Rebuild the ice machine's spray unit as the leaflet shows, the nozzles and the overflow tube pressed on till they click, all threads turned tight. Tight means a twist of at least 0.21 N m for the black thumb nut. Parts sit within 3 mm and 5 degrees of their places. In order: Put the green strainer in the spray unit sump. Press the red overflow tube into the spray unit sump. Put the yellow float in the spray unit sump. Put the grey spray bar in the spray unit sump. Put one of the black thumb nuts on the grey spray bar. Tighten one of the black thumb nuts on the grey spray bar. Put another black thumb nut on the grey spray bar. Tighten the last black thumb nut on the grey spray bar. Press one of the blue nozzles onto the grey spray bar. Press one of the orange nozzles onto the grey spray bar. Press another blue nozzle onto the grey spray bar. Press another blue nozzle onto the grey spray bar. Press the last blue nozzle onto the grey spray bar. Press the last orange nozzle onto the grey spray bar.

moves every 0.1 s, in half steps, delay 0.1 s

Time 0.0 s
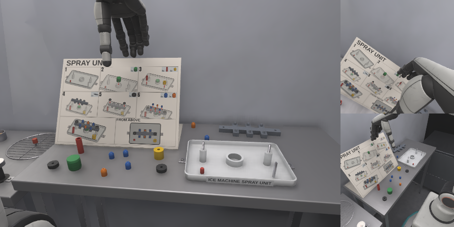C522 R463518414500600500515499599136t521485675i530648677m506649678r482650673l460647646e443472280

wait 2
Ri501500500m501500500r500485502l500497502
Ri503500500m502500500r501441491l502469509
Rm503500500r502416458l509424494
Ri503501500r503429424l511413455
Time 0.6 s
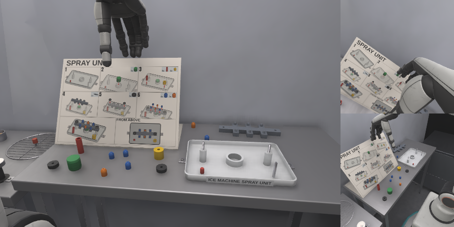C522 R463518414500600500515500599136t521485675i533648677m508649678r484574648l466589650e443472280

Rr501467433l506445432
Rr501494464l502484451
Rl501501481
Ri500499500r501500498l501501494
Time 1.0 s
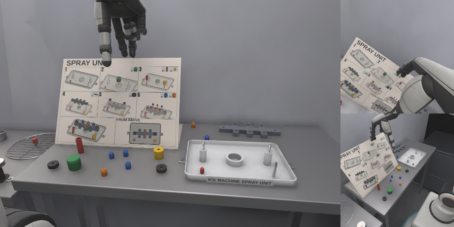C522 R463518414500600500515499599136t521484675i534648677m509649678r485557595l469554590e443472280

R486512496500506500500t500506502i500494501m500494500r501500499l501501495
R466532492500516500500t500511502i500489501m500488500l500501496
R444552483500526500500t500511501i500493499m500488500
R433564479500534500500t500511500i500496498m500488500
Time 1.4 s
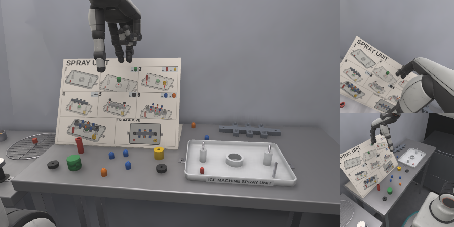C522 R456525412500600500526500596121t522494677i534635679m509639678r486557594l470555585e445473276

R427574473500538500500t500509499i500494498m500488500
R427576468500538500500t500511500i500489500m500488500
R431578459500540500500t500512500i500488500m500488500
R438580448498542501500t500512500i500487500m500488500
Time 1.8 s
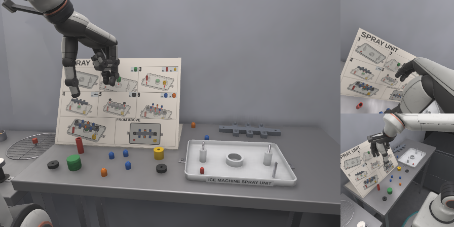C522 R438544403501600501556499583092t522509677i533623678m509622678r486557594l470555585e452474273

R448580437498540501500t500511500i500488500m500488500
R458578427498540501500t500510500i500488500m500488500
R470582427497536502500t500510500i500488500m500489500
R477588439497528502500t500509500i500495500m500495500
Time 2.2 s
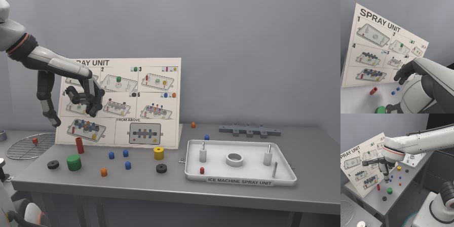C522 R430559390501600502575498566067t522520677i533610678m509609678r486557594l470555585e457474274

R487582461497518502500t500507500i500495500m500496500
R495570480497510502500t500509499i500494500m500494499r500500498l501500498
R499546494t500499500i500498500m500499500r499500500l501500500
Rt500504499i500497499m500498499l500500499
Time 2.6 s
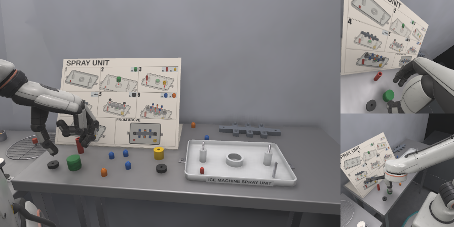C522 R428575384501600501581499559054t522528676i533603678m509603678r486557593l470555584e456473279

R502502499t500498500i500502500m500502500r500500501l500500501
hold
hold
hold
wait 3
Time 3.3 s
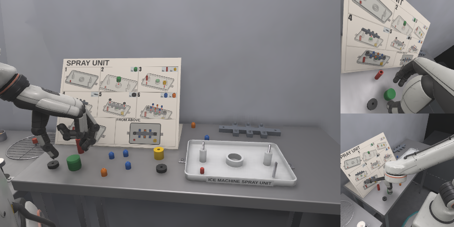C522 R428575384500600500581500559055t522528676i533605678m509604677r486557594l470555585e456473279

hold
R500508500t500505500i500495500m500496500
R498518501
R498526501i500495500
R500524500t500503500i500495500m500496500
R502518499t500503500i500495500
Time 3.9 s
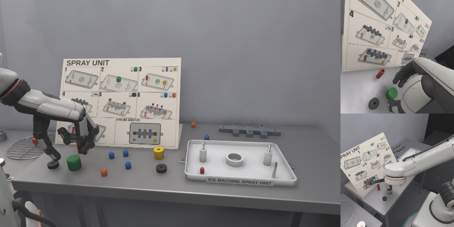C522 R428579384500600500581500559046t522533676i533599678m509601677r486557594l470555585e455472281

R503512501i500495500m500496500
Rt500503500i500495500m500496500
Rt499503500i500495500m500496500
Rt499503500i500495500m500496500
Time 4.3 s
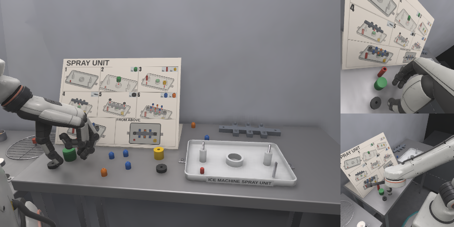C522 R428581385500600500581500559036t522536676i533592678m508595677r486557594l470555585e454472282

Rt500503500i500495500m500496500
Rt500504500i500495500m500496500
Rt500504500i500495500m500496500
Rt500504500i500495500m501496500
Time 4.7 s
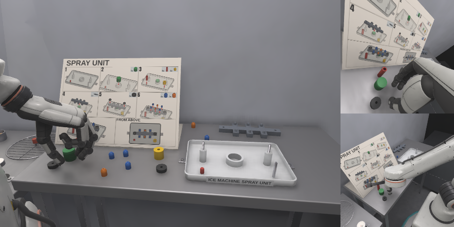C522 R428581385500600500581500559028t521540676i533587678m508590677r486557594l470555585e454472282

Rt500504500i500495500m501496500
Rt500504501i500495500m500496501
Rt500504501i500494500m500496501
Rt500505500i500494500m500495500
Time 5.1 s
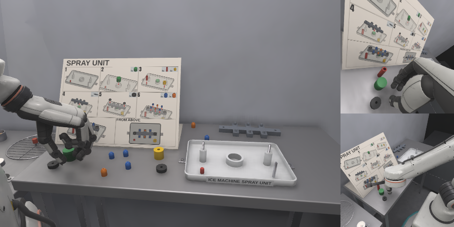C522 R428581385500600500581500559017t521544677i534580678m509586678r486557594l470555585e454472282

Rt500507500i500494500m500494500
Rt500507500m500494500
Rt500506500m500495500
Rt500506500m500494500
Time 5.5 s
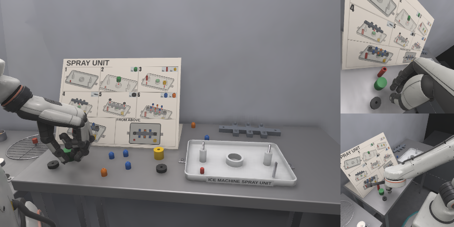C522 R428581385500600500581500559002t522553677i534574678m509578678r486557594l470555585e454472282

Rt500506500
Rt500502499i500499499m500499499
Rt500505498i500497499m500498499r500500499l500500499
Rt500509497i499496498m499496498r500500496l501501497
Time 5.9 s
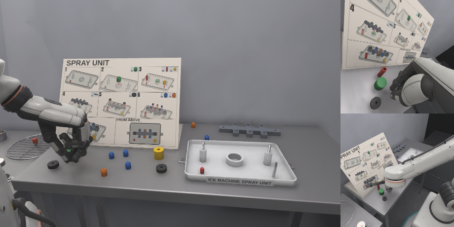C522 R428581385500600500581500559000t522557676i534573678m509574678r486557594l470555585e454472282

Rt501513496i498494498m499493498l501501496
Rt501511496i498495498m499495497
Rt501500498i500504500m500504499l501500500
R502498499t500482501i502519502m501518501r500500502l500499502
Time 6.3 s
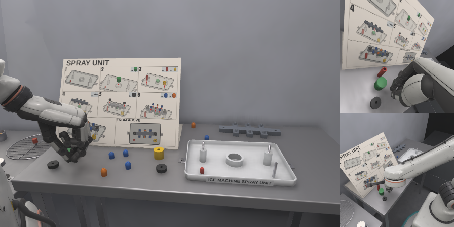C522 R428581385500600500581500559000t521560675i533573678m508573677r486557590l470556581e454472282

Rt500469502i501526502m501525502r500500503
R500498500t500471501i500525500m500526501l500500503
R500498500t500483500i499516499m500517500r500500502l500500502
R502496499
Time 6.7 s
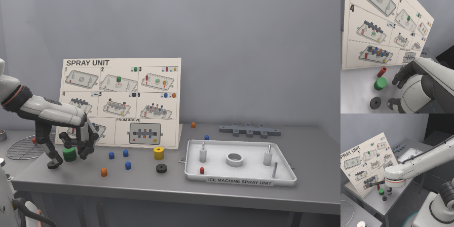C522 R428581385500600500581500559051t522530676i534601678m509602678r486557593l470556584e454472282

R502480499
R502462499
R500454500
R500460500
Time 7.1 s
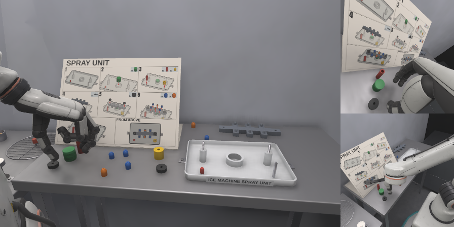C522 R428574384500600500581500559056t521528677i534605678m509605678r486557594l470555585e456473279

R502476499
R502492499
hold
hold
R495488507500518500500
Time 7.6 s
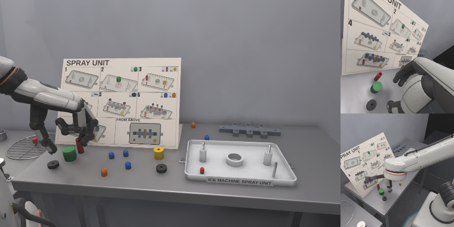C522 R428571384500600500581500559056t521528677i534605678m509605678r486557594l470555585e457473278

R488476519500538500500
R479480532498558501500
R475492537498572501500
R474508540498574501500
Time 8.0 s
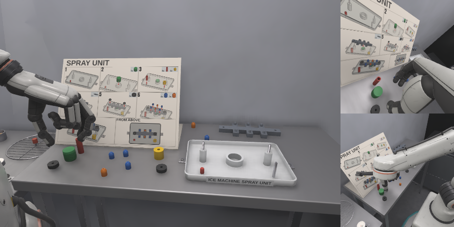C522 R425567389500600500596500529056t521528677i534605678m509605678r486557594l470555585e446471295

R475518537500568500500
R484530525500548500500
R493538511498524501500
R499526503500510500500
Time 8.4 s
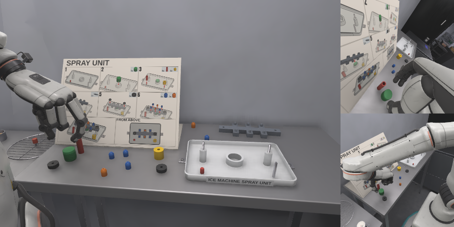C522 R420573396500600500599500486056t521528677i534605678m509605678r486557594l470555585e436473312

hold
hold
hold
hold
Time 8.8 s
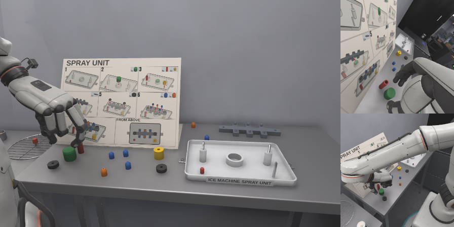C522 R420575396501600500599499484056t521528677i534605678m509605678r486557594l470555585e436474313

hold
R503498498
hold
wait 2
R504508500t500506500i500494500m500495500
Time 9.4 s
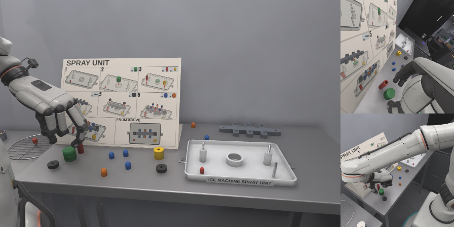C522 R420575396501600500599499484056t521528677i534605678m509605678r486557594l470555585e436474313

R507518501
R504524500t500506500i500494500m500495500
R502522499t500504500i500494500m500495500
R502518499t500504500i500494500m500495500
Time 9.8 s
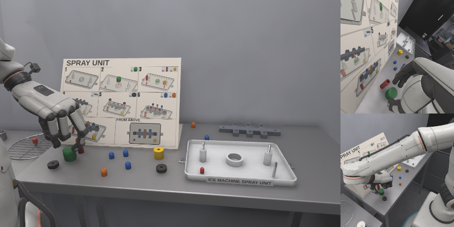C522 R421579396501600500599499484042t522534677i534597678m509599678r486557594l470555585e435474314

R502512499t500504500i500494500m500495500
R502504499t500504500i500494500m500495500
Rt500504500i500494500m500495500
Rt499504500i500494500m500495500
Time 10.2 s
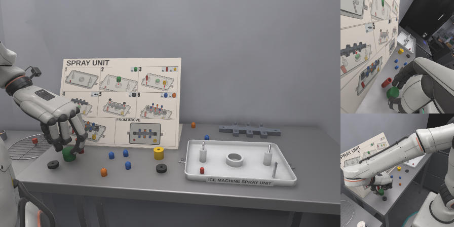C522 R421581396501600500599499484031t522539677i534589678m509592678r486557594l470555585e435474315

Rt499505500i500494500m500495500
Rt499500500i500499500m500495500
Rt501504499i499497499m500499499
Rt501510497i499495498m500497498r500501497l501501497
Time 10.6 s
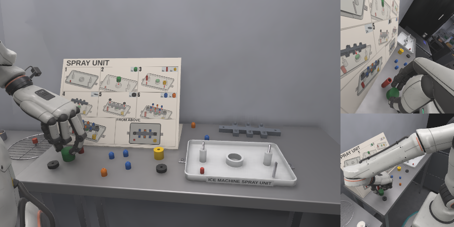C522 R421581396500600500599500484028t521538677i534587679m509589679r486557594l470555585e435474315

Rt502514497i499494498m500497498r500500496l501501496
Rt501510498i499495499r500500496
Rt501510498i499494499m500495499r500500496l501501496
Ri499494498r500500496
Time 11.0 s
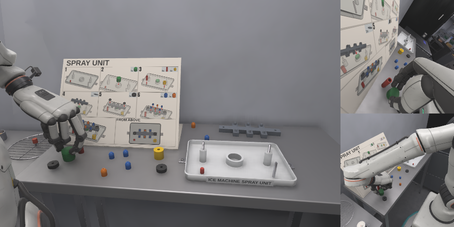C522 R421581396500600500599500484026t521540677i534587679m509589678r486557588l470557580e435474315

Rt501511498m499495498r500500496l501501497
R502494499i499494498r499501496l500500497
R503468498t501512497r499501496l500500497
R503440498r500501496l500501497
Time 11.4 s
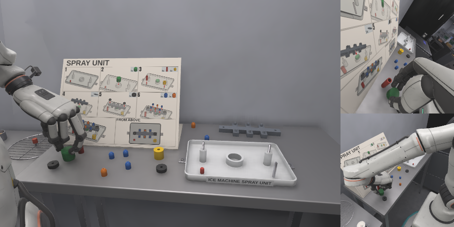C522 R421578396501600500599500484026t521540677i534586678m508589678r486557584l470557576e435474314

R511420496i499494498r500501496l500501497
R529418495t501513497i499493498m500495498l500501497
R567440492t501514497m500494498r499502498l500501498
R602468490498500501500
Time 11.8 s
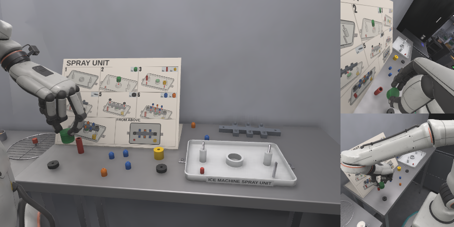C522 R428563396500600500599500484025t521541677i534586678m509589678r486558580l469559573e440472306

R624488487r499502499
R630496486
R630500486501500497500
R628500487
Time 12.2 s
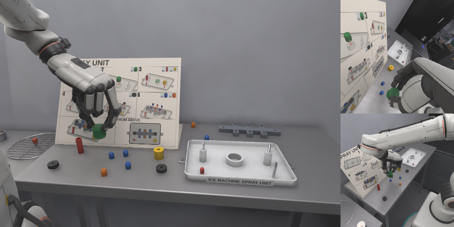C522 R455561393498600500599502485025t521541677i534586678m509589678r485560580l469559572e446471296

R630500486
R630500486
R630498486
R629500484
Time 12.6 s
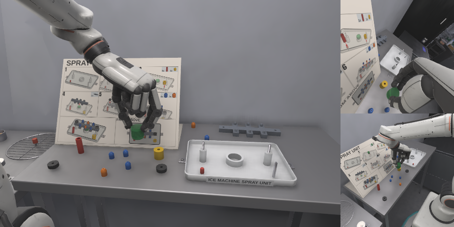C522 R483561391498600500599502485025t521541677i534586678m509589678r485560580l469559572e446471291

R629500484
R628500487
R628498487
R628500487
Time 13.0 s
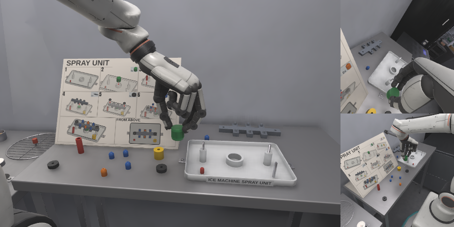C522 R510561388498600500599502485025t521541677i534586678m509589678r485560580l469559572e446471293

R630500486
R626506486
R606528488
R583552492
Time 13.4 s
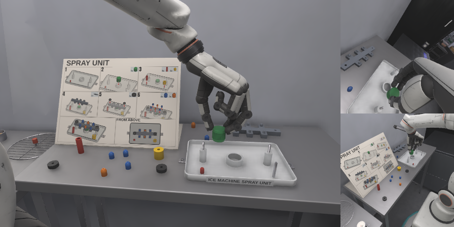C522 R536564386498600500599502485025t521541677i534586678m509589678r485560580l469559572e451471302

R545558495
R517552497
R501532497
R499512498
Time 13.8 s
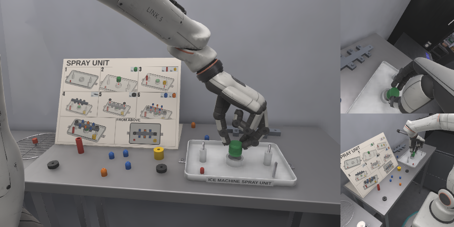C522 R542574385499600500599501484025t521541677i534586678m509589678r485560580l469559572e454472306

hold
hold
hold
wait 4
R501502502
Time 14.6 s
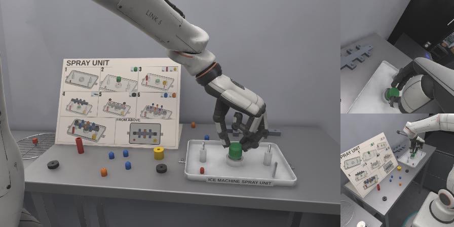C522 R543574385500600500599500484025t521541677i534586678m509589678r485560580l469559572e454472306

R502504503
R502502503
hold
R499504498
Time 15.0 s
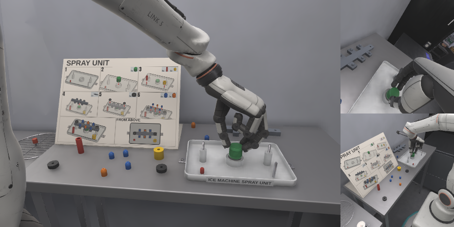C522 R543575386500600500599500484025t521541677i534586678m509589678r485560580l469559572e455472307

R499512498
R499516498
R499516498
R500518500
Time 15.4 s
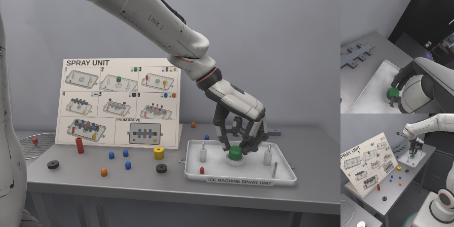C522 R543579386500600500599500484025t521541677i534586678m509589678r485560580l469559572e455472308

R500516500
R500510500
hold
hold
R499502498t502510497i499494498m500496498
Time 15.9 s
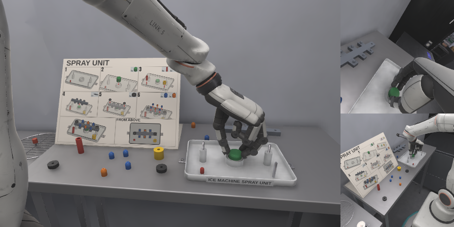C522 R543580386500600500599500484026t521540677i534586678m509589678r485560580l469559572e456473309

R499500498t501503499i500498499m500498499
Rt500499500i500501500m500501500
Rt500499500i500502500
Rt500499500i500502500m500502500
R499494498t500498500i500503500m500503500
R499468498t500495500i500507500m500506500r500499502l500499502
R493440499t500493500i499510500m500507500r501496504l500500504
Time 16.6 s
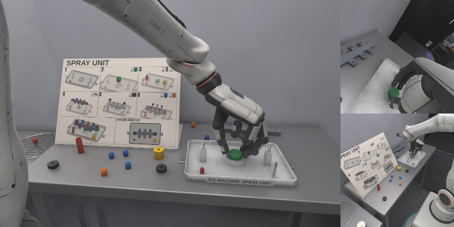C522 R543576386500600500599500484036t521536677i534593678m509595678r486559581l469559573e455472308

R468428504t500497500r500498508l500499505
R439434510l501497508
R408460516i500501500r500500505
R386486519r500500503l501499503
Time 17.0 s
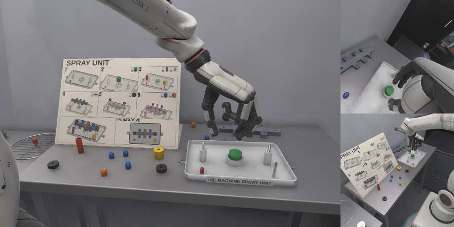C522 R531565388500600501599500484043t521534677i533599678m509598678r486557588l469556581e449471301

R377500519r500500503l501500503
R377500522r500500503
R376500520r500500503
R376502520r500500503l500499501
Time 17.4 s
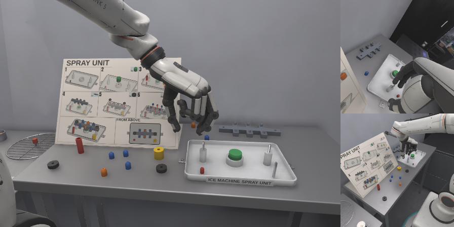C522 R504564393502600500599498484043t521534677i533599678m509598678r486557592l470556584e446471296

R374502521
R374502521
R374502521
R376502520
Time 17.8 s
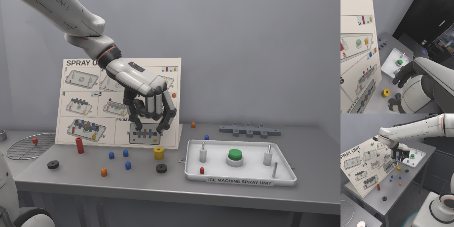C522 R473565397502600500599498484043t521534677i533599678m509598678r486557594l469555584e446471298

R378502521
R374500521
R378500521
R377502522
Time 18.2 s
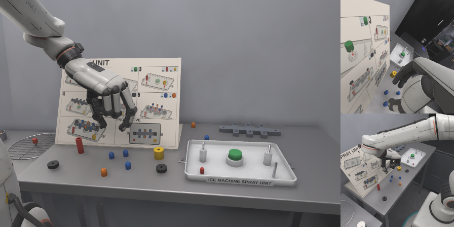C522 R450564401502600500599498484043t521534677i533599678m509598678r486557594l469555584e443472306

R380506520
R388512518
R428526511
R466534505
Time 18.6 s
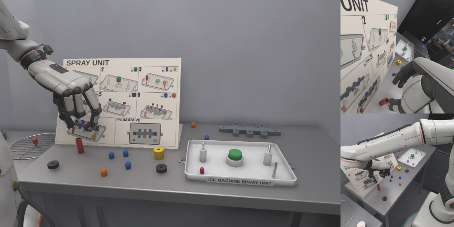C522 R427567405502600500599498484043t521534677i533599678m509598678r486557594l469555584e436474316

R489526501
hold
hold
hold
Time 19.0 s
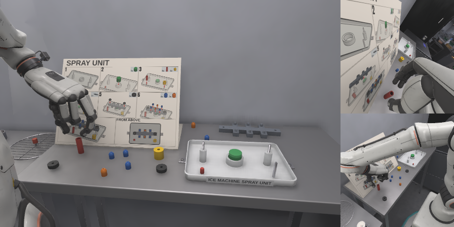C522 R426571405500600500599500484043t521534677i533599678m509598678r486557594l469555584e435475317

hold
hold
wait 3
R503512498t500506500i500494500m500495500
R503526498
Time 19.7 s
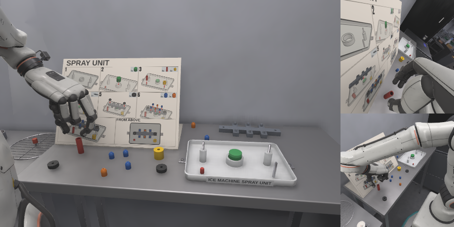C522 R426572405500600500599500484041t521535677i534598678m509598678r486557594l469555584e435475317

R502534496t500506500i500494500m500495500
R503534498t500505500i500494500m500495500
R503526498t500505500i500494500m500495500
R502516499t500505500i500494500m500495500
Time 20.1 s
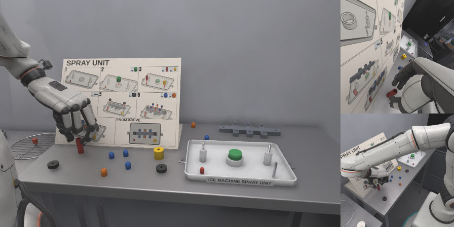C522 R426579405500600500599500484026t521543677i534589678m509590678r486557594l469555584e434475319

R501506497t500505500i500494500m500495500
R501502497t500505500i500494500m500495500
Rt500505500i500494500m500495500
Rt500505500i500494500m500495500
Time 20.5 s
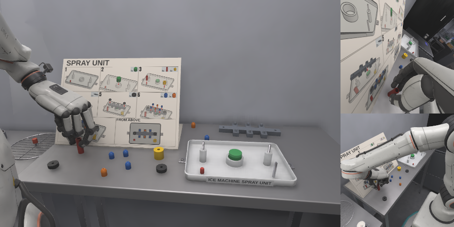C522 R426580405500600500599500484012t521549677i534581679m509583678r486557594l469555584e434475319

Rt500505500i500493500m500495500
Rt500501500i500495500m500495500
Rt500504499i499497499m500499499
Rt501510497i499496498m500497498r500500497l501501498
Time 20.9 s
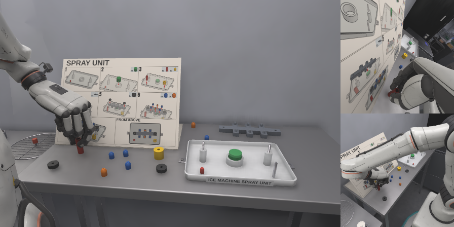C522 R426580405500600500599500484008t521549677i534577679m509580679r486557594l469555584e434475319

Rt501517495i498494497m500495497r500500496l501501496
Rt502517495i498493497m500494497r500500496
Ri498491497m500492497r500500496l501501496
Rr500500496l501501496
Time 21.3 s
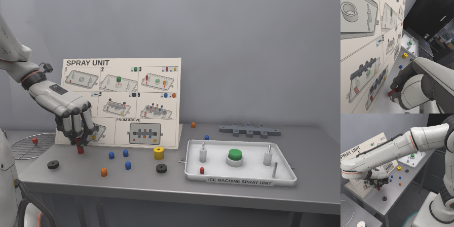C522 R426580405500600500599500484006t522552677i534578679m509581678r486557588l470557579e434475319

Rr500501496
Rt501516495r500501496l500501497
Rr500501496l500501497
hold
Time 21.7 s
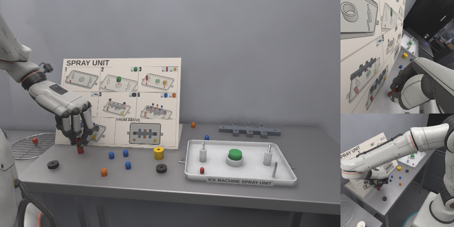C522 R426580405500600500599500484006t522552677i534578679m509581678r486558583l470558575e434475319

R503494498r500501496l500501497
R517474493
R534456487
R563456478r499502499l500501499
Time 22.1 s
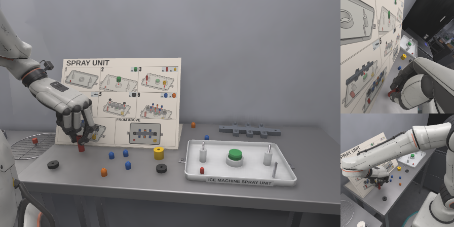C522 R431574403500600500599500484006t522552677i534578679m509581678r486559580l469559573e437474316

R591468469
R608482464
R610492463
R613496461
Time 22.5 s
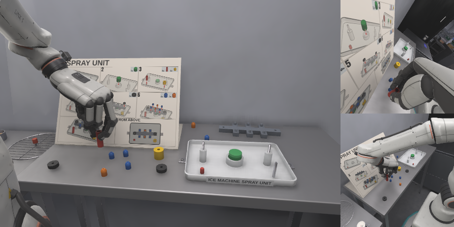C522 R454571396498600500599502485006t522552677i534578679m509581678r486560580l469560572e444471303

R617498459
R617500459
R617500459
R618500460
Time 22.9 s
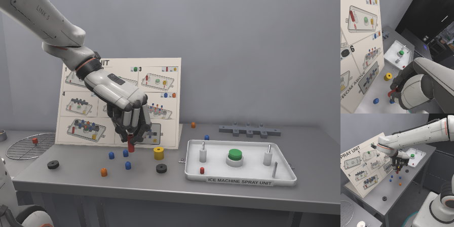C522 R476571389498600500599502485006t522552677i534578679m509581678r486560580l469560572e446471291

R618500460
R613500461
R613498461
R612502462
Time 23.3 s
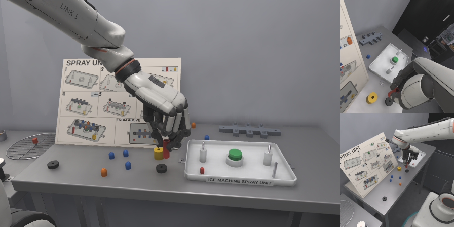C522 R501571380498600500599502485006t522552677i534578679m509581678r486560580l469560572e444471286

R600504466
R571512475
R545516486
R521512493
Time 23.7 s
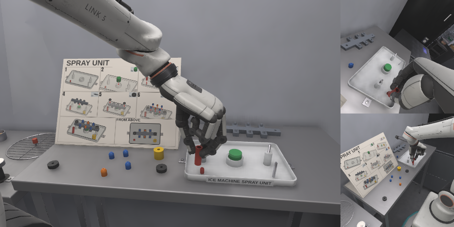C522 R517573375498600500599502484006t522552677i534578679m509581678r486560580l469560572e443471288

R506504499
hold
hold
hold
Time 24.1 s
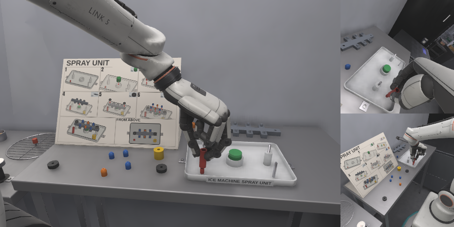C522 R518574375500600500599500484006t522552677i534578679m509581678r486560580l469560572e443471288

hold
hold
R498500501
hold
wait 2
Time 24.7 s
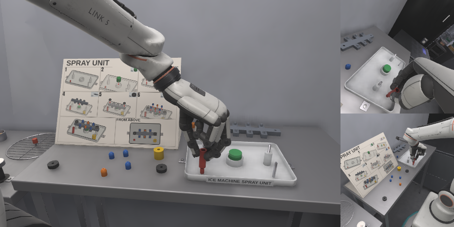C522 R518574375500600500599500484006t522552677i534578679m509581678r486560580l469560572e443471288

R500500500501500497500t503523492i497488496m499489495
R498504501501500495500t503525491i497487495m499488494r500501499
R497510499
R499516498
R500514500
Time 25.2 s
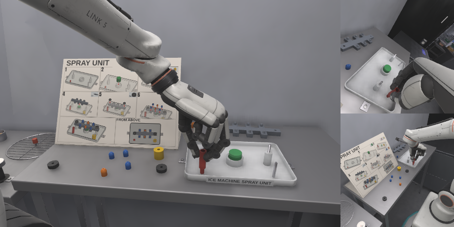C522 R518576375502600501599498484005t522553677i534577679m509580678r486561579l469560572e443471288

R500508500
hold
hold
hold
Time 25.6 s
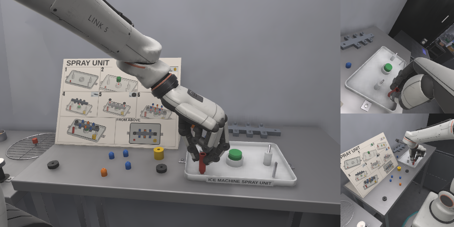C522 R518577375502600501599498484005t522553677i534577679m509580678r486561579l469560572e443471289

R500502500t504532486i496484493m499485492
R499504498t504534486i496483493m499484492
R501512497
R501518497
R499522498
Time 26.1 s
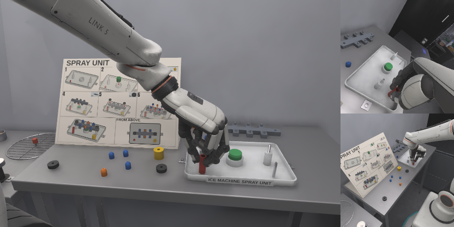C522 R518579375502600501599498484004t522554676i535577678m509580678r486561579l469560572e444471289

R498524497
hold
R500522496
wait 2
R501512497
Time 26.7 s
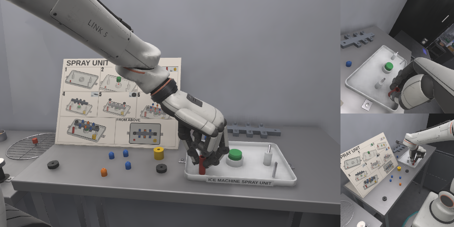C522 R518580375503600502599497484003t522553676i535576678m509580677r486561579l469560572e444471289

R502504499
R502498499
R502494499
hold
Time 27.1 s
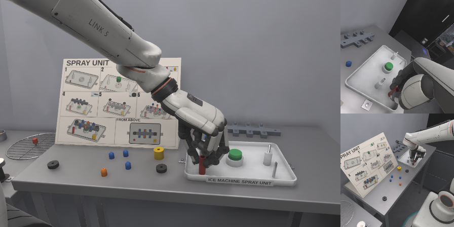C522 R518579375502600501599498484004t522553677i535576678m509580678r486561579l469560572e444471289

hold
Rt502526490i496487495m499488494
R502498499t501509497i498496498m500496498
Rt500499500i500501500m500501500
Rt500499500i500501500m500501500
Rt500499500i500502500m500502500
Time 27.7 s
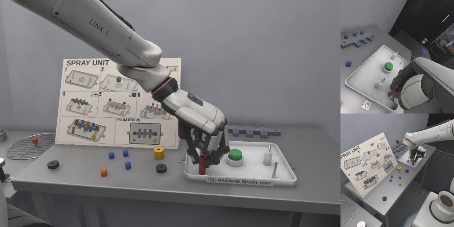C522 R518579375502600501599498484008t522550677i535578679m509581678r486561579l469560572e444471289

R500494500t500499500i500502500m500502500
R500470500t500496500i500507500m500506500r500499502l500499502
R497446502t499489499i499513499m500511500l500500504
R481432511500496500500t499485499i499517499m500515500r500497508l500498505
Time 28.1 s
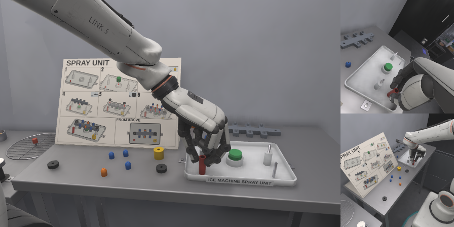C522 R518575375502600501599498484015t522548677i535583678m509585678r486560581l469559573e443471287

R462432526501490502500t500483500i499518500m500517500r500498506l501497508
R440458544499484503500t500490500m500510500l501498505
R420484557498480504500r500500503l500500504
R410500565498478504500t500499500i500501500r500500503l501500502
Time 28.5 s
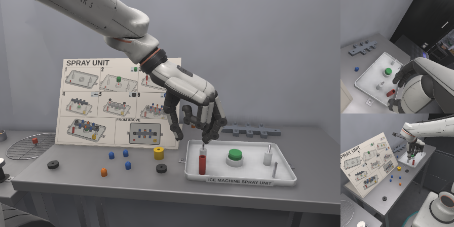C522 R508563382502600501600498493050t521531676i534602678m509603678r486558587l469557581e443472284

R411508562499476503500l501500502
R428532551500480504500r500500503
R447556537500486504500r500500503l500499502
R474560519r500500503
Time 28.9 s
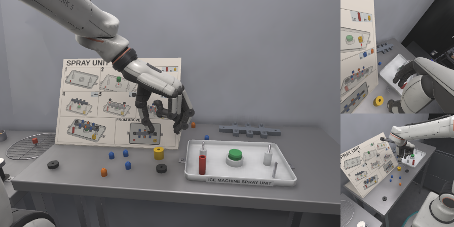C522 R490568394501600499600499508051t521530677i534603678m509603678r486558591l470557583e446471290

R492550507r500499502
R500530500501498502500l501500501
Rl501500500
R499500498
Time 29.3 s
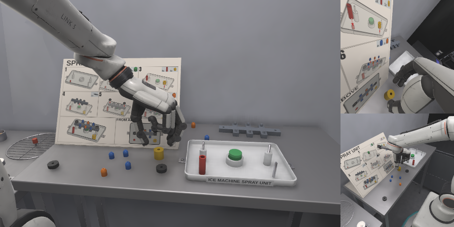C522 R488576396500600499599500510051t521530677i534603678m509603678r486557594l470556585e446471293

hold
R499502498t500503500i500497500m500497500
R499512498t500505500i500495500m500495500
R499524498i500495500
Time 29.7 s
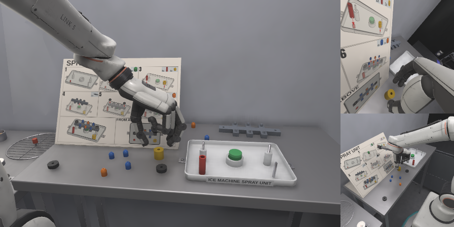C522 R488577395500600500599500510046t522533676i534600678m509600678r486557594l470556585e446471293

R500530500t500504500i500495500m500495500
R500530500t500504500i500495500m500495500
R502524499i500495500m500495500
R502516499t500504500i500494500m500495500
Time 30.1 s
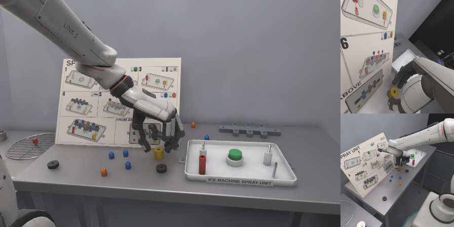C522 R488583395500600499599500510036t522537677i534594678m509595678r486557594l470556585e446471296

R502506499t500504500i500495500m500495500
R499502498t500504500i500494500m500495500
Rt500504500i500494500m500495500
Rt499504500i500494500m500495500
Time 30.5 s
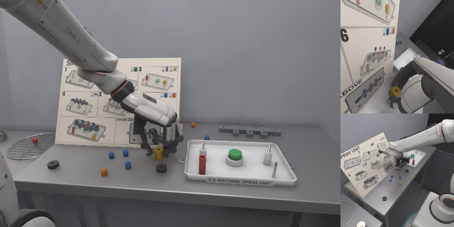C522 R488585395500600499599500510024t522542677i534587678m509588678r486557594l470556585e446471297

Rt499500500i499494500m500495500
Rt500503499i499498499m499499499
Rt501510497i499497498m499497498r500501497l500500498
Rt502517496i499495498m499496498r500500496l501500496
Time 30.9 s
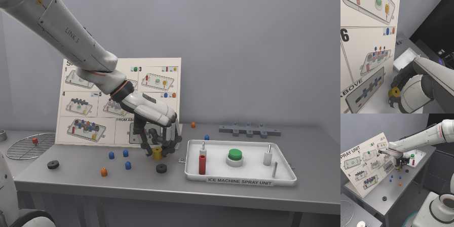C522 R488585395500600500599500510022t521542677i534584678m509586678r486557593l470556584e446471296

Rt502516496i499493498m500494498r500500496
Rr500500496l501501496
Ri498491497m500492497r500500496l501501496
Rr500501496
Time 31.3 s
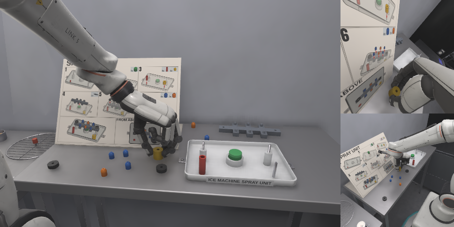C522 R488585395500600500599500510020t521544676i534585678m509586678r486557588l470556580e446471297

R502494499r500501496l500501497
R503468498500498500500r499501496l500501497
R507440496500494500500
R517422493501486502500r499501497l500501497
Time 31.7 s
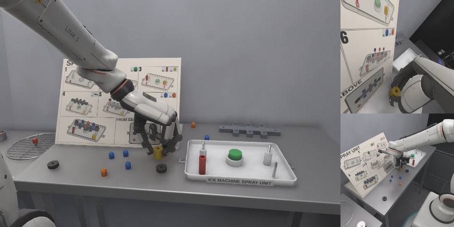C522 R489578395500600500599500512020t521544676i534584678m509586678r486558583l470558575e446471292

R530420488501474502500
R546436480500458500500
R558456476500448500500r500502498l500501499
R556480477500450500500
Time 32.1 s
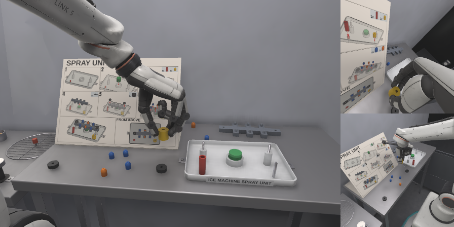C522 R498565392499600499592501540020t521544676i534584678m509586678r486559581l469559573e441473278

R549492481502456499500
R545500481502458499500
R541500483502462499500
R538500485502466499500
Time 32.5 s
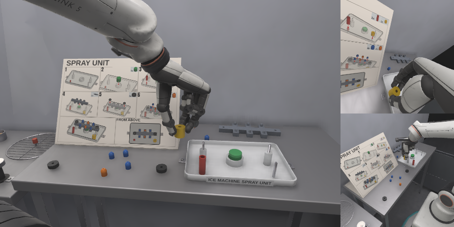C522 R507563388499600499576501565020t521544676i534584678m509586678r486560580l469560573e435474277

R534500487502468499500
R534500487502470499500
R536500486500468500500
R534500487500468500500
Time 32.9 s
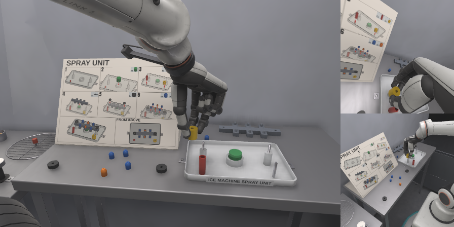C522 R515563386500600500559500581020t521544676i534584678m509586678r486560580l469560573e434473281

R536500486502466499500
R536498486503468501500
R540500486501464502500
R546500483500458500500
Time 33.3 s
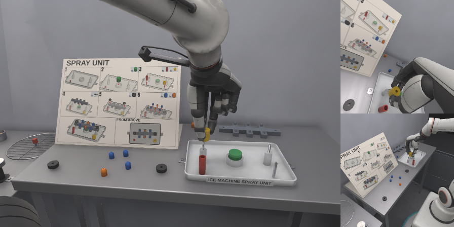C522 R524563382500600500533500594020t521544676i534584678m509586678r486560580l469560573e439472289

R550500483502454499500
R555498480502450499500
R565498477500442500500
R572500473498438501500
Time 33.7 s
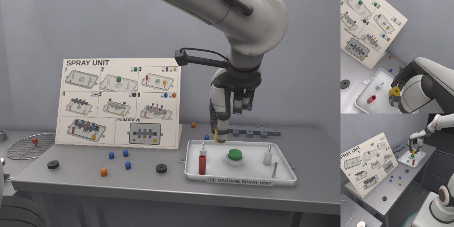C522 R536563378500600501495499600020t521544676i534584678m509586678r486560580l469560573e454471299

R574502472498436501500
R575502471498434501500
R574504472498434501500
R567514473498438501500
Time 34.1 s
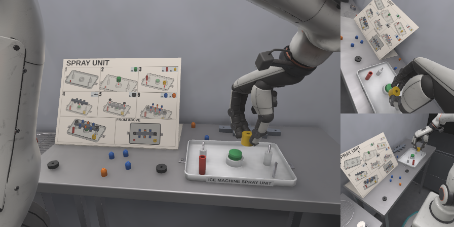C522 R553563372500600501448499586020t521544676i534584678m509586678r486560580l469560573e480479308

R564524475497442499500
R547534482496456500500
R526544490496474500500
R509538495
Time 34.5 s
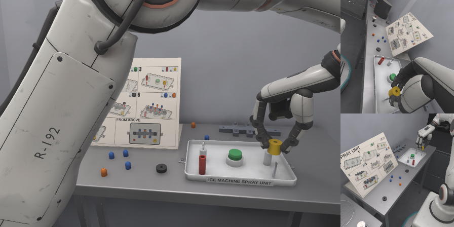C522 R563569369500600501424499565020t521544676i534584678m509586678r486560580l469560573e497489314

R501516497497498499500
hold
hold
hold
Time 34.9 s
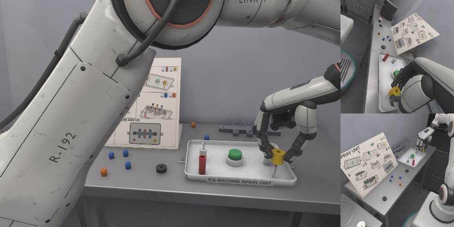C522 R564573368499600500423500563020t521544676i534584678m509586678r486560580l469560573e498490314

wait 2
R496496500
hold
R497498499
hold
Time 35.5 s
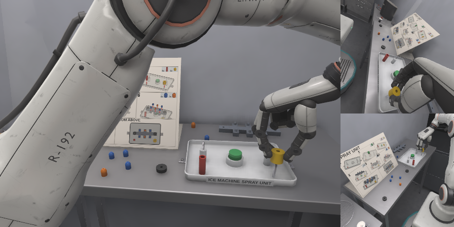C522 R563573368500600500423500563020t521544676i534584678m509586678r486560580l469560573e498490314

hold
R497500499
R496502498
R496506498
R497510499
R497520499
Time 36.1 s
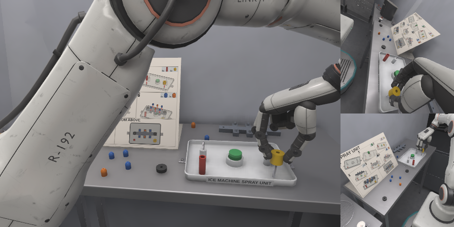C522 R563574368500600500423500563020t521544676i534584678m509586678r486560580l469560573e498490314

R497526499
R499528498
R500528500
R497530499
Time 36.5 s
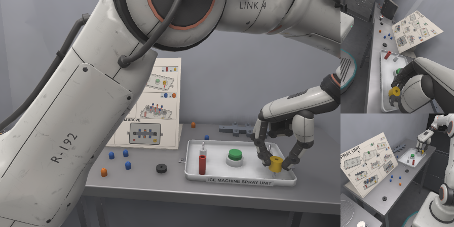C522 R563580368499600500423500563020t521544676i534584678m509586678r486560580l469560573e499491315

R497528499
R497514499
hold
R497500499t501514497i499493498r499501499
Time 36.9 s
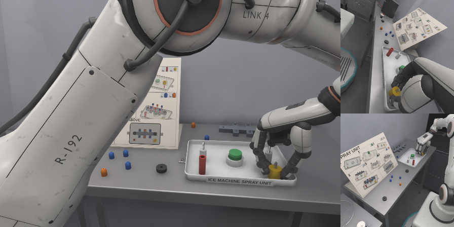C522 R563585368500600500423500563020t521544676i533584678m509586678r486560580l469560573e500492315

hold
Rt500511497i499495498m500494497r500501500
R497498499t500504499i500498499m500498499r501500500
Rt500499500i500501500m500501500
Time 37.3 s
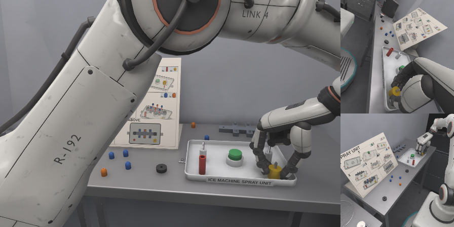C522 R563584368500600500423500563021t521543677i534585678m509586678r486560580l469560573e500492315

R497496499t500499500i500502500m500501500
Rt500498500i499502500m500502500
R500498500t500498500i500502500m500502500
R500494500t500495500i500507500m500507500r499499502l500499502
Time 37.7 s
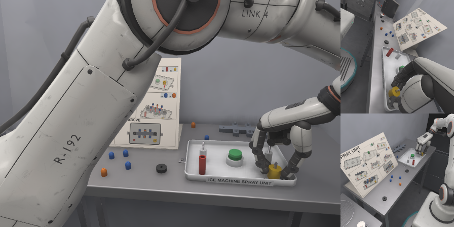C522 R563584368500600500423500563026t521540677i533587678m509588678r486560580l469560572e500492315

R498468501t500490500i500513500m500512500r500496505l500500504
R497440506499504498500t500486500i500517500m500516500r500498508l500498505
R498424520499514498500t500483500i500518500m500517500r500499506l501497508
R498424538499524498500t500482500i500518500m500517500r500500504
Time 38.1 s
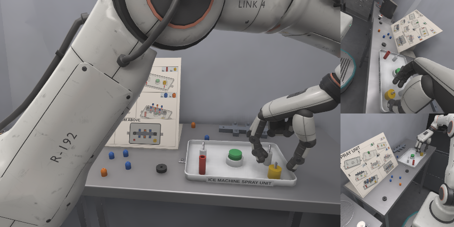C522 R563571371500600499428501569063t521524677i534608678m509608678r486558587l469556580e497490314

R499440556499536498500t500482500i500518500m500517500r500500503l500500504
R499460572499544498500t500485500i500515500m500515500r500500503l501500503
R501478582496552498500t501492500r500500503
R499492588496556498500r500500503
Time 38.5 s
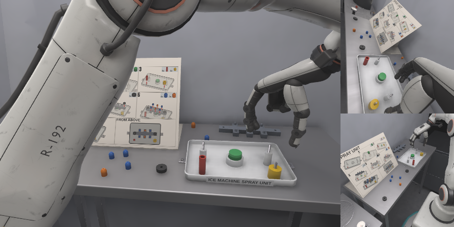C522 R564564385500600496451503587096t521507677i534624678m509624678r486557591l470556584e492487316

R500496590498556497500r500500503
R501500587499556494500l500499501
R501506587499556494500
R501512582500552496500
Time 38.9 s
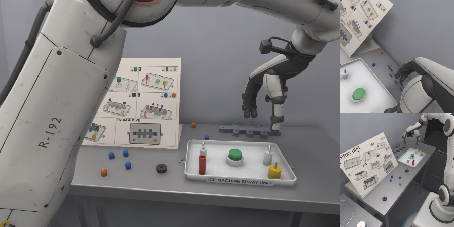C522 R564565404499600492492508599097t522507677i534625678m509625678r486557594l470555585e487485320

R502530572500544496500
R501548559500536496500
R499554535501524497500
R499546514502510496500
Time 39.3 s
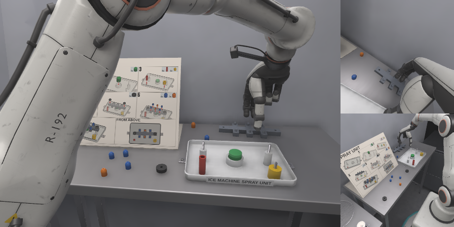C522 R565573417497600491519509598097t522507677i534625678m509625678r486557594l470555585e486487326

R498528501
hold
hold
hold
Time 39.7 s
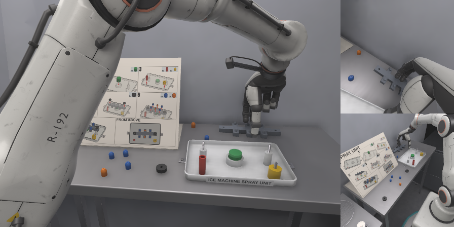C522 R565577417498600492520508598097t522507677i534625678m509625678r486557594l470555585e486486326

hold
R501500497
hold
hold
hold
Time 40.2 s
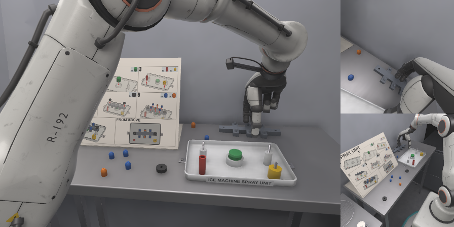C522 R565577417498600492520508598097t522507677i534625678m509625678r486557594l470555585e486486326

R497510499496500500500
R498522501494500501500
R498524501494500501500
R501516497
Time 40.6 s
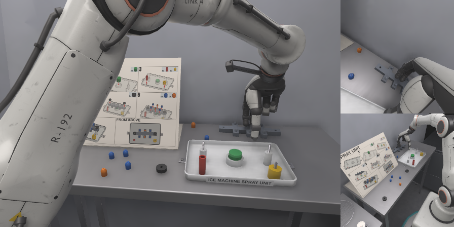C522 R565581417498599488520512597097t522507677i534625678m509625678r486557594l470555585e487488328

R514508485
R532504471
R542504460
R543504459
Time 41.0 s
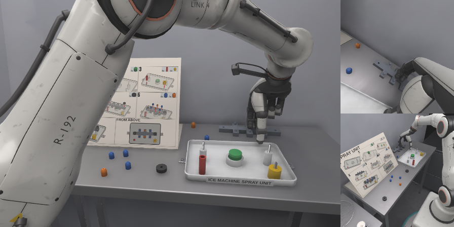C522 R571582413498599489520511597098t522507677i534626678m509625678r486557594l470555585e490489326

R542504460m499501501
R542504460
R539504464
R532504471
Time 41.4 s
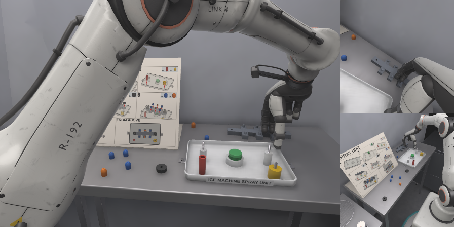C522 R580582405498599489520511597098t522507677i534626678m509626678r486557594l470555585e494491325

R515504482
R504504491
hold
hold
R499482498
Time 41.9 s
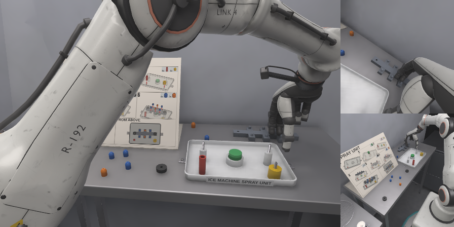C522 R582582403498599489520511597098t522507677i534626678m509626678r486557594l470555585e496492324

R498464504498502501500t500504500i500498500m500498500r500500499l501501499
R491468528504500500500t500506500i500496500m500496499r499500496l501501497
R486488552509498500500t500507500i500496500m500496499l501500496
R486502563511498499500t499500500i500499500m500499500r500500501l500500501
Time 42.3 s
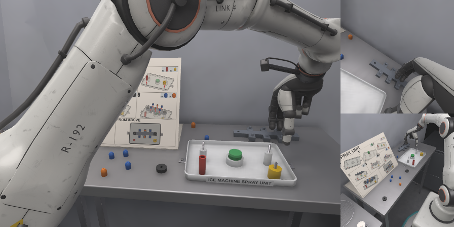C522 R581577407498600491520509598091t522511677i534623678m509624678r486557591l470556583e495492325

R485506566512498498500i500502500r500500503
R486508556510500497500i500502500
R489506541508500498500t500498500
R492500523
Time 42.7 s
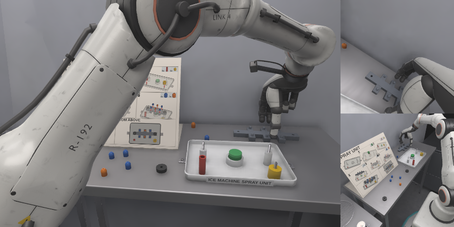C522 R579579421499600498519502598092t521510677i534624678m509623678r486557593l470556585e495495330

R496498505503500498500
hold
hold
hold
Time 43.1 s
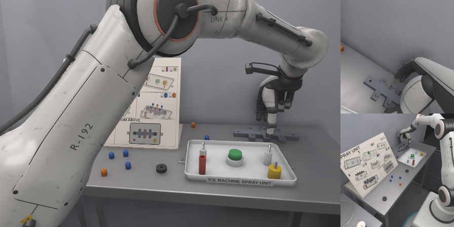C522 R578579423500600500519500598093t521509677i534624678m509623678r486557593l470556585e495494330

hold
hold
R497496499
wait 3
R498508497t500504500i500495500m500495500
R499520494
R500528496i500495500m500495500
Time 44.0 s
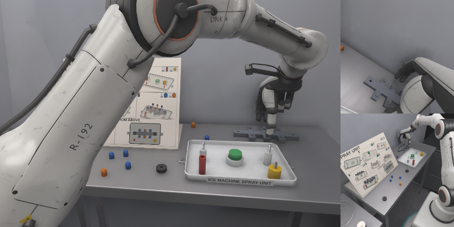C522 R578581423500600500519500598087t521512677i534620678m509620678r486557593l470556585e495494330

R499528498t500503500i500495500m500495500
R499520498t500503500i500495500m500495500
R499512498t500503500i500495500m500495500
R499506498t500504500i500495500m500495500
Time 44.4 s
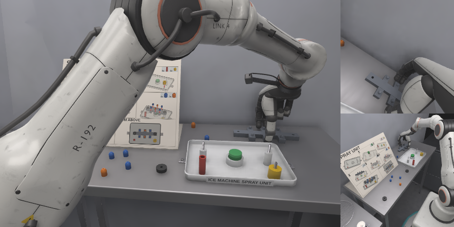C522 R579586423500600500519500598078t521515677i534614678m509614678r486557593l470556585e496496330

Rt500504500i500495500m500495500
Rt500504500i500495500m500495500
R496496498t500503500i500499500m500499500
Rt500510499i500496500m500496499r500500497l500500497
Rt501518498i499493499m500493498r500500496l501500496
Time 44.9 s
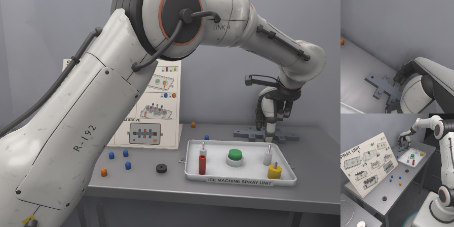C522 R579587423500600500519500598072t521517677i534611678m508611678r486557593l470556584e496496330

Rt501519498i499491499m500491498r500500496
Rt501520498i499489499m500489498r500500496l501501496
Rr500500496
Rr500501496l501501497
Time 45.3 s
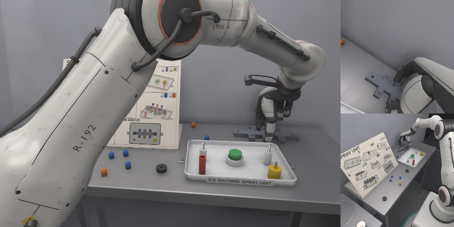C522 R579587423500600500519500598070t521519677i534610678m508610678r486557588l470556580e496496330

R497492499r500501496l501501497
R495464496
R490434490t501521497r500501496l500501497
R475416473
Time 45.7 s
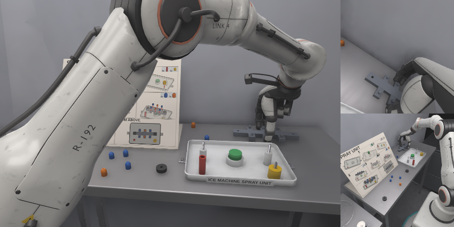C522 R578580422500600500519500598070t521518677i534610678m508610678r486558583l470558576e494493329

R457418458500498500500r499501497l500501497
R439434438500496500500
R425456421r499502498l500501498
R415480412499496503500
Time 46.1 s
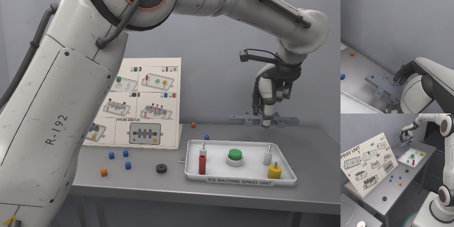C522 R568567412501600501517499598070t521519677i534610678m508610678r486559581l469559573e481481318

R410492411499494503500
R412500410
R418504418497496502500
R440512440
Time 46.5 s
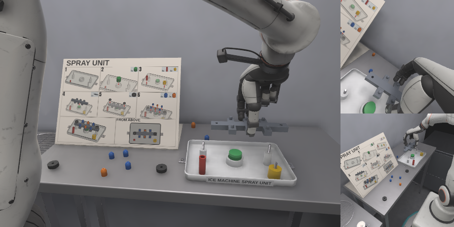C522 R550565392501600502515498599070t521519677i534610678m508610678r485560580l469559572e462473304

R462518462498496504500
R482514480
hold
hold
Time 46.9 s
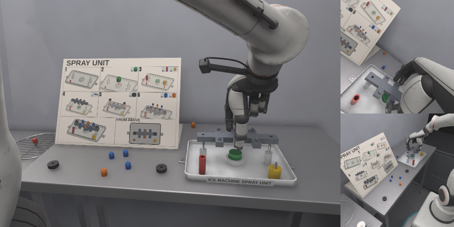C522 R543568385500600501513499599070t521519677i534610678m508610678r485560580l469559572e458472301

hold
R498500501498500501500
hold
hold
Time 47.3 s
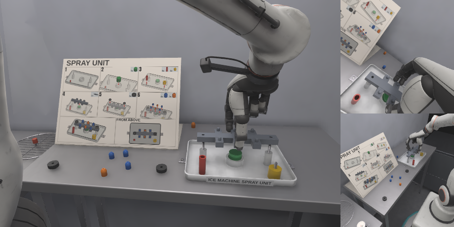C522 R543568385500600500513500599070t521519677i534610678m508610678r485560580l469559572e459472302

R500500500
hold
R500500500
R500502500
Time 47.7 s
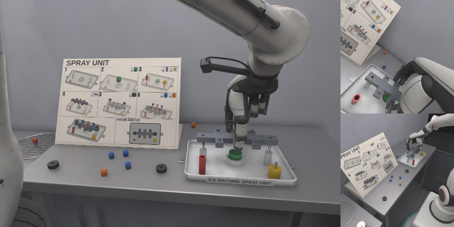C522 R543569385500600500513500599070t521519677i534610678m508610678r485560580l469559572e459472302

R500508500
R500514500
R499520498
R499524498
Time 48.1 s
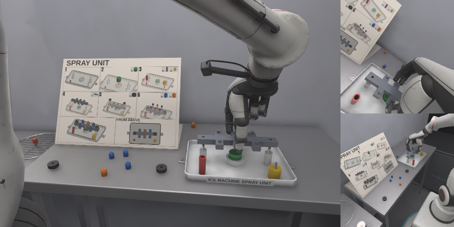C522 R543571386500600500513500599070t521519677i534610678m508610678r485560580l469559572e460472303

R499526498
R500520500
hold
hold
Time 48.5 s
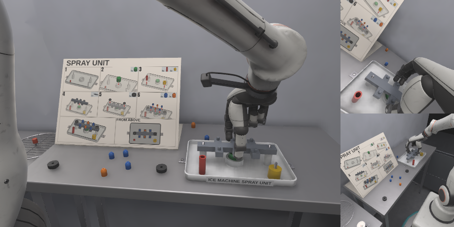C522 R543576385500600500513500599070t522519677i534610678m508610678r485560580l469559572e461473304

R497500499
hold
Rt501510499i499495499m500495499
R500498500t501500500i500499500m500499500
Rt500499500i500501500m500501500
Rt500499500i500502500m500502500
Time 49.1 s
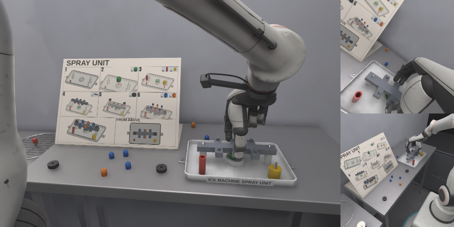C522 R543576386500600500513500599074t522516677i534612678m508612678r485560580l469559572e461473303

Rt500499500i500503500m500503500
Rt500498500i500503500m500503500
R499490498t500494500i500508500m500507500r500500504l501498504
R499476498t500496500i500506500r500498505l500498504
R497468499t500499500r501496506l501497508
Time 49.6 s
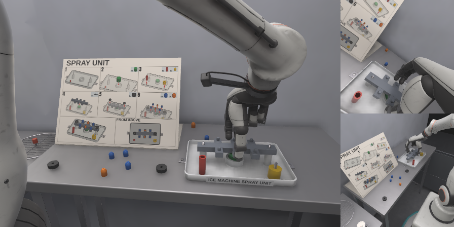C522 R543574385500600500513500599085t522512677i534618678m509618678r486559583l469558575e461473303

R497470499t500502500r500498508l500499505
R500478500l501500505
R499490498r500501505l501500502
R499498498r500500503l501500502
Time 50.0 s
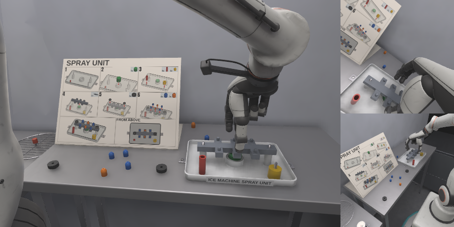C522 R543569385500600500513500599084t522513677i534619678m509619678r486557591l469557582e459472302

Rr500500503l500500502
Rl500500502
Rl500499502
Rl501499501
R500500500
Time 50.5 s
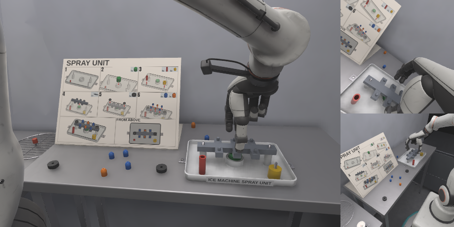C522 R543570385500600500513500599084t522513677i534619678m509619678r486557594l470556584e459472302

hold
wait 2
R473488497500492500500t500506500i500495500m500494500
R445478492500484500500t500511500i500489500m500488500
R417478488502478499500t500512500i500488500m500488500
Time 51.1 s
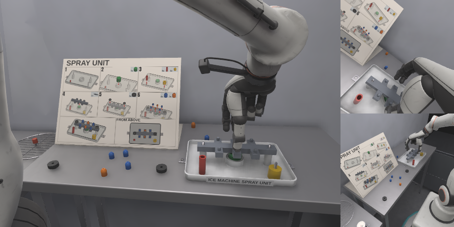C522 R538567385500600500507500600074t522519677i534614678m508614678r486557594l470556584e456472300

R399488484500474500500t500511500i500488500m500489500
R389494483498470501500t500508500i500494500
R386498482499468503500t500502500i500496500
R388506481499468503500t499502500
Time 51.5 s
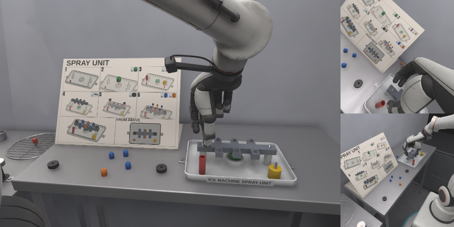C522 R512566381501600500482500598052t522529677i534603678m508603678r486557594l470556584e443471292

R392518484499470503500t500502499i499497499m500497499r500500499
R407536486499474503500t500502500i499500500m501500500r500499500
R426554487500480504500r499500500
R454560492500488504500i500501500m500501500r500500501
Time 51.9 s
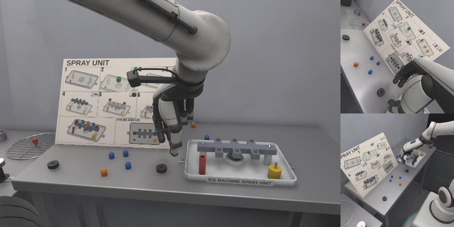C522 R494573378501600500467500594050t522531676i533602678m509602678r486557594l470556584e435472286

R483550498499494503500
R496530500
hold
hold
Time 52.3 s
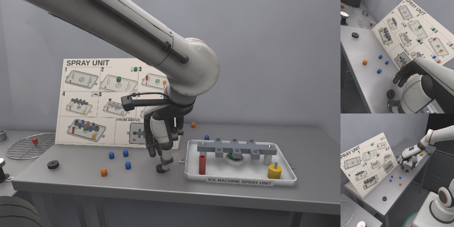C522 R492580377500600500464500593050t522531677i533602678m509602678r486557594l470556584e438472287

hold
R502510499t500503500i500498500m500497500
R502520499t500505500i500496500m500495500
R502526499t500505500i500496500
R500524500t500504500i500496500m500495500
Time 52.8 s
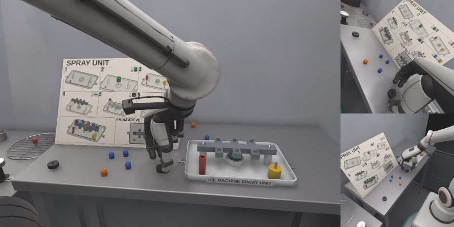C522 R492583377500600500464500593043t522534677i533599678m509598678r486557594l470556584e439471289

R500518500t500504500i500496500m500495500
R500512500t500504500i500496500m500495500
R500506500t499504500i500496500m500495500
Rt499504500i500496500m500495500
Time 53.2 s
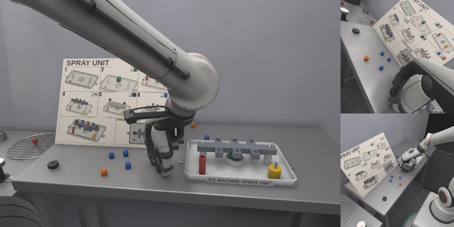C522 R492587377500600500464500593033t522539677i533595678m509593678r486557594l470556584e441471290

Rt500504500i500496500m500495500
Rt500504500i500496500m500495500
Rt500504500i500496500m500495500
Rt500500499i500496500m500499500
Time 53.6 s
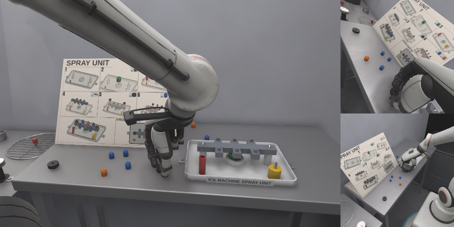C522 R492587377500600500464500593024t521543677i533590678m509587678r486557594l470556584e441471290

Ri500495500
Ri500495500
Rt500505500i500500499m500497499r500500499
Rt501511498i500498499m500495498r500501496l500500497
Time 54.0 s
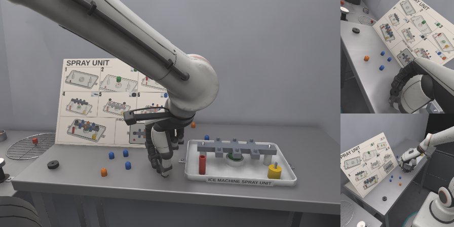C522 R492587377500600500464500593023t521542676i534586678m509586678r486557594l470556584e441471290

Rt502517496i499496498m500493497r500500496l501500496
Rt501511497i499496499m500495498r500500496l501501496
Rt500509498r500500496l501501496
Rm500494498r500500496
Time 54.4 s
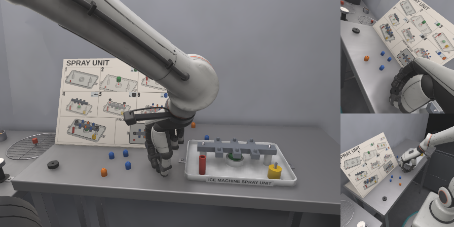C522 R492587377500600500464500593020t522545676i534587678m509586678r486557589l470556580e441471290

Rr500501496l501501497
Rr500501496l500501497
hold
Rr499501496l500501497
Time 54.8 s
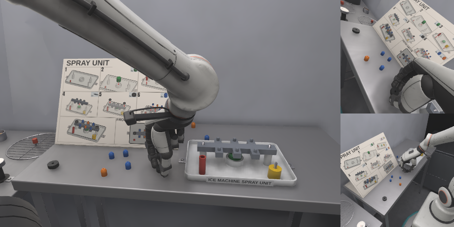C522 R492587377500600500464500593020t522545676i533587678m509585678r486558585l470558576e441471290

hold
R502494499r499501497l500501497
R502470499
R505442501500502500500r500502498l500501499
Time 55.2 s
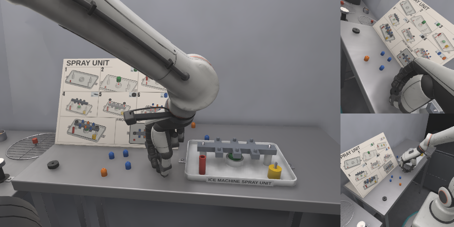C522 R492586377500600500464500593020t522545676i533587678m509585678r486559581l469559573e439471289

R519422505500506500500i499495499
R536418511500510500500t501512497i499495498r500502499
R563438522498516501500t501513496i499494498m499493497
R586460529498522501500t501514496
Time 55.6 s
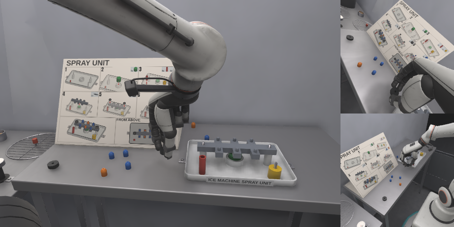C522 R498569379501600501470499595020t522545676i533586678m509585678r486560580l469559572e438472288

R598484534498524501500
R595500533500524500500
R569514525502518499500
R543518515501510497500
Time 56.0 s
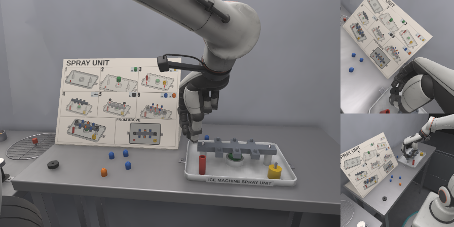C522 R519567387498600500487500599019t522545676i533586678m508585678r486561580l469559572e449471297

R517514506
R505504501501502497500
Rt500511497
Rt500508498i499496499m500495498
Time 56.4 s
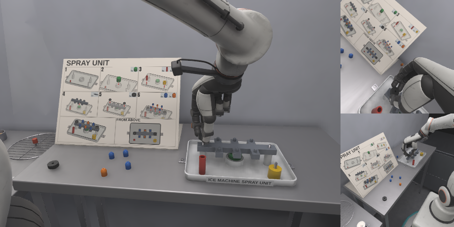C522 R522569388499600499490500599019t522545676i533586678m508585678r486561580l469559572e451471298

hold
R497502499502500499500
R497504499
R499506498
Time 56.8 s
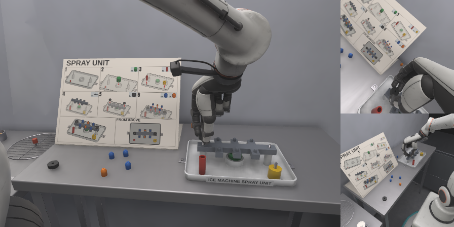C522 R521569388500600500490500599020t522545676i533587678m508585678r486561580l469559572e451471298

R499508498
R499510498
R499508498
hold
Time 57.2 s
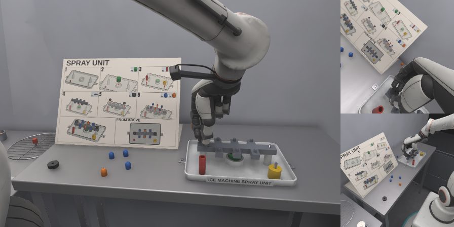C522 R521571388500600500490500599020t522545676i533587678m508585678r486561580l469559572e451471298

Rt500510498
Rt499509498
hold
Rt500507498i500497499m500496498
Rt500502500i500499500m500499500
Rt500499500i500501500m500501500
Rt500499500i500501500m500501500
Rt500498500i500502500m500502500
Rt500498500i500503500m500502500
Rt500494500i500506500m500508500r500499502l500499502
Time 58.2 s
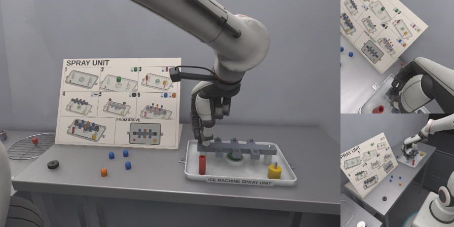C522 R521571388500600500490500599025t521542677i534589678m508588678r486561580l469559572e451471298

Rt500493500i500508500m500510500r500498506l500500504
Rt500495500i500506500r500498505l500498505
Rm501503500r500498509l501497508
hold
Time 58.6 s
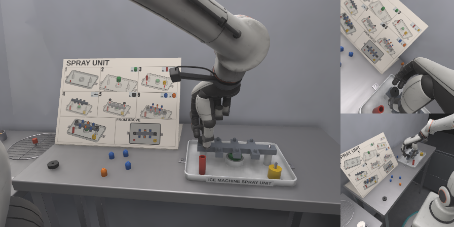C522 R521572388500600500490500599040t521536677i534597678m508597678r486558586l469557578e451471298

Rr500499507l501500504
R499500503r500500503l501500502
R499498510503500501500r500500502l501500502
R495498519505500501500r500500501
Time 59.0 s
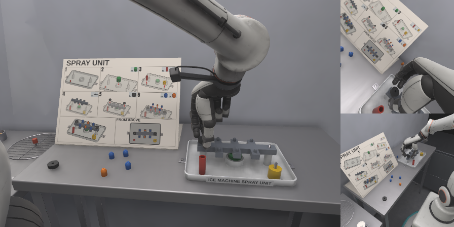C522 R521572388500600501490499599040t521536677i534597678m509597678r486557593l470556583e452471299

R478498522504500500500
R465500523
R470500533t502506499
R486500545t502509499
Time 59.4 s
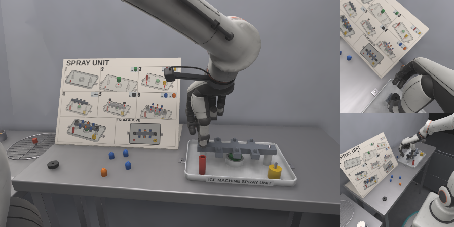C522 R516571394500600503490497599047t523528678i534597678m509597678r486557594l470556584e450471298

R513500543t499511498
R534498531t497510498
R546500508t494505499
R547500485t494500500
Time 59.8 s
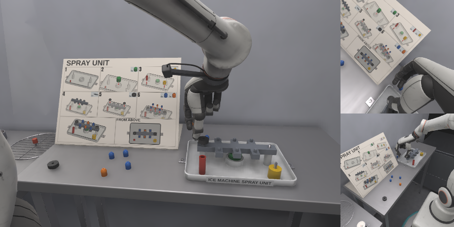C522 R520571401500600502490498599035t524541675i534597678m509597678r486557594l470556584e456472303

R530500464t496498501
R511500455t497494501
R485500458t499493501
R465500467t502491501
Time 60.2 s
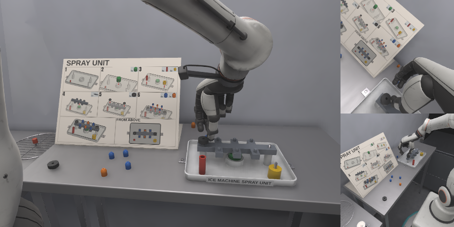C522 R525572393500600504490496599035t515541675i534597678m509597678r486557594l470556584e455472301

R452500488t506492502
R452500513t509497501
R467500535t509503501
R486500545t506507500
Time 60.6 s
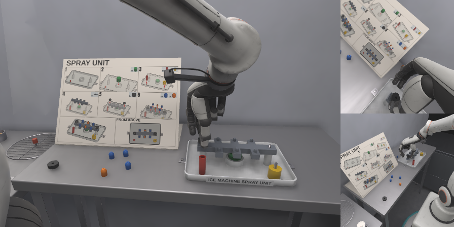C522 R517572393500600503490497599049t520527678i534597678m509597678r486557594l470556584e450471298

R513500543t502510499
R532498532t498510498
R545498511t494508498
R548500487t491502499
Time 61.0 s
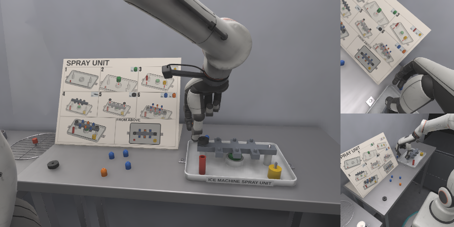C522 R519572401499600502490497599036t529540676i534597678m509597678r486557594l470556584e456472303

R533500465t492497500
R511502455t493492501
R484502456t497490502
R467502466t500489503
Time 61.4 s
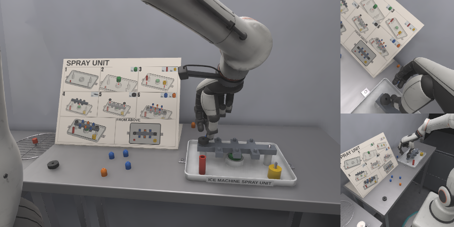C522 R525572394500600503490497599032t516543674i534597678m509597678r486557594l470556584e455472301

R455500489t505490503
R452500513t508496502
R466500533t509501500
R485500546t507507499
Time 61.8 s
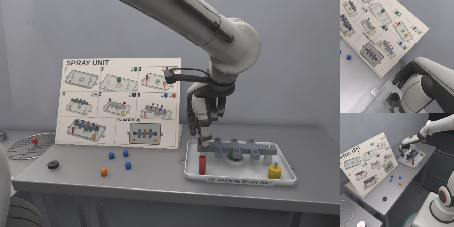C522 R516572394500600503490497599051t521525678i534597678m509597678r486557594l470556584e450471298

R511498544t503510499
R533498534t499511499
R547498510t495510499
R548500487t491504499
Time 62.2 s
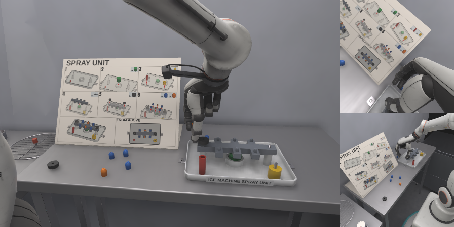C522 R519572401499600502490497600037t530538677i534597678m509597678r486557594l470556584e456472303

R533502465t490498500
R513502454t492492501
R486502455t496488502
R465502467t500487502
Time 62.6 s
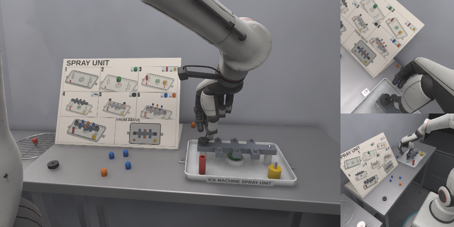C522 R525572394500600503490497599032t516544675i534597678m509597678r486557594l470556584e455472301

R453500490t505490502
R454500512t508496501
R466500533t508501500
R485500546t507506499
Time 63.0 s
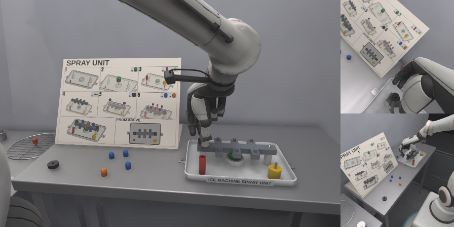C522 R517572393500600503490497599050t518526677i534597678m509597678r486557594l470556584e450471298

R511498544t503510499
R533498534t499512499
R546500513t494512499
R550500487t489508499
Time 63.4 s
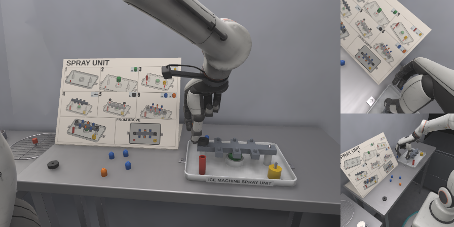C522 R519572401499600502491498600039t532537676i534597678m509597678r486557594l470556584e456472303

R534498467t489500500
R513502454t492494501
R486502455t495490502
R467502466t499488502
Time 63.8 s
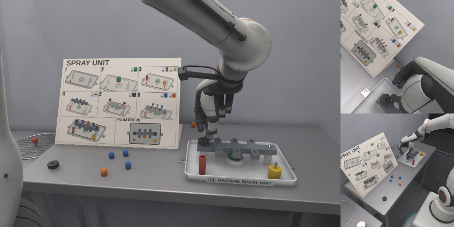C522 R525572394500600503490497599030t516546675i534597678m509597678r486557594l470556584e455472301

R453500490t505488502
R451500512t508494501
R466500533t510500501
R486500545t508507500
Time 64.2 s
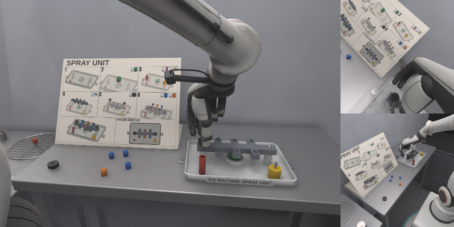C522 R516572394500600503490497599052t519524678i534597678m509597678r486557594l470556584e451471298

R511498544t505512499
R532498537t501518498
R550498522t496524497
R560498505t492528497
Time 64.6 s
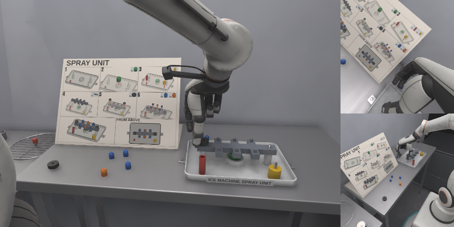C522 R519572399498600502491498600059t538517678i534597678m509597678r486557594l470556584e456472303

R553498476t485531497
R534498455t477532497
R506496458t470527496
R482496473t467517497
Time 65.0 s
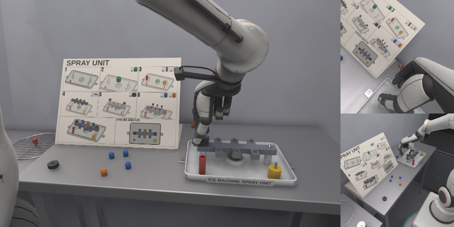C522 R523573393498600503492497600035t551541675i534597678m509597678r486557594l470556584e454472301

R479494487t468510497
R489494493t472505497
R507494489t470502496
R523492484t473499497
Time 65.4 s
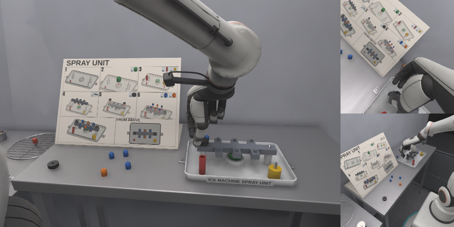C522 R518573389499600503491497600030t524546674i534597678m509597678r486557594l470556584e450471297

R525492491t477500497
Rt492500499
Rt512491504
Rt518490505
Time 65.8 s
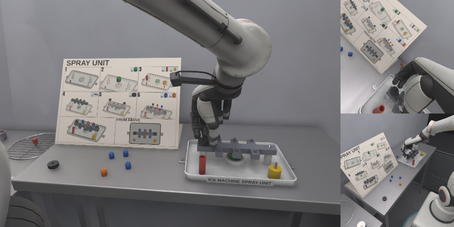C522 R521572387500600503490497599030t501545672i534597678m509597678r486557594l470556584e451471298

Rt517492504
hold
R499500498t503504501i500495500m500495500
R498500497503500501500t501505500
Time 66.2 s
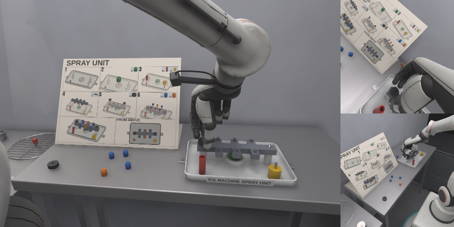C522 R521572387500600503490497599038t521537677i534596678m509596678r486557594l470556584e451471298

R498500497504500500500t501505500i500495500m500495500
R499500498t500505500i500495500m500495500
Rt500504500i500495500m500495500
Rt500504500i500495500m500495500
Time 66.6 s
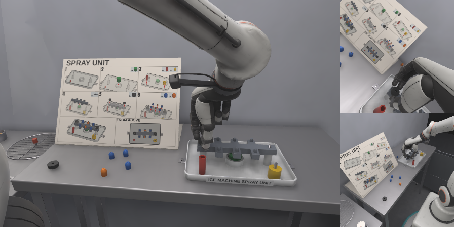C522 R521573387500600505490495599026t521543677i534590678m509590678r486557594l470556584e450471298

Rt500504500i500495500m500500499
Rt500501500i500499500m500498499
Rt501516495i499493497m499491496r500500498l500500499
Rt503528490i498487495m499484494r500500496l500500496
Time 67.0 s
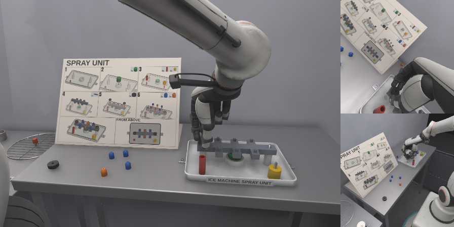C522 R521573387500600505490495599022t521545677i534587678m509589678r486557594l470556584e450471298

Rt503529489i497486495m499484494r500500496l501501496
Rt503528490i497486496r500500496l501501496
R498498501500514500500r500500496l501501497
R498498501500540500500i498486495r500500496l501501497
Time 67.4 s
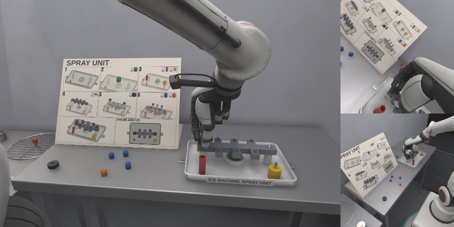C522 R521573387500600505491495599018t521547676i533586678m509587678r486557589l470557579e449471297

R497498499500554500500t504532487i498484494m499484493r500501496l500501497
R497498499500554500500t504536485i497483493m499482492r500501496l500501497
R497498499499550498500t505540483i496481493m499480491r500501496l500501497
R497498499499544498500r499501496l500501497
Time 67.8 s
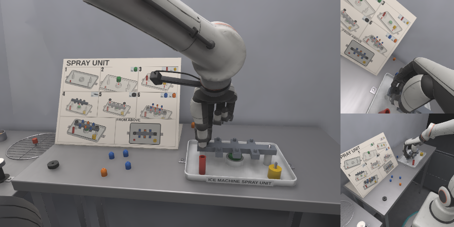C522 R521573387500600505529496596017t521548676i534585677m508587678r486558584l470558575e440471290

R498498501499536498500r499501497
R500498500499534498500r499502498l500501498
R499500498499534498500
R500500500499532498500
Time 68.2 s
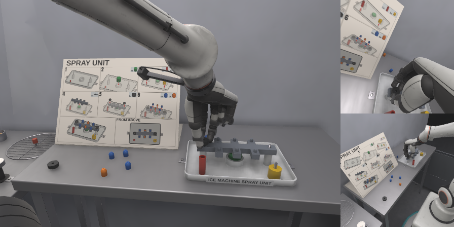C522 R520572388502600504557495582017t521548676i534586678m508587678r486560580l469560572e437472286

R500500500499530498500r500502499
R500500500497530499500
R500498500498528501500
R500498500500518500500
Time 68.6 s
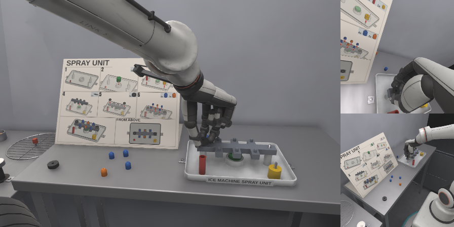C522 R520572388503600503573495568017t521548676i534586678m508587678r486561579l469560572e437472284

hold
Rt503536485i497481493m500481492
Rt502529489i497485495m501485494r500501499
R501498497500502500500t502527490i497486495m501486494
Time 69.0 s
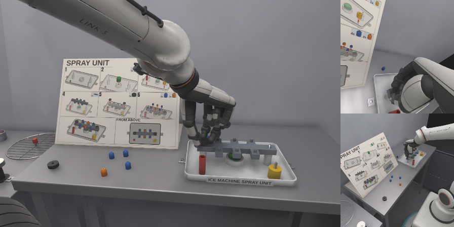C522 R520572388504600504575495566017t521548676i534585678m508587678r486561579l469560572e437472283

R499500498500516500500
R499500498498530501500r499500500
R500500500497538499500t502531488i497484494m499483493
R500500500499538498500t503536485i497481493m499480491
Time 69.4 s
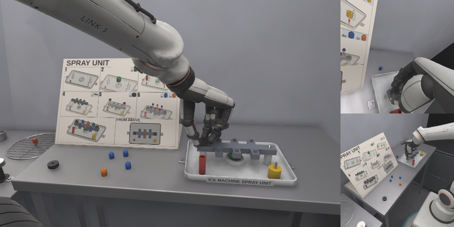C522 R520572388504600502587495548017t521548676i534586678m509588678r485562579l469560572e439472284

R499500498500548500500t504539483i496480492m499479490
R500500500500564500500i496480492
R500498500499576498500
R500498500498578501500
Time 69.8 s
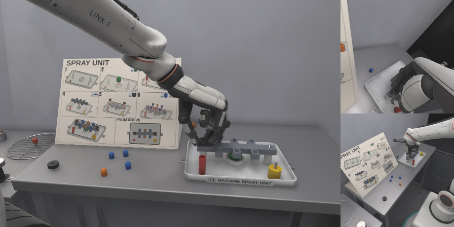C522 R520573389505600501599495509017t521548676i534585678m509588678r485561579l469560572e445471292

R500498500498558501500
R501498497498528501500
R500498496t506535485i496482493m498480491
Rt507537485
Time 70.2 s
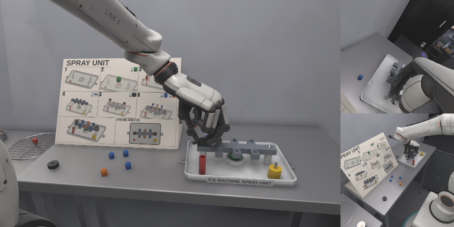C522 R520573389505600500598495482017t519548676i534585677m509588678r485561579l469560572e448471300

R500498496t507539483i496481492m499479490
R500498496498520501500
R501498497500552500500
R501498497500572500500
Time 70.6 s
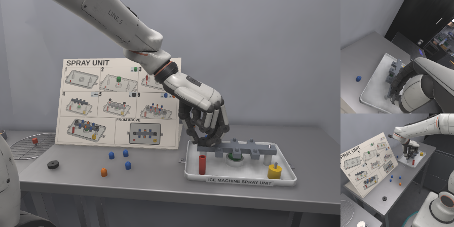C522 R520573389505600499591495458017t519548676i534585677m510588678r485561579l469560572e450472306

R501498497499580503500
R501498497499580503500t508535486i496483494m498480491
R500498496499580503500t510539484i496481493m498478490
R499498494499560503500t512539483m498477489
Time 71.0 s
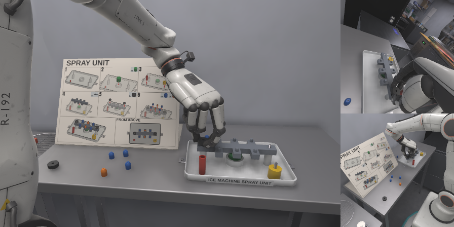C522 R521573389504600496558495419017t516548676i534584677m510589678r485561579l469560572e458477324

R497498495499528503500t513539483
Rt515539483i495483493
R494498494
Rt517540483
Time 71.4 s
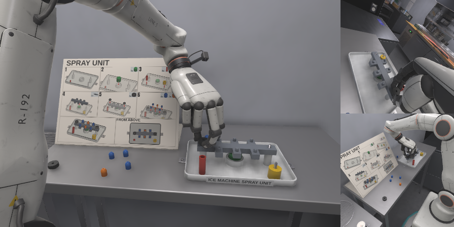C522 R521573389503600496548495412017t514548675i534583677m511589678r485561579l469560572e460478327

R494498494501518502500
R494498494501542502500
R495498496499558503500
R495498496499562503500t518541483
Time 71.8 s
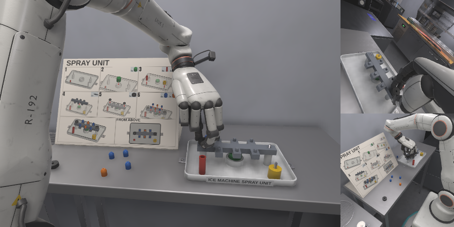C522 R522573389502600495525495403017t514548675i534583677m511589678r485561579l469560572e464482333

R494498494501546502500
R493498495501524502500t521541483m497476489
hold
Rt523541482
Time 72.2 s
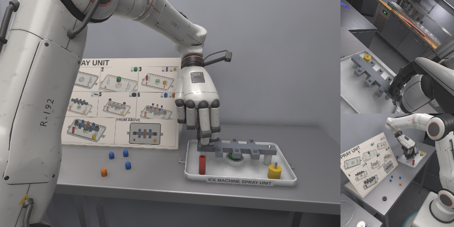C522 R522573389501600495506495400017t513547675i534583677m510589678r485561579l469560572e468484336

Rt520539484i496483493m498477489
Rt511520494i498492497m499489495
R491496496t499500500i500501500m501500500l500500501
Rt500499500m500501500l500500501
R494496497t501498500i499501500m500501500l501500500
R496496498t500498500i499501500m500502500l501500500
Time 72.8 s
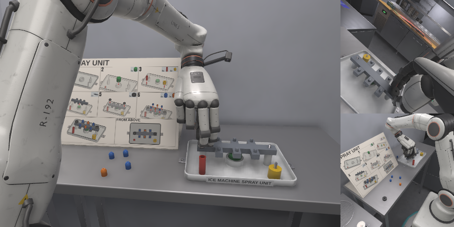C522 R521572388501600495505495400021t513545676i535586678m510590678r485562579l468560572e468484336

Rt500497500i499502500m500503500
Rt504491501i500509500m500508500r500500504l500499502
Rt506487501i500517500m499512500r501497508l501496505
R494480497500498500500t506489501i499515500r500498505l501497509
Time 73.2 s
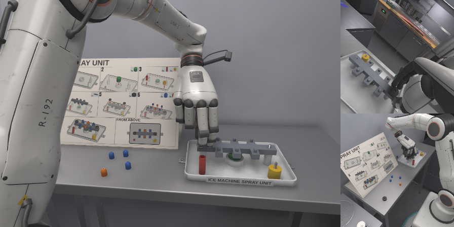C522 R521572388500600495504495400033t515539676i534592678m510596678r485561581l468559573e468484335

R483452498500494500500t504494500i499507500m499504500r500497508l501499505
R452446497502486499500r500498506l501500502
R417464496503476501500r500498506l501500502
R391482495501468502500t501499500r500500503
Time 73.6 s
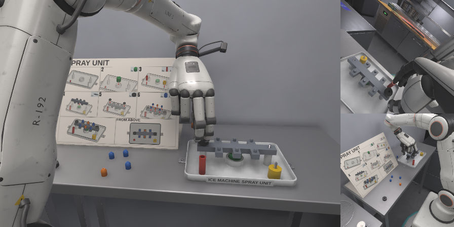C522 R514564388501600496512496401050t520531677i533603678m509602678r486557591l469557580e461479329

R384492495500466500500r500500502l500500502
R381498494500466500500l500500502
R384498495501468502500r500500501
R385498496499466503500l501500502
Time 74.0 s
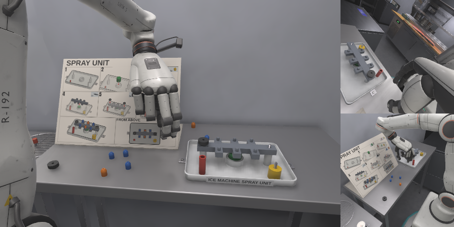C522 R488563388502600497537496407051t521531677i533603678m509602678r486557593l469556583e450474318

R384500495499466503500l501499501
R384500495502466503500l501499501
R382498496502466503500
R382498496500466504500
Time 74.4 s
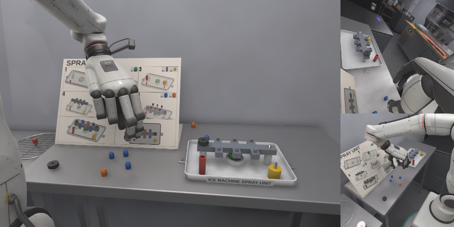C522 R459562387503600499563497422051t521530677i533603678m509602678r486557594l470555584e444472311

R385500496500466504500
R385500496500466504500
R383498497500466504500
R383502497501466506500
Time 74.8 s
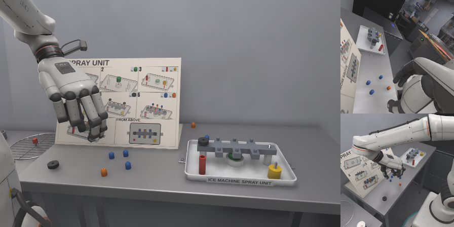C522 R437563386503600499579497439051t521530677i533603678m509602678r486557594l470555584e440472309

R391510498501468506500
R414534498500474504500
R450564501500484504500
R478574501500492504500
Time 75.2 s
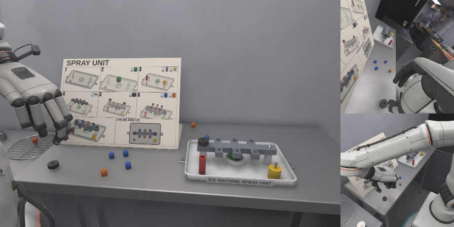C522 R415568385502600500590498457051t521530677i533603678m509602678r486557594l470555584e435474312

R494564501
R503540501
R504516500
hold
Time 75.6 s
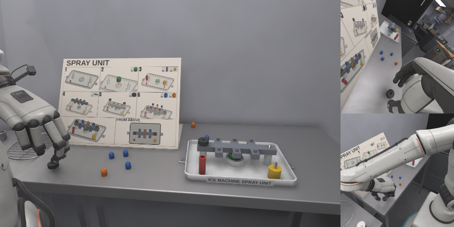C522 R413580386501600500591499459051t521530677i533603678m509602678r486557594l470555584e433474315

hold
hold
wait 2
R504498500
hold
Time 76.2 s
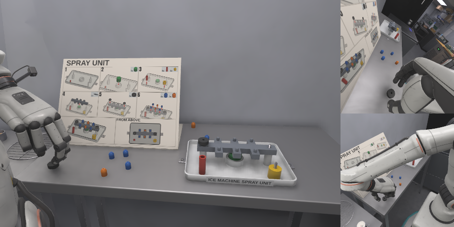C522 R413580386500600500591500459051t521530677i533603678m509602678r486557594l470555584e433474315

hold
R502502499t500501500m500499499
R502510499t500505500i500496500m500494499
R502518499
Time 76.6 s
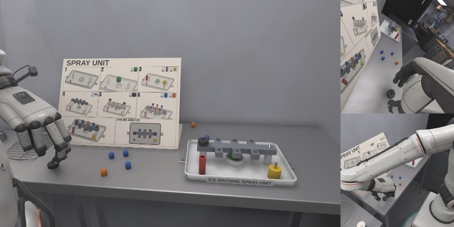C522 R414581386500600500591500459050t521531677i533602678m509602678r486557594l470555584e433474315

R502522499t500505500i500496500
R502524496t500504500i500496500m500496500
R503520498t500504500i500496500m500496500
R502512499t500504500i500496500
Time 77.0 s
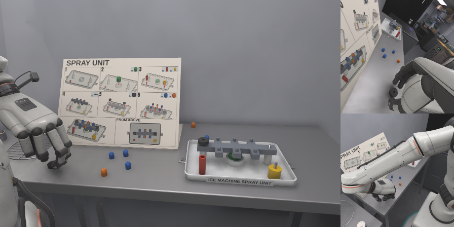C522 R414586386500600500591500459036t521538677i533596678m509594677r486557594l470555584e432475317

Rt500504500i500496500m500496500
Rt500504500i500496500m500496500
Rt500504500i500496500
Rt500504500i500496500m500496500
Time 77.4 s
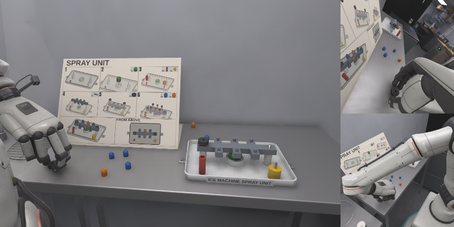C522 R414587386500600500591500459028t521542677i533592678m509590677r486557594l470555584e432475317

Rt500504500i500496500m500496500
Rt500499500i500496500m500501500
Rt500499500i500496500
Rt500502500i500501500m500499500
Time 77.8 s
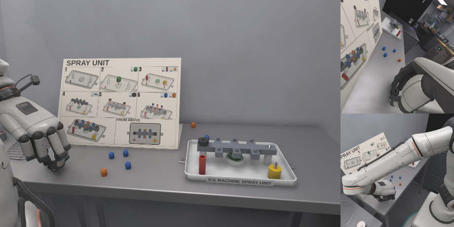C522 R414587386500600500591500459024t521543677i533587678m509589678r486557594l470555584e432475317

Rt500508498i500499499m500496499r500500499l500500499
Rt501512497i500498499m500495499r500500496l501500496
Rt500509498
Rt500508498i499496499m500495498r500500496l501501496
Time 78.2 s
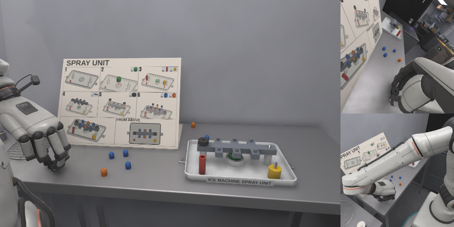C522 R414587386500600500591500459021t522545676i534588678m509589678r486557592l470555582e432475317

R502494499t501510498i499495499m500494498r500500496l501501496
R503470498r500500496
R509440500500498500500t501511497r500501496l500501497
R522420499500494500500m499494498r500501496l500501497
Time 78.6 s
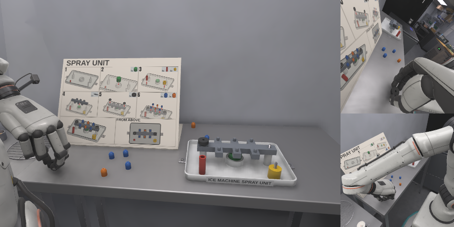C522 R414582386500600500591500460021t522545677i533587678m509588678r486557587l470557577e434474314

R539418496500490500500t501512496i499494498m499493497r500501496l500501497
R562428495500482500500t501514496m499492497r500501496l500501497
R582446495499476498500i499493498
R599468496501472497500i499494498m500492497r499502498l500501498
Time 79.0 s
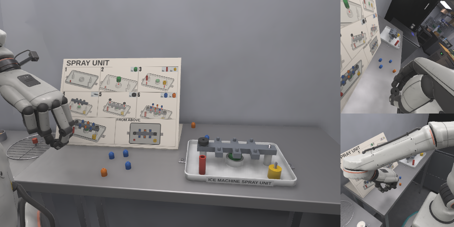C522 R424566385499600500595501470020t522546676i533587678m508588678r486558582l469558574e442471302

R610484495501470497500r499502498l500501499
R616494494501468497500
R614498495501466497500r500502499
R617500495501466497500
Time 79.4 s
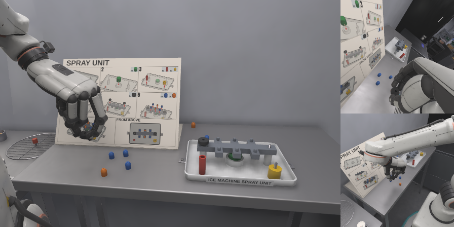C522 R450563385498600500600502496020t522546676i533586678m509588678r486560580l469559572e449472286

R616500494501466495500
R616500494501466495500
R614500495502468496500
R613500496502468496500
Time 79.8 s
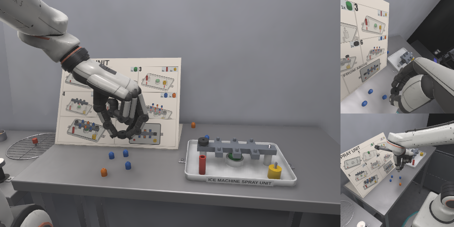C522 R472563384498600499598502519020t522546676i533586678m509588678r486561580l469559572e446474272

R612500494501468495500
R607500494502468496500
R605500495502468496500
R608500496502468496500
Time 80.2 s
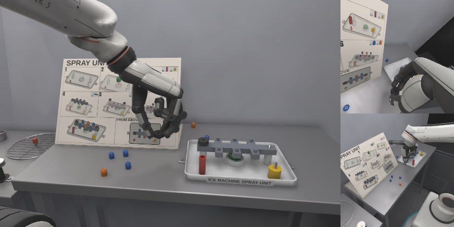C522 R496563384498600499591503542020t522546676i533586678m509588678r486561580l469559572e437475270

R605500495502470496500
R601498495502470496500
R592498496502472496500
R588498496502474496500
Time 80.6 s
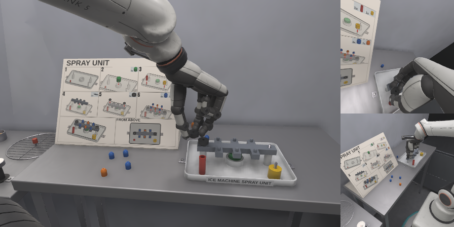C522 R518563383498600499578502562020t522546676i533586678m509588678r486561580l469559572e435473281

R590500497503476498500
R590500497503476498500
R595500497502472496500
R599500496502470496500
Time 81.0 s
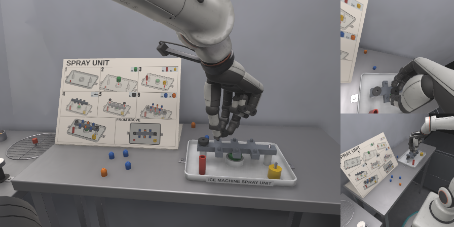C522 R540563382499600499562501578020t522546676i533586678m509588678r486561580l469559572e444471293

R604504496503470498500
R599510496502472499500
R586516497502476499500
R556526498502484499500
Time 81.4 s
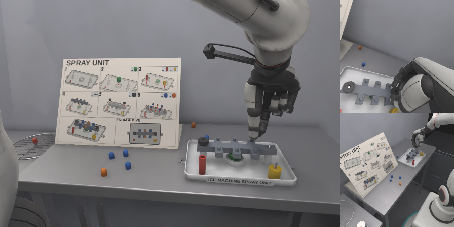C522 R559565382499600499546501589020t522546676i533586678m509588678r486561580l469559572e463473304

R527528499503492498500
R506516499
R499502498
hold
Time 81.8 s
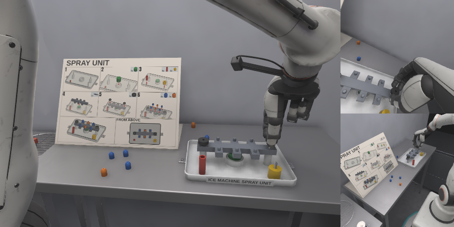C522 R565569382499600500541500591020t522546676i533586678m509588678r486561580l469559572e468474305

hold
hold
hold
R496498500
hold
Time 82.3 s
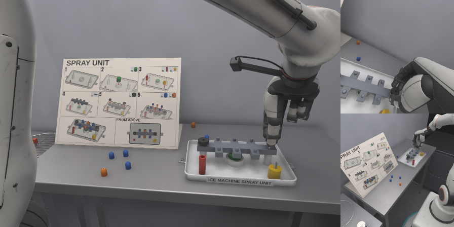C522 R565569382500600501541500591020t522546676i533586678m509588678r486561580l469559572e467474305

hold
R497498499
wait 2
R500500500
R498502501
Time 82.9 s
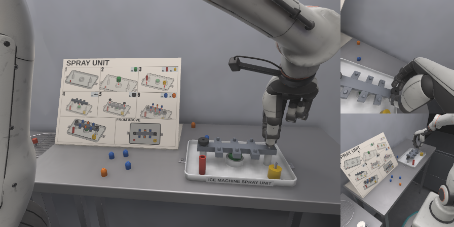C522 R564569382500600500541500591020t522546676i533586678m509588678r486561580l469559572e467474305

R497506499
R497508499
R499508498
R500506500
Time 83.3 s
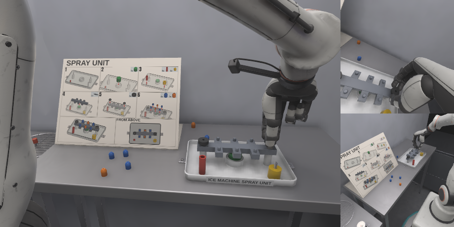C522 R564570382500600501541500591020t522546676i533586678m509588678r486561580l469559572e467474305

R499504498
R497500499
hold
hold
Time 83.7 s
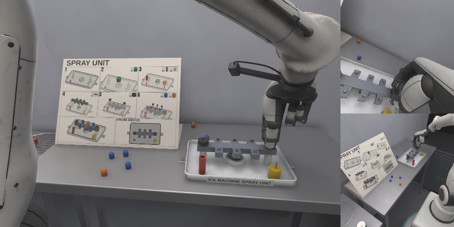C522 R564571382500600501541500591023t521544677i534588678m509589678r486561580l469559572e468474305

Rt500508498i499496499m500495498
Rt500501500i500499500m500499500
Rt500499500i500501500m500501500
Rt500499500i500502500m500502500
Rt500498500i500502500m500502500
Rt500498500i500503500m500502500
Rt500493500i500507500m500507500r500498503l501498503
Rt500493500i500507500r500496505l500499505
Rr500497509l501497508
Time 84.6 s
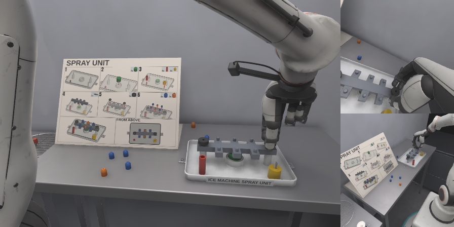C522 R564571382500600500541500591036t521538677i533594678m509596678r486559583l469558575e468474305

Rr500500506
Ri500501500r500500504l500500504
Rr500500503l500500502
R502498503r500500503l500500502
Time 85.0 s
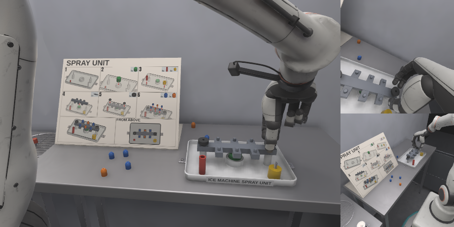C522 R564571382500600500541500591040t521536677i534597678m509597678r486558589l469557581e468474305

R507498512503500498500r500500503l501499503
R504498523505500497500r500500503
R488498532
R482498538
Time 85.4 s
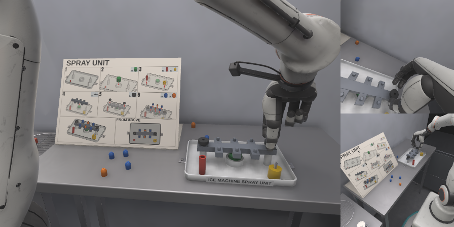C522 R565571385501600502541497591044t520532677i534597678m509597678r486558593l470556584e468475306

R495500544t501506499
R517500541t501509499
R537498525t499510498
R548498503t496509498
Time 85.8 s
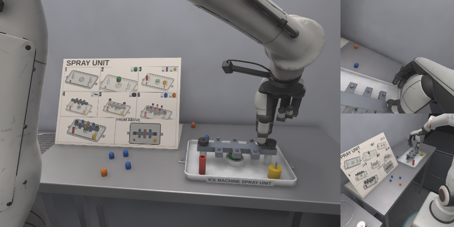C522 R565572394500600502541498591042t526534677i534597678m509597678r486558593l470556584e472476310

R544498477t493504499
R526500460t493499500
R501500453t494495501
R478500457t497492502
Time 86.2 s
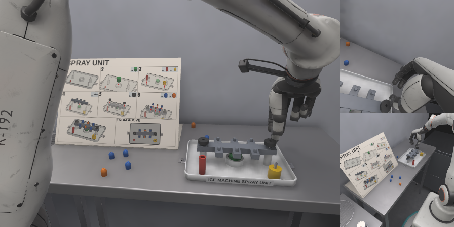C522 R573571389501600503541497591031t520545674i534597678m509597678r486558593l470556584e475477309

R459500473t499490502
R453500495t502490502
R455500519t506493502
R471500537t509498501
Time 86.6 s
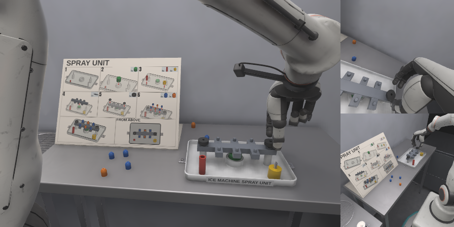C522 R566571385501600503541497591044t514532677i534597678m509597678r486558593l470556584e468475306

R492500546t509503500
R517500541t506508499
R537500525t502511499
R545500502t498511498
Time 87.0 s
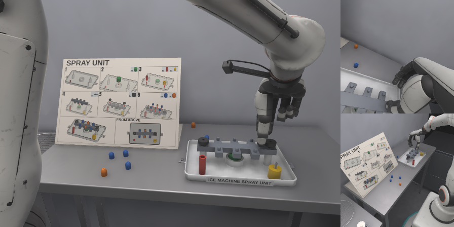C522 R567572394500600502541498591045t530531677i534597678m509597678r486558593l470556584e473476310

R543498478t492509498
R530498460t489503499
R505500451t490496501
R480500456t493492502
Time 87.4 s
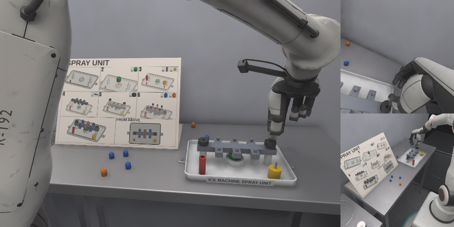C522 R573572390501600503541497591030t523546674i534597678m509597678r486558593l470556584e475477309

R458500471t496489502
R450502494t500489502
R454502520t505491502
R471500537t508497501
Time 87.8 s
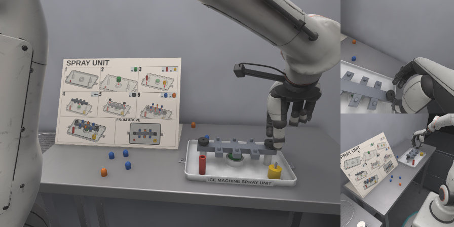C522 R565572386502600503541497591046t513530677i534597678m509597678r486558593l470556584e469475306

R492500546t510503501
R517500541t508509500
R537500525t503512499
R546498504t498512498
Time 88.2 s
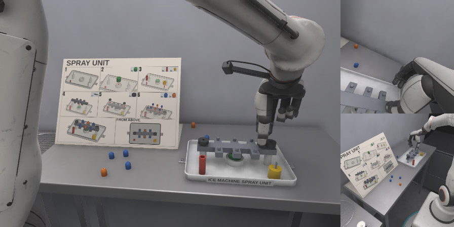C522 R565572394501600502541498591048t528528678i534597678m509597678r486558593l470556584e473476310

R543498478t492510498
R529498458t489504499
R504500450t490497500
R480500456t493492501
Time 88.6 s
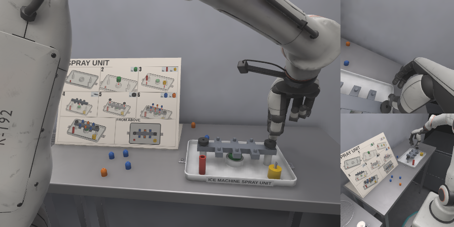C522 R573572390501600503541497591029t523546674i534597678m509597678r486558593l470556584e475477309

R459500473t497489502
R453500495t501489502
R454502520t506490502
R468502537t509496502
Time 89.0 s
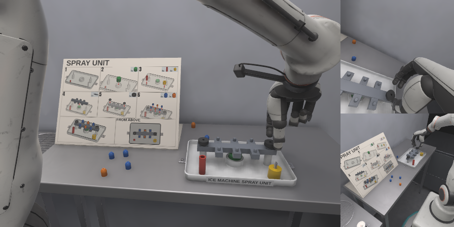C522 R565572386502600503541497591046t513530676i534597678m509597678r486558593l470556584e469475306

R492500546t510503501
R517500541t507508500
R537500525t503512499
R545498502t498512498
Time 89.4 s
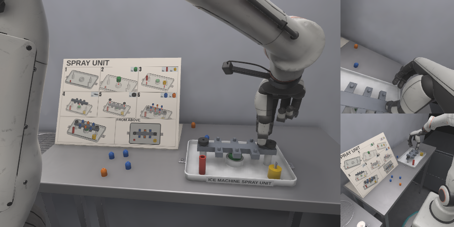C522 R565572394501600502541498591048t528528678i534597678m509597678r486558593l470556584e473476310

R543498478t493510498
R530498460t489503499
R505500451t490496501
R480500456t493491502
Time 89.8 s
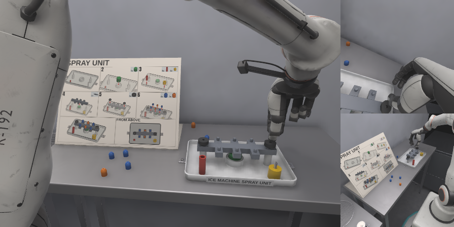C522 R573572390501600503541497591029t523547674i534597678m509597678r486558593l470556584e475477309

R459500473t496489502
R450502494t501488502
R453502518t506488502
R465504536t512491503
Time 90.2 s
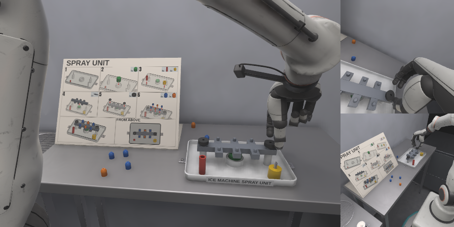C522 R567572385502600503541496591039t508537675i534597678m509597678r486558593l470556584e469475306

R486506547t518497502
R511502544t517508501
R535498529t510515499
R547498510t505523498
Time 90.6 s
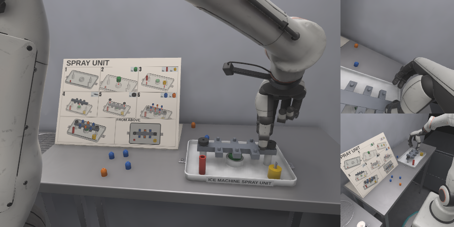C522 R566572393501600502541498591063t525513678i534597678m509597678r486558593l470556584e473476310

R553498488t499532497
R546498464t494532496
R522498446t486528496
R497496446t479525497
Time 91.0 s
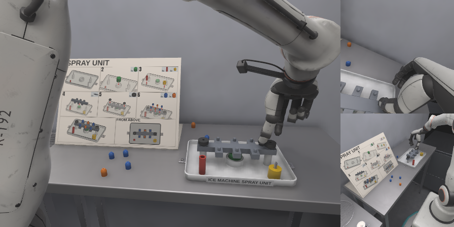C522 R571573389499600503543498590040t552536675i534597678m509597678r486558593l470556584e475477309

R477496467t473517498
R468494488t470506500
R475494496t472498501
R488494491t473493501
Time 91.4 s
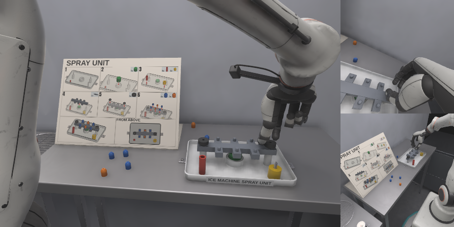C522 R564573386501600503542497591022t535553673i534597678m509597678r486558593l470556584e468474306

R503496477t470490500
R510496469t471486500
R515496473t471482501
Rt479488499
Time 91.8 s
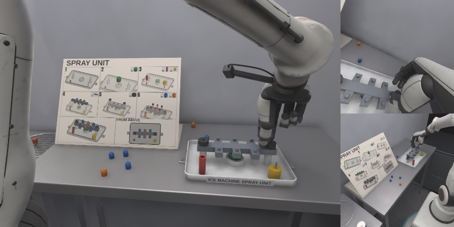C522 R564572382502600503542497591035t504541673i534597678m509597678r486558593l470556584e467474305

Rt509493503
Rt518498503
Rt519501502
Rt510503501i500499500m500498500
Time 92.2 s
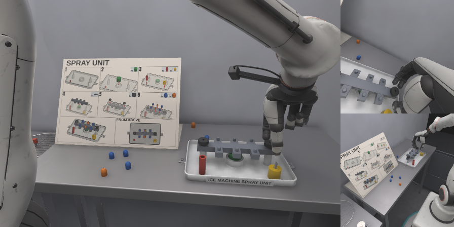C522 R565572382501600503541497591041t517535676i534597678m509597678r486558593l470556584e467474305

R497500499502500499500t504505500i500496500m500495500
R496500498503500498500m500495500
R496500498503500498500t501504500i500496500m500495500
Rt500503500i500496500m500495500
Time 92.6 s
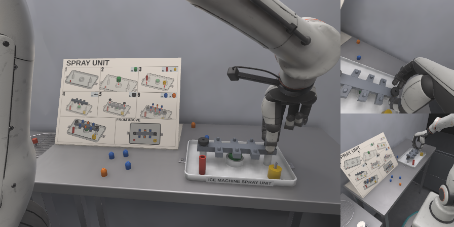C522 R564572382502600504541495591032t521539676i533593678m509593678r486558593l470556584e467474304

Rt500503500i500496500m500495500
Rt500503500i500496500m500499500
Rt500504500i500496500
Rt500504500i500496500
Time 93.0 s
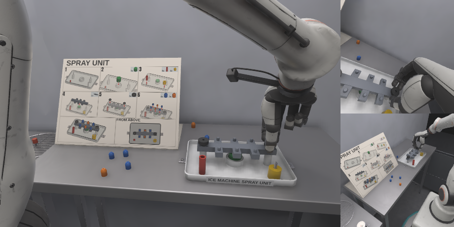C522 R564572382502600505541495591025t521543676i534589678m509590678r486558593l470556584e467474304

Rt500504500i500495500
Rt500503499i500498499m500497499
Rt502519494i498491497m500489496r500500497l500500498
Rt504533487i497484493m499482492r500500496l501500496
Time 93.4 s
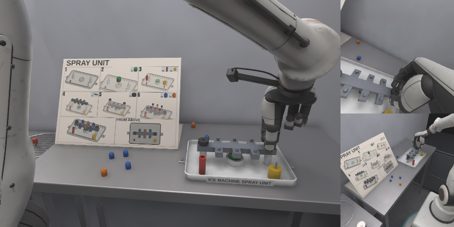C522 R564573382502600505541495591020t521546676i534586678m509589678r486558593l470556584e467474304

Rt505540483i497480492m499480490r500500496l501501496
Rm499480491r500500496l501501496
R498496501500516500500m499480491r500500496l501501497
R498498501500536500500t504538484i496481493r500501496l501501497
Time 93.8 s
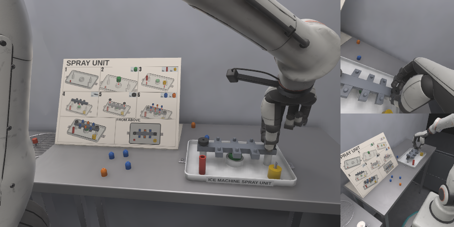C522 R564573382502600504549495587017t522548676i535584677m509588677r486557587l470557578e465474304

R497498499500544500500r499501496l500501497
R498498501499542498500
R498498501497536499500r499501496l500501497
R497498499497534499500
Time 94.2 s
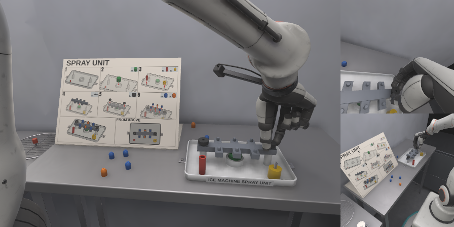C522 R564573382503600504570495571018t522548676i534585677m509588677r486558583l469558575e460472303

R497498499499534498500r500501497l500501497
R497498499499534498500
R497498499499534498500r500502498
R497498499499534498500
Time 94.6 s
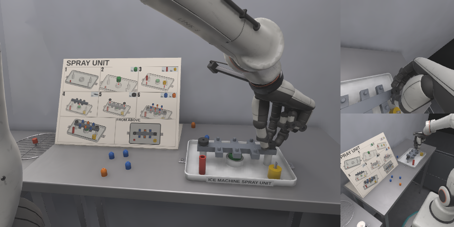C522 R564572383504600503585495552018t518548675i534584677m509589678r486559580l469559573e457472303

R499498498500538500500
R501498497500540500500t511538484m499477490
R501498497499542498500
R501496497499532498500t516538484
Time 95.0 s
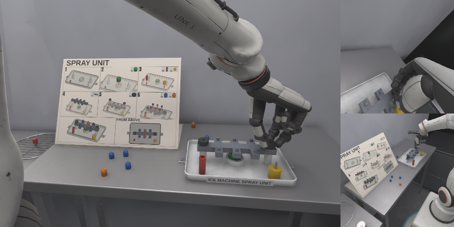C522 R563573384505600502596495527016t511549675i535582677m510590678r486560580l469559572e457472304

hold
R500496496500506500500t521538484
hold
Rt520535487i496486495m498479491
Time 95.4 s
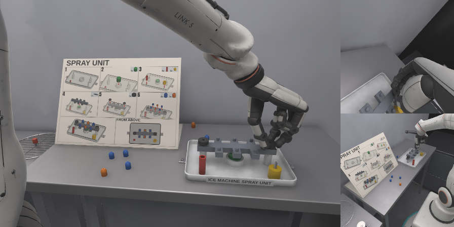C522 R563573384505600500598495522016t510549675i535582677m510590678r486560580l469559572e458472305

Rt510516496i498494498m499490497
R499494494t500499500i500501500m500500501
Rm500501500
Rt500498500i500502500m500501499
R501496495t499498500i500501500m500501499
Rt499496499i499503499m500503499
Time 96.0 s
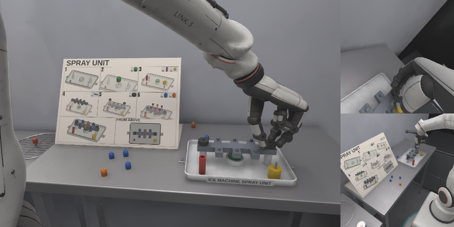C522 R563572383505600501598495520021t511547675i536585677m510592678r486560580l469559572e458472305

Rt505491501i500510500m500508500r500500504l501498505
Rt508492501i499512500m499505500r500498505l500498504
R496476500t509494502i498510501m499501500r500497510l501497508
R493444504500498500500i498503501r500499506
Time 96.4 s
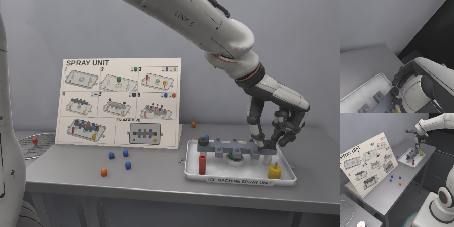C522 R564572383505600501598495520037t516538676i535596677m510598678r486559584l469557576e457472305

R474432524501492502500t503499501i499499501r500500505l500500504
R450446549499482503500t502500500r500500503l501500502
R429468570499476503500r500500503l501500503
R419486581499472503500
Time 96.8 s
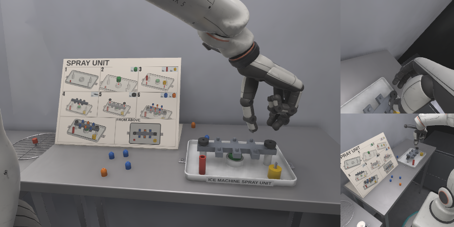C522 R556559390504600501596495528038t521537677i533596678m509596678r486558591l469556582e453472302

R413498586499470505500r500499502l500500502
R413502589499470505500
R419512583500472504500r500499501
R425526575500474504500
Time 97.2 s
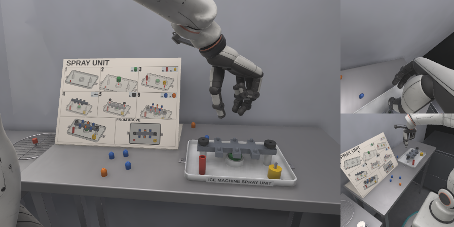C522 R537559409502600500587498548038t521537676i533596678m509596678r486557593l469556584e453472305

R446552554500480504500
R473578529502490503500
R492582509
R498568501
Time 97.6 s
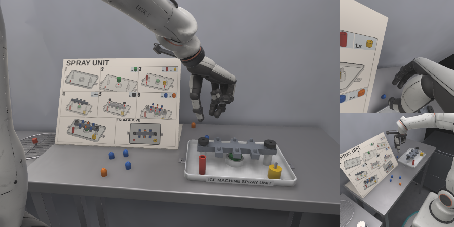C522 R527571419501600499581500558038t521537676i533596678m509596678r486557594l469556584e456473311

R501540497
R500518496
hold
hold
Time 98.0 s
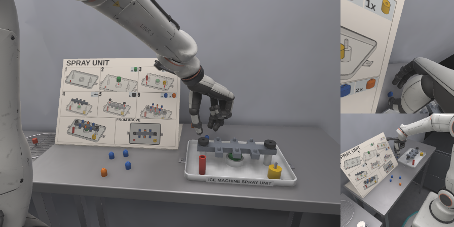C522 R527579419500600500581500558038t521537676i533596678m509596678r486557594l469556584e456473312

hold
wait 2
R503498498
hold
hold
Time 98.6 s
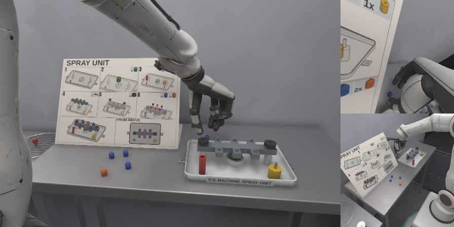C522 R528579419500600500581500558038t521537676i533596678m509596678r486557594l469556584e457473313

hold
R498510497t500503500i500495500m500496500
R498522497t500504500i500494500m500495500
R499528498i500494500m500495500
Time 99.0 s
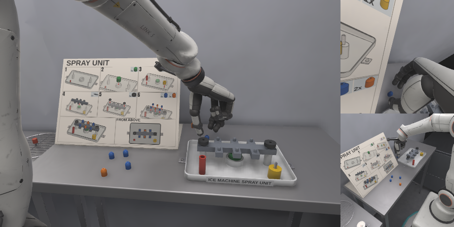C522 R528581419500600500581500558032t521539676i533592678m509593678r486557594l469556584e457474313

R500528500t500503500i500494500m500495500
R499522498t500503500i500494500m500495500
R499514498t500503500i500494499m500495500
R499504498t500504500i500494499m500495500
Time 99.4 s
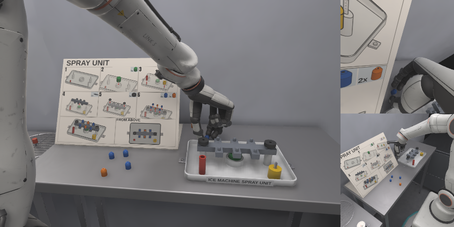C522 R527586419500600500581500558022t521543676i534585678m509587678r486557594l469556584e458474315

Rt500504500i500494500m500495500
Rt500504500m500495500
Rt500504500i500496500m500495500
Rt500504500i500494500m500495500
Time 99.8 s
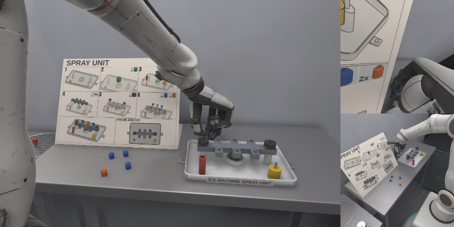C522 R527586419500600500581500558010t522548676i534579678m509580678r486557594l469556584e458474315

Rt500504500m500495500
Rt500499500i500497500m500498500
Rt500505499i499499499m500498499r500500499
Rt501510497i499497498m499497498r500500496l501501497
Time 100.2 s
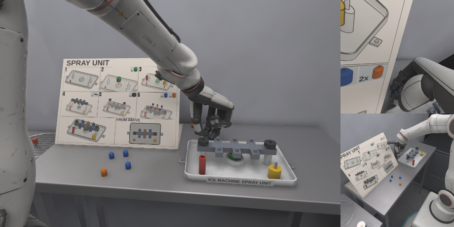C522 R527586419500600500581500558008t521547677i534576679m509578678r486557593l469556584e458474315

Rt501514496i499496498m499495497l501501496
Ri499495498r500500496
Rt501512497i498493498m500494497r500500496l501501496
Rt500511497r500500496
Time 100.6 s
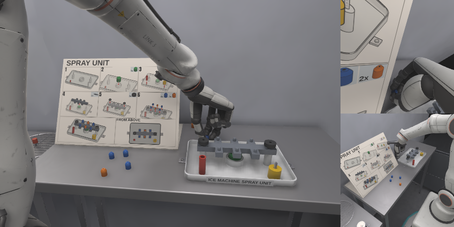C522 R527586419500600500581500558005t522551676i534576678m509578678r486557588l470557579e458474315

Rr500501496l501501497
R501494497r500501496l500501497
R501474497
R499448494r499501496l500501497
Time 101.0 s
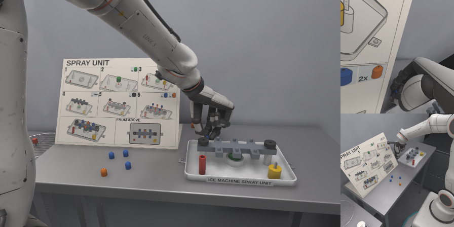C522 R528584419500600500581500558005t522550676i533576678m509578678r487558584l470558576e458474314

R499430482
R501424465r499501497l500501497
R502432443
R502448423498498501500r500502499
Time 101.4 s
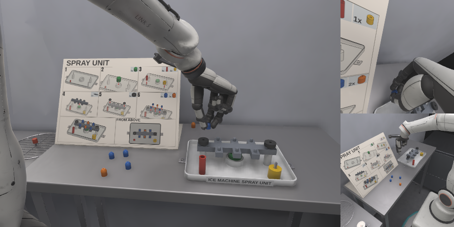C522 R528568409501600501581499558005t522550676i533576678m509578678r486559580l469560573e452472304

R504470406
R505490396
R505500396r499502499
R503506408
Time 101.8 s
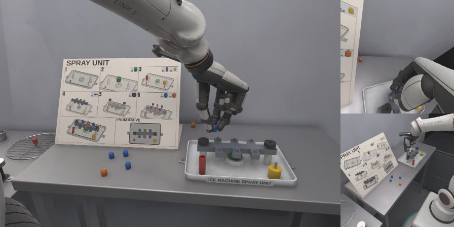C522 R529565390500600501581499559005t522550676i533576678m509578678r486560580l469560572e442471290

R504512434498500501500
R502518462
R500514484
hold
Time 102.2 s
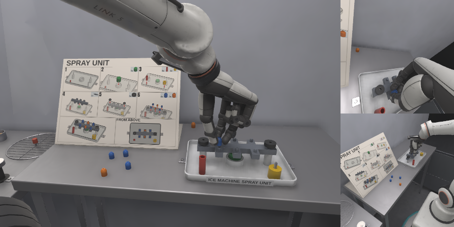C522 R530568381500600501581500559005t522550676i533576678m509578678r485561579l469560572e437472286

hold
hold
hold
R503502501
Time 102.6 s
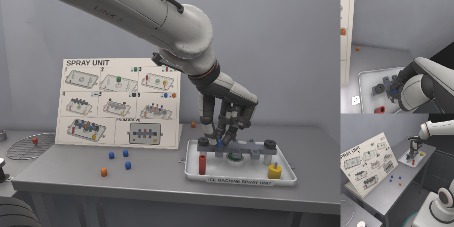C522 R530568380500600500581500559005t522550676i533576678m509578678r485561579l469560572e437472286

R503504501502500499500
R503508501
R500510500
R499508498
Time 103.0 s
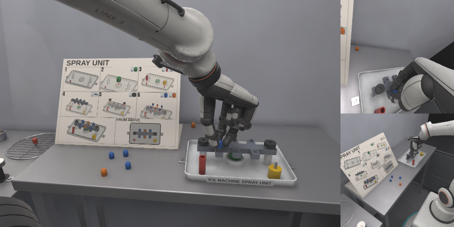C522 R530570381500600501581499559005t522550676i533576678m509578678r485561579l469560572e438472286

R499504498
hold
hold
R499504498t501520494i498490496m499491496r500500501l500499501
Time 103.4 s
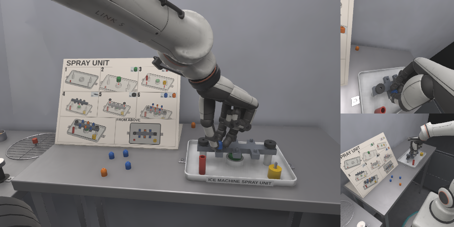C522 R530570381501600501581499559005t522551676i533576678m509578678r485561579l469560572e438472286

R496506498t502530488i497485493m499486493
R496508498t502530488m499485493
R499512498t503530488i496484493m499484492r500500499l501500500
R499516498
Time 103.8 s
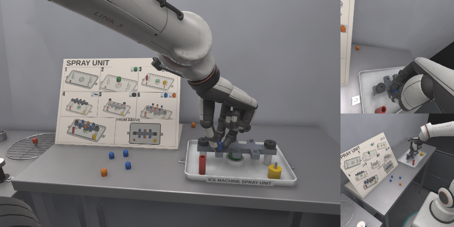C522 R530571380501600501581499559002t521553676i534574677m509578678r486561580l468559573e438472286

R498524497i495486494l501501499
R498530497
R495534496
R497528495
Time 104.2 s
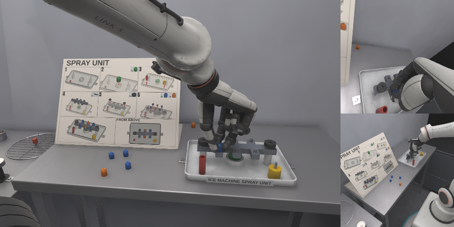C522 R530572381502600502581498559002t521553676i533574677m508577677r486561579l469560572e438472286

hold
hold
R498516497t503526490i497487495m500486494
R499506498t503524492i497488496m500487495
R499498498t502522492i497488496m500488495
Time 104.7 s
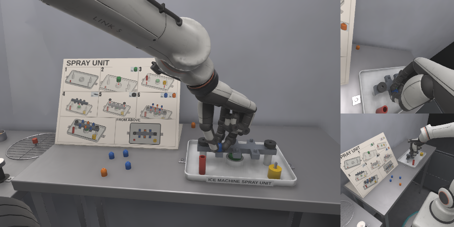C522 R530572381501600501581498559002t522553676i534575678m509578678r486561579l469560572e438472286

R500494500t502521493i497489496
Rt502520493
Rm499488494
Rt502519493
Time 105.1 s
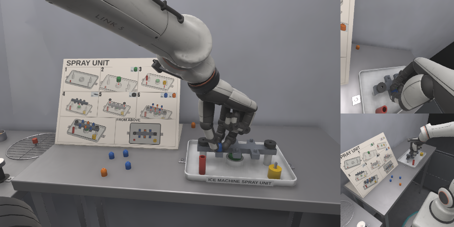C522 R530572381501600501581499559004t522551676i534575678m508579678r486561579l469560572e438472286

Ri497490496
Rt501514495i498492497m500491496
Rt500505499i499497499m500497499
R500498500t500499500i500501500m500501500
Rt500499500i500502500m500501500
R499500498t500499500i500502500m500502500
Rt500498500i500502500m500502500
R500494500t500495500i500507500m500507500r500499502l500499502
R497470499t500489500i500517499m500513499r500500505
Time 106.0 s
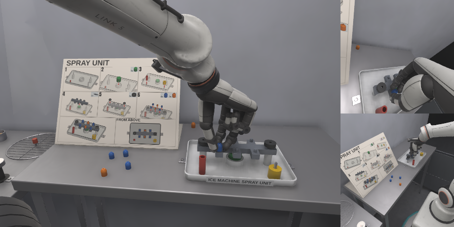C522 R530571381500600501581499559014t521547676i534581678m508584678r486560581l468559573e438472286

R489442501500502500500t500487500i499520499m501516499r500498505l501497507
R469424506500506500500t500492500i499512500m501510500r500497509l501499504
R448426514500510500500i500503500m500503500l501498507
R422442521498514501500r500501505l501499506
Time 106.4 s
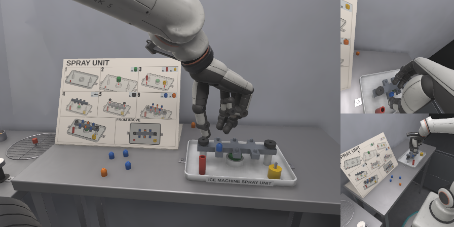C522 R524557382501600501583498555038t521537676i533597678m509597678r486557589l469557579e434473280

R404464525498518501500m500499500r500500503
R392484525498522501500r500500503
R383496521499522503500r500499502l501500502
R382502512499522503500r500499502
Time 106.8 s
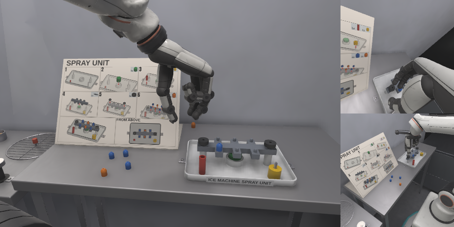C522 R501552387502600501591498542037t521537676i534596678m509596678r486558593l470556584e438475271

R383502500498522504500
R382502487498522504500
R383504477499522505500
R387512468499522505500
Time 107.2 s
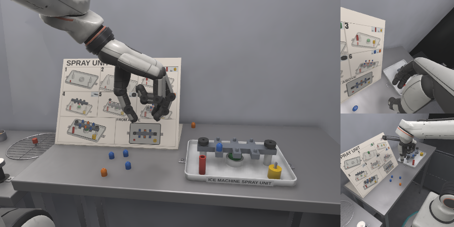C522 R475552384502600502597498525037t521537676i534596678m509596678r486557594l470556585e447475267

R396524463496518505500
R409546466496516505500
R431568475496514505500
R456584484496508505500
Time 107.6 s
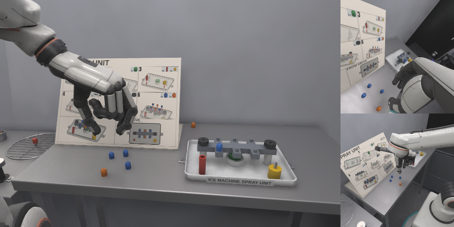C522 R456561377502600501599498512037t521537676i534596678m509596678r486557594l470556585e454474271

R475590489498504504500
R490578494
R496556498
R501528497
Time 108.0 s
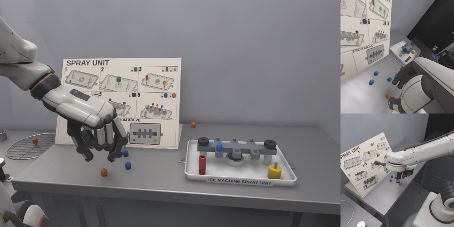C522 R452578376501600500599499510037t521537676i534596678m509596678r486557594l470556585e452473278

hold
hold
hold
R500500500
hold
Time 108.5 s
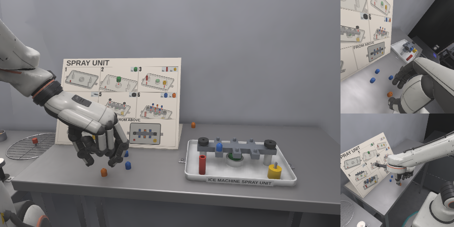C522 R452579376500600500599500510037t521537676i534596678m509596678r486557594l470556585e452473278

hold
R501500502
hold
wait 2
R501512497t500504500i500496500m500495500
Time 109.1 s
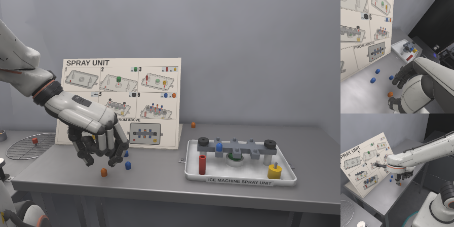C522 R452579376500600500599500510037t521537676i534596678m509596678r486557594l470556585e452473278

R501524497
R502528499t500504500i500496500m500495500
R502526499t500504500i500496500m500495500
R502522499i500496500m500495500
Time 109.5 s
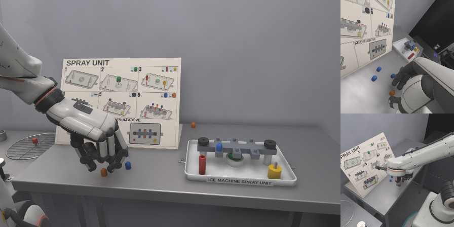C522 R452584376500600500599500510027t522542676i534591678m509590678r486557594l470556585e451472281

R502514499t500503500i500496500m500495500
Rt500503500i500496500m500495500
R500502500t500504500i500496500m500495500
Rt500504500i500495500m500495500
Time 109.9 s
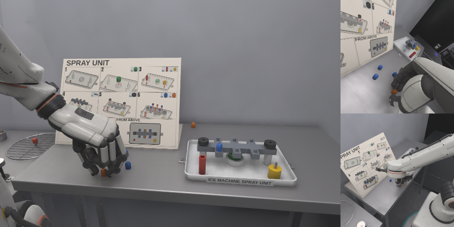C522 R452587376500600500599500510016t522546676i534585678m509582678r486557594l470556585e451472282

Rt500504500i500495500m500495500
R502498499t499504500i500495500m500495500
Rt499504500i500495500m500495500
Rt499499500i500495500m500500499
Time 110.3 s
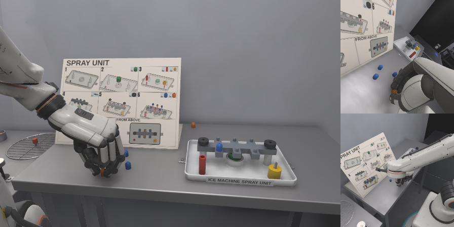C522 R452586376500600500599500510009t521549677i534580678m509578679r486557594l470556585e451472282

Rt500499500i500495500m500500499
Rt500502499i499499500m500498499
Rt501508498i499499499m500495499r500500498l500500499
Rt501512497i499498498m499494498r500500496l500500496
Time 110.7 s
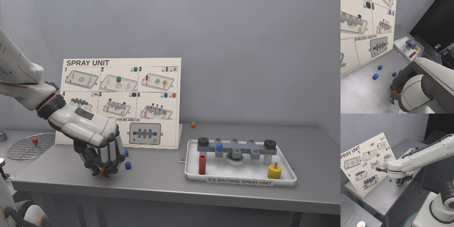C522 R452586376500600500599500510008t521549677i534577678m509578678r486557594l470556585e451472282

Rr500500496l501500496
Ri499496499r500500496l501501496
Rr500500496l501501496
R502494499t500508498r500500496
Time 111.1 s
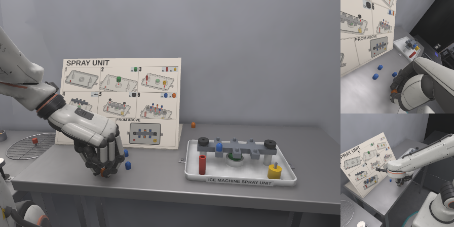C522 R452586376500600500599500510005t522551676i534577678m508577678r486557588l470557580e451472282

R502470499m500494498r500501496l500501497
R507444501500502500500r500501496l500501497
R521426500500506500500
R537420500498510501500t500511497i499496498m500494497r499501496l500501497
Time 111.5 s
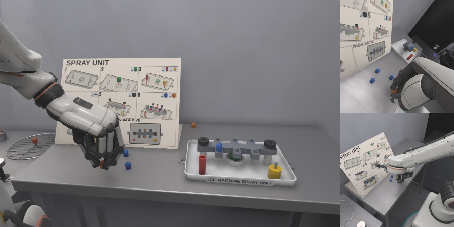C522 R455574376500600500600500508006t522550677i534577678m509577678r486557583l470558576e452473276

R561426502500516500500t500512497i499495498l500501497
R580444503500520500500t500513496m500493496r499501497
R596466503499524498500r500502498l500501498
R608484503499528498500
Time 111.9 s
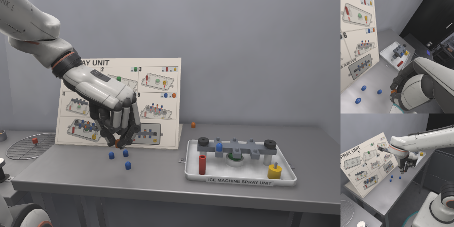C522 R473563376499600500600501492005t522551676i534577678m509577678r486559580l469559572e448474273

R615496504499530498500r500502499
R615498504500530496500
R618500504500530496500
R617500503500530496500
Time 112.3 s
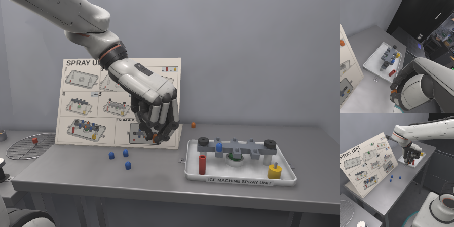C522 R495563378498600500596502473005t522551676i534577678m509577678r486560579l469560572e444472283

R615500504500528496500
R617500503500528496500
R615502504500530496500
R610504504500530496500
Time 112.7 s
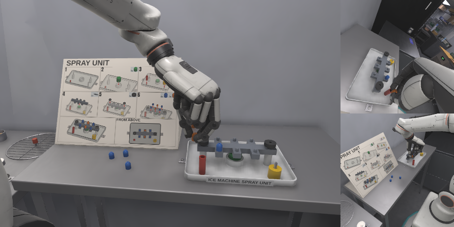C522 R520563378498600500588502453005t522551676i534577678m509577678r486560579l469560572e448471298

R608508503500528496500
R596514503500524496500
R567524501501516497500
R537530500501508497500
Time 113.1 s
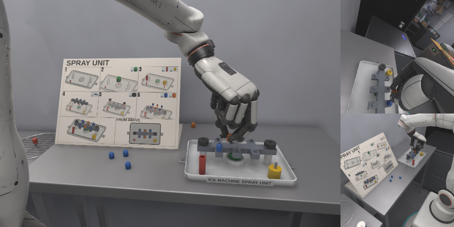C522 R540566379498600500579501438005t522551676i534577678m509577678r486560579l469560572e457473312

R515520498500504496500
hold
R500500500
hold
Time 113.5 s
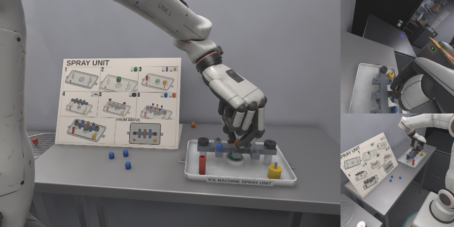C522 R542569379500600500578500437005t522551676i534577678m509577678r486560579l469560572e459474313

hold
R499500498
R499504498497500499500
R499508498
R499510498t499511497m499492496r499501500
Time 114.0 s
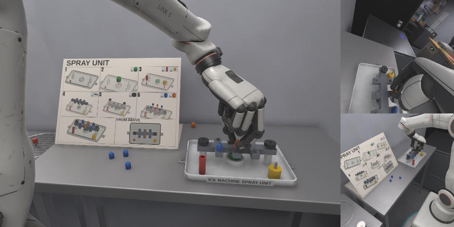C522 R542570379500600498578499437005t522551676i534577678m509577678r486560579l469560572e459474314

R499506498
hold
hold
R499504498t501520493i498492497m499488494r500500501l501499501
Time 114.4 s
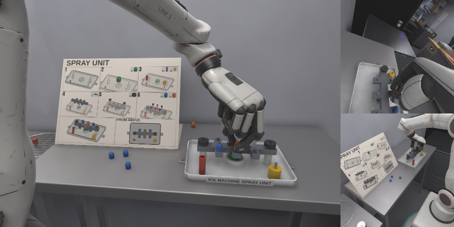C522 R542571379501600499578499437005t521551677i534577678m509577678r485561579l469560572e459474314

R497506499t502530488i497487494m499484491
R497508499t502531488
R497510499m499483491r500501499
R497516499i497487495l500501499
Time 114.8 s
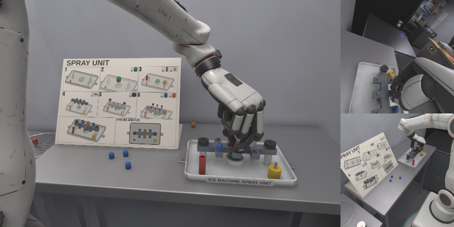C522 R542571379501600499578499437003t521552676i534576677m509576677r486561580l469559573e459474314

R496522498
R496526498
R496530498
Rt504530488m499485493
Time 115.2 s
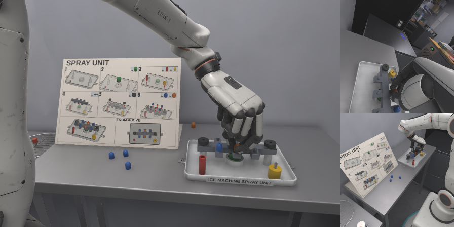C522 R541573379501600499578499437002t521553676i534576677m509576677r486561579l468560572e459474315

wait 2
R499514498t503527490i496488496m499486494
R499504498t503524491i496489496m499487494
R500498500t502523492i497490496m499488495
R500494500t502522493
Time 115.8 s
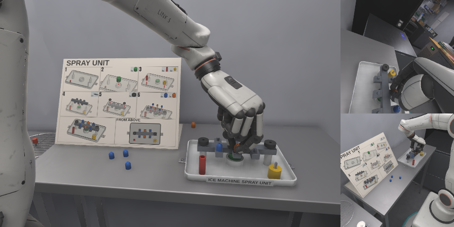C522 R541572379501600499578499437003t522552676i534576678m509577678r486561579l468560572e459474315

Rt502521493i498491496m499488495
Rt502518494i497492497m499490495
Rt502520493i497491497m499489495
hold
Rt501515495i498493497m500492496
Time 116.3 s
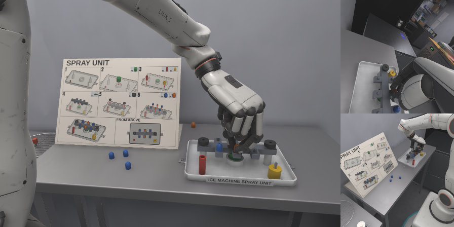C522 R541572379500600498578499437003t522552676i534577678m508577678r486561579l468560572e459474315

Rt500505499i500498499m500497499
R499498498t500499500i500501500m500501500
Rt500499500i500501500m500501500
Rt500498500i500502500m500502500
Rt500498500i500502500m500502500
R499494498t500495500i500507500m500507500r500499502l500499502
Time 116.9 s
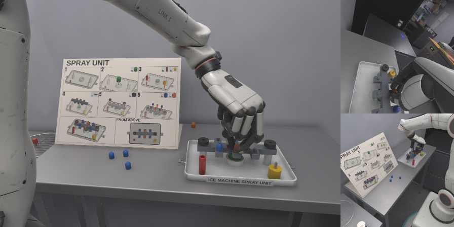C522 R541572379500600498578499437008t521550677i534579678m508579679r486561579l468560572e459474315

R497470499t500490500i500513500m500515499r500500505
R491444500t500488500i499516500m500517499r500498505l501498506
R462434501t500492500i500510500m500510500r500497509l502497508
R429444504l501498505
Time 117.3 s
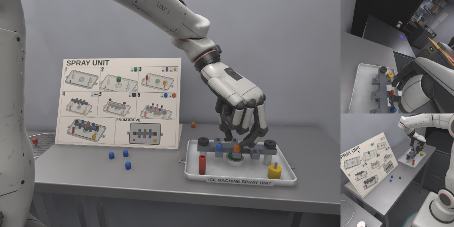C522 R540564379501600499578498437034t521539677i534594678m508595678r486560584l469558576e456473311

R399466505r500501505
R386490505m501499500r500500503l500500502
R378502505501500502500r500500503
R377502506l501500502
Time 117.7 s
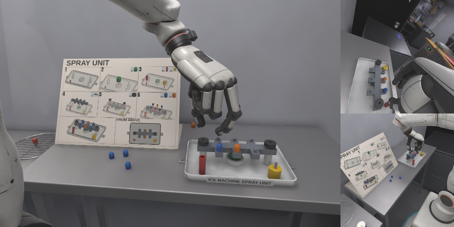C522 R518558381502600499578498437037t521537677i534596678m509596678r486558591l469556581e449471303

R377502506r500499502l501500502
R375502507500500504500
R372502506l501499502
R377504506
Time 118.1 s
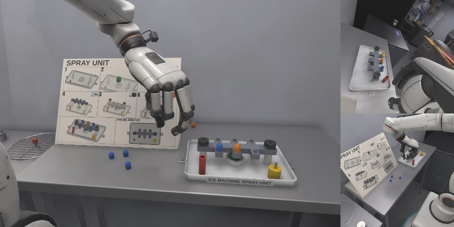C522 R491558382502600500578498437037t521537677i534596678m509596678r486557594l470556584e447471299

R392524504
R412546504
R446570503
R479580500
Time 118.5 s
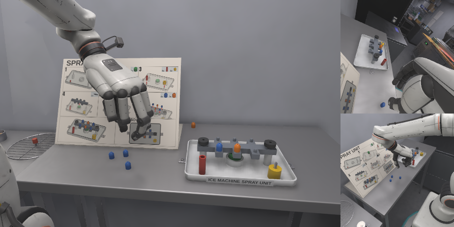C522 R469564383502600500578498437037t521537677i534596678m509595678r486557594l470555585e446471302

R496574498
R501556497
R502530499
hold
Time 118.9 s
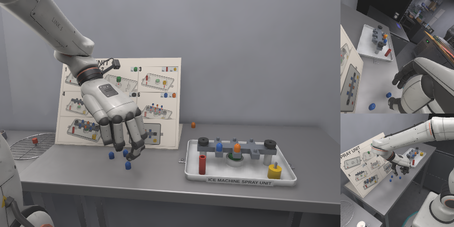C522 R468579383501600499578499437037t521537677i534596678m509595678r486557594l470555585e445472307

hold
hold
hold
R501510497t500506500i500495500m500494500
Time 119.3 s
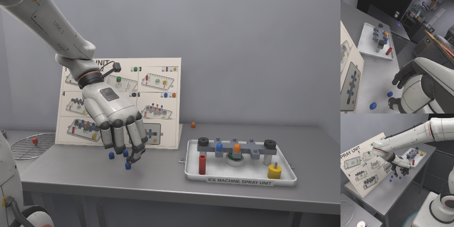C522 R468579383500600500578500437037t521537677i534596678m509595678r486557594l470555585e445472306

R500522496
R501528497i500495500m500494500
R499528498t500505500i500495500m500494500
R502522499t500504500i500495500m500494500
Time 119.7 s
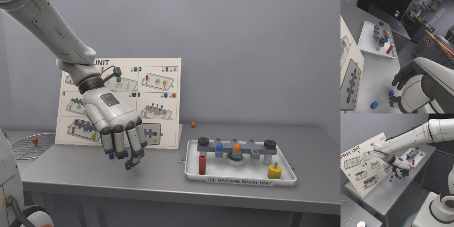C522 R468584383500600500578500437026t521543677i534590678m509589678r486557594l470555585e445472309

R502514499t500505500i500495500m500494500
Rt500505500i500494500m500494500
Rt500505500i500495500m500494500
Rt500505500i500494500m500494500
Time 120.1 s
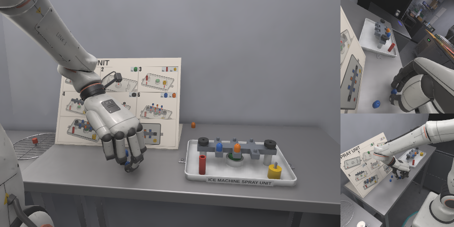C522 R468586383500600500578500437012t522549677i534584678m509581678r486557594l470555585e445472310

Rt500502500i500494500m500497500
Rt500500499i499494500m500499499
hold
Rt500508498i499498499m499495498r500500499l500500499
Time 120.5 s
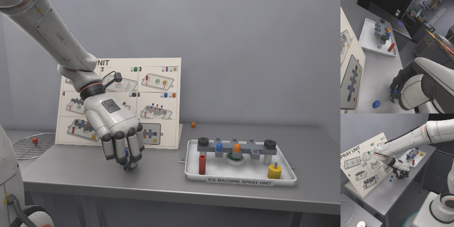C522 R468586383500600500578500437008t521548677i534577679m509579678r486557594l470555585e445472309

Rt501513497i499498498m499494498r500500496l500500497
Rt501513497i499497498l501501496
Rr500500496l501501496
Rt500510497i499495498r500500496l501501496
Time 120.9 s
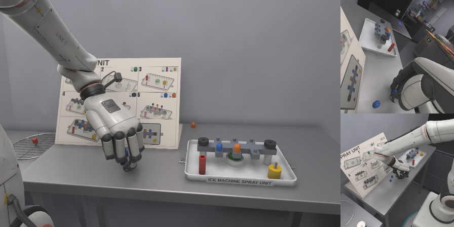C522 R468586383500600500578500437005t522552677i534579678m509578679r486557590l470556581e445472309

Rr500500496
Rr500501496l501501497
Rm500494498r500501496l500501497
hold
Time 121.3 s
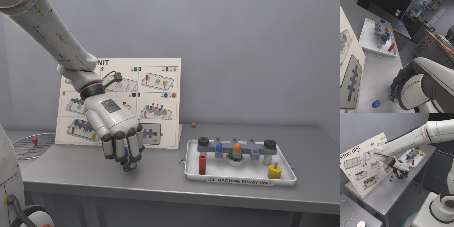C522 R468586383500600500578500437005t522552677i534579678m509578679r486557585l470557577e445472309

Rr499501496l500501497
hold
hold
Rr500502498l500501498
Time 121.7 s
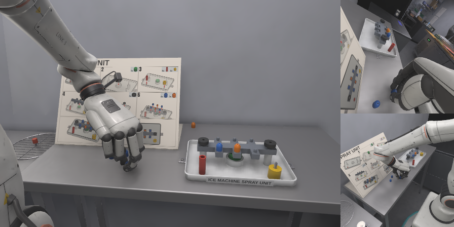C522 R468586383500600500578500437005t522552677i534579678m509578679r486559581l469559573e445472309

hold
hold
R503468498r499502499
R508436498
R523418496
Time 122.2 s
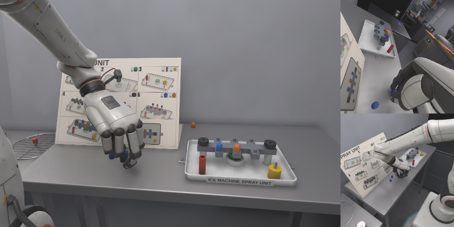C522 R469577383500600500578500437005t522552677i534578678m509578679r485561580l469559572e445472306

R541418495t500511497i499494498m499493496
R568426494t500513496
R590444492500500500500m500492496
R608468491m500493497
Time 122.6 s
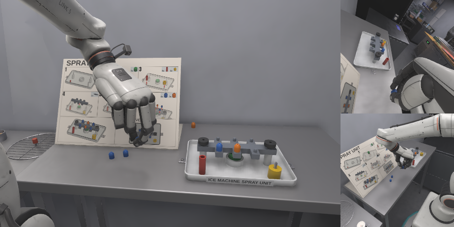C522 R482564382499600500578501437005t521552677i534578678m509577678r485561580l469559572e447471299

R621484491i498494498
R626496490
R627498492
R629498491
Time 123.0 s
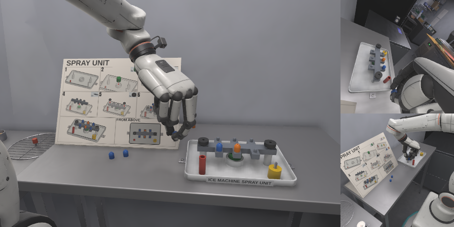C522 R508562380498600500578501437005t521552677i534578678m509577678r485561580l469559572e449471302

R629498488
R628500489
R623502490
R617508491
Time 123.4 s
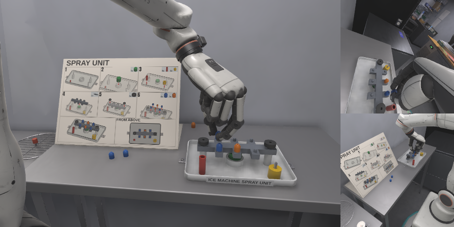C522 R535563379498600500578502437005t521552677i534578678m509577678r485561580l469559572e455473310

R608514491
R575524494
R541530495
R517520497
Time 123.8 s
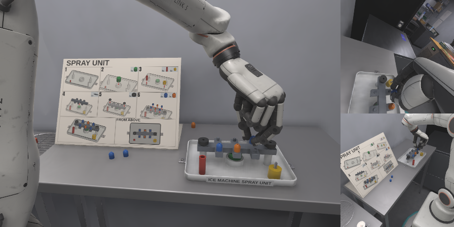C522 R553568378498600500578501437005t521552677i534578678m509577678r485561580l469559572e463475316

R503506498
hold
hold
R500500500499500498500
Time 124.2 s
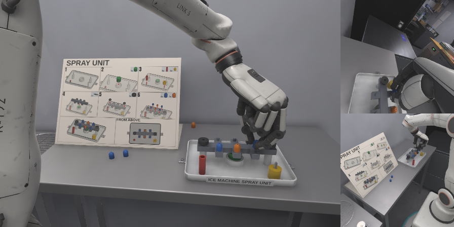C522 R553569378500600500578500437005t521552677i534578678m509577678r485561580l469559572e463475316

R500502500496500498500
R500508500
R500512500
R499508498
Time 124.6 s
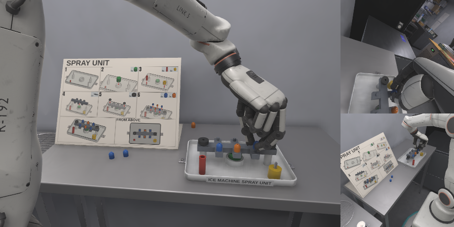C522 R553570378501600498578498437005t521552677i534578678m509577678r485561580l469559572e463476317

hold
hold
R497504499t500516495i498492497m499491496l500500501
Rt501526491i497488496m499487494r500500501
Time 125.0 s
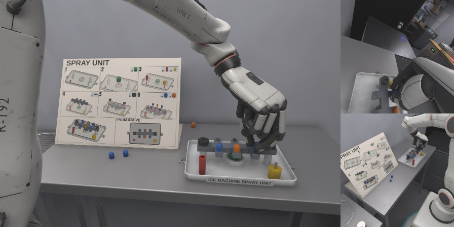C522 R553570378501600499578498437004t521552676i534578678m509577678r485561580l469559572e463476317

R497508499t502532488i497485494m499484492
R497512499r500500499l501500500
R496516498i497485494
R496522498
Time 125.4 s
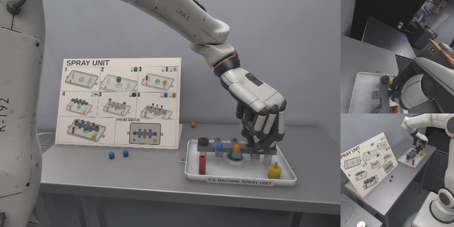C522 R553571378501600499578498437003t521553676i534577678m509577678r485561580l469559573e463475317

R496530498
R498534497t504531487
R498532497
hold
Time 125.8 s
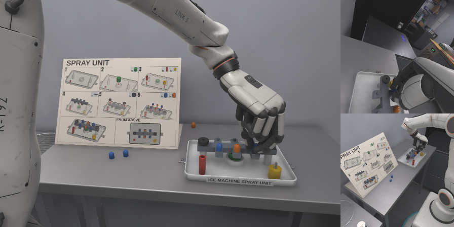C522 R553572378502600499578498437002t521553676i534577678m509576677r485561580l469559572e463475317

hold
hold
R499512498t504530488r500501499
R499502498t503527490i496488495m499487494
R499496498t503523492i497490496m499489495l500500499
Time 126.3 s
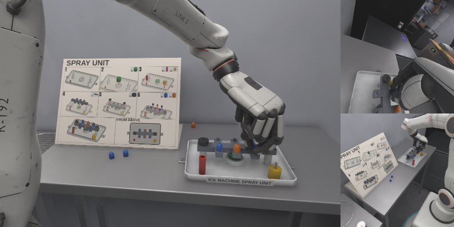C522 R553573378501600499578498437002t521553676i534577678m509576678r486561580l469559572e463476317

R499492498t502520494i497492497m499490496
Rm499490495
Rt502520493l501500500
hold
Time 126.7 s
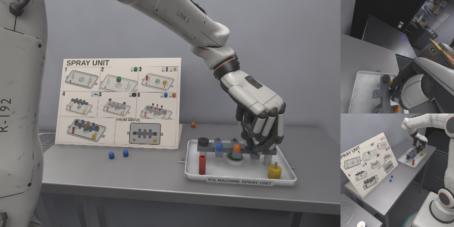C522 R553572378501600498578498437004t521553677i534578678m509577678r486561579l469559572e463476317

hold
R499496498t501510497i499495499m500495498
Rt500500501i500499500m500500501l499500500
R499498498t500499500i500501500m500501500
Rt500499499i500502499m500502499
Rt500499499i499502499m500502499l501500500
R499494498t500498500i500503500m500503500
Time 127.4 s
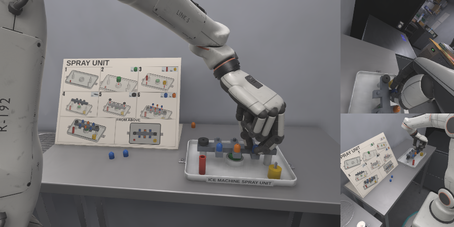C522 R553572378501600498578498437008t521550677i534580678m509579678r486561579l467559572e463476317

R497466499t500492500i500509500m500510500r500498505l501500503
R489440501t500488500i500515500m500516499l502497507
R458432508500498500500t500489500r500497510l502497509
R427446517500494500500i500507500m500507500r500499506l501499504
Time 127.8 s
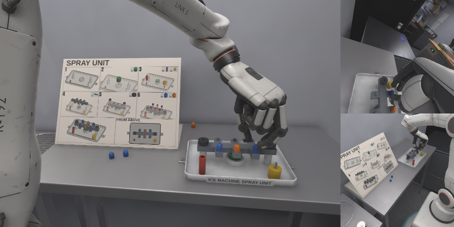C522 R549562378501600499578498437033t521540677i534594678m509594677r486559585l469557578e460474314

R397468524500490500500r500500505l500500502
R380490527501490502500r500500503l500500502
R376500529501490502500r500500503
R376502529499490503500r500500503l501500502
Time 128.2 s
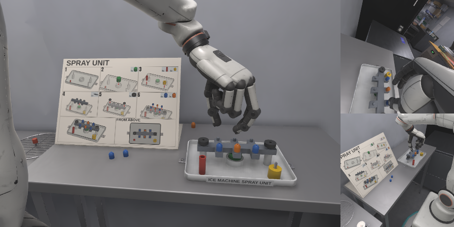C522 R525558384502600500582498443037t521537677i534596678m509596678r486558591l469556581e452472307

R372502529500490504500r500499502l501500502
R373502528500488504500l501500502
R376502529500488504500r500499501
R374502530500490504500l500499501
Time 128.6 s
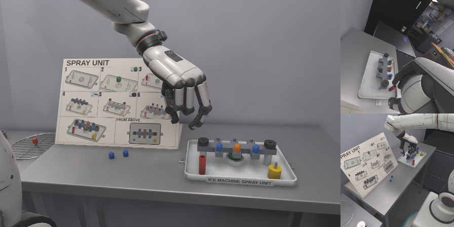C522 R501558390502600499586498449037t521537677i534596678m509596678r486558593l470556583e448471303

R375502527500490504500l500499501
R378504528500490504500
R384518527500490504500
R401540524500490504500
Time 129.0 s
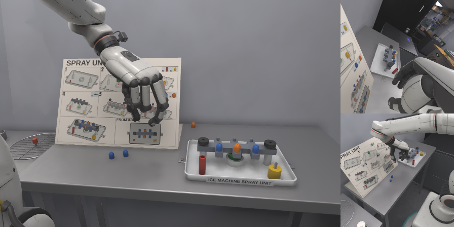C522 R474558396502600500590498456037t521537677i534596678m509596678r486557593l469555584e445472306

R439566514
R475580505
R496578500
R500558500
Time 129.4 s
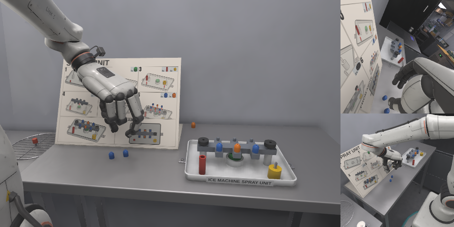C522 R463574399501600500591499459037t521537677i534596678m509596678r486557593l469555584e444473313

R501532497
hold
hold
hold
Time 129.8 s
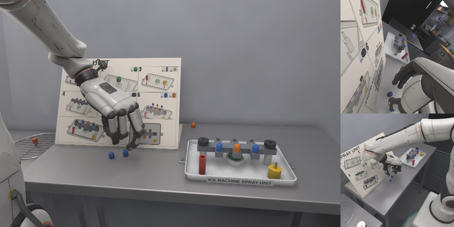C522 R463579399500600500591500459037t521537677i534596678m509596678r486557593l469555584e444473314

R502510499t500504500i500498500m500497500
R502522499t500506500i500495500m500495500
R502530499t500506500m500495500
R501528497t500505500i500495500m500495500
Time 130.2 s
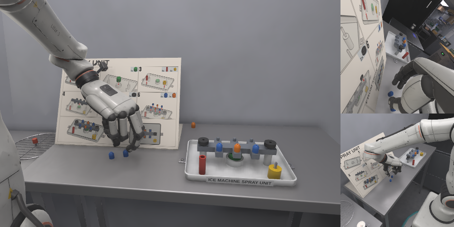C522 R463582399500600500591500459030t521541677i534593678m509592678r486557593l469555584e443473315

R501522497t500505500i500495500m500495500
R501514497t500505500i500495500m500495500
Rt500505500i500495500m500495500
Rt500505500i500495500m500495500
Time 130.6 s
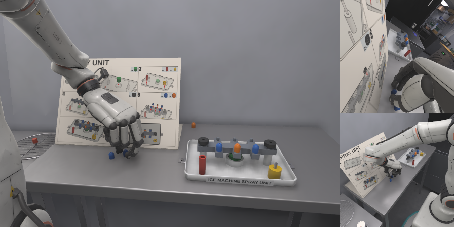C522 R463587399500600500591500459016t521548677i534586678m509585678r486557593l469555584e443474317

Rt500505500i500495500m500495500
Rt500505500i500495500m500495500
Rt500505500i500495500m500495500
Rt500500499i499494500m500500499
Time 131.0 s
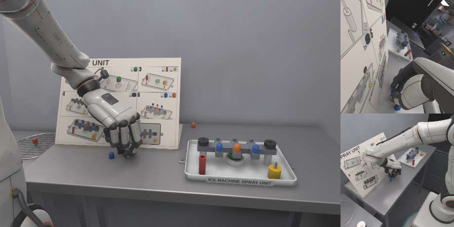C522 R463586399500600500591500459007t522552677i534581678m509580679r486557593l469555584e443474317

Rt500506498i499498499m500498499
Rt501511496i499497498m500496497r500500496l501501497
Ri499498498m500496498l501501496
Rr500500496l502501496
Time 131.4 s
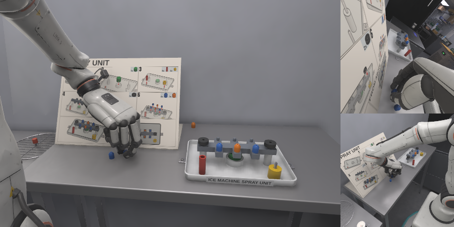C522 R463586399500600500591500459006t521553676i534580678m509580678r486557592l470556583e443474317

Rt501508498i499496499r500500496l501501496
Rm500495498r500500496
Rr500501496l500501497
Rr500501496l500501497
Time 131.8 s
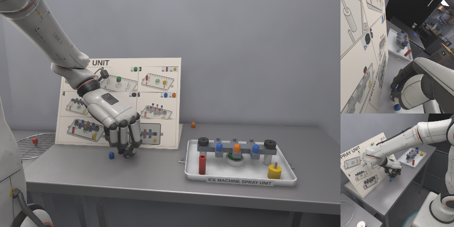C522 R463586399500600500591500459006t522554677i534580678m509580678r486557587l470557578e443474317

R500494500
R500470500t501509497i499495498r499501496l500501497
R502442499500498500500l500501497
R505422497500496500500t501510497r499501497
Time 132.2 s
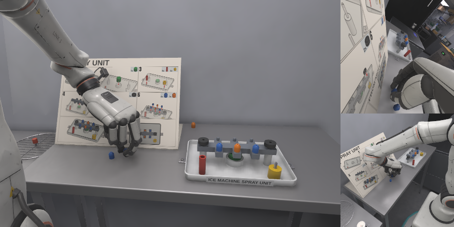C522 R463582399500600500591500459005t522554676i534580678m509580678r486558582l469558574e444473314

R513418495500492500500t501511497m499494498r500502498
R538434494500476500500t501512496i498494498
R565458493500460500500r500502499
R579480489500450500500
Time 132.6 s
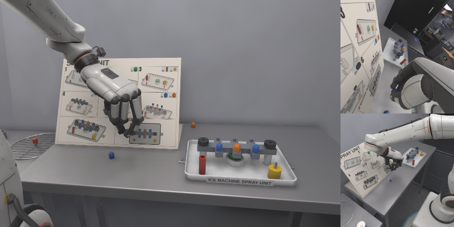C522 R468567398500600500596500472004t522554676i534580678m508579678r486560580l469559573e446471302

R588492489500444500500
R591498490501442497500
R591500490501442497500
R590500488501442497500
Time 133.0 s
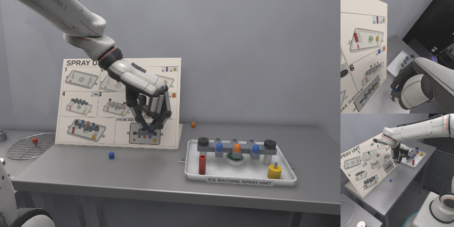C522 R487565397499600499599501513004t522554676i534581678m508580678r486561580l469559573e445471287

R588500489503444498500
R580498491503448498500
R569498493503454498500
R561498493503460498500
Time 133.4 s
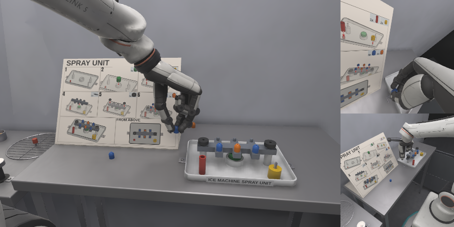C522 R505565395498600498586502552004t522554676i534581678m508580678r486561580l469559573e441472283

R556500493503464498500
R550500495503468498500
R548498496503470498500
R548498496502468499500
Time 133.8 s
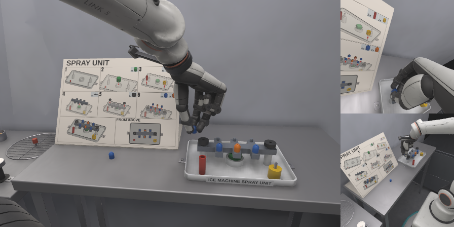C522 R517565394499600499569501573004t522554676i534581678m508580678r486561580l469559573e440472287

R548500496502468499500
R548500496502470499500
R545502495502472499500
R535512496502476499500
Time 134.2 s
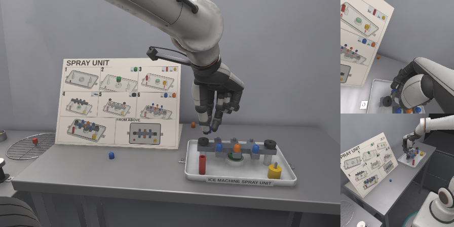C522 R528565393500600499550501587004t522554676i534581678m508580678r486561580l469559573e445471294

R524518498502484499500t500510497
R511512499502492499500
R503502498
hold
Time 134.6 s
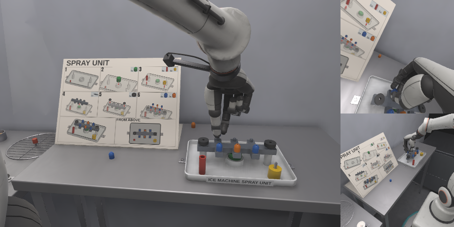C522 R532568393500600500540500591004t521554676i534580678m508580678r486561580l469559573e449471297

hold
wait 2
R497500499
hold
hold
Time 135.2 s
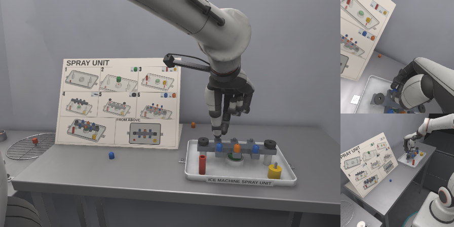C522 R532568393500600500541500591005t521554676i534580678m508580678r486561580l469559573e448471296

R500500500502500499500
R499504498
R499508498502500499500
R500510500
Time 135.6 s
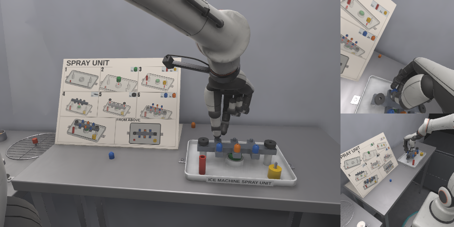C522 R532569393501600501541499591005t521554676i534580678m508580678r486561580l469559573e448471296

R500508500
hold
hold
R499504498t502518494i498489496m500491496r500500501
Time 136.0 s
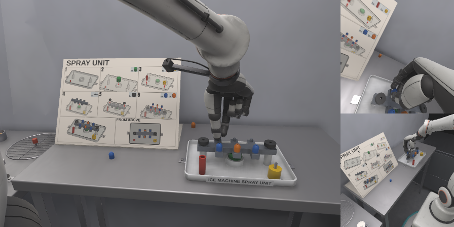C522 R532570393501600501541498591004t521554676i534580678m508580678r486561580l469559573e448471297

R498506497t503529489i497484494m499486493
R496508498t503529488r499500500
R497512499i496484494m499485493
R499518498
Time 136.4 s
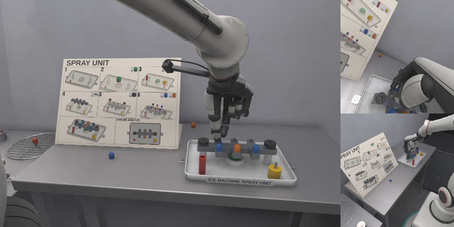C522 R532571393501600502541498591002t521556676i534579678m508579677r485560580l469559573e448471296

R498524497i496484493r500501499
R496530498
R496534498t504529488i497485494m500486493
R496534498
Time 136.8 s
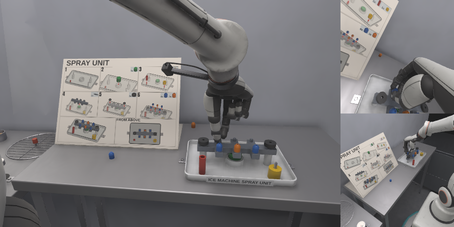C522 R532573392502600502541497591001t521556675i534579677m508578677r486561580l469559573e449471297

hold
hold
R497516499t503526490i496487495m500489495
R497504499t503524491i496488495m500490495
R497498499t503522492i497489496m500491496
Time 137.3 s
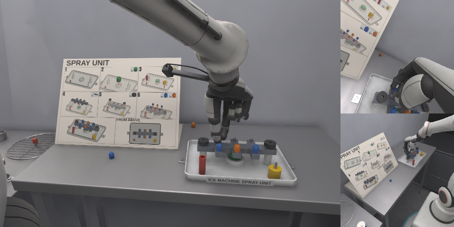C522 R532572392501600501541498591001t521556675i534580678m508578677r486561580l469559573e449471297

R500494500t503521493
R500492500t502520493i497490496
Rt502519493
hold
Rt502518493m500491495
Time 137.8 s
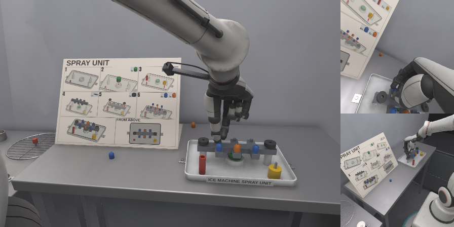C522 R532572392501600501541499591002t521556676i534580678m508579677r486561580l469559573e449471297

R500496500t502514496i498492498m500493497
Rt501505499i499497499m500498499
R500498500t500499500i500501500m500501500
Ri500502500m500501500
Rt500499500i500502500m500502500
Rt500499500i500502500m500503500
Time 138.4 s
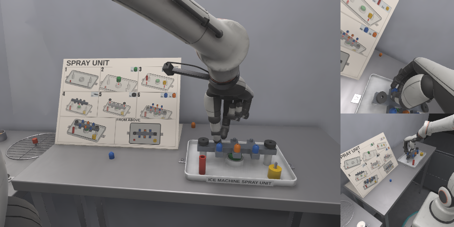C522 R532572392501600501541499591007t521553676i534583678m508581678r486561580l469559573e449471297

R497494499t500494500i500505500m500506500r500499502l500499502
R497472499t500486500i500512500m501513500r500500505l501498505
R492446498t500485500i499513500m501514500r500499506l500498504
R469436499500504500500i499508500m501509500r500499504l501498508
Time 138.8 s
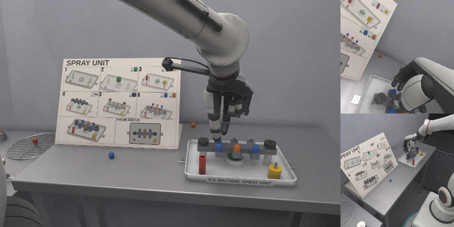C522 R531566392501600501541498591030t521542677i534594678m508593678r486560584l469557577e447471295

R438440501500506500500i500502500r500496506
R410466503498508501500r500497506l501499506
R394490503498510501500
R385500504498512501500r500500503l501500502
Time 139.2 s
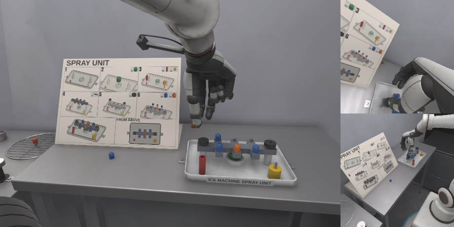C522 R510558393502600501547498588037t521537676i534596678m509596678r486557591l469555584e436472283

R387500504498512501500r500500503
R386500505499510503500
R386500505499510503500
R386500505498510504500
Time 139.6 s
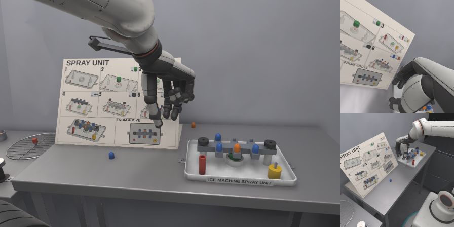C522 R488558394502600501554498584037t521537676i534596678m509596678r486557594l470556585e435476268

R385502508498510504500
R387502507499510503500
R387506507499510503500
R404526506498510504500
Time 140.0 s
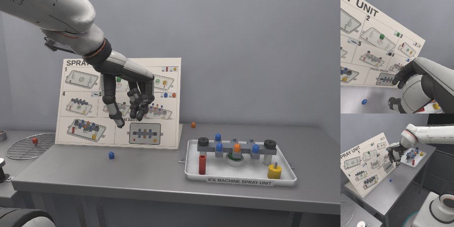C522 R463558395502600501560498580037t521537677i534596678m509596678r486557594l470556585e446477263

R425550506498508504500
R454572503
R482580501
R498570501
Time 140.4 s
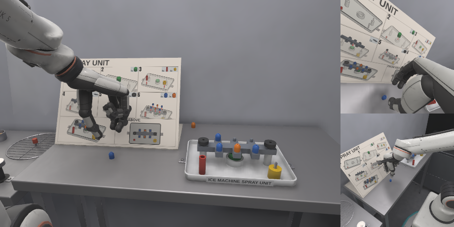C522 R452571396501600500563499578037t521537677i534596678m509596678r486557594l470556585e450475270

R502552499
R503526498
R502508499
hold
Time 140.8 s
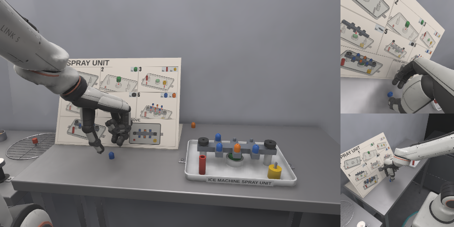C522 R452579396500600500563500578038t521537677i534596678m509596678r486557594l470556585e450474273

hold
hold
hold
R502500499
R504500500
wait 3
R501510497t500505500i500494500m500495500
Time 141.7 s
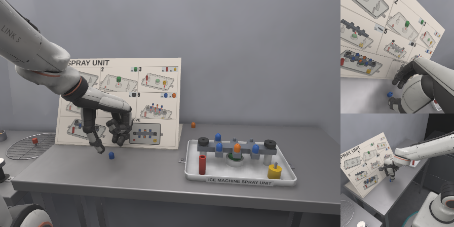C522 R452579396500600500563500578038t521537677i534596678m509596678r486557594l470556585e449474273

R501522497
R500528500i500494500m500495500
R501528502t500504500i500494500m500495500
R502522499t500504500i500494500m500495500
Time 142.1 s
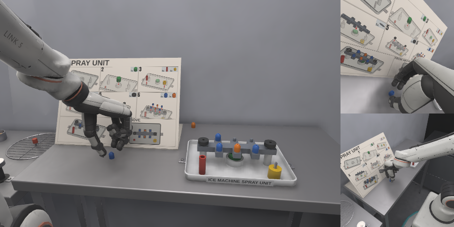C522 R452583396500600500563500578027t521542677i534589678m509591678r486557594l470556585e449473275

R502514499t500504500i500494500m500495500
Rt500504500i500494500m500495500
R500502500t500504500i500494500m500495500
Rt500504500i500494500m500495500
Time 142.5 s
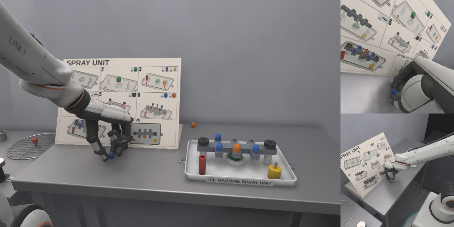C522 R452586396500600500563500578013t521547677i534581678m509583678r486557594l470556585e449473277

Rt500504500i499494500m500495500
Rt500504500i499494499m500495500
Rt500499500i499499499m500495500
Rt500502499i500497499m500499499
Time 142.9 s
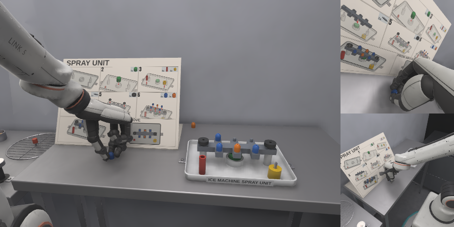C522 R452586396500600500563500578007t521549677i534576679m509579678r486557594l470556585e449473276

Rt501508498i499495499m500499499r500501498l500500499
Rt501512497i499494498m500498498r500500496l501500496
Rr500500496
Ri499494498m500496498r500500496l501501496
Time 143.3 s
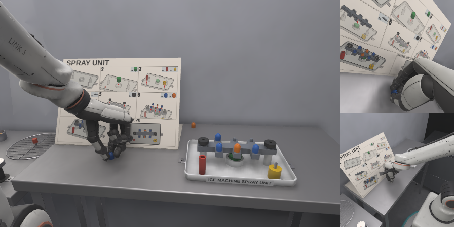C522 R452586396500600500563500578006t521550677i534576678m509579678r486557590l470556581e449473277

Rr500500496l501501496
Rr500500496
Rr500501496l500501497
R502494499t502510497r500501496l500501497
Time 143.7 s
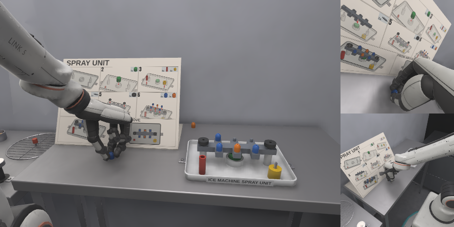C522 R452586396500600500563500578005t521550677i535575679m509579678r486557586l470557578e449473277

R503468498
R508438498r500501496l500501497
R524418498
R545418495t502511497i498493498m499495498r499502498l500501498
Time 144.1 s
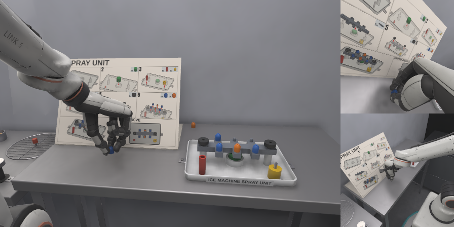C522 R453577396500600501563499578005t521551676i535575679m509579678r486558582l469558574e449475270

R572430493498500501500t502512496i498493497m499494497r499502498l500501498
R596446494t503513496i497492497
R612470494r500502499
R622488492
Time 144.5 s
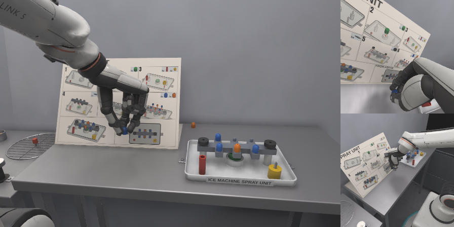C522 R474563395499600500563501578004t521551676i534575679m508578677r486560579l469559572e441476266

R627498492t502512497
R629500491501500497500
R629500491
R629500491
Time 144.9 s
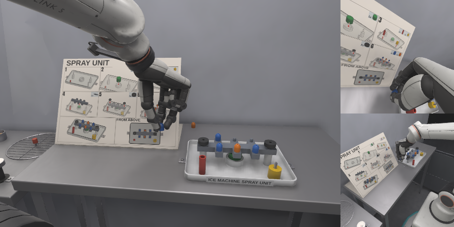C522 R502562393499600500563501578004t521551676i534575679m508578677r486561579l469559572e436473277

R629502493
R628502494501500497500
R629502491
R624504491
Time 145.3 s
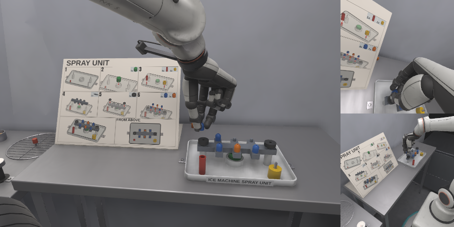C522 R530562392499600500563501578004t521551676i534575679m508578677r486561579l469559572e443471292

R618508493
R607516494
R578526495
R545534498
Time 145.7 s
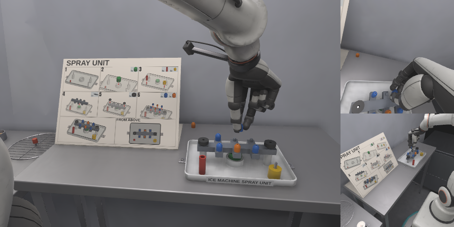C522 R551565391499600500563501578004t521551676i534575679m508578677r486561579l469559572e456472302

R518524499
hold
hold
hold
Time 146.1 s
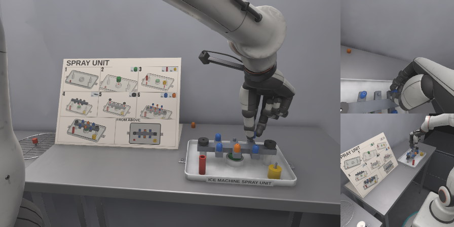C522 R555568390500600500563500578004t521551676i534575679m508578677r486561579l469559572e458472303

hold
R496500500
hold
R496500500
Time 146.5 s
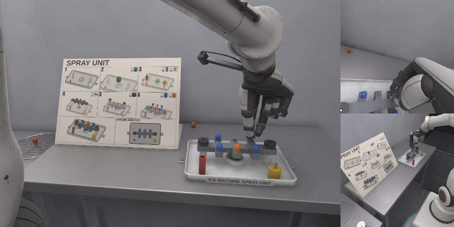C522 R555569390500600500563500578004t521551676i534575679m508578677r486561579l469559572e458472303

R497500499
Rt501512496m500495498
hold
R499500498
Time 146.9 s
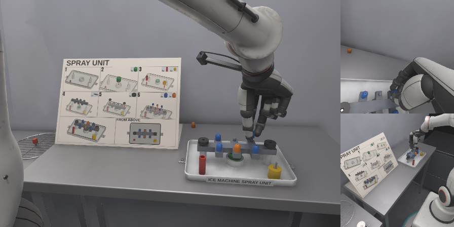C522 R554569391500600500563500578004t521552676i534575679m508579678r486561579l469559572e458472303

R502502499t501510497i498493497
R502506499t501508498i499494498m500496499
R500510500
R499508498m500496498
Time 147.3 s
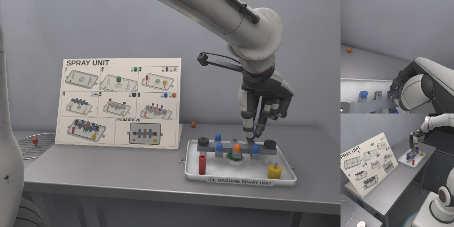C522 R555570390500600500563500577005t521551676i534575679m508579678r486561579l469559572e459472304

R499504498
Rt501510497m500495498
Rt501512497i498494498m500495498
Rt501513496i498493497m500494498
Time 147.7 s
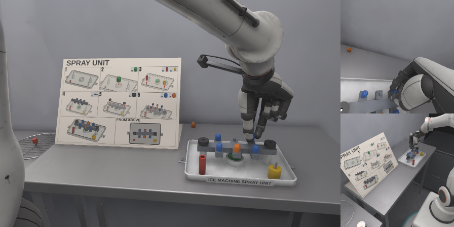C522 R555570390500600500563500577004t521551676i534575678m509579678r486561579l469559572e459472304

Rt502521493i497489496m500491496r499500501l501500501
R496504498t504530488i495484493m499485493
R496506498t504531488i495484493m499485492
R496510498i495483493m499484492r500501499
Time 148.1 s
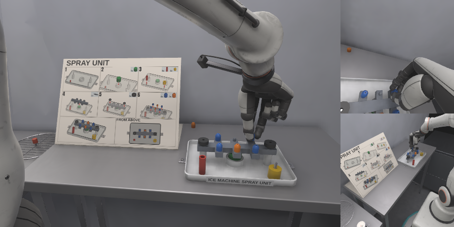C522 R555571390500600500563500577002t521553676i534574678m509579678r485561580l469559573e458472304

R498514497
R498522497l500500499
R495528496
R495532496
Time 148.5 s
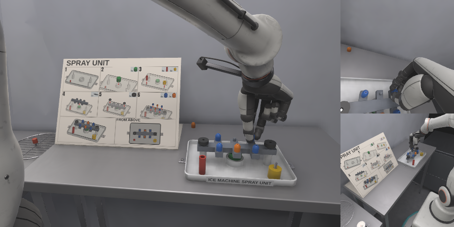C522 R555572390501600501563499577002t521553676i534574678m510579678r486561580l469560572e459472304

R494530497
R494532497
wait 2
R496518498t504528489i496486494m498486493
R496506498t503526490i496487494m498487494
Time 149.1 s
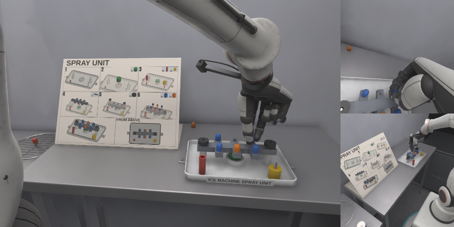C522 R555572390501600501563499577002t521553676i535573678m510579677r486561580l468559572e459472304

R497498499t503524492i496488495m498488495
R499492498t503522492i496489496
Rt504521493m500489495
Rt503514495i497492497m500491496r500500499
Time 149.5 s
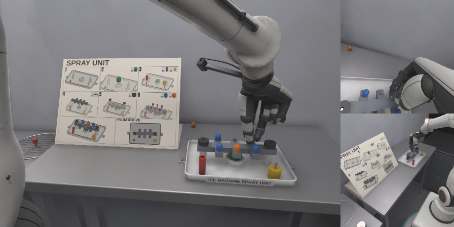C522 R555572390500600500563500578002t520553676i534574678m508579678r486561580l468559572e459472304

Rt503515495i497491496
Rt503517494i497490496m500489495
Rt502514496i498492497m500492497
R499496498t501505499i499497499m500497499
Rt500499500i500501500m499500500
R499498498t500499500i499501500m500501500
Rt500498500i499502500m500502500
Rt500498500i499502500m500502500
R500496500t500495499i500507499m500506499r500499502l500499502
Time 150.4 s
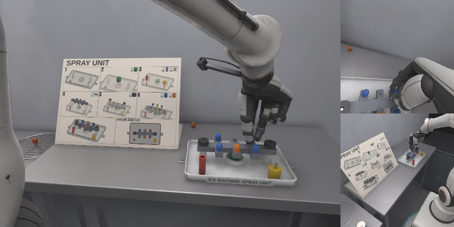C522 R555572390500600500563500578008t520550676i534577679m508582679r486561579l468559572e459472304

R500480500t501490500i500515499m500512499l501496504
R499466498i499519498m501511499r500497509l501499506
R499462498t501495501i499511500m501506500r500498506l502497505
R499470498i500502500m501500500r500496506l501499507
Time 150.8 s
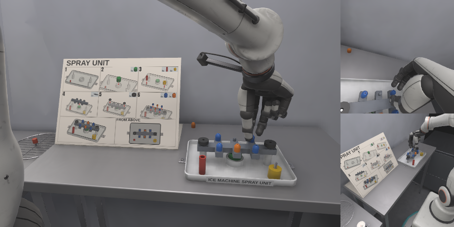C522 R555567390500600500563500578031t521541676i534594677m509593678r486559585l469557577e457472303

R500482500r500498505l501499506
Rm500499500
Rr500500503l501500503
Rr500501502
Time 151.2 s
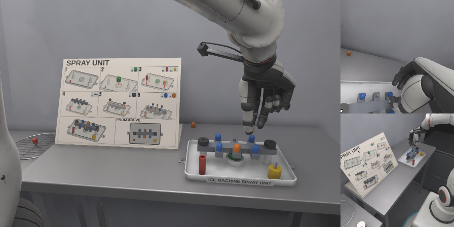C522 R555564390500600500563500577030t521541677i534593678m509592678r486556591l470556583e457472302

Ri500500501r500501502l500500501
Rt500494501i499508503m499495497
Rt500477503i497526504m498478480
Rt500458502i492543501m499468452
Rt500453498i493542497m500475443
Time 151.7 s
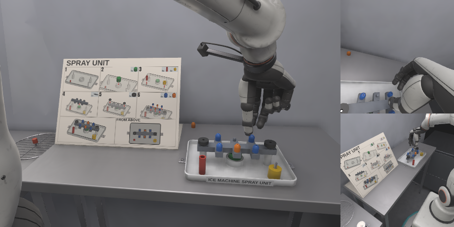C522 R555564390500600500563500578045t521527679i532610682m507577665r486557593l470556585e457472302

Rt500465495i492529494m502491455r500500501
Ri494514496
Rm501500492
Rm500502494
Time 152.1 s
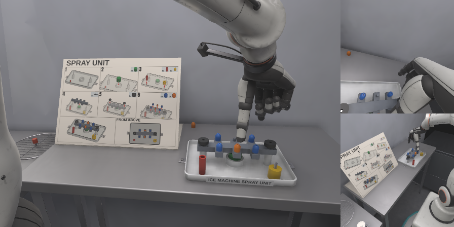C522 R555564390500600500563500578098t521485675i522648676m509560610r486557594l470556585e457472302

R497496499500502500500t500507501i499497501
R498484504498516501500t500513502i500493502
R496470509496530500500t500516501i500488501
R497474511493538499500t500513500i500489501
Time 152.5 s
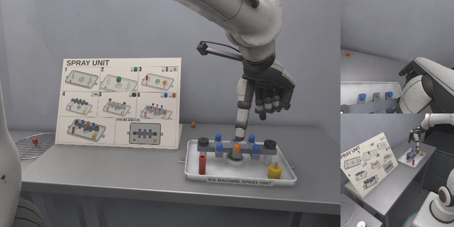C522 R554562391499600499569501572087t521494677i521643678m509562605r486557594l470556585e456472302

R496484514493542499500t500510500i500489500
R497492515493544499500t500511500i500489500
R498494517491552500500t500514500i500489500
R498498520490562503500t500512500i500490500
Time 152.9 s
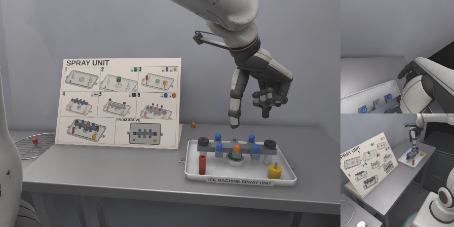C522 R554559394498600495588504546064t521509677i521627678m509562605r486557594l470556585e457472306

R499498523490568503500t500510500i500489500
R498500524491570505500t500509500i500489500
R495502524493570508500t500509500i500489500
R495502519496570509500t500509500i500488500
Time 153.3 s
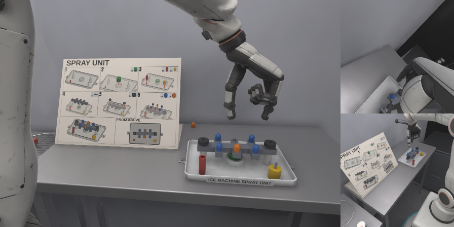C522 R553559399489599494599510490042t521524677i521612678m509562605r486557594l470556585e465477319

R495502519498570508500t500509500i500488500
R492502518499570510500t500509500i500487500
R490504519501570511500t500510500i500493500
R492504518504570511500t500504500i500493500
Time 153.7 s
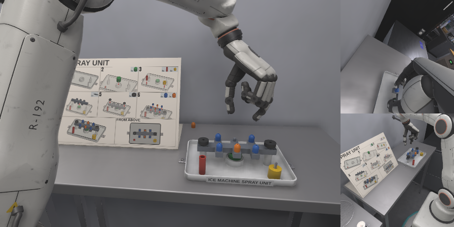C522 R551559403482598501583515447026t521533677i522599679m509562605r486557594l470556585e474484333

R492506518506570510500t500504500
R492508518509568511500t500502499i500495499
R490510519511568512500t500500499i499498500
R490510519514568513500t500502499i500496499
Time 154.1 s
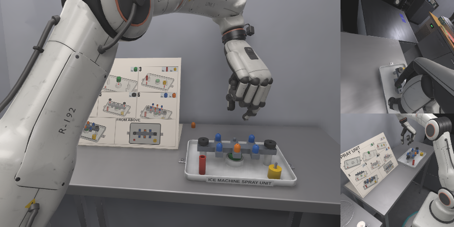C522 R550561409481597517544524413018t521539676i522593678m509562605r486557594l470556585e482493341

R490512519516566512500t501509499i501490498m500500497r500501497l501500498
R490514522519564510500t501516496i502483495m500499495r500500496l501501496
R486516524517564509500t500499501i500503501m500500499r500500499l501500499
R481516527514562508500m500500503r500500502l500500502
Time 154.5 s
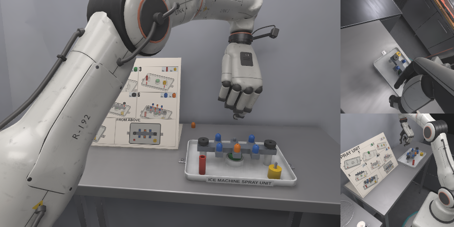C522 R548564415488592537496537407001t522549674i523581675m509561601r486557591l470556582e486496342

R473516534509560511500i498512503m500500503
R466516538504556516500m500500502
R462516542500550521500i499501500
R459516544498546524500
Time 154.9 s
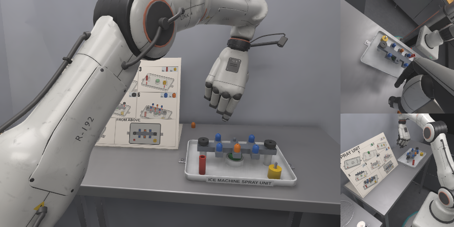C522 R543568423499590544453538420016t521540677i521593678m509562605r486557593l470556585e489500345

R458516543497540527500
R458514540496532530500
R461512536498528529500
R463512532500524528500
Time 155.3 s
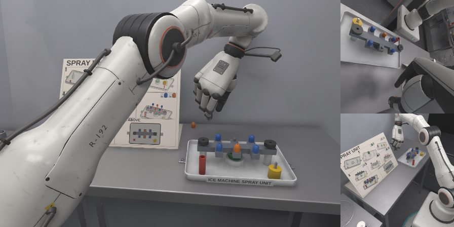C522 R533572433492591540424521438017t521539677i521593678m509562605r486557594l470556585e494510351

R466512529502522529500
R467516530504522528500
R467518528505520525500
R468520525505520525500
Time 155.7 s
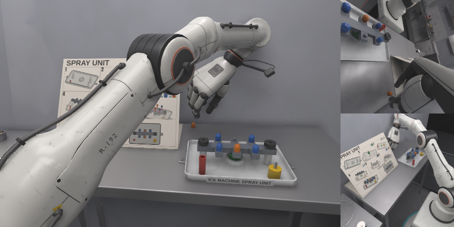C522 R525575440482589543412505452017t521539677i521593678m509562605r486557594l470556585e496515353

R475524521506516522500
R481526515507512517500
R489518509505508509500
hold
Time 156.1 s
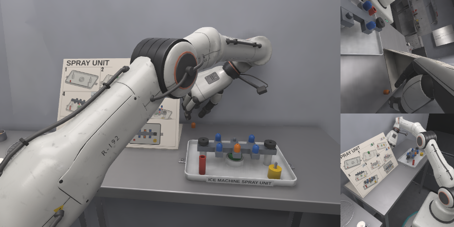C522 R520581444476585546408495461017t521539677i521593678m509562605r486557594l470556585e497516353

R497498499
hold
Ri501500500m499500500
R499506498
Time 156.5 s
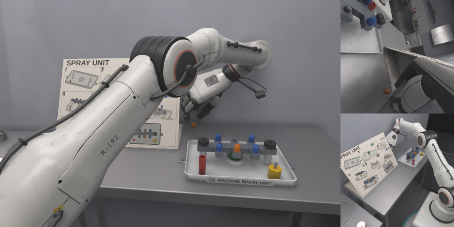C522 R520581444476585547408496461017t521539677i521593678m509562605r486557594l470556585e497515352

R498516497
R498524497
R498524497
R499520498
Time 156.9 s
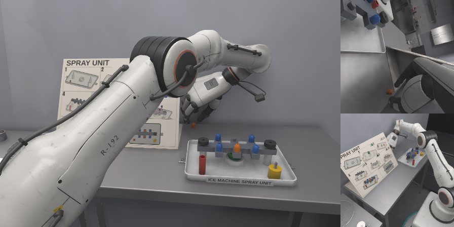C522 R520585444476585547408495461017t521539677i523592678m508562605r486557594l470556585e497516353

R499514498
R499508498
hold
Rt501500500
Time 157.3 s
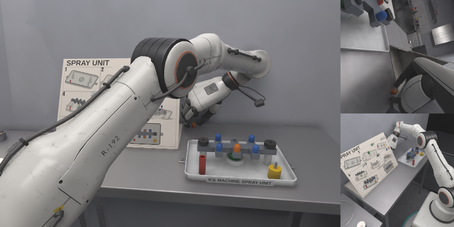C522 R520588443476585547408496461016t520540677i523592678m508562605r486557594l470556585e497516353

hold
Rt502501500i500499500
Rt501505500i500495500
Ri500495500
Rt501505500i500494500
Rt502505500i501494500
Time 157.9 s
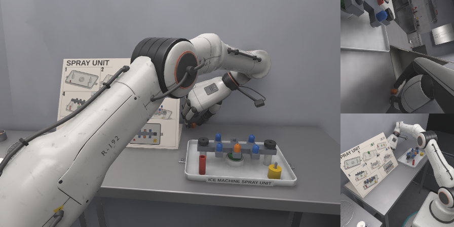C522 R520588444476585547408496461010t520544677i523587678m508562605r486557594l470556585e497516353

Rt502505500i501494500
Rt502505500i501494500
Rt501505500i500494500
Rt501502500
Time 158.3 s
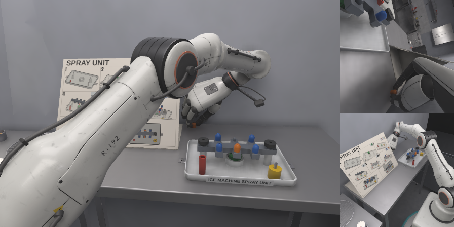C522 R520588444476585547408496461003t520548677i524582679m508562605r486557594l470556585e497516353

Rt501504499i499495498m501500499l500500499
Rt502507498i501492497m501500496r500500496l500500497
Rt502511497i501490496m501500495l501500496
Rt502510497m500500495r500500496l501501496
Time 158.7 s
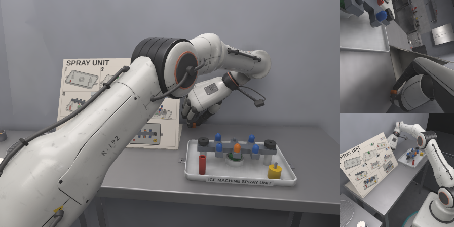C522 R520588444476585547408496461002t520548677i523580678m509562602r486557591l470556582e497516353

Rt502511497i502489497m500500495r500500496l501501496
Rm500500496r500500496
Rm500500496r500501496l501501497
Rm500500496r499501496l500501497
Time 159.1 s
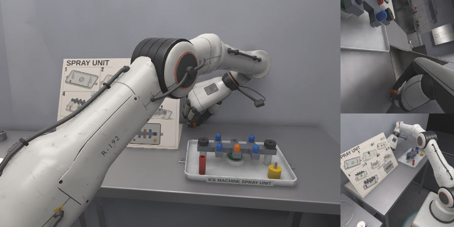C522 R520588444476585547408496461001t520548677i523580679m509562596r486558585l470557577e497516353

hold
R499478494m500500496r499501496l500501497
R500448488m500500496l500501497
R505428465i501490496m500501496r500501497l500501497
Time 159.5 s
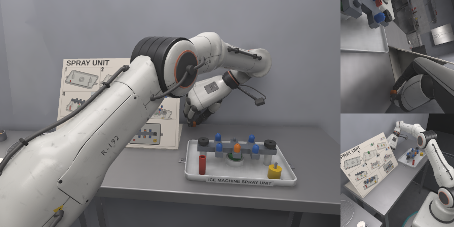C522 R520583443476585547408496461001t520548677i523580679m509562592r486559582l469559574e497514352

R512430433r500502498
R519450404m500502498
R521474387m500501499r500502499
R510490377
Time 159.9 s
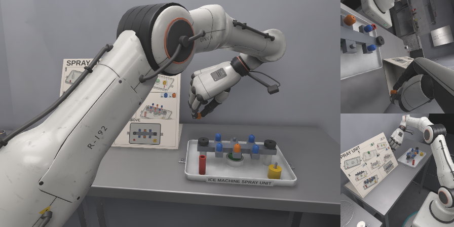C522 R524572424477584548408497462002t520548677i523580678m509564589r486560580l469559572e494500339

R492498373
R460500382
R431500395497498502500
R407502413
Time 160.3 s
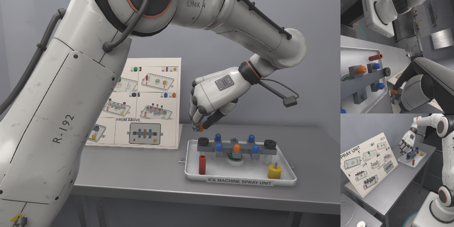C522 R517571399477584549408497462002t520548677i523580678m509564589r486561579l469559572e484485323

R393506425
R398522443
R411544454
R440556467
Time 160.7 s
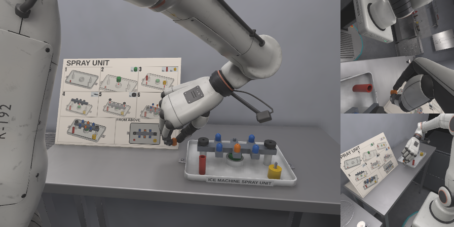C522 R495578385477584548408497462002t520548677i523580678m509564589r486561579l469559572e468476312

R472554484
R493536495
R497514499
hold
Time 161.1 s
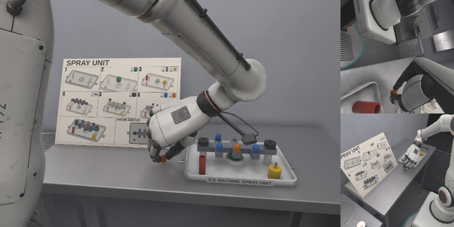C522 R493585384476584548408495461002t520548677i523580678m509564589r486561579l469559572e469476313

R499500498t501507498i501493498
Rt501505499i500495499m500499502r499500501l501499502
R499504498t501506499m500499504r500499503l501499503
R499508498m500499504r500499503
R500512500i501494498m500499503r500499503l501499502
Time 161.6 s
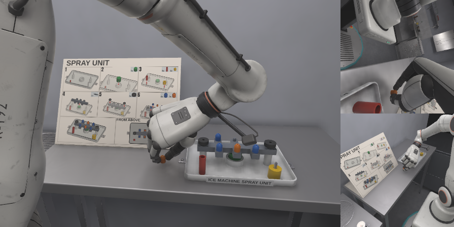C522 R493586383476585547408495461002t520548677i522581679m509563592r486560582l469558575e469476314

R500512500
R499508498
hold
Rt502507498i501493498m500500501l500500501
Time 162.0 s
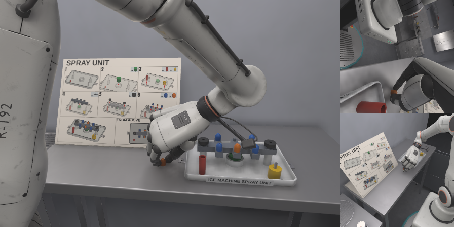C522 R493587384476585548408495461002t519548677i523581679m510562594r486559584l470557576e470476314

Rt502508498i501492498m499500500r500500499l500501500
Rm500501499l500501499
Rt501503499i501497499m500500499l500500499
R500498500t500499500i500501500r500500501l500499500
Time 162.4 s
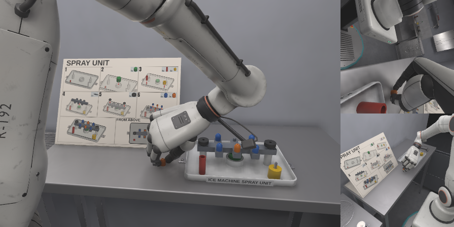C522 R493587383476585547408495461002t519548677i523581679m509563593r486559583l469558575e470476314

Rt500499500m500499501r500500501
Rt500498500i500502500
R497498499t500498500i499502500
Rt500496500i499504500l501500500
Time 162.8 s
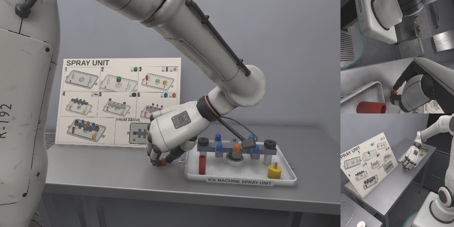C522 R493587384476585547408495461005t519546677i523582679m509562594r486559584l469557576e470476314

Rt501492500i498510499m500500503r500499503l501500502
Ri499511499m500500507
R499482498t502496500m499500507l500499502
R501456497m499500507r500500503l500500502
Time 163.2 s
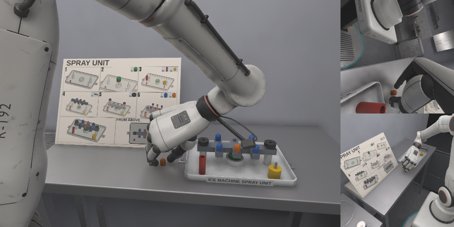C522 R492587384476585547408495461017t520539677i521592678m510562599r486558586l469557577e469476314

R499434489m499500503l500500502
R495422480m500500503r500500503l501500502
R493438456r500500503l501500502
R491466432r500500503l500500502
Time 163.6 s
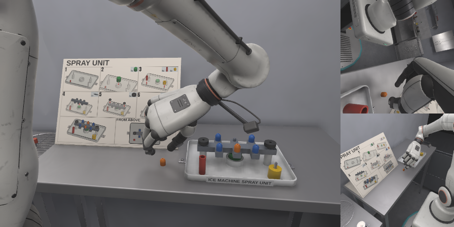C522 R492573380476585548408496461018t521539677i521595678m509562604r486558590l469557580e462473307

R491496436i500499500r500500503l500500502
R493514460r500499502l500500502
R496516481r500499502l501500502
hold
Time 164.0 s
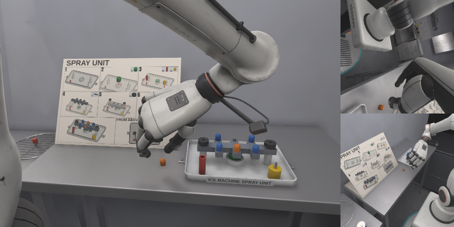C522 R491572369476584548408496461018t521539677i522594678m509562605r486558593l469557582e458472303

R499502498l501499501
Rl500499501
hold
hold
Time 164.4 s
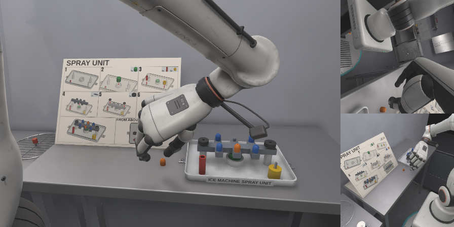C522 R491572369476585547408495461018t521539677i522594678m509562605r486557594l469556584e458472303

hold
R502500499
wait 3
Ri500501500m500500501
Rt500492502i500511503m499501509
Rt500474503i502528504m498507535
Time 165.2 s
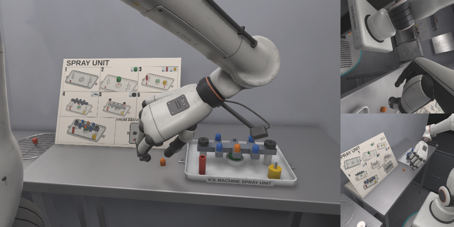C522 R491573369475585547408495461019t521539677i522595678m509562605r486557594l469556584e458472303

Rt500458501i506542501m497541563
Rt501457497i510536497m499572560
Rt501470495i508526495m502572535
Ri506513496m502548509
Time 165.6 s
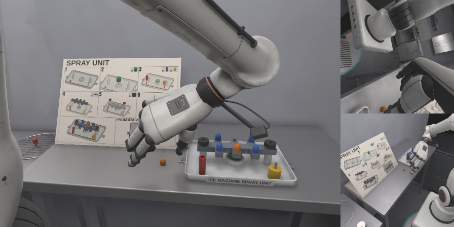C522 R491573369476585547408495461111t521494678i529637680m507614675r486557594l469556584e458472303

Rm502523500
hold
Rm500504500
Ri501506498
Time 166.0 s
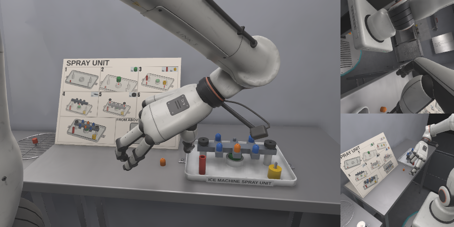C522 R491573369476585547408495461136t522485675i533643679m509649678r486557594l469556584e458472303

R500498500t499506501i501503499m500498500
R501490506495488496500t499511501i501497499m500493500
R503478517489470493500t500516501i500491499m500488500
R502476529483452487500t500513500i500492499m500488500
R503486537478438482500t500512500i500491499m500488500
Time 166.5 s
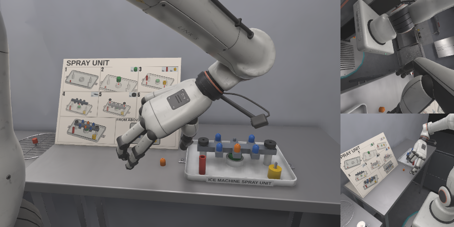C522 R491569371472589536418497443115t522501677i534635678m509638678r486557594l469556584e461473308

R501492543478430478500t500513500i500488500m500488500
R501498546480424472500t500515500i500487500m500488500
R499500542484424468500t500514500i500487500m500488500
R497502539490426467500t500511500i500487500m500488500
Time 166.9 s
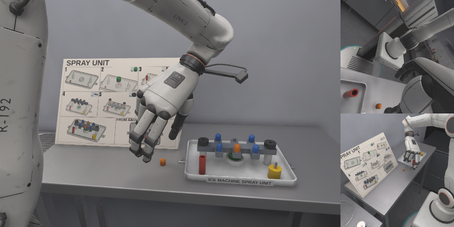C522 R492569378476597510454498411088t522515677i534623678m509625678r486557594l469556584e463477322

R497512534496428468500t500509500i500487500m500488500
R496526530499436470500t500508500i500488500m500488500
R498538520502454478500t500508500i500488500m500488500
R499544510502476487500t500508500i500488500m500488500
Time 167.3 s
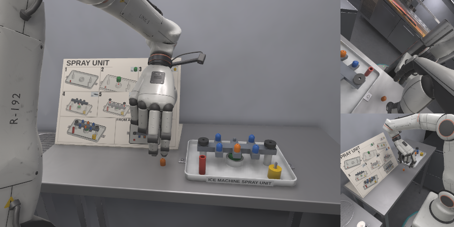C522 R492573385496600499503500400061t521526677i534607678m509610678r486557594l469556584e456477325

R501534502501490495500t500509500i500495500m500488500
Rt500507500i500495500m500495500
Rt500503500i500497500m500495500
Rt500499500i500500501m500499500
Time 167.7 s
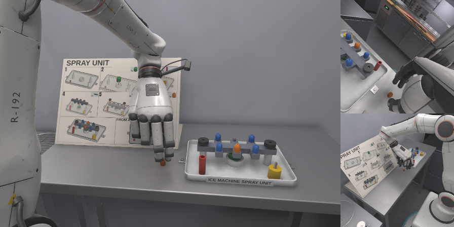C522 R493579386500600500511500401041t521536677i534598678m509598678r486557594l469556584e456477326

Rt500503499i500499499m500496499r500500499l501500499
Rt500502500i500499500m500499500r499500500l501500500
Rt500503500i500497500m500499500r500500499
Rt500505499i500496500m500498499r500501497l500500498
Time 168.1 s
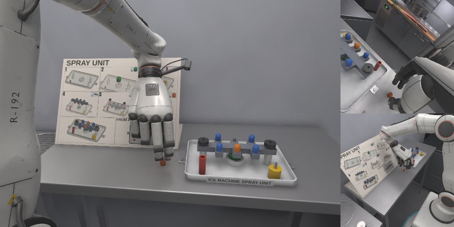C522 R493579386500600500511500401036t522538676i534596678m509595678r486557594l470556584e456477326

Rt500499500i500499500m500501500r500500501l500500501
Ri500501500r500500501
Rt500497501
hold
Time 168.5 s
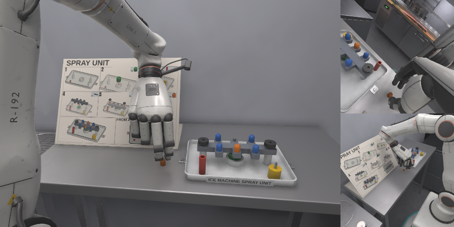C522 R493579386500600500510500401037t521537677i534595678m509596678r486557594l470556585e456477326

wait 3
R498510501t500505500i500496500m500497500
R498522501t500506500i500495500m500496500
R500528500t500506500i500495500m500495500
R499528498t500505500i500495500m500495500
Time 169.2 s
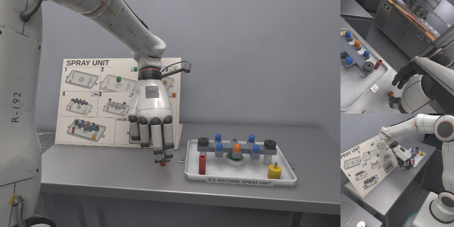C522 R492582386500600500510500401029t522542677i534591678m509593678r486557594l470556585e456478327

R499522498t500504500i500495500m500496500
R500512500t500504500i500495500m500495500
R502504499t500504500i500495500m500495500
Rt500505500i500495500m500495500
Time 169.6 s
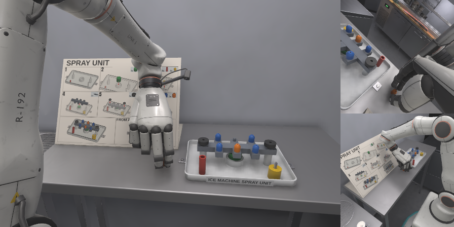C522 R492586386500600500511500401018t522547677i534585678m509587678r486557594l470556585e457478329

Rt499505500i500494500m500495500
R499500498t499505500i500494500m500495500
Rt500505500i500494500m500495500
Rt500501500i500498500m501500500
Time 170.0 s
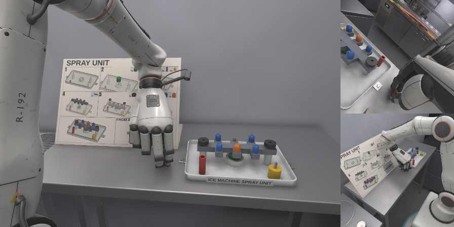C522 R492587386500600500510500401007t521551677i534578679m509581678r486557594l470556585e457478329

Rt501506498i499498499m500499499r500500499l500500499
Rt501511496i499496498m500497498r500500496l501500496
Rt501514495i498494497m499494497
Rt501508497i499496498m500496498r500500496l501501496
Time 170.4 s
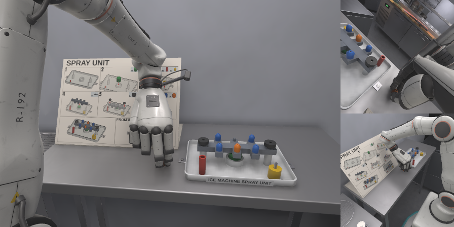C522 R492587386500600500510500401005t521553676i534578678m509582678r486557591l470556582e457478329

Rr500500496l501501496
Rm500496498r500500496
Rr500501496l501501497
Rr500501496l500501497
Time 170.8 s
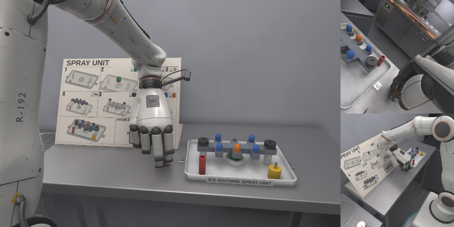C522 R492587386500600500510500401005t522553676i534578678m509581678r486557587l470557578e457478329

R499492498
R501468497r499501496l500501497
R503440498500496500500
R511422499500486500500
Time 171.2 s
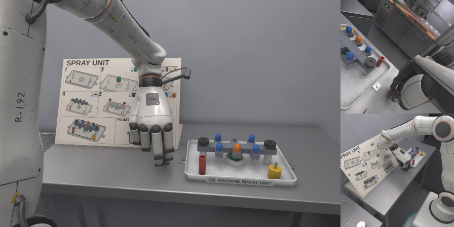C522 R492582386500600500511500401005t522553676i534578678m509581677r486558582l470558574e456477326

R517416502500476500500t500509497i499495498m500495498r500502498l500501498
R529426502500460500500t501511497
R540444502500446500500i499494498m500494498l500501499
R549468502499436498500r499502499
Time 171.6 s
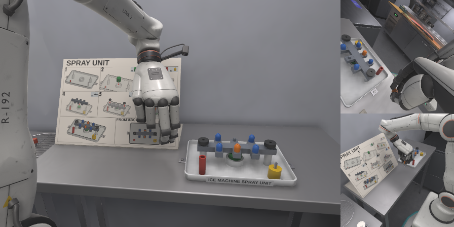C522 R499565387499600500539501408005t522554676i534578678m509581678r486560580l469559572e453475319

R555482503499428498500
R555494503501426497500
R557498502501424497500
R559498503501424497500
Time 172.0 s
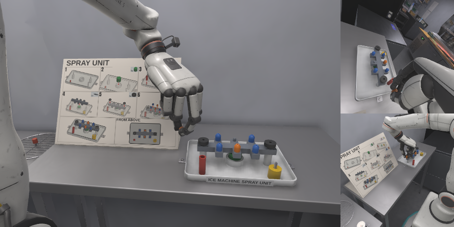C522 R509563388499600500578501437005t522553676i534578678m509581678r485561579l469560572e450472308

R558496504502426496500
R558496504502424496500
R555498503503424498500
R555498503503426498500
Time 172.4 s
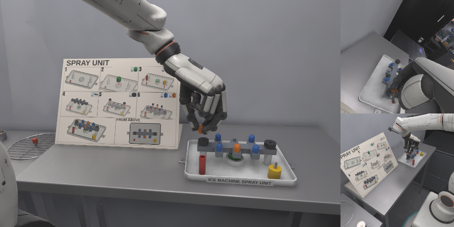C522 R521563389499600499599501489005t522553676i534578678m509581678r485561579l469560572e447471296

R555498503503428498500
R548498503503436498500
R538500502503448498500
R534500503503452498500
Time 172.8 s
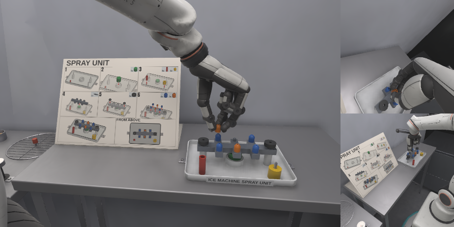C522 R532563390498600498592502539005t522553676i534578678m509581678r485561579l469560572e445471293

R532502503503456498500
R531504501503460498500
R529506502503462498500
R527512503504466500500
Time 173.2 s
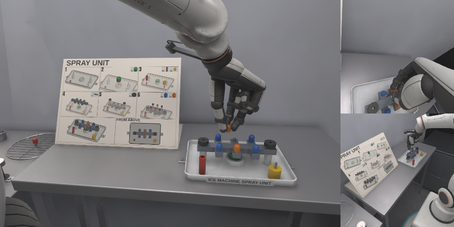C522 R539564391500600498575501566005t522553676i534578678m509581678r485561579l469560572e447471296

R523522503504474500500
R513526502502484499500
R504516500502494499500
hold
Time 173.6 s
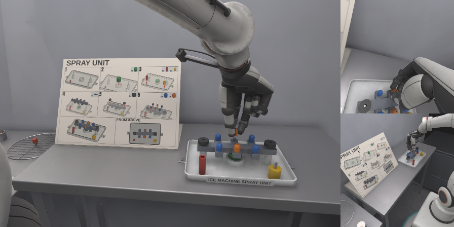C522 R543568391500600499563501578005t522553676i534578678m509581678r485561579l469560572e451471299

hold
hold
R498502501499500498500
R499504503i498495499m499493497
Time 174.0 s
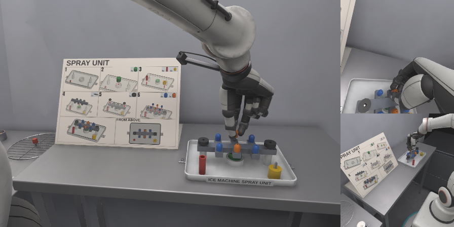C522 R543568391500600500563500577005t522553676i534578678m509581678r485561579l469560572e451471299

R499510503501500497500
R500512500
hold
hold
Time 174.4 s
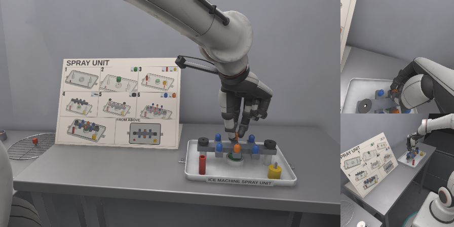C522 R543570392502600500563499578005t522553676i534578678m508581678r485561579l469560572e451471299

R499504498t501514495i499493497m500493496
R496506498t502524491i498488495m500488494r500500501l501499501
R496510498t503530488i497486494m499486493
R497514499m499485493
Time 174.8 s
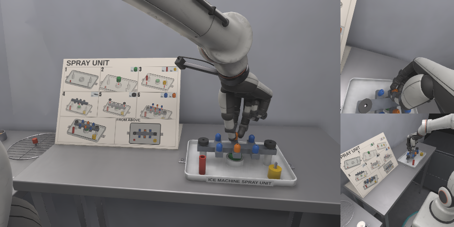C522 R543571392502600500563498578003t522554676i534576678m509580677r486561580l469559573e451471299

R496518498r500500499
R496524498498500501500l500500499
R496532498
R495536496t503529488i496487494m500487494
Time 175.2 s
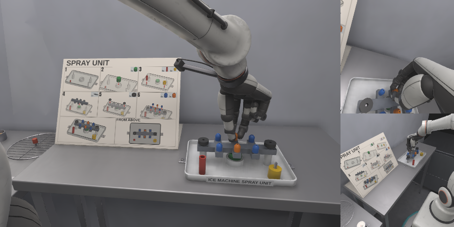C522 R543572392503600500563498578002t522555676i534576677m508580676r486561580l469559572e451471299

R495534496
hold
R498530497
hold
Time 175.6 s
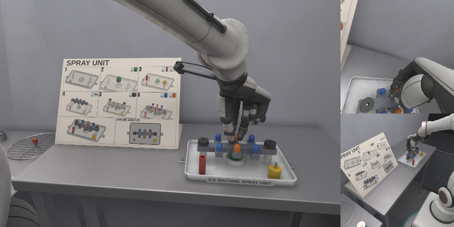C522 R543573392503600501563498577002t522556675i534577677m509581677r486561580l469559572e451471299

R496528498t502527489i497487495
R497518499t502524491i497488496m499488495
R499506498t502522492i497489496m499489496
R499498498t502521492i497490496
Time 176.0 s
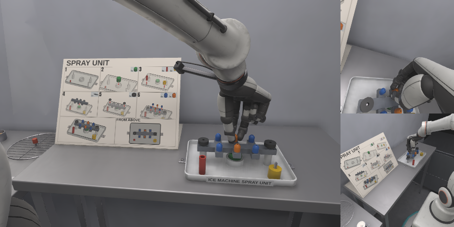C522 R543572392502600500563498577002t522556675i534577678m508581677r486561580l469559572e451471299

R500494500t502520493i498490496m500490496
R500494500t502519493
Rt501516495i498492497m500491497
Rt501517494i498492497m500491496
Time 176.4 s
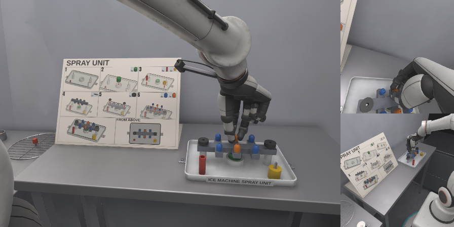C522 R543572392502600500563499578003t522555676i534577678m508581678r486561580l469559572e451471299

Rt501518494i497491497
Rt501514495i498493498m500493497
R499496498t500505498i499498499m500498499
R499498498t500499500i500501500m500501500
Rt500499500m500501500
Rt500498500i500502500m500502500
Rt500498500i500502500m500502500
R499494498t500494500i500507499m500506500r500499502l500499502
R499470498t500489500i500514499m500512499r500496505
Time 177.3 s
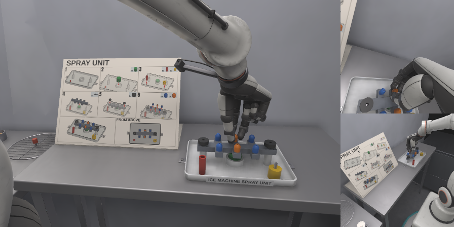C522 R543572392502600500563499578011t522551676i534582678m508586678r486560580l468559572e451471299

R499440498t500484501i499521499m500517500r500497509l501498507
R503420494t500484500i500517500m500515500r500500506l501499505
R508416486i500509501m500507501r500500504l502497505
R521424468t500494500r500500503l501498504
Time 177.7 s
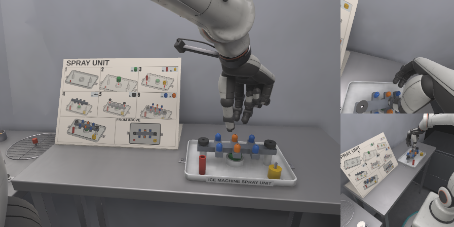C522 R544556390502600500563499577048t522533676i534602677m508603678r486558588l469556579e448471296

R532440452l501498504
R536456450r500500503
R531472457r500500503l501500502
R517488474r500500503l500501502
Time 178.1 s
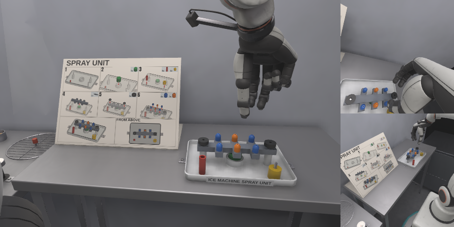C522 R551546380502600500563499578050t522531677i534602678m508602678r486557592l470554583e446471295

hold
Rl500501501
hold
hold
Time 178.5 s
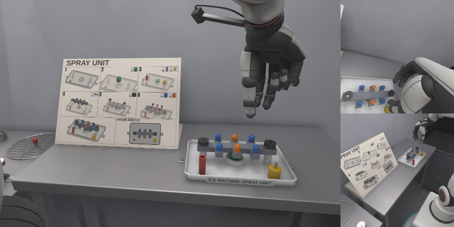C522 R551546379502600500563499578050t522531677i534602678m508602678r486557594l470555584e446471295

hold
hold
hold
hold
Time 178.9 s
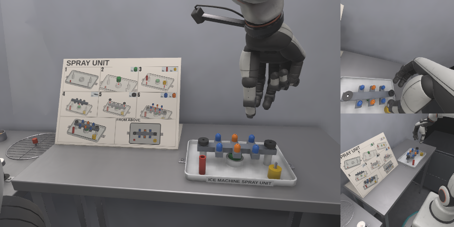C522 R551546379502600499563499578050t522531677i534602678m508602678r486557594l470555585e446471295

hold
hold
hold
hold
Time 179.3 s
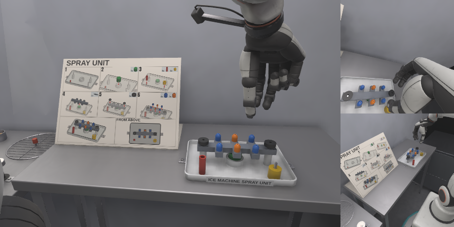C522 R551546379502600499563499578050t522531677i534602678m508602678r486557594l470555585e446471295

done
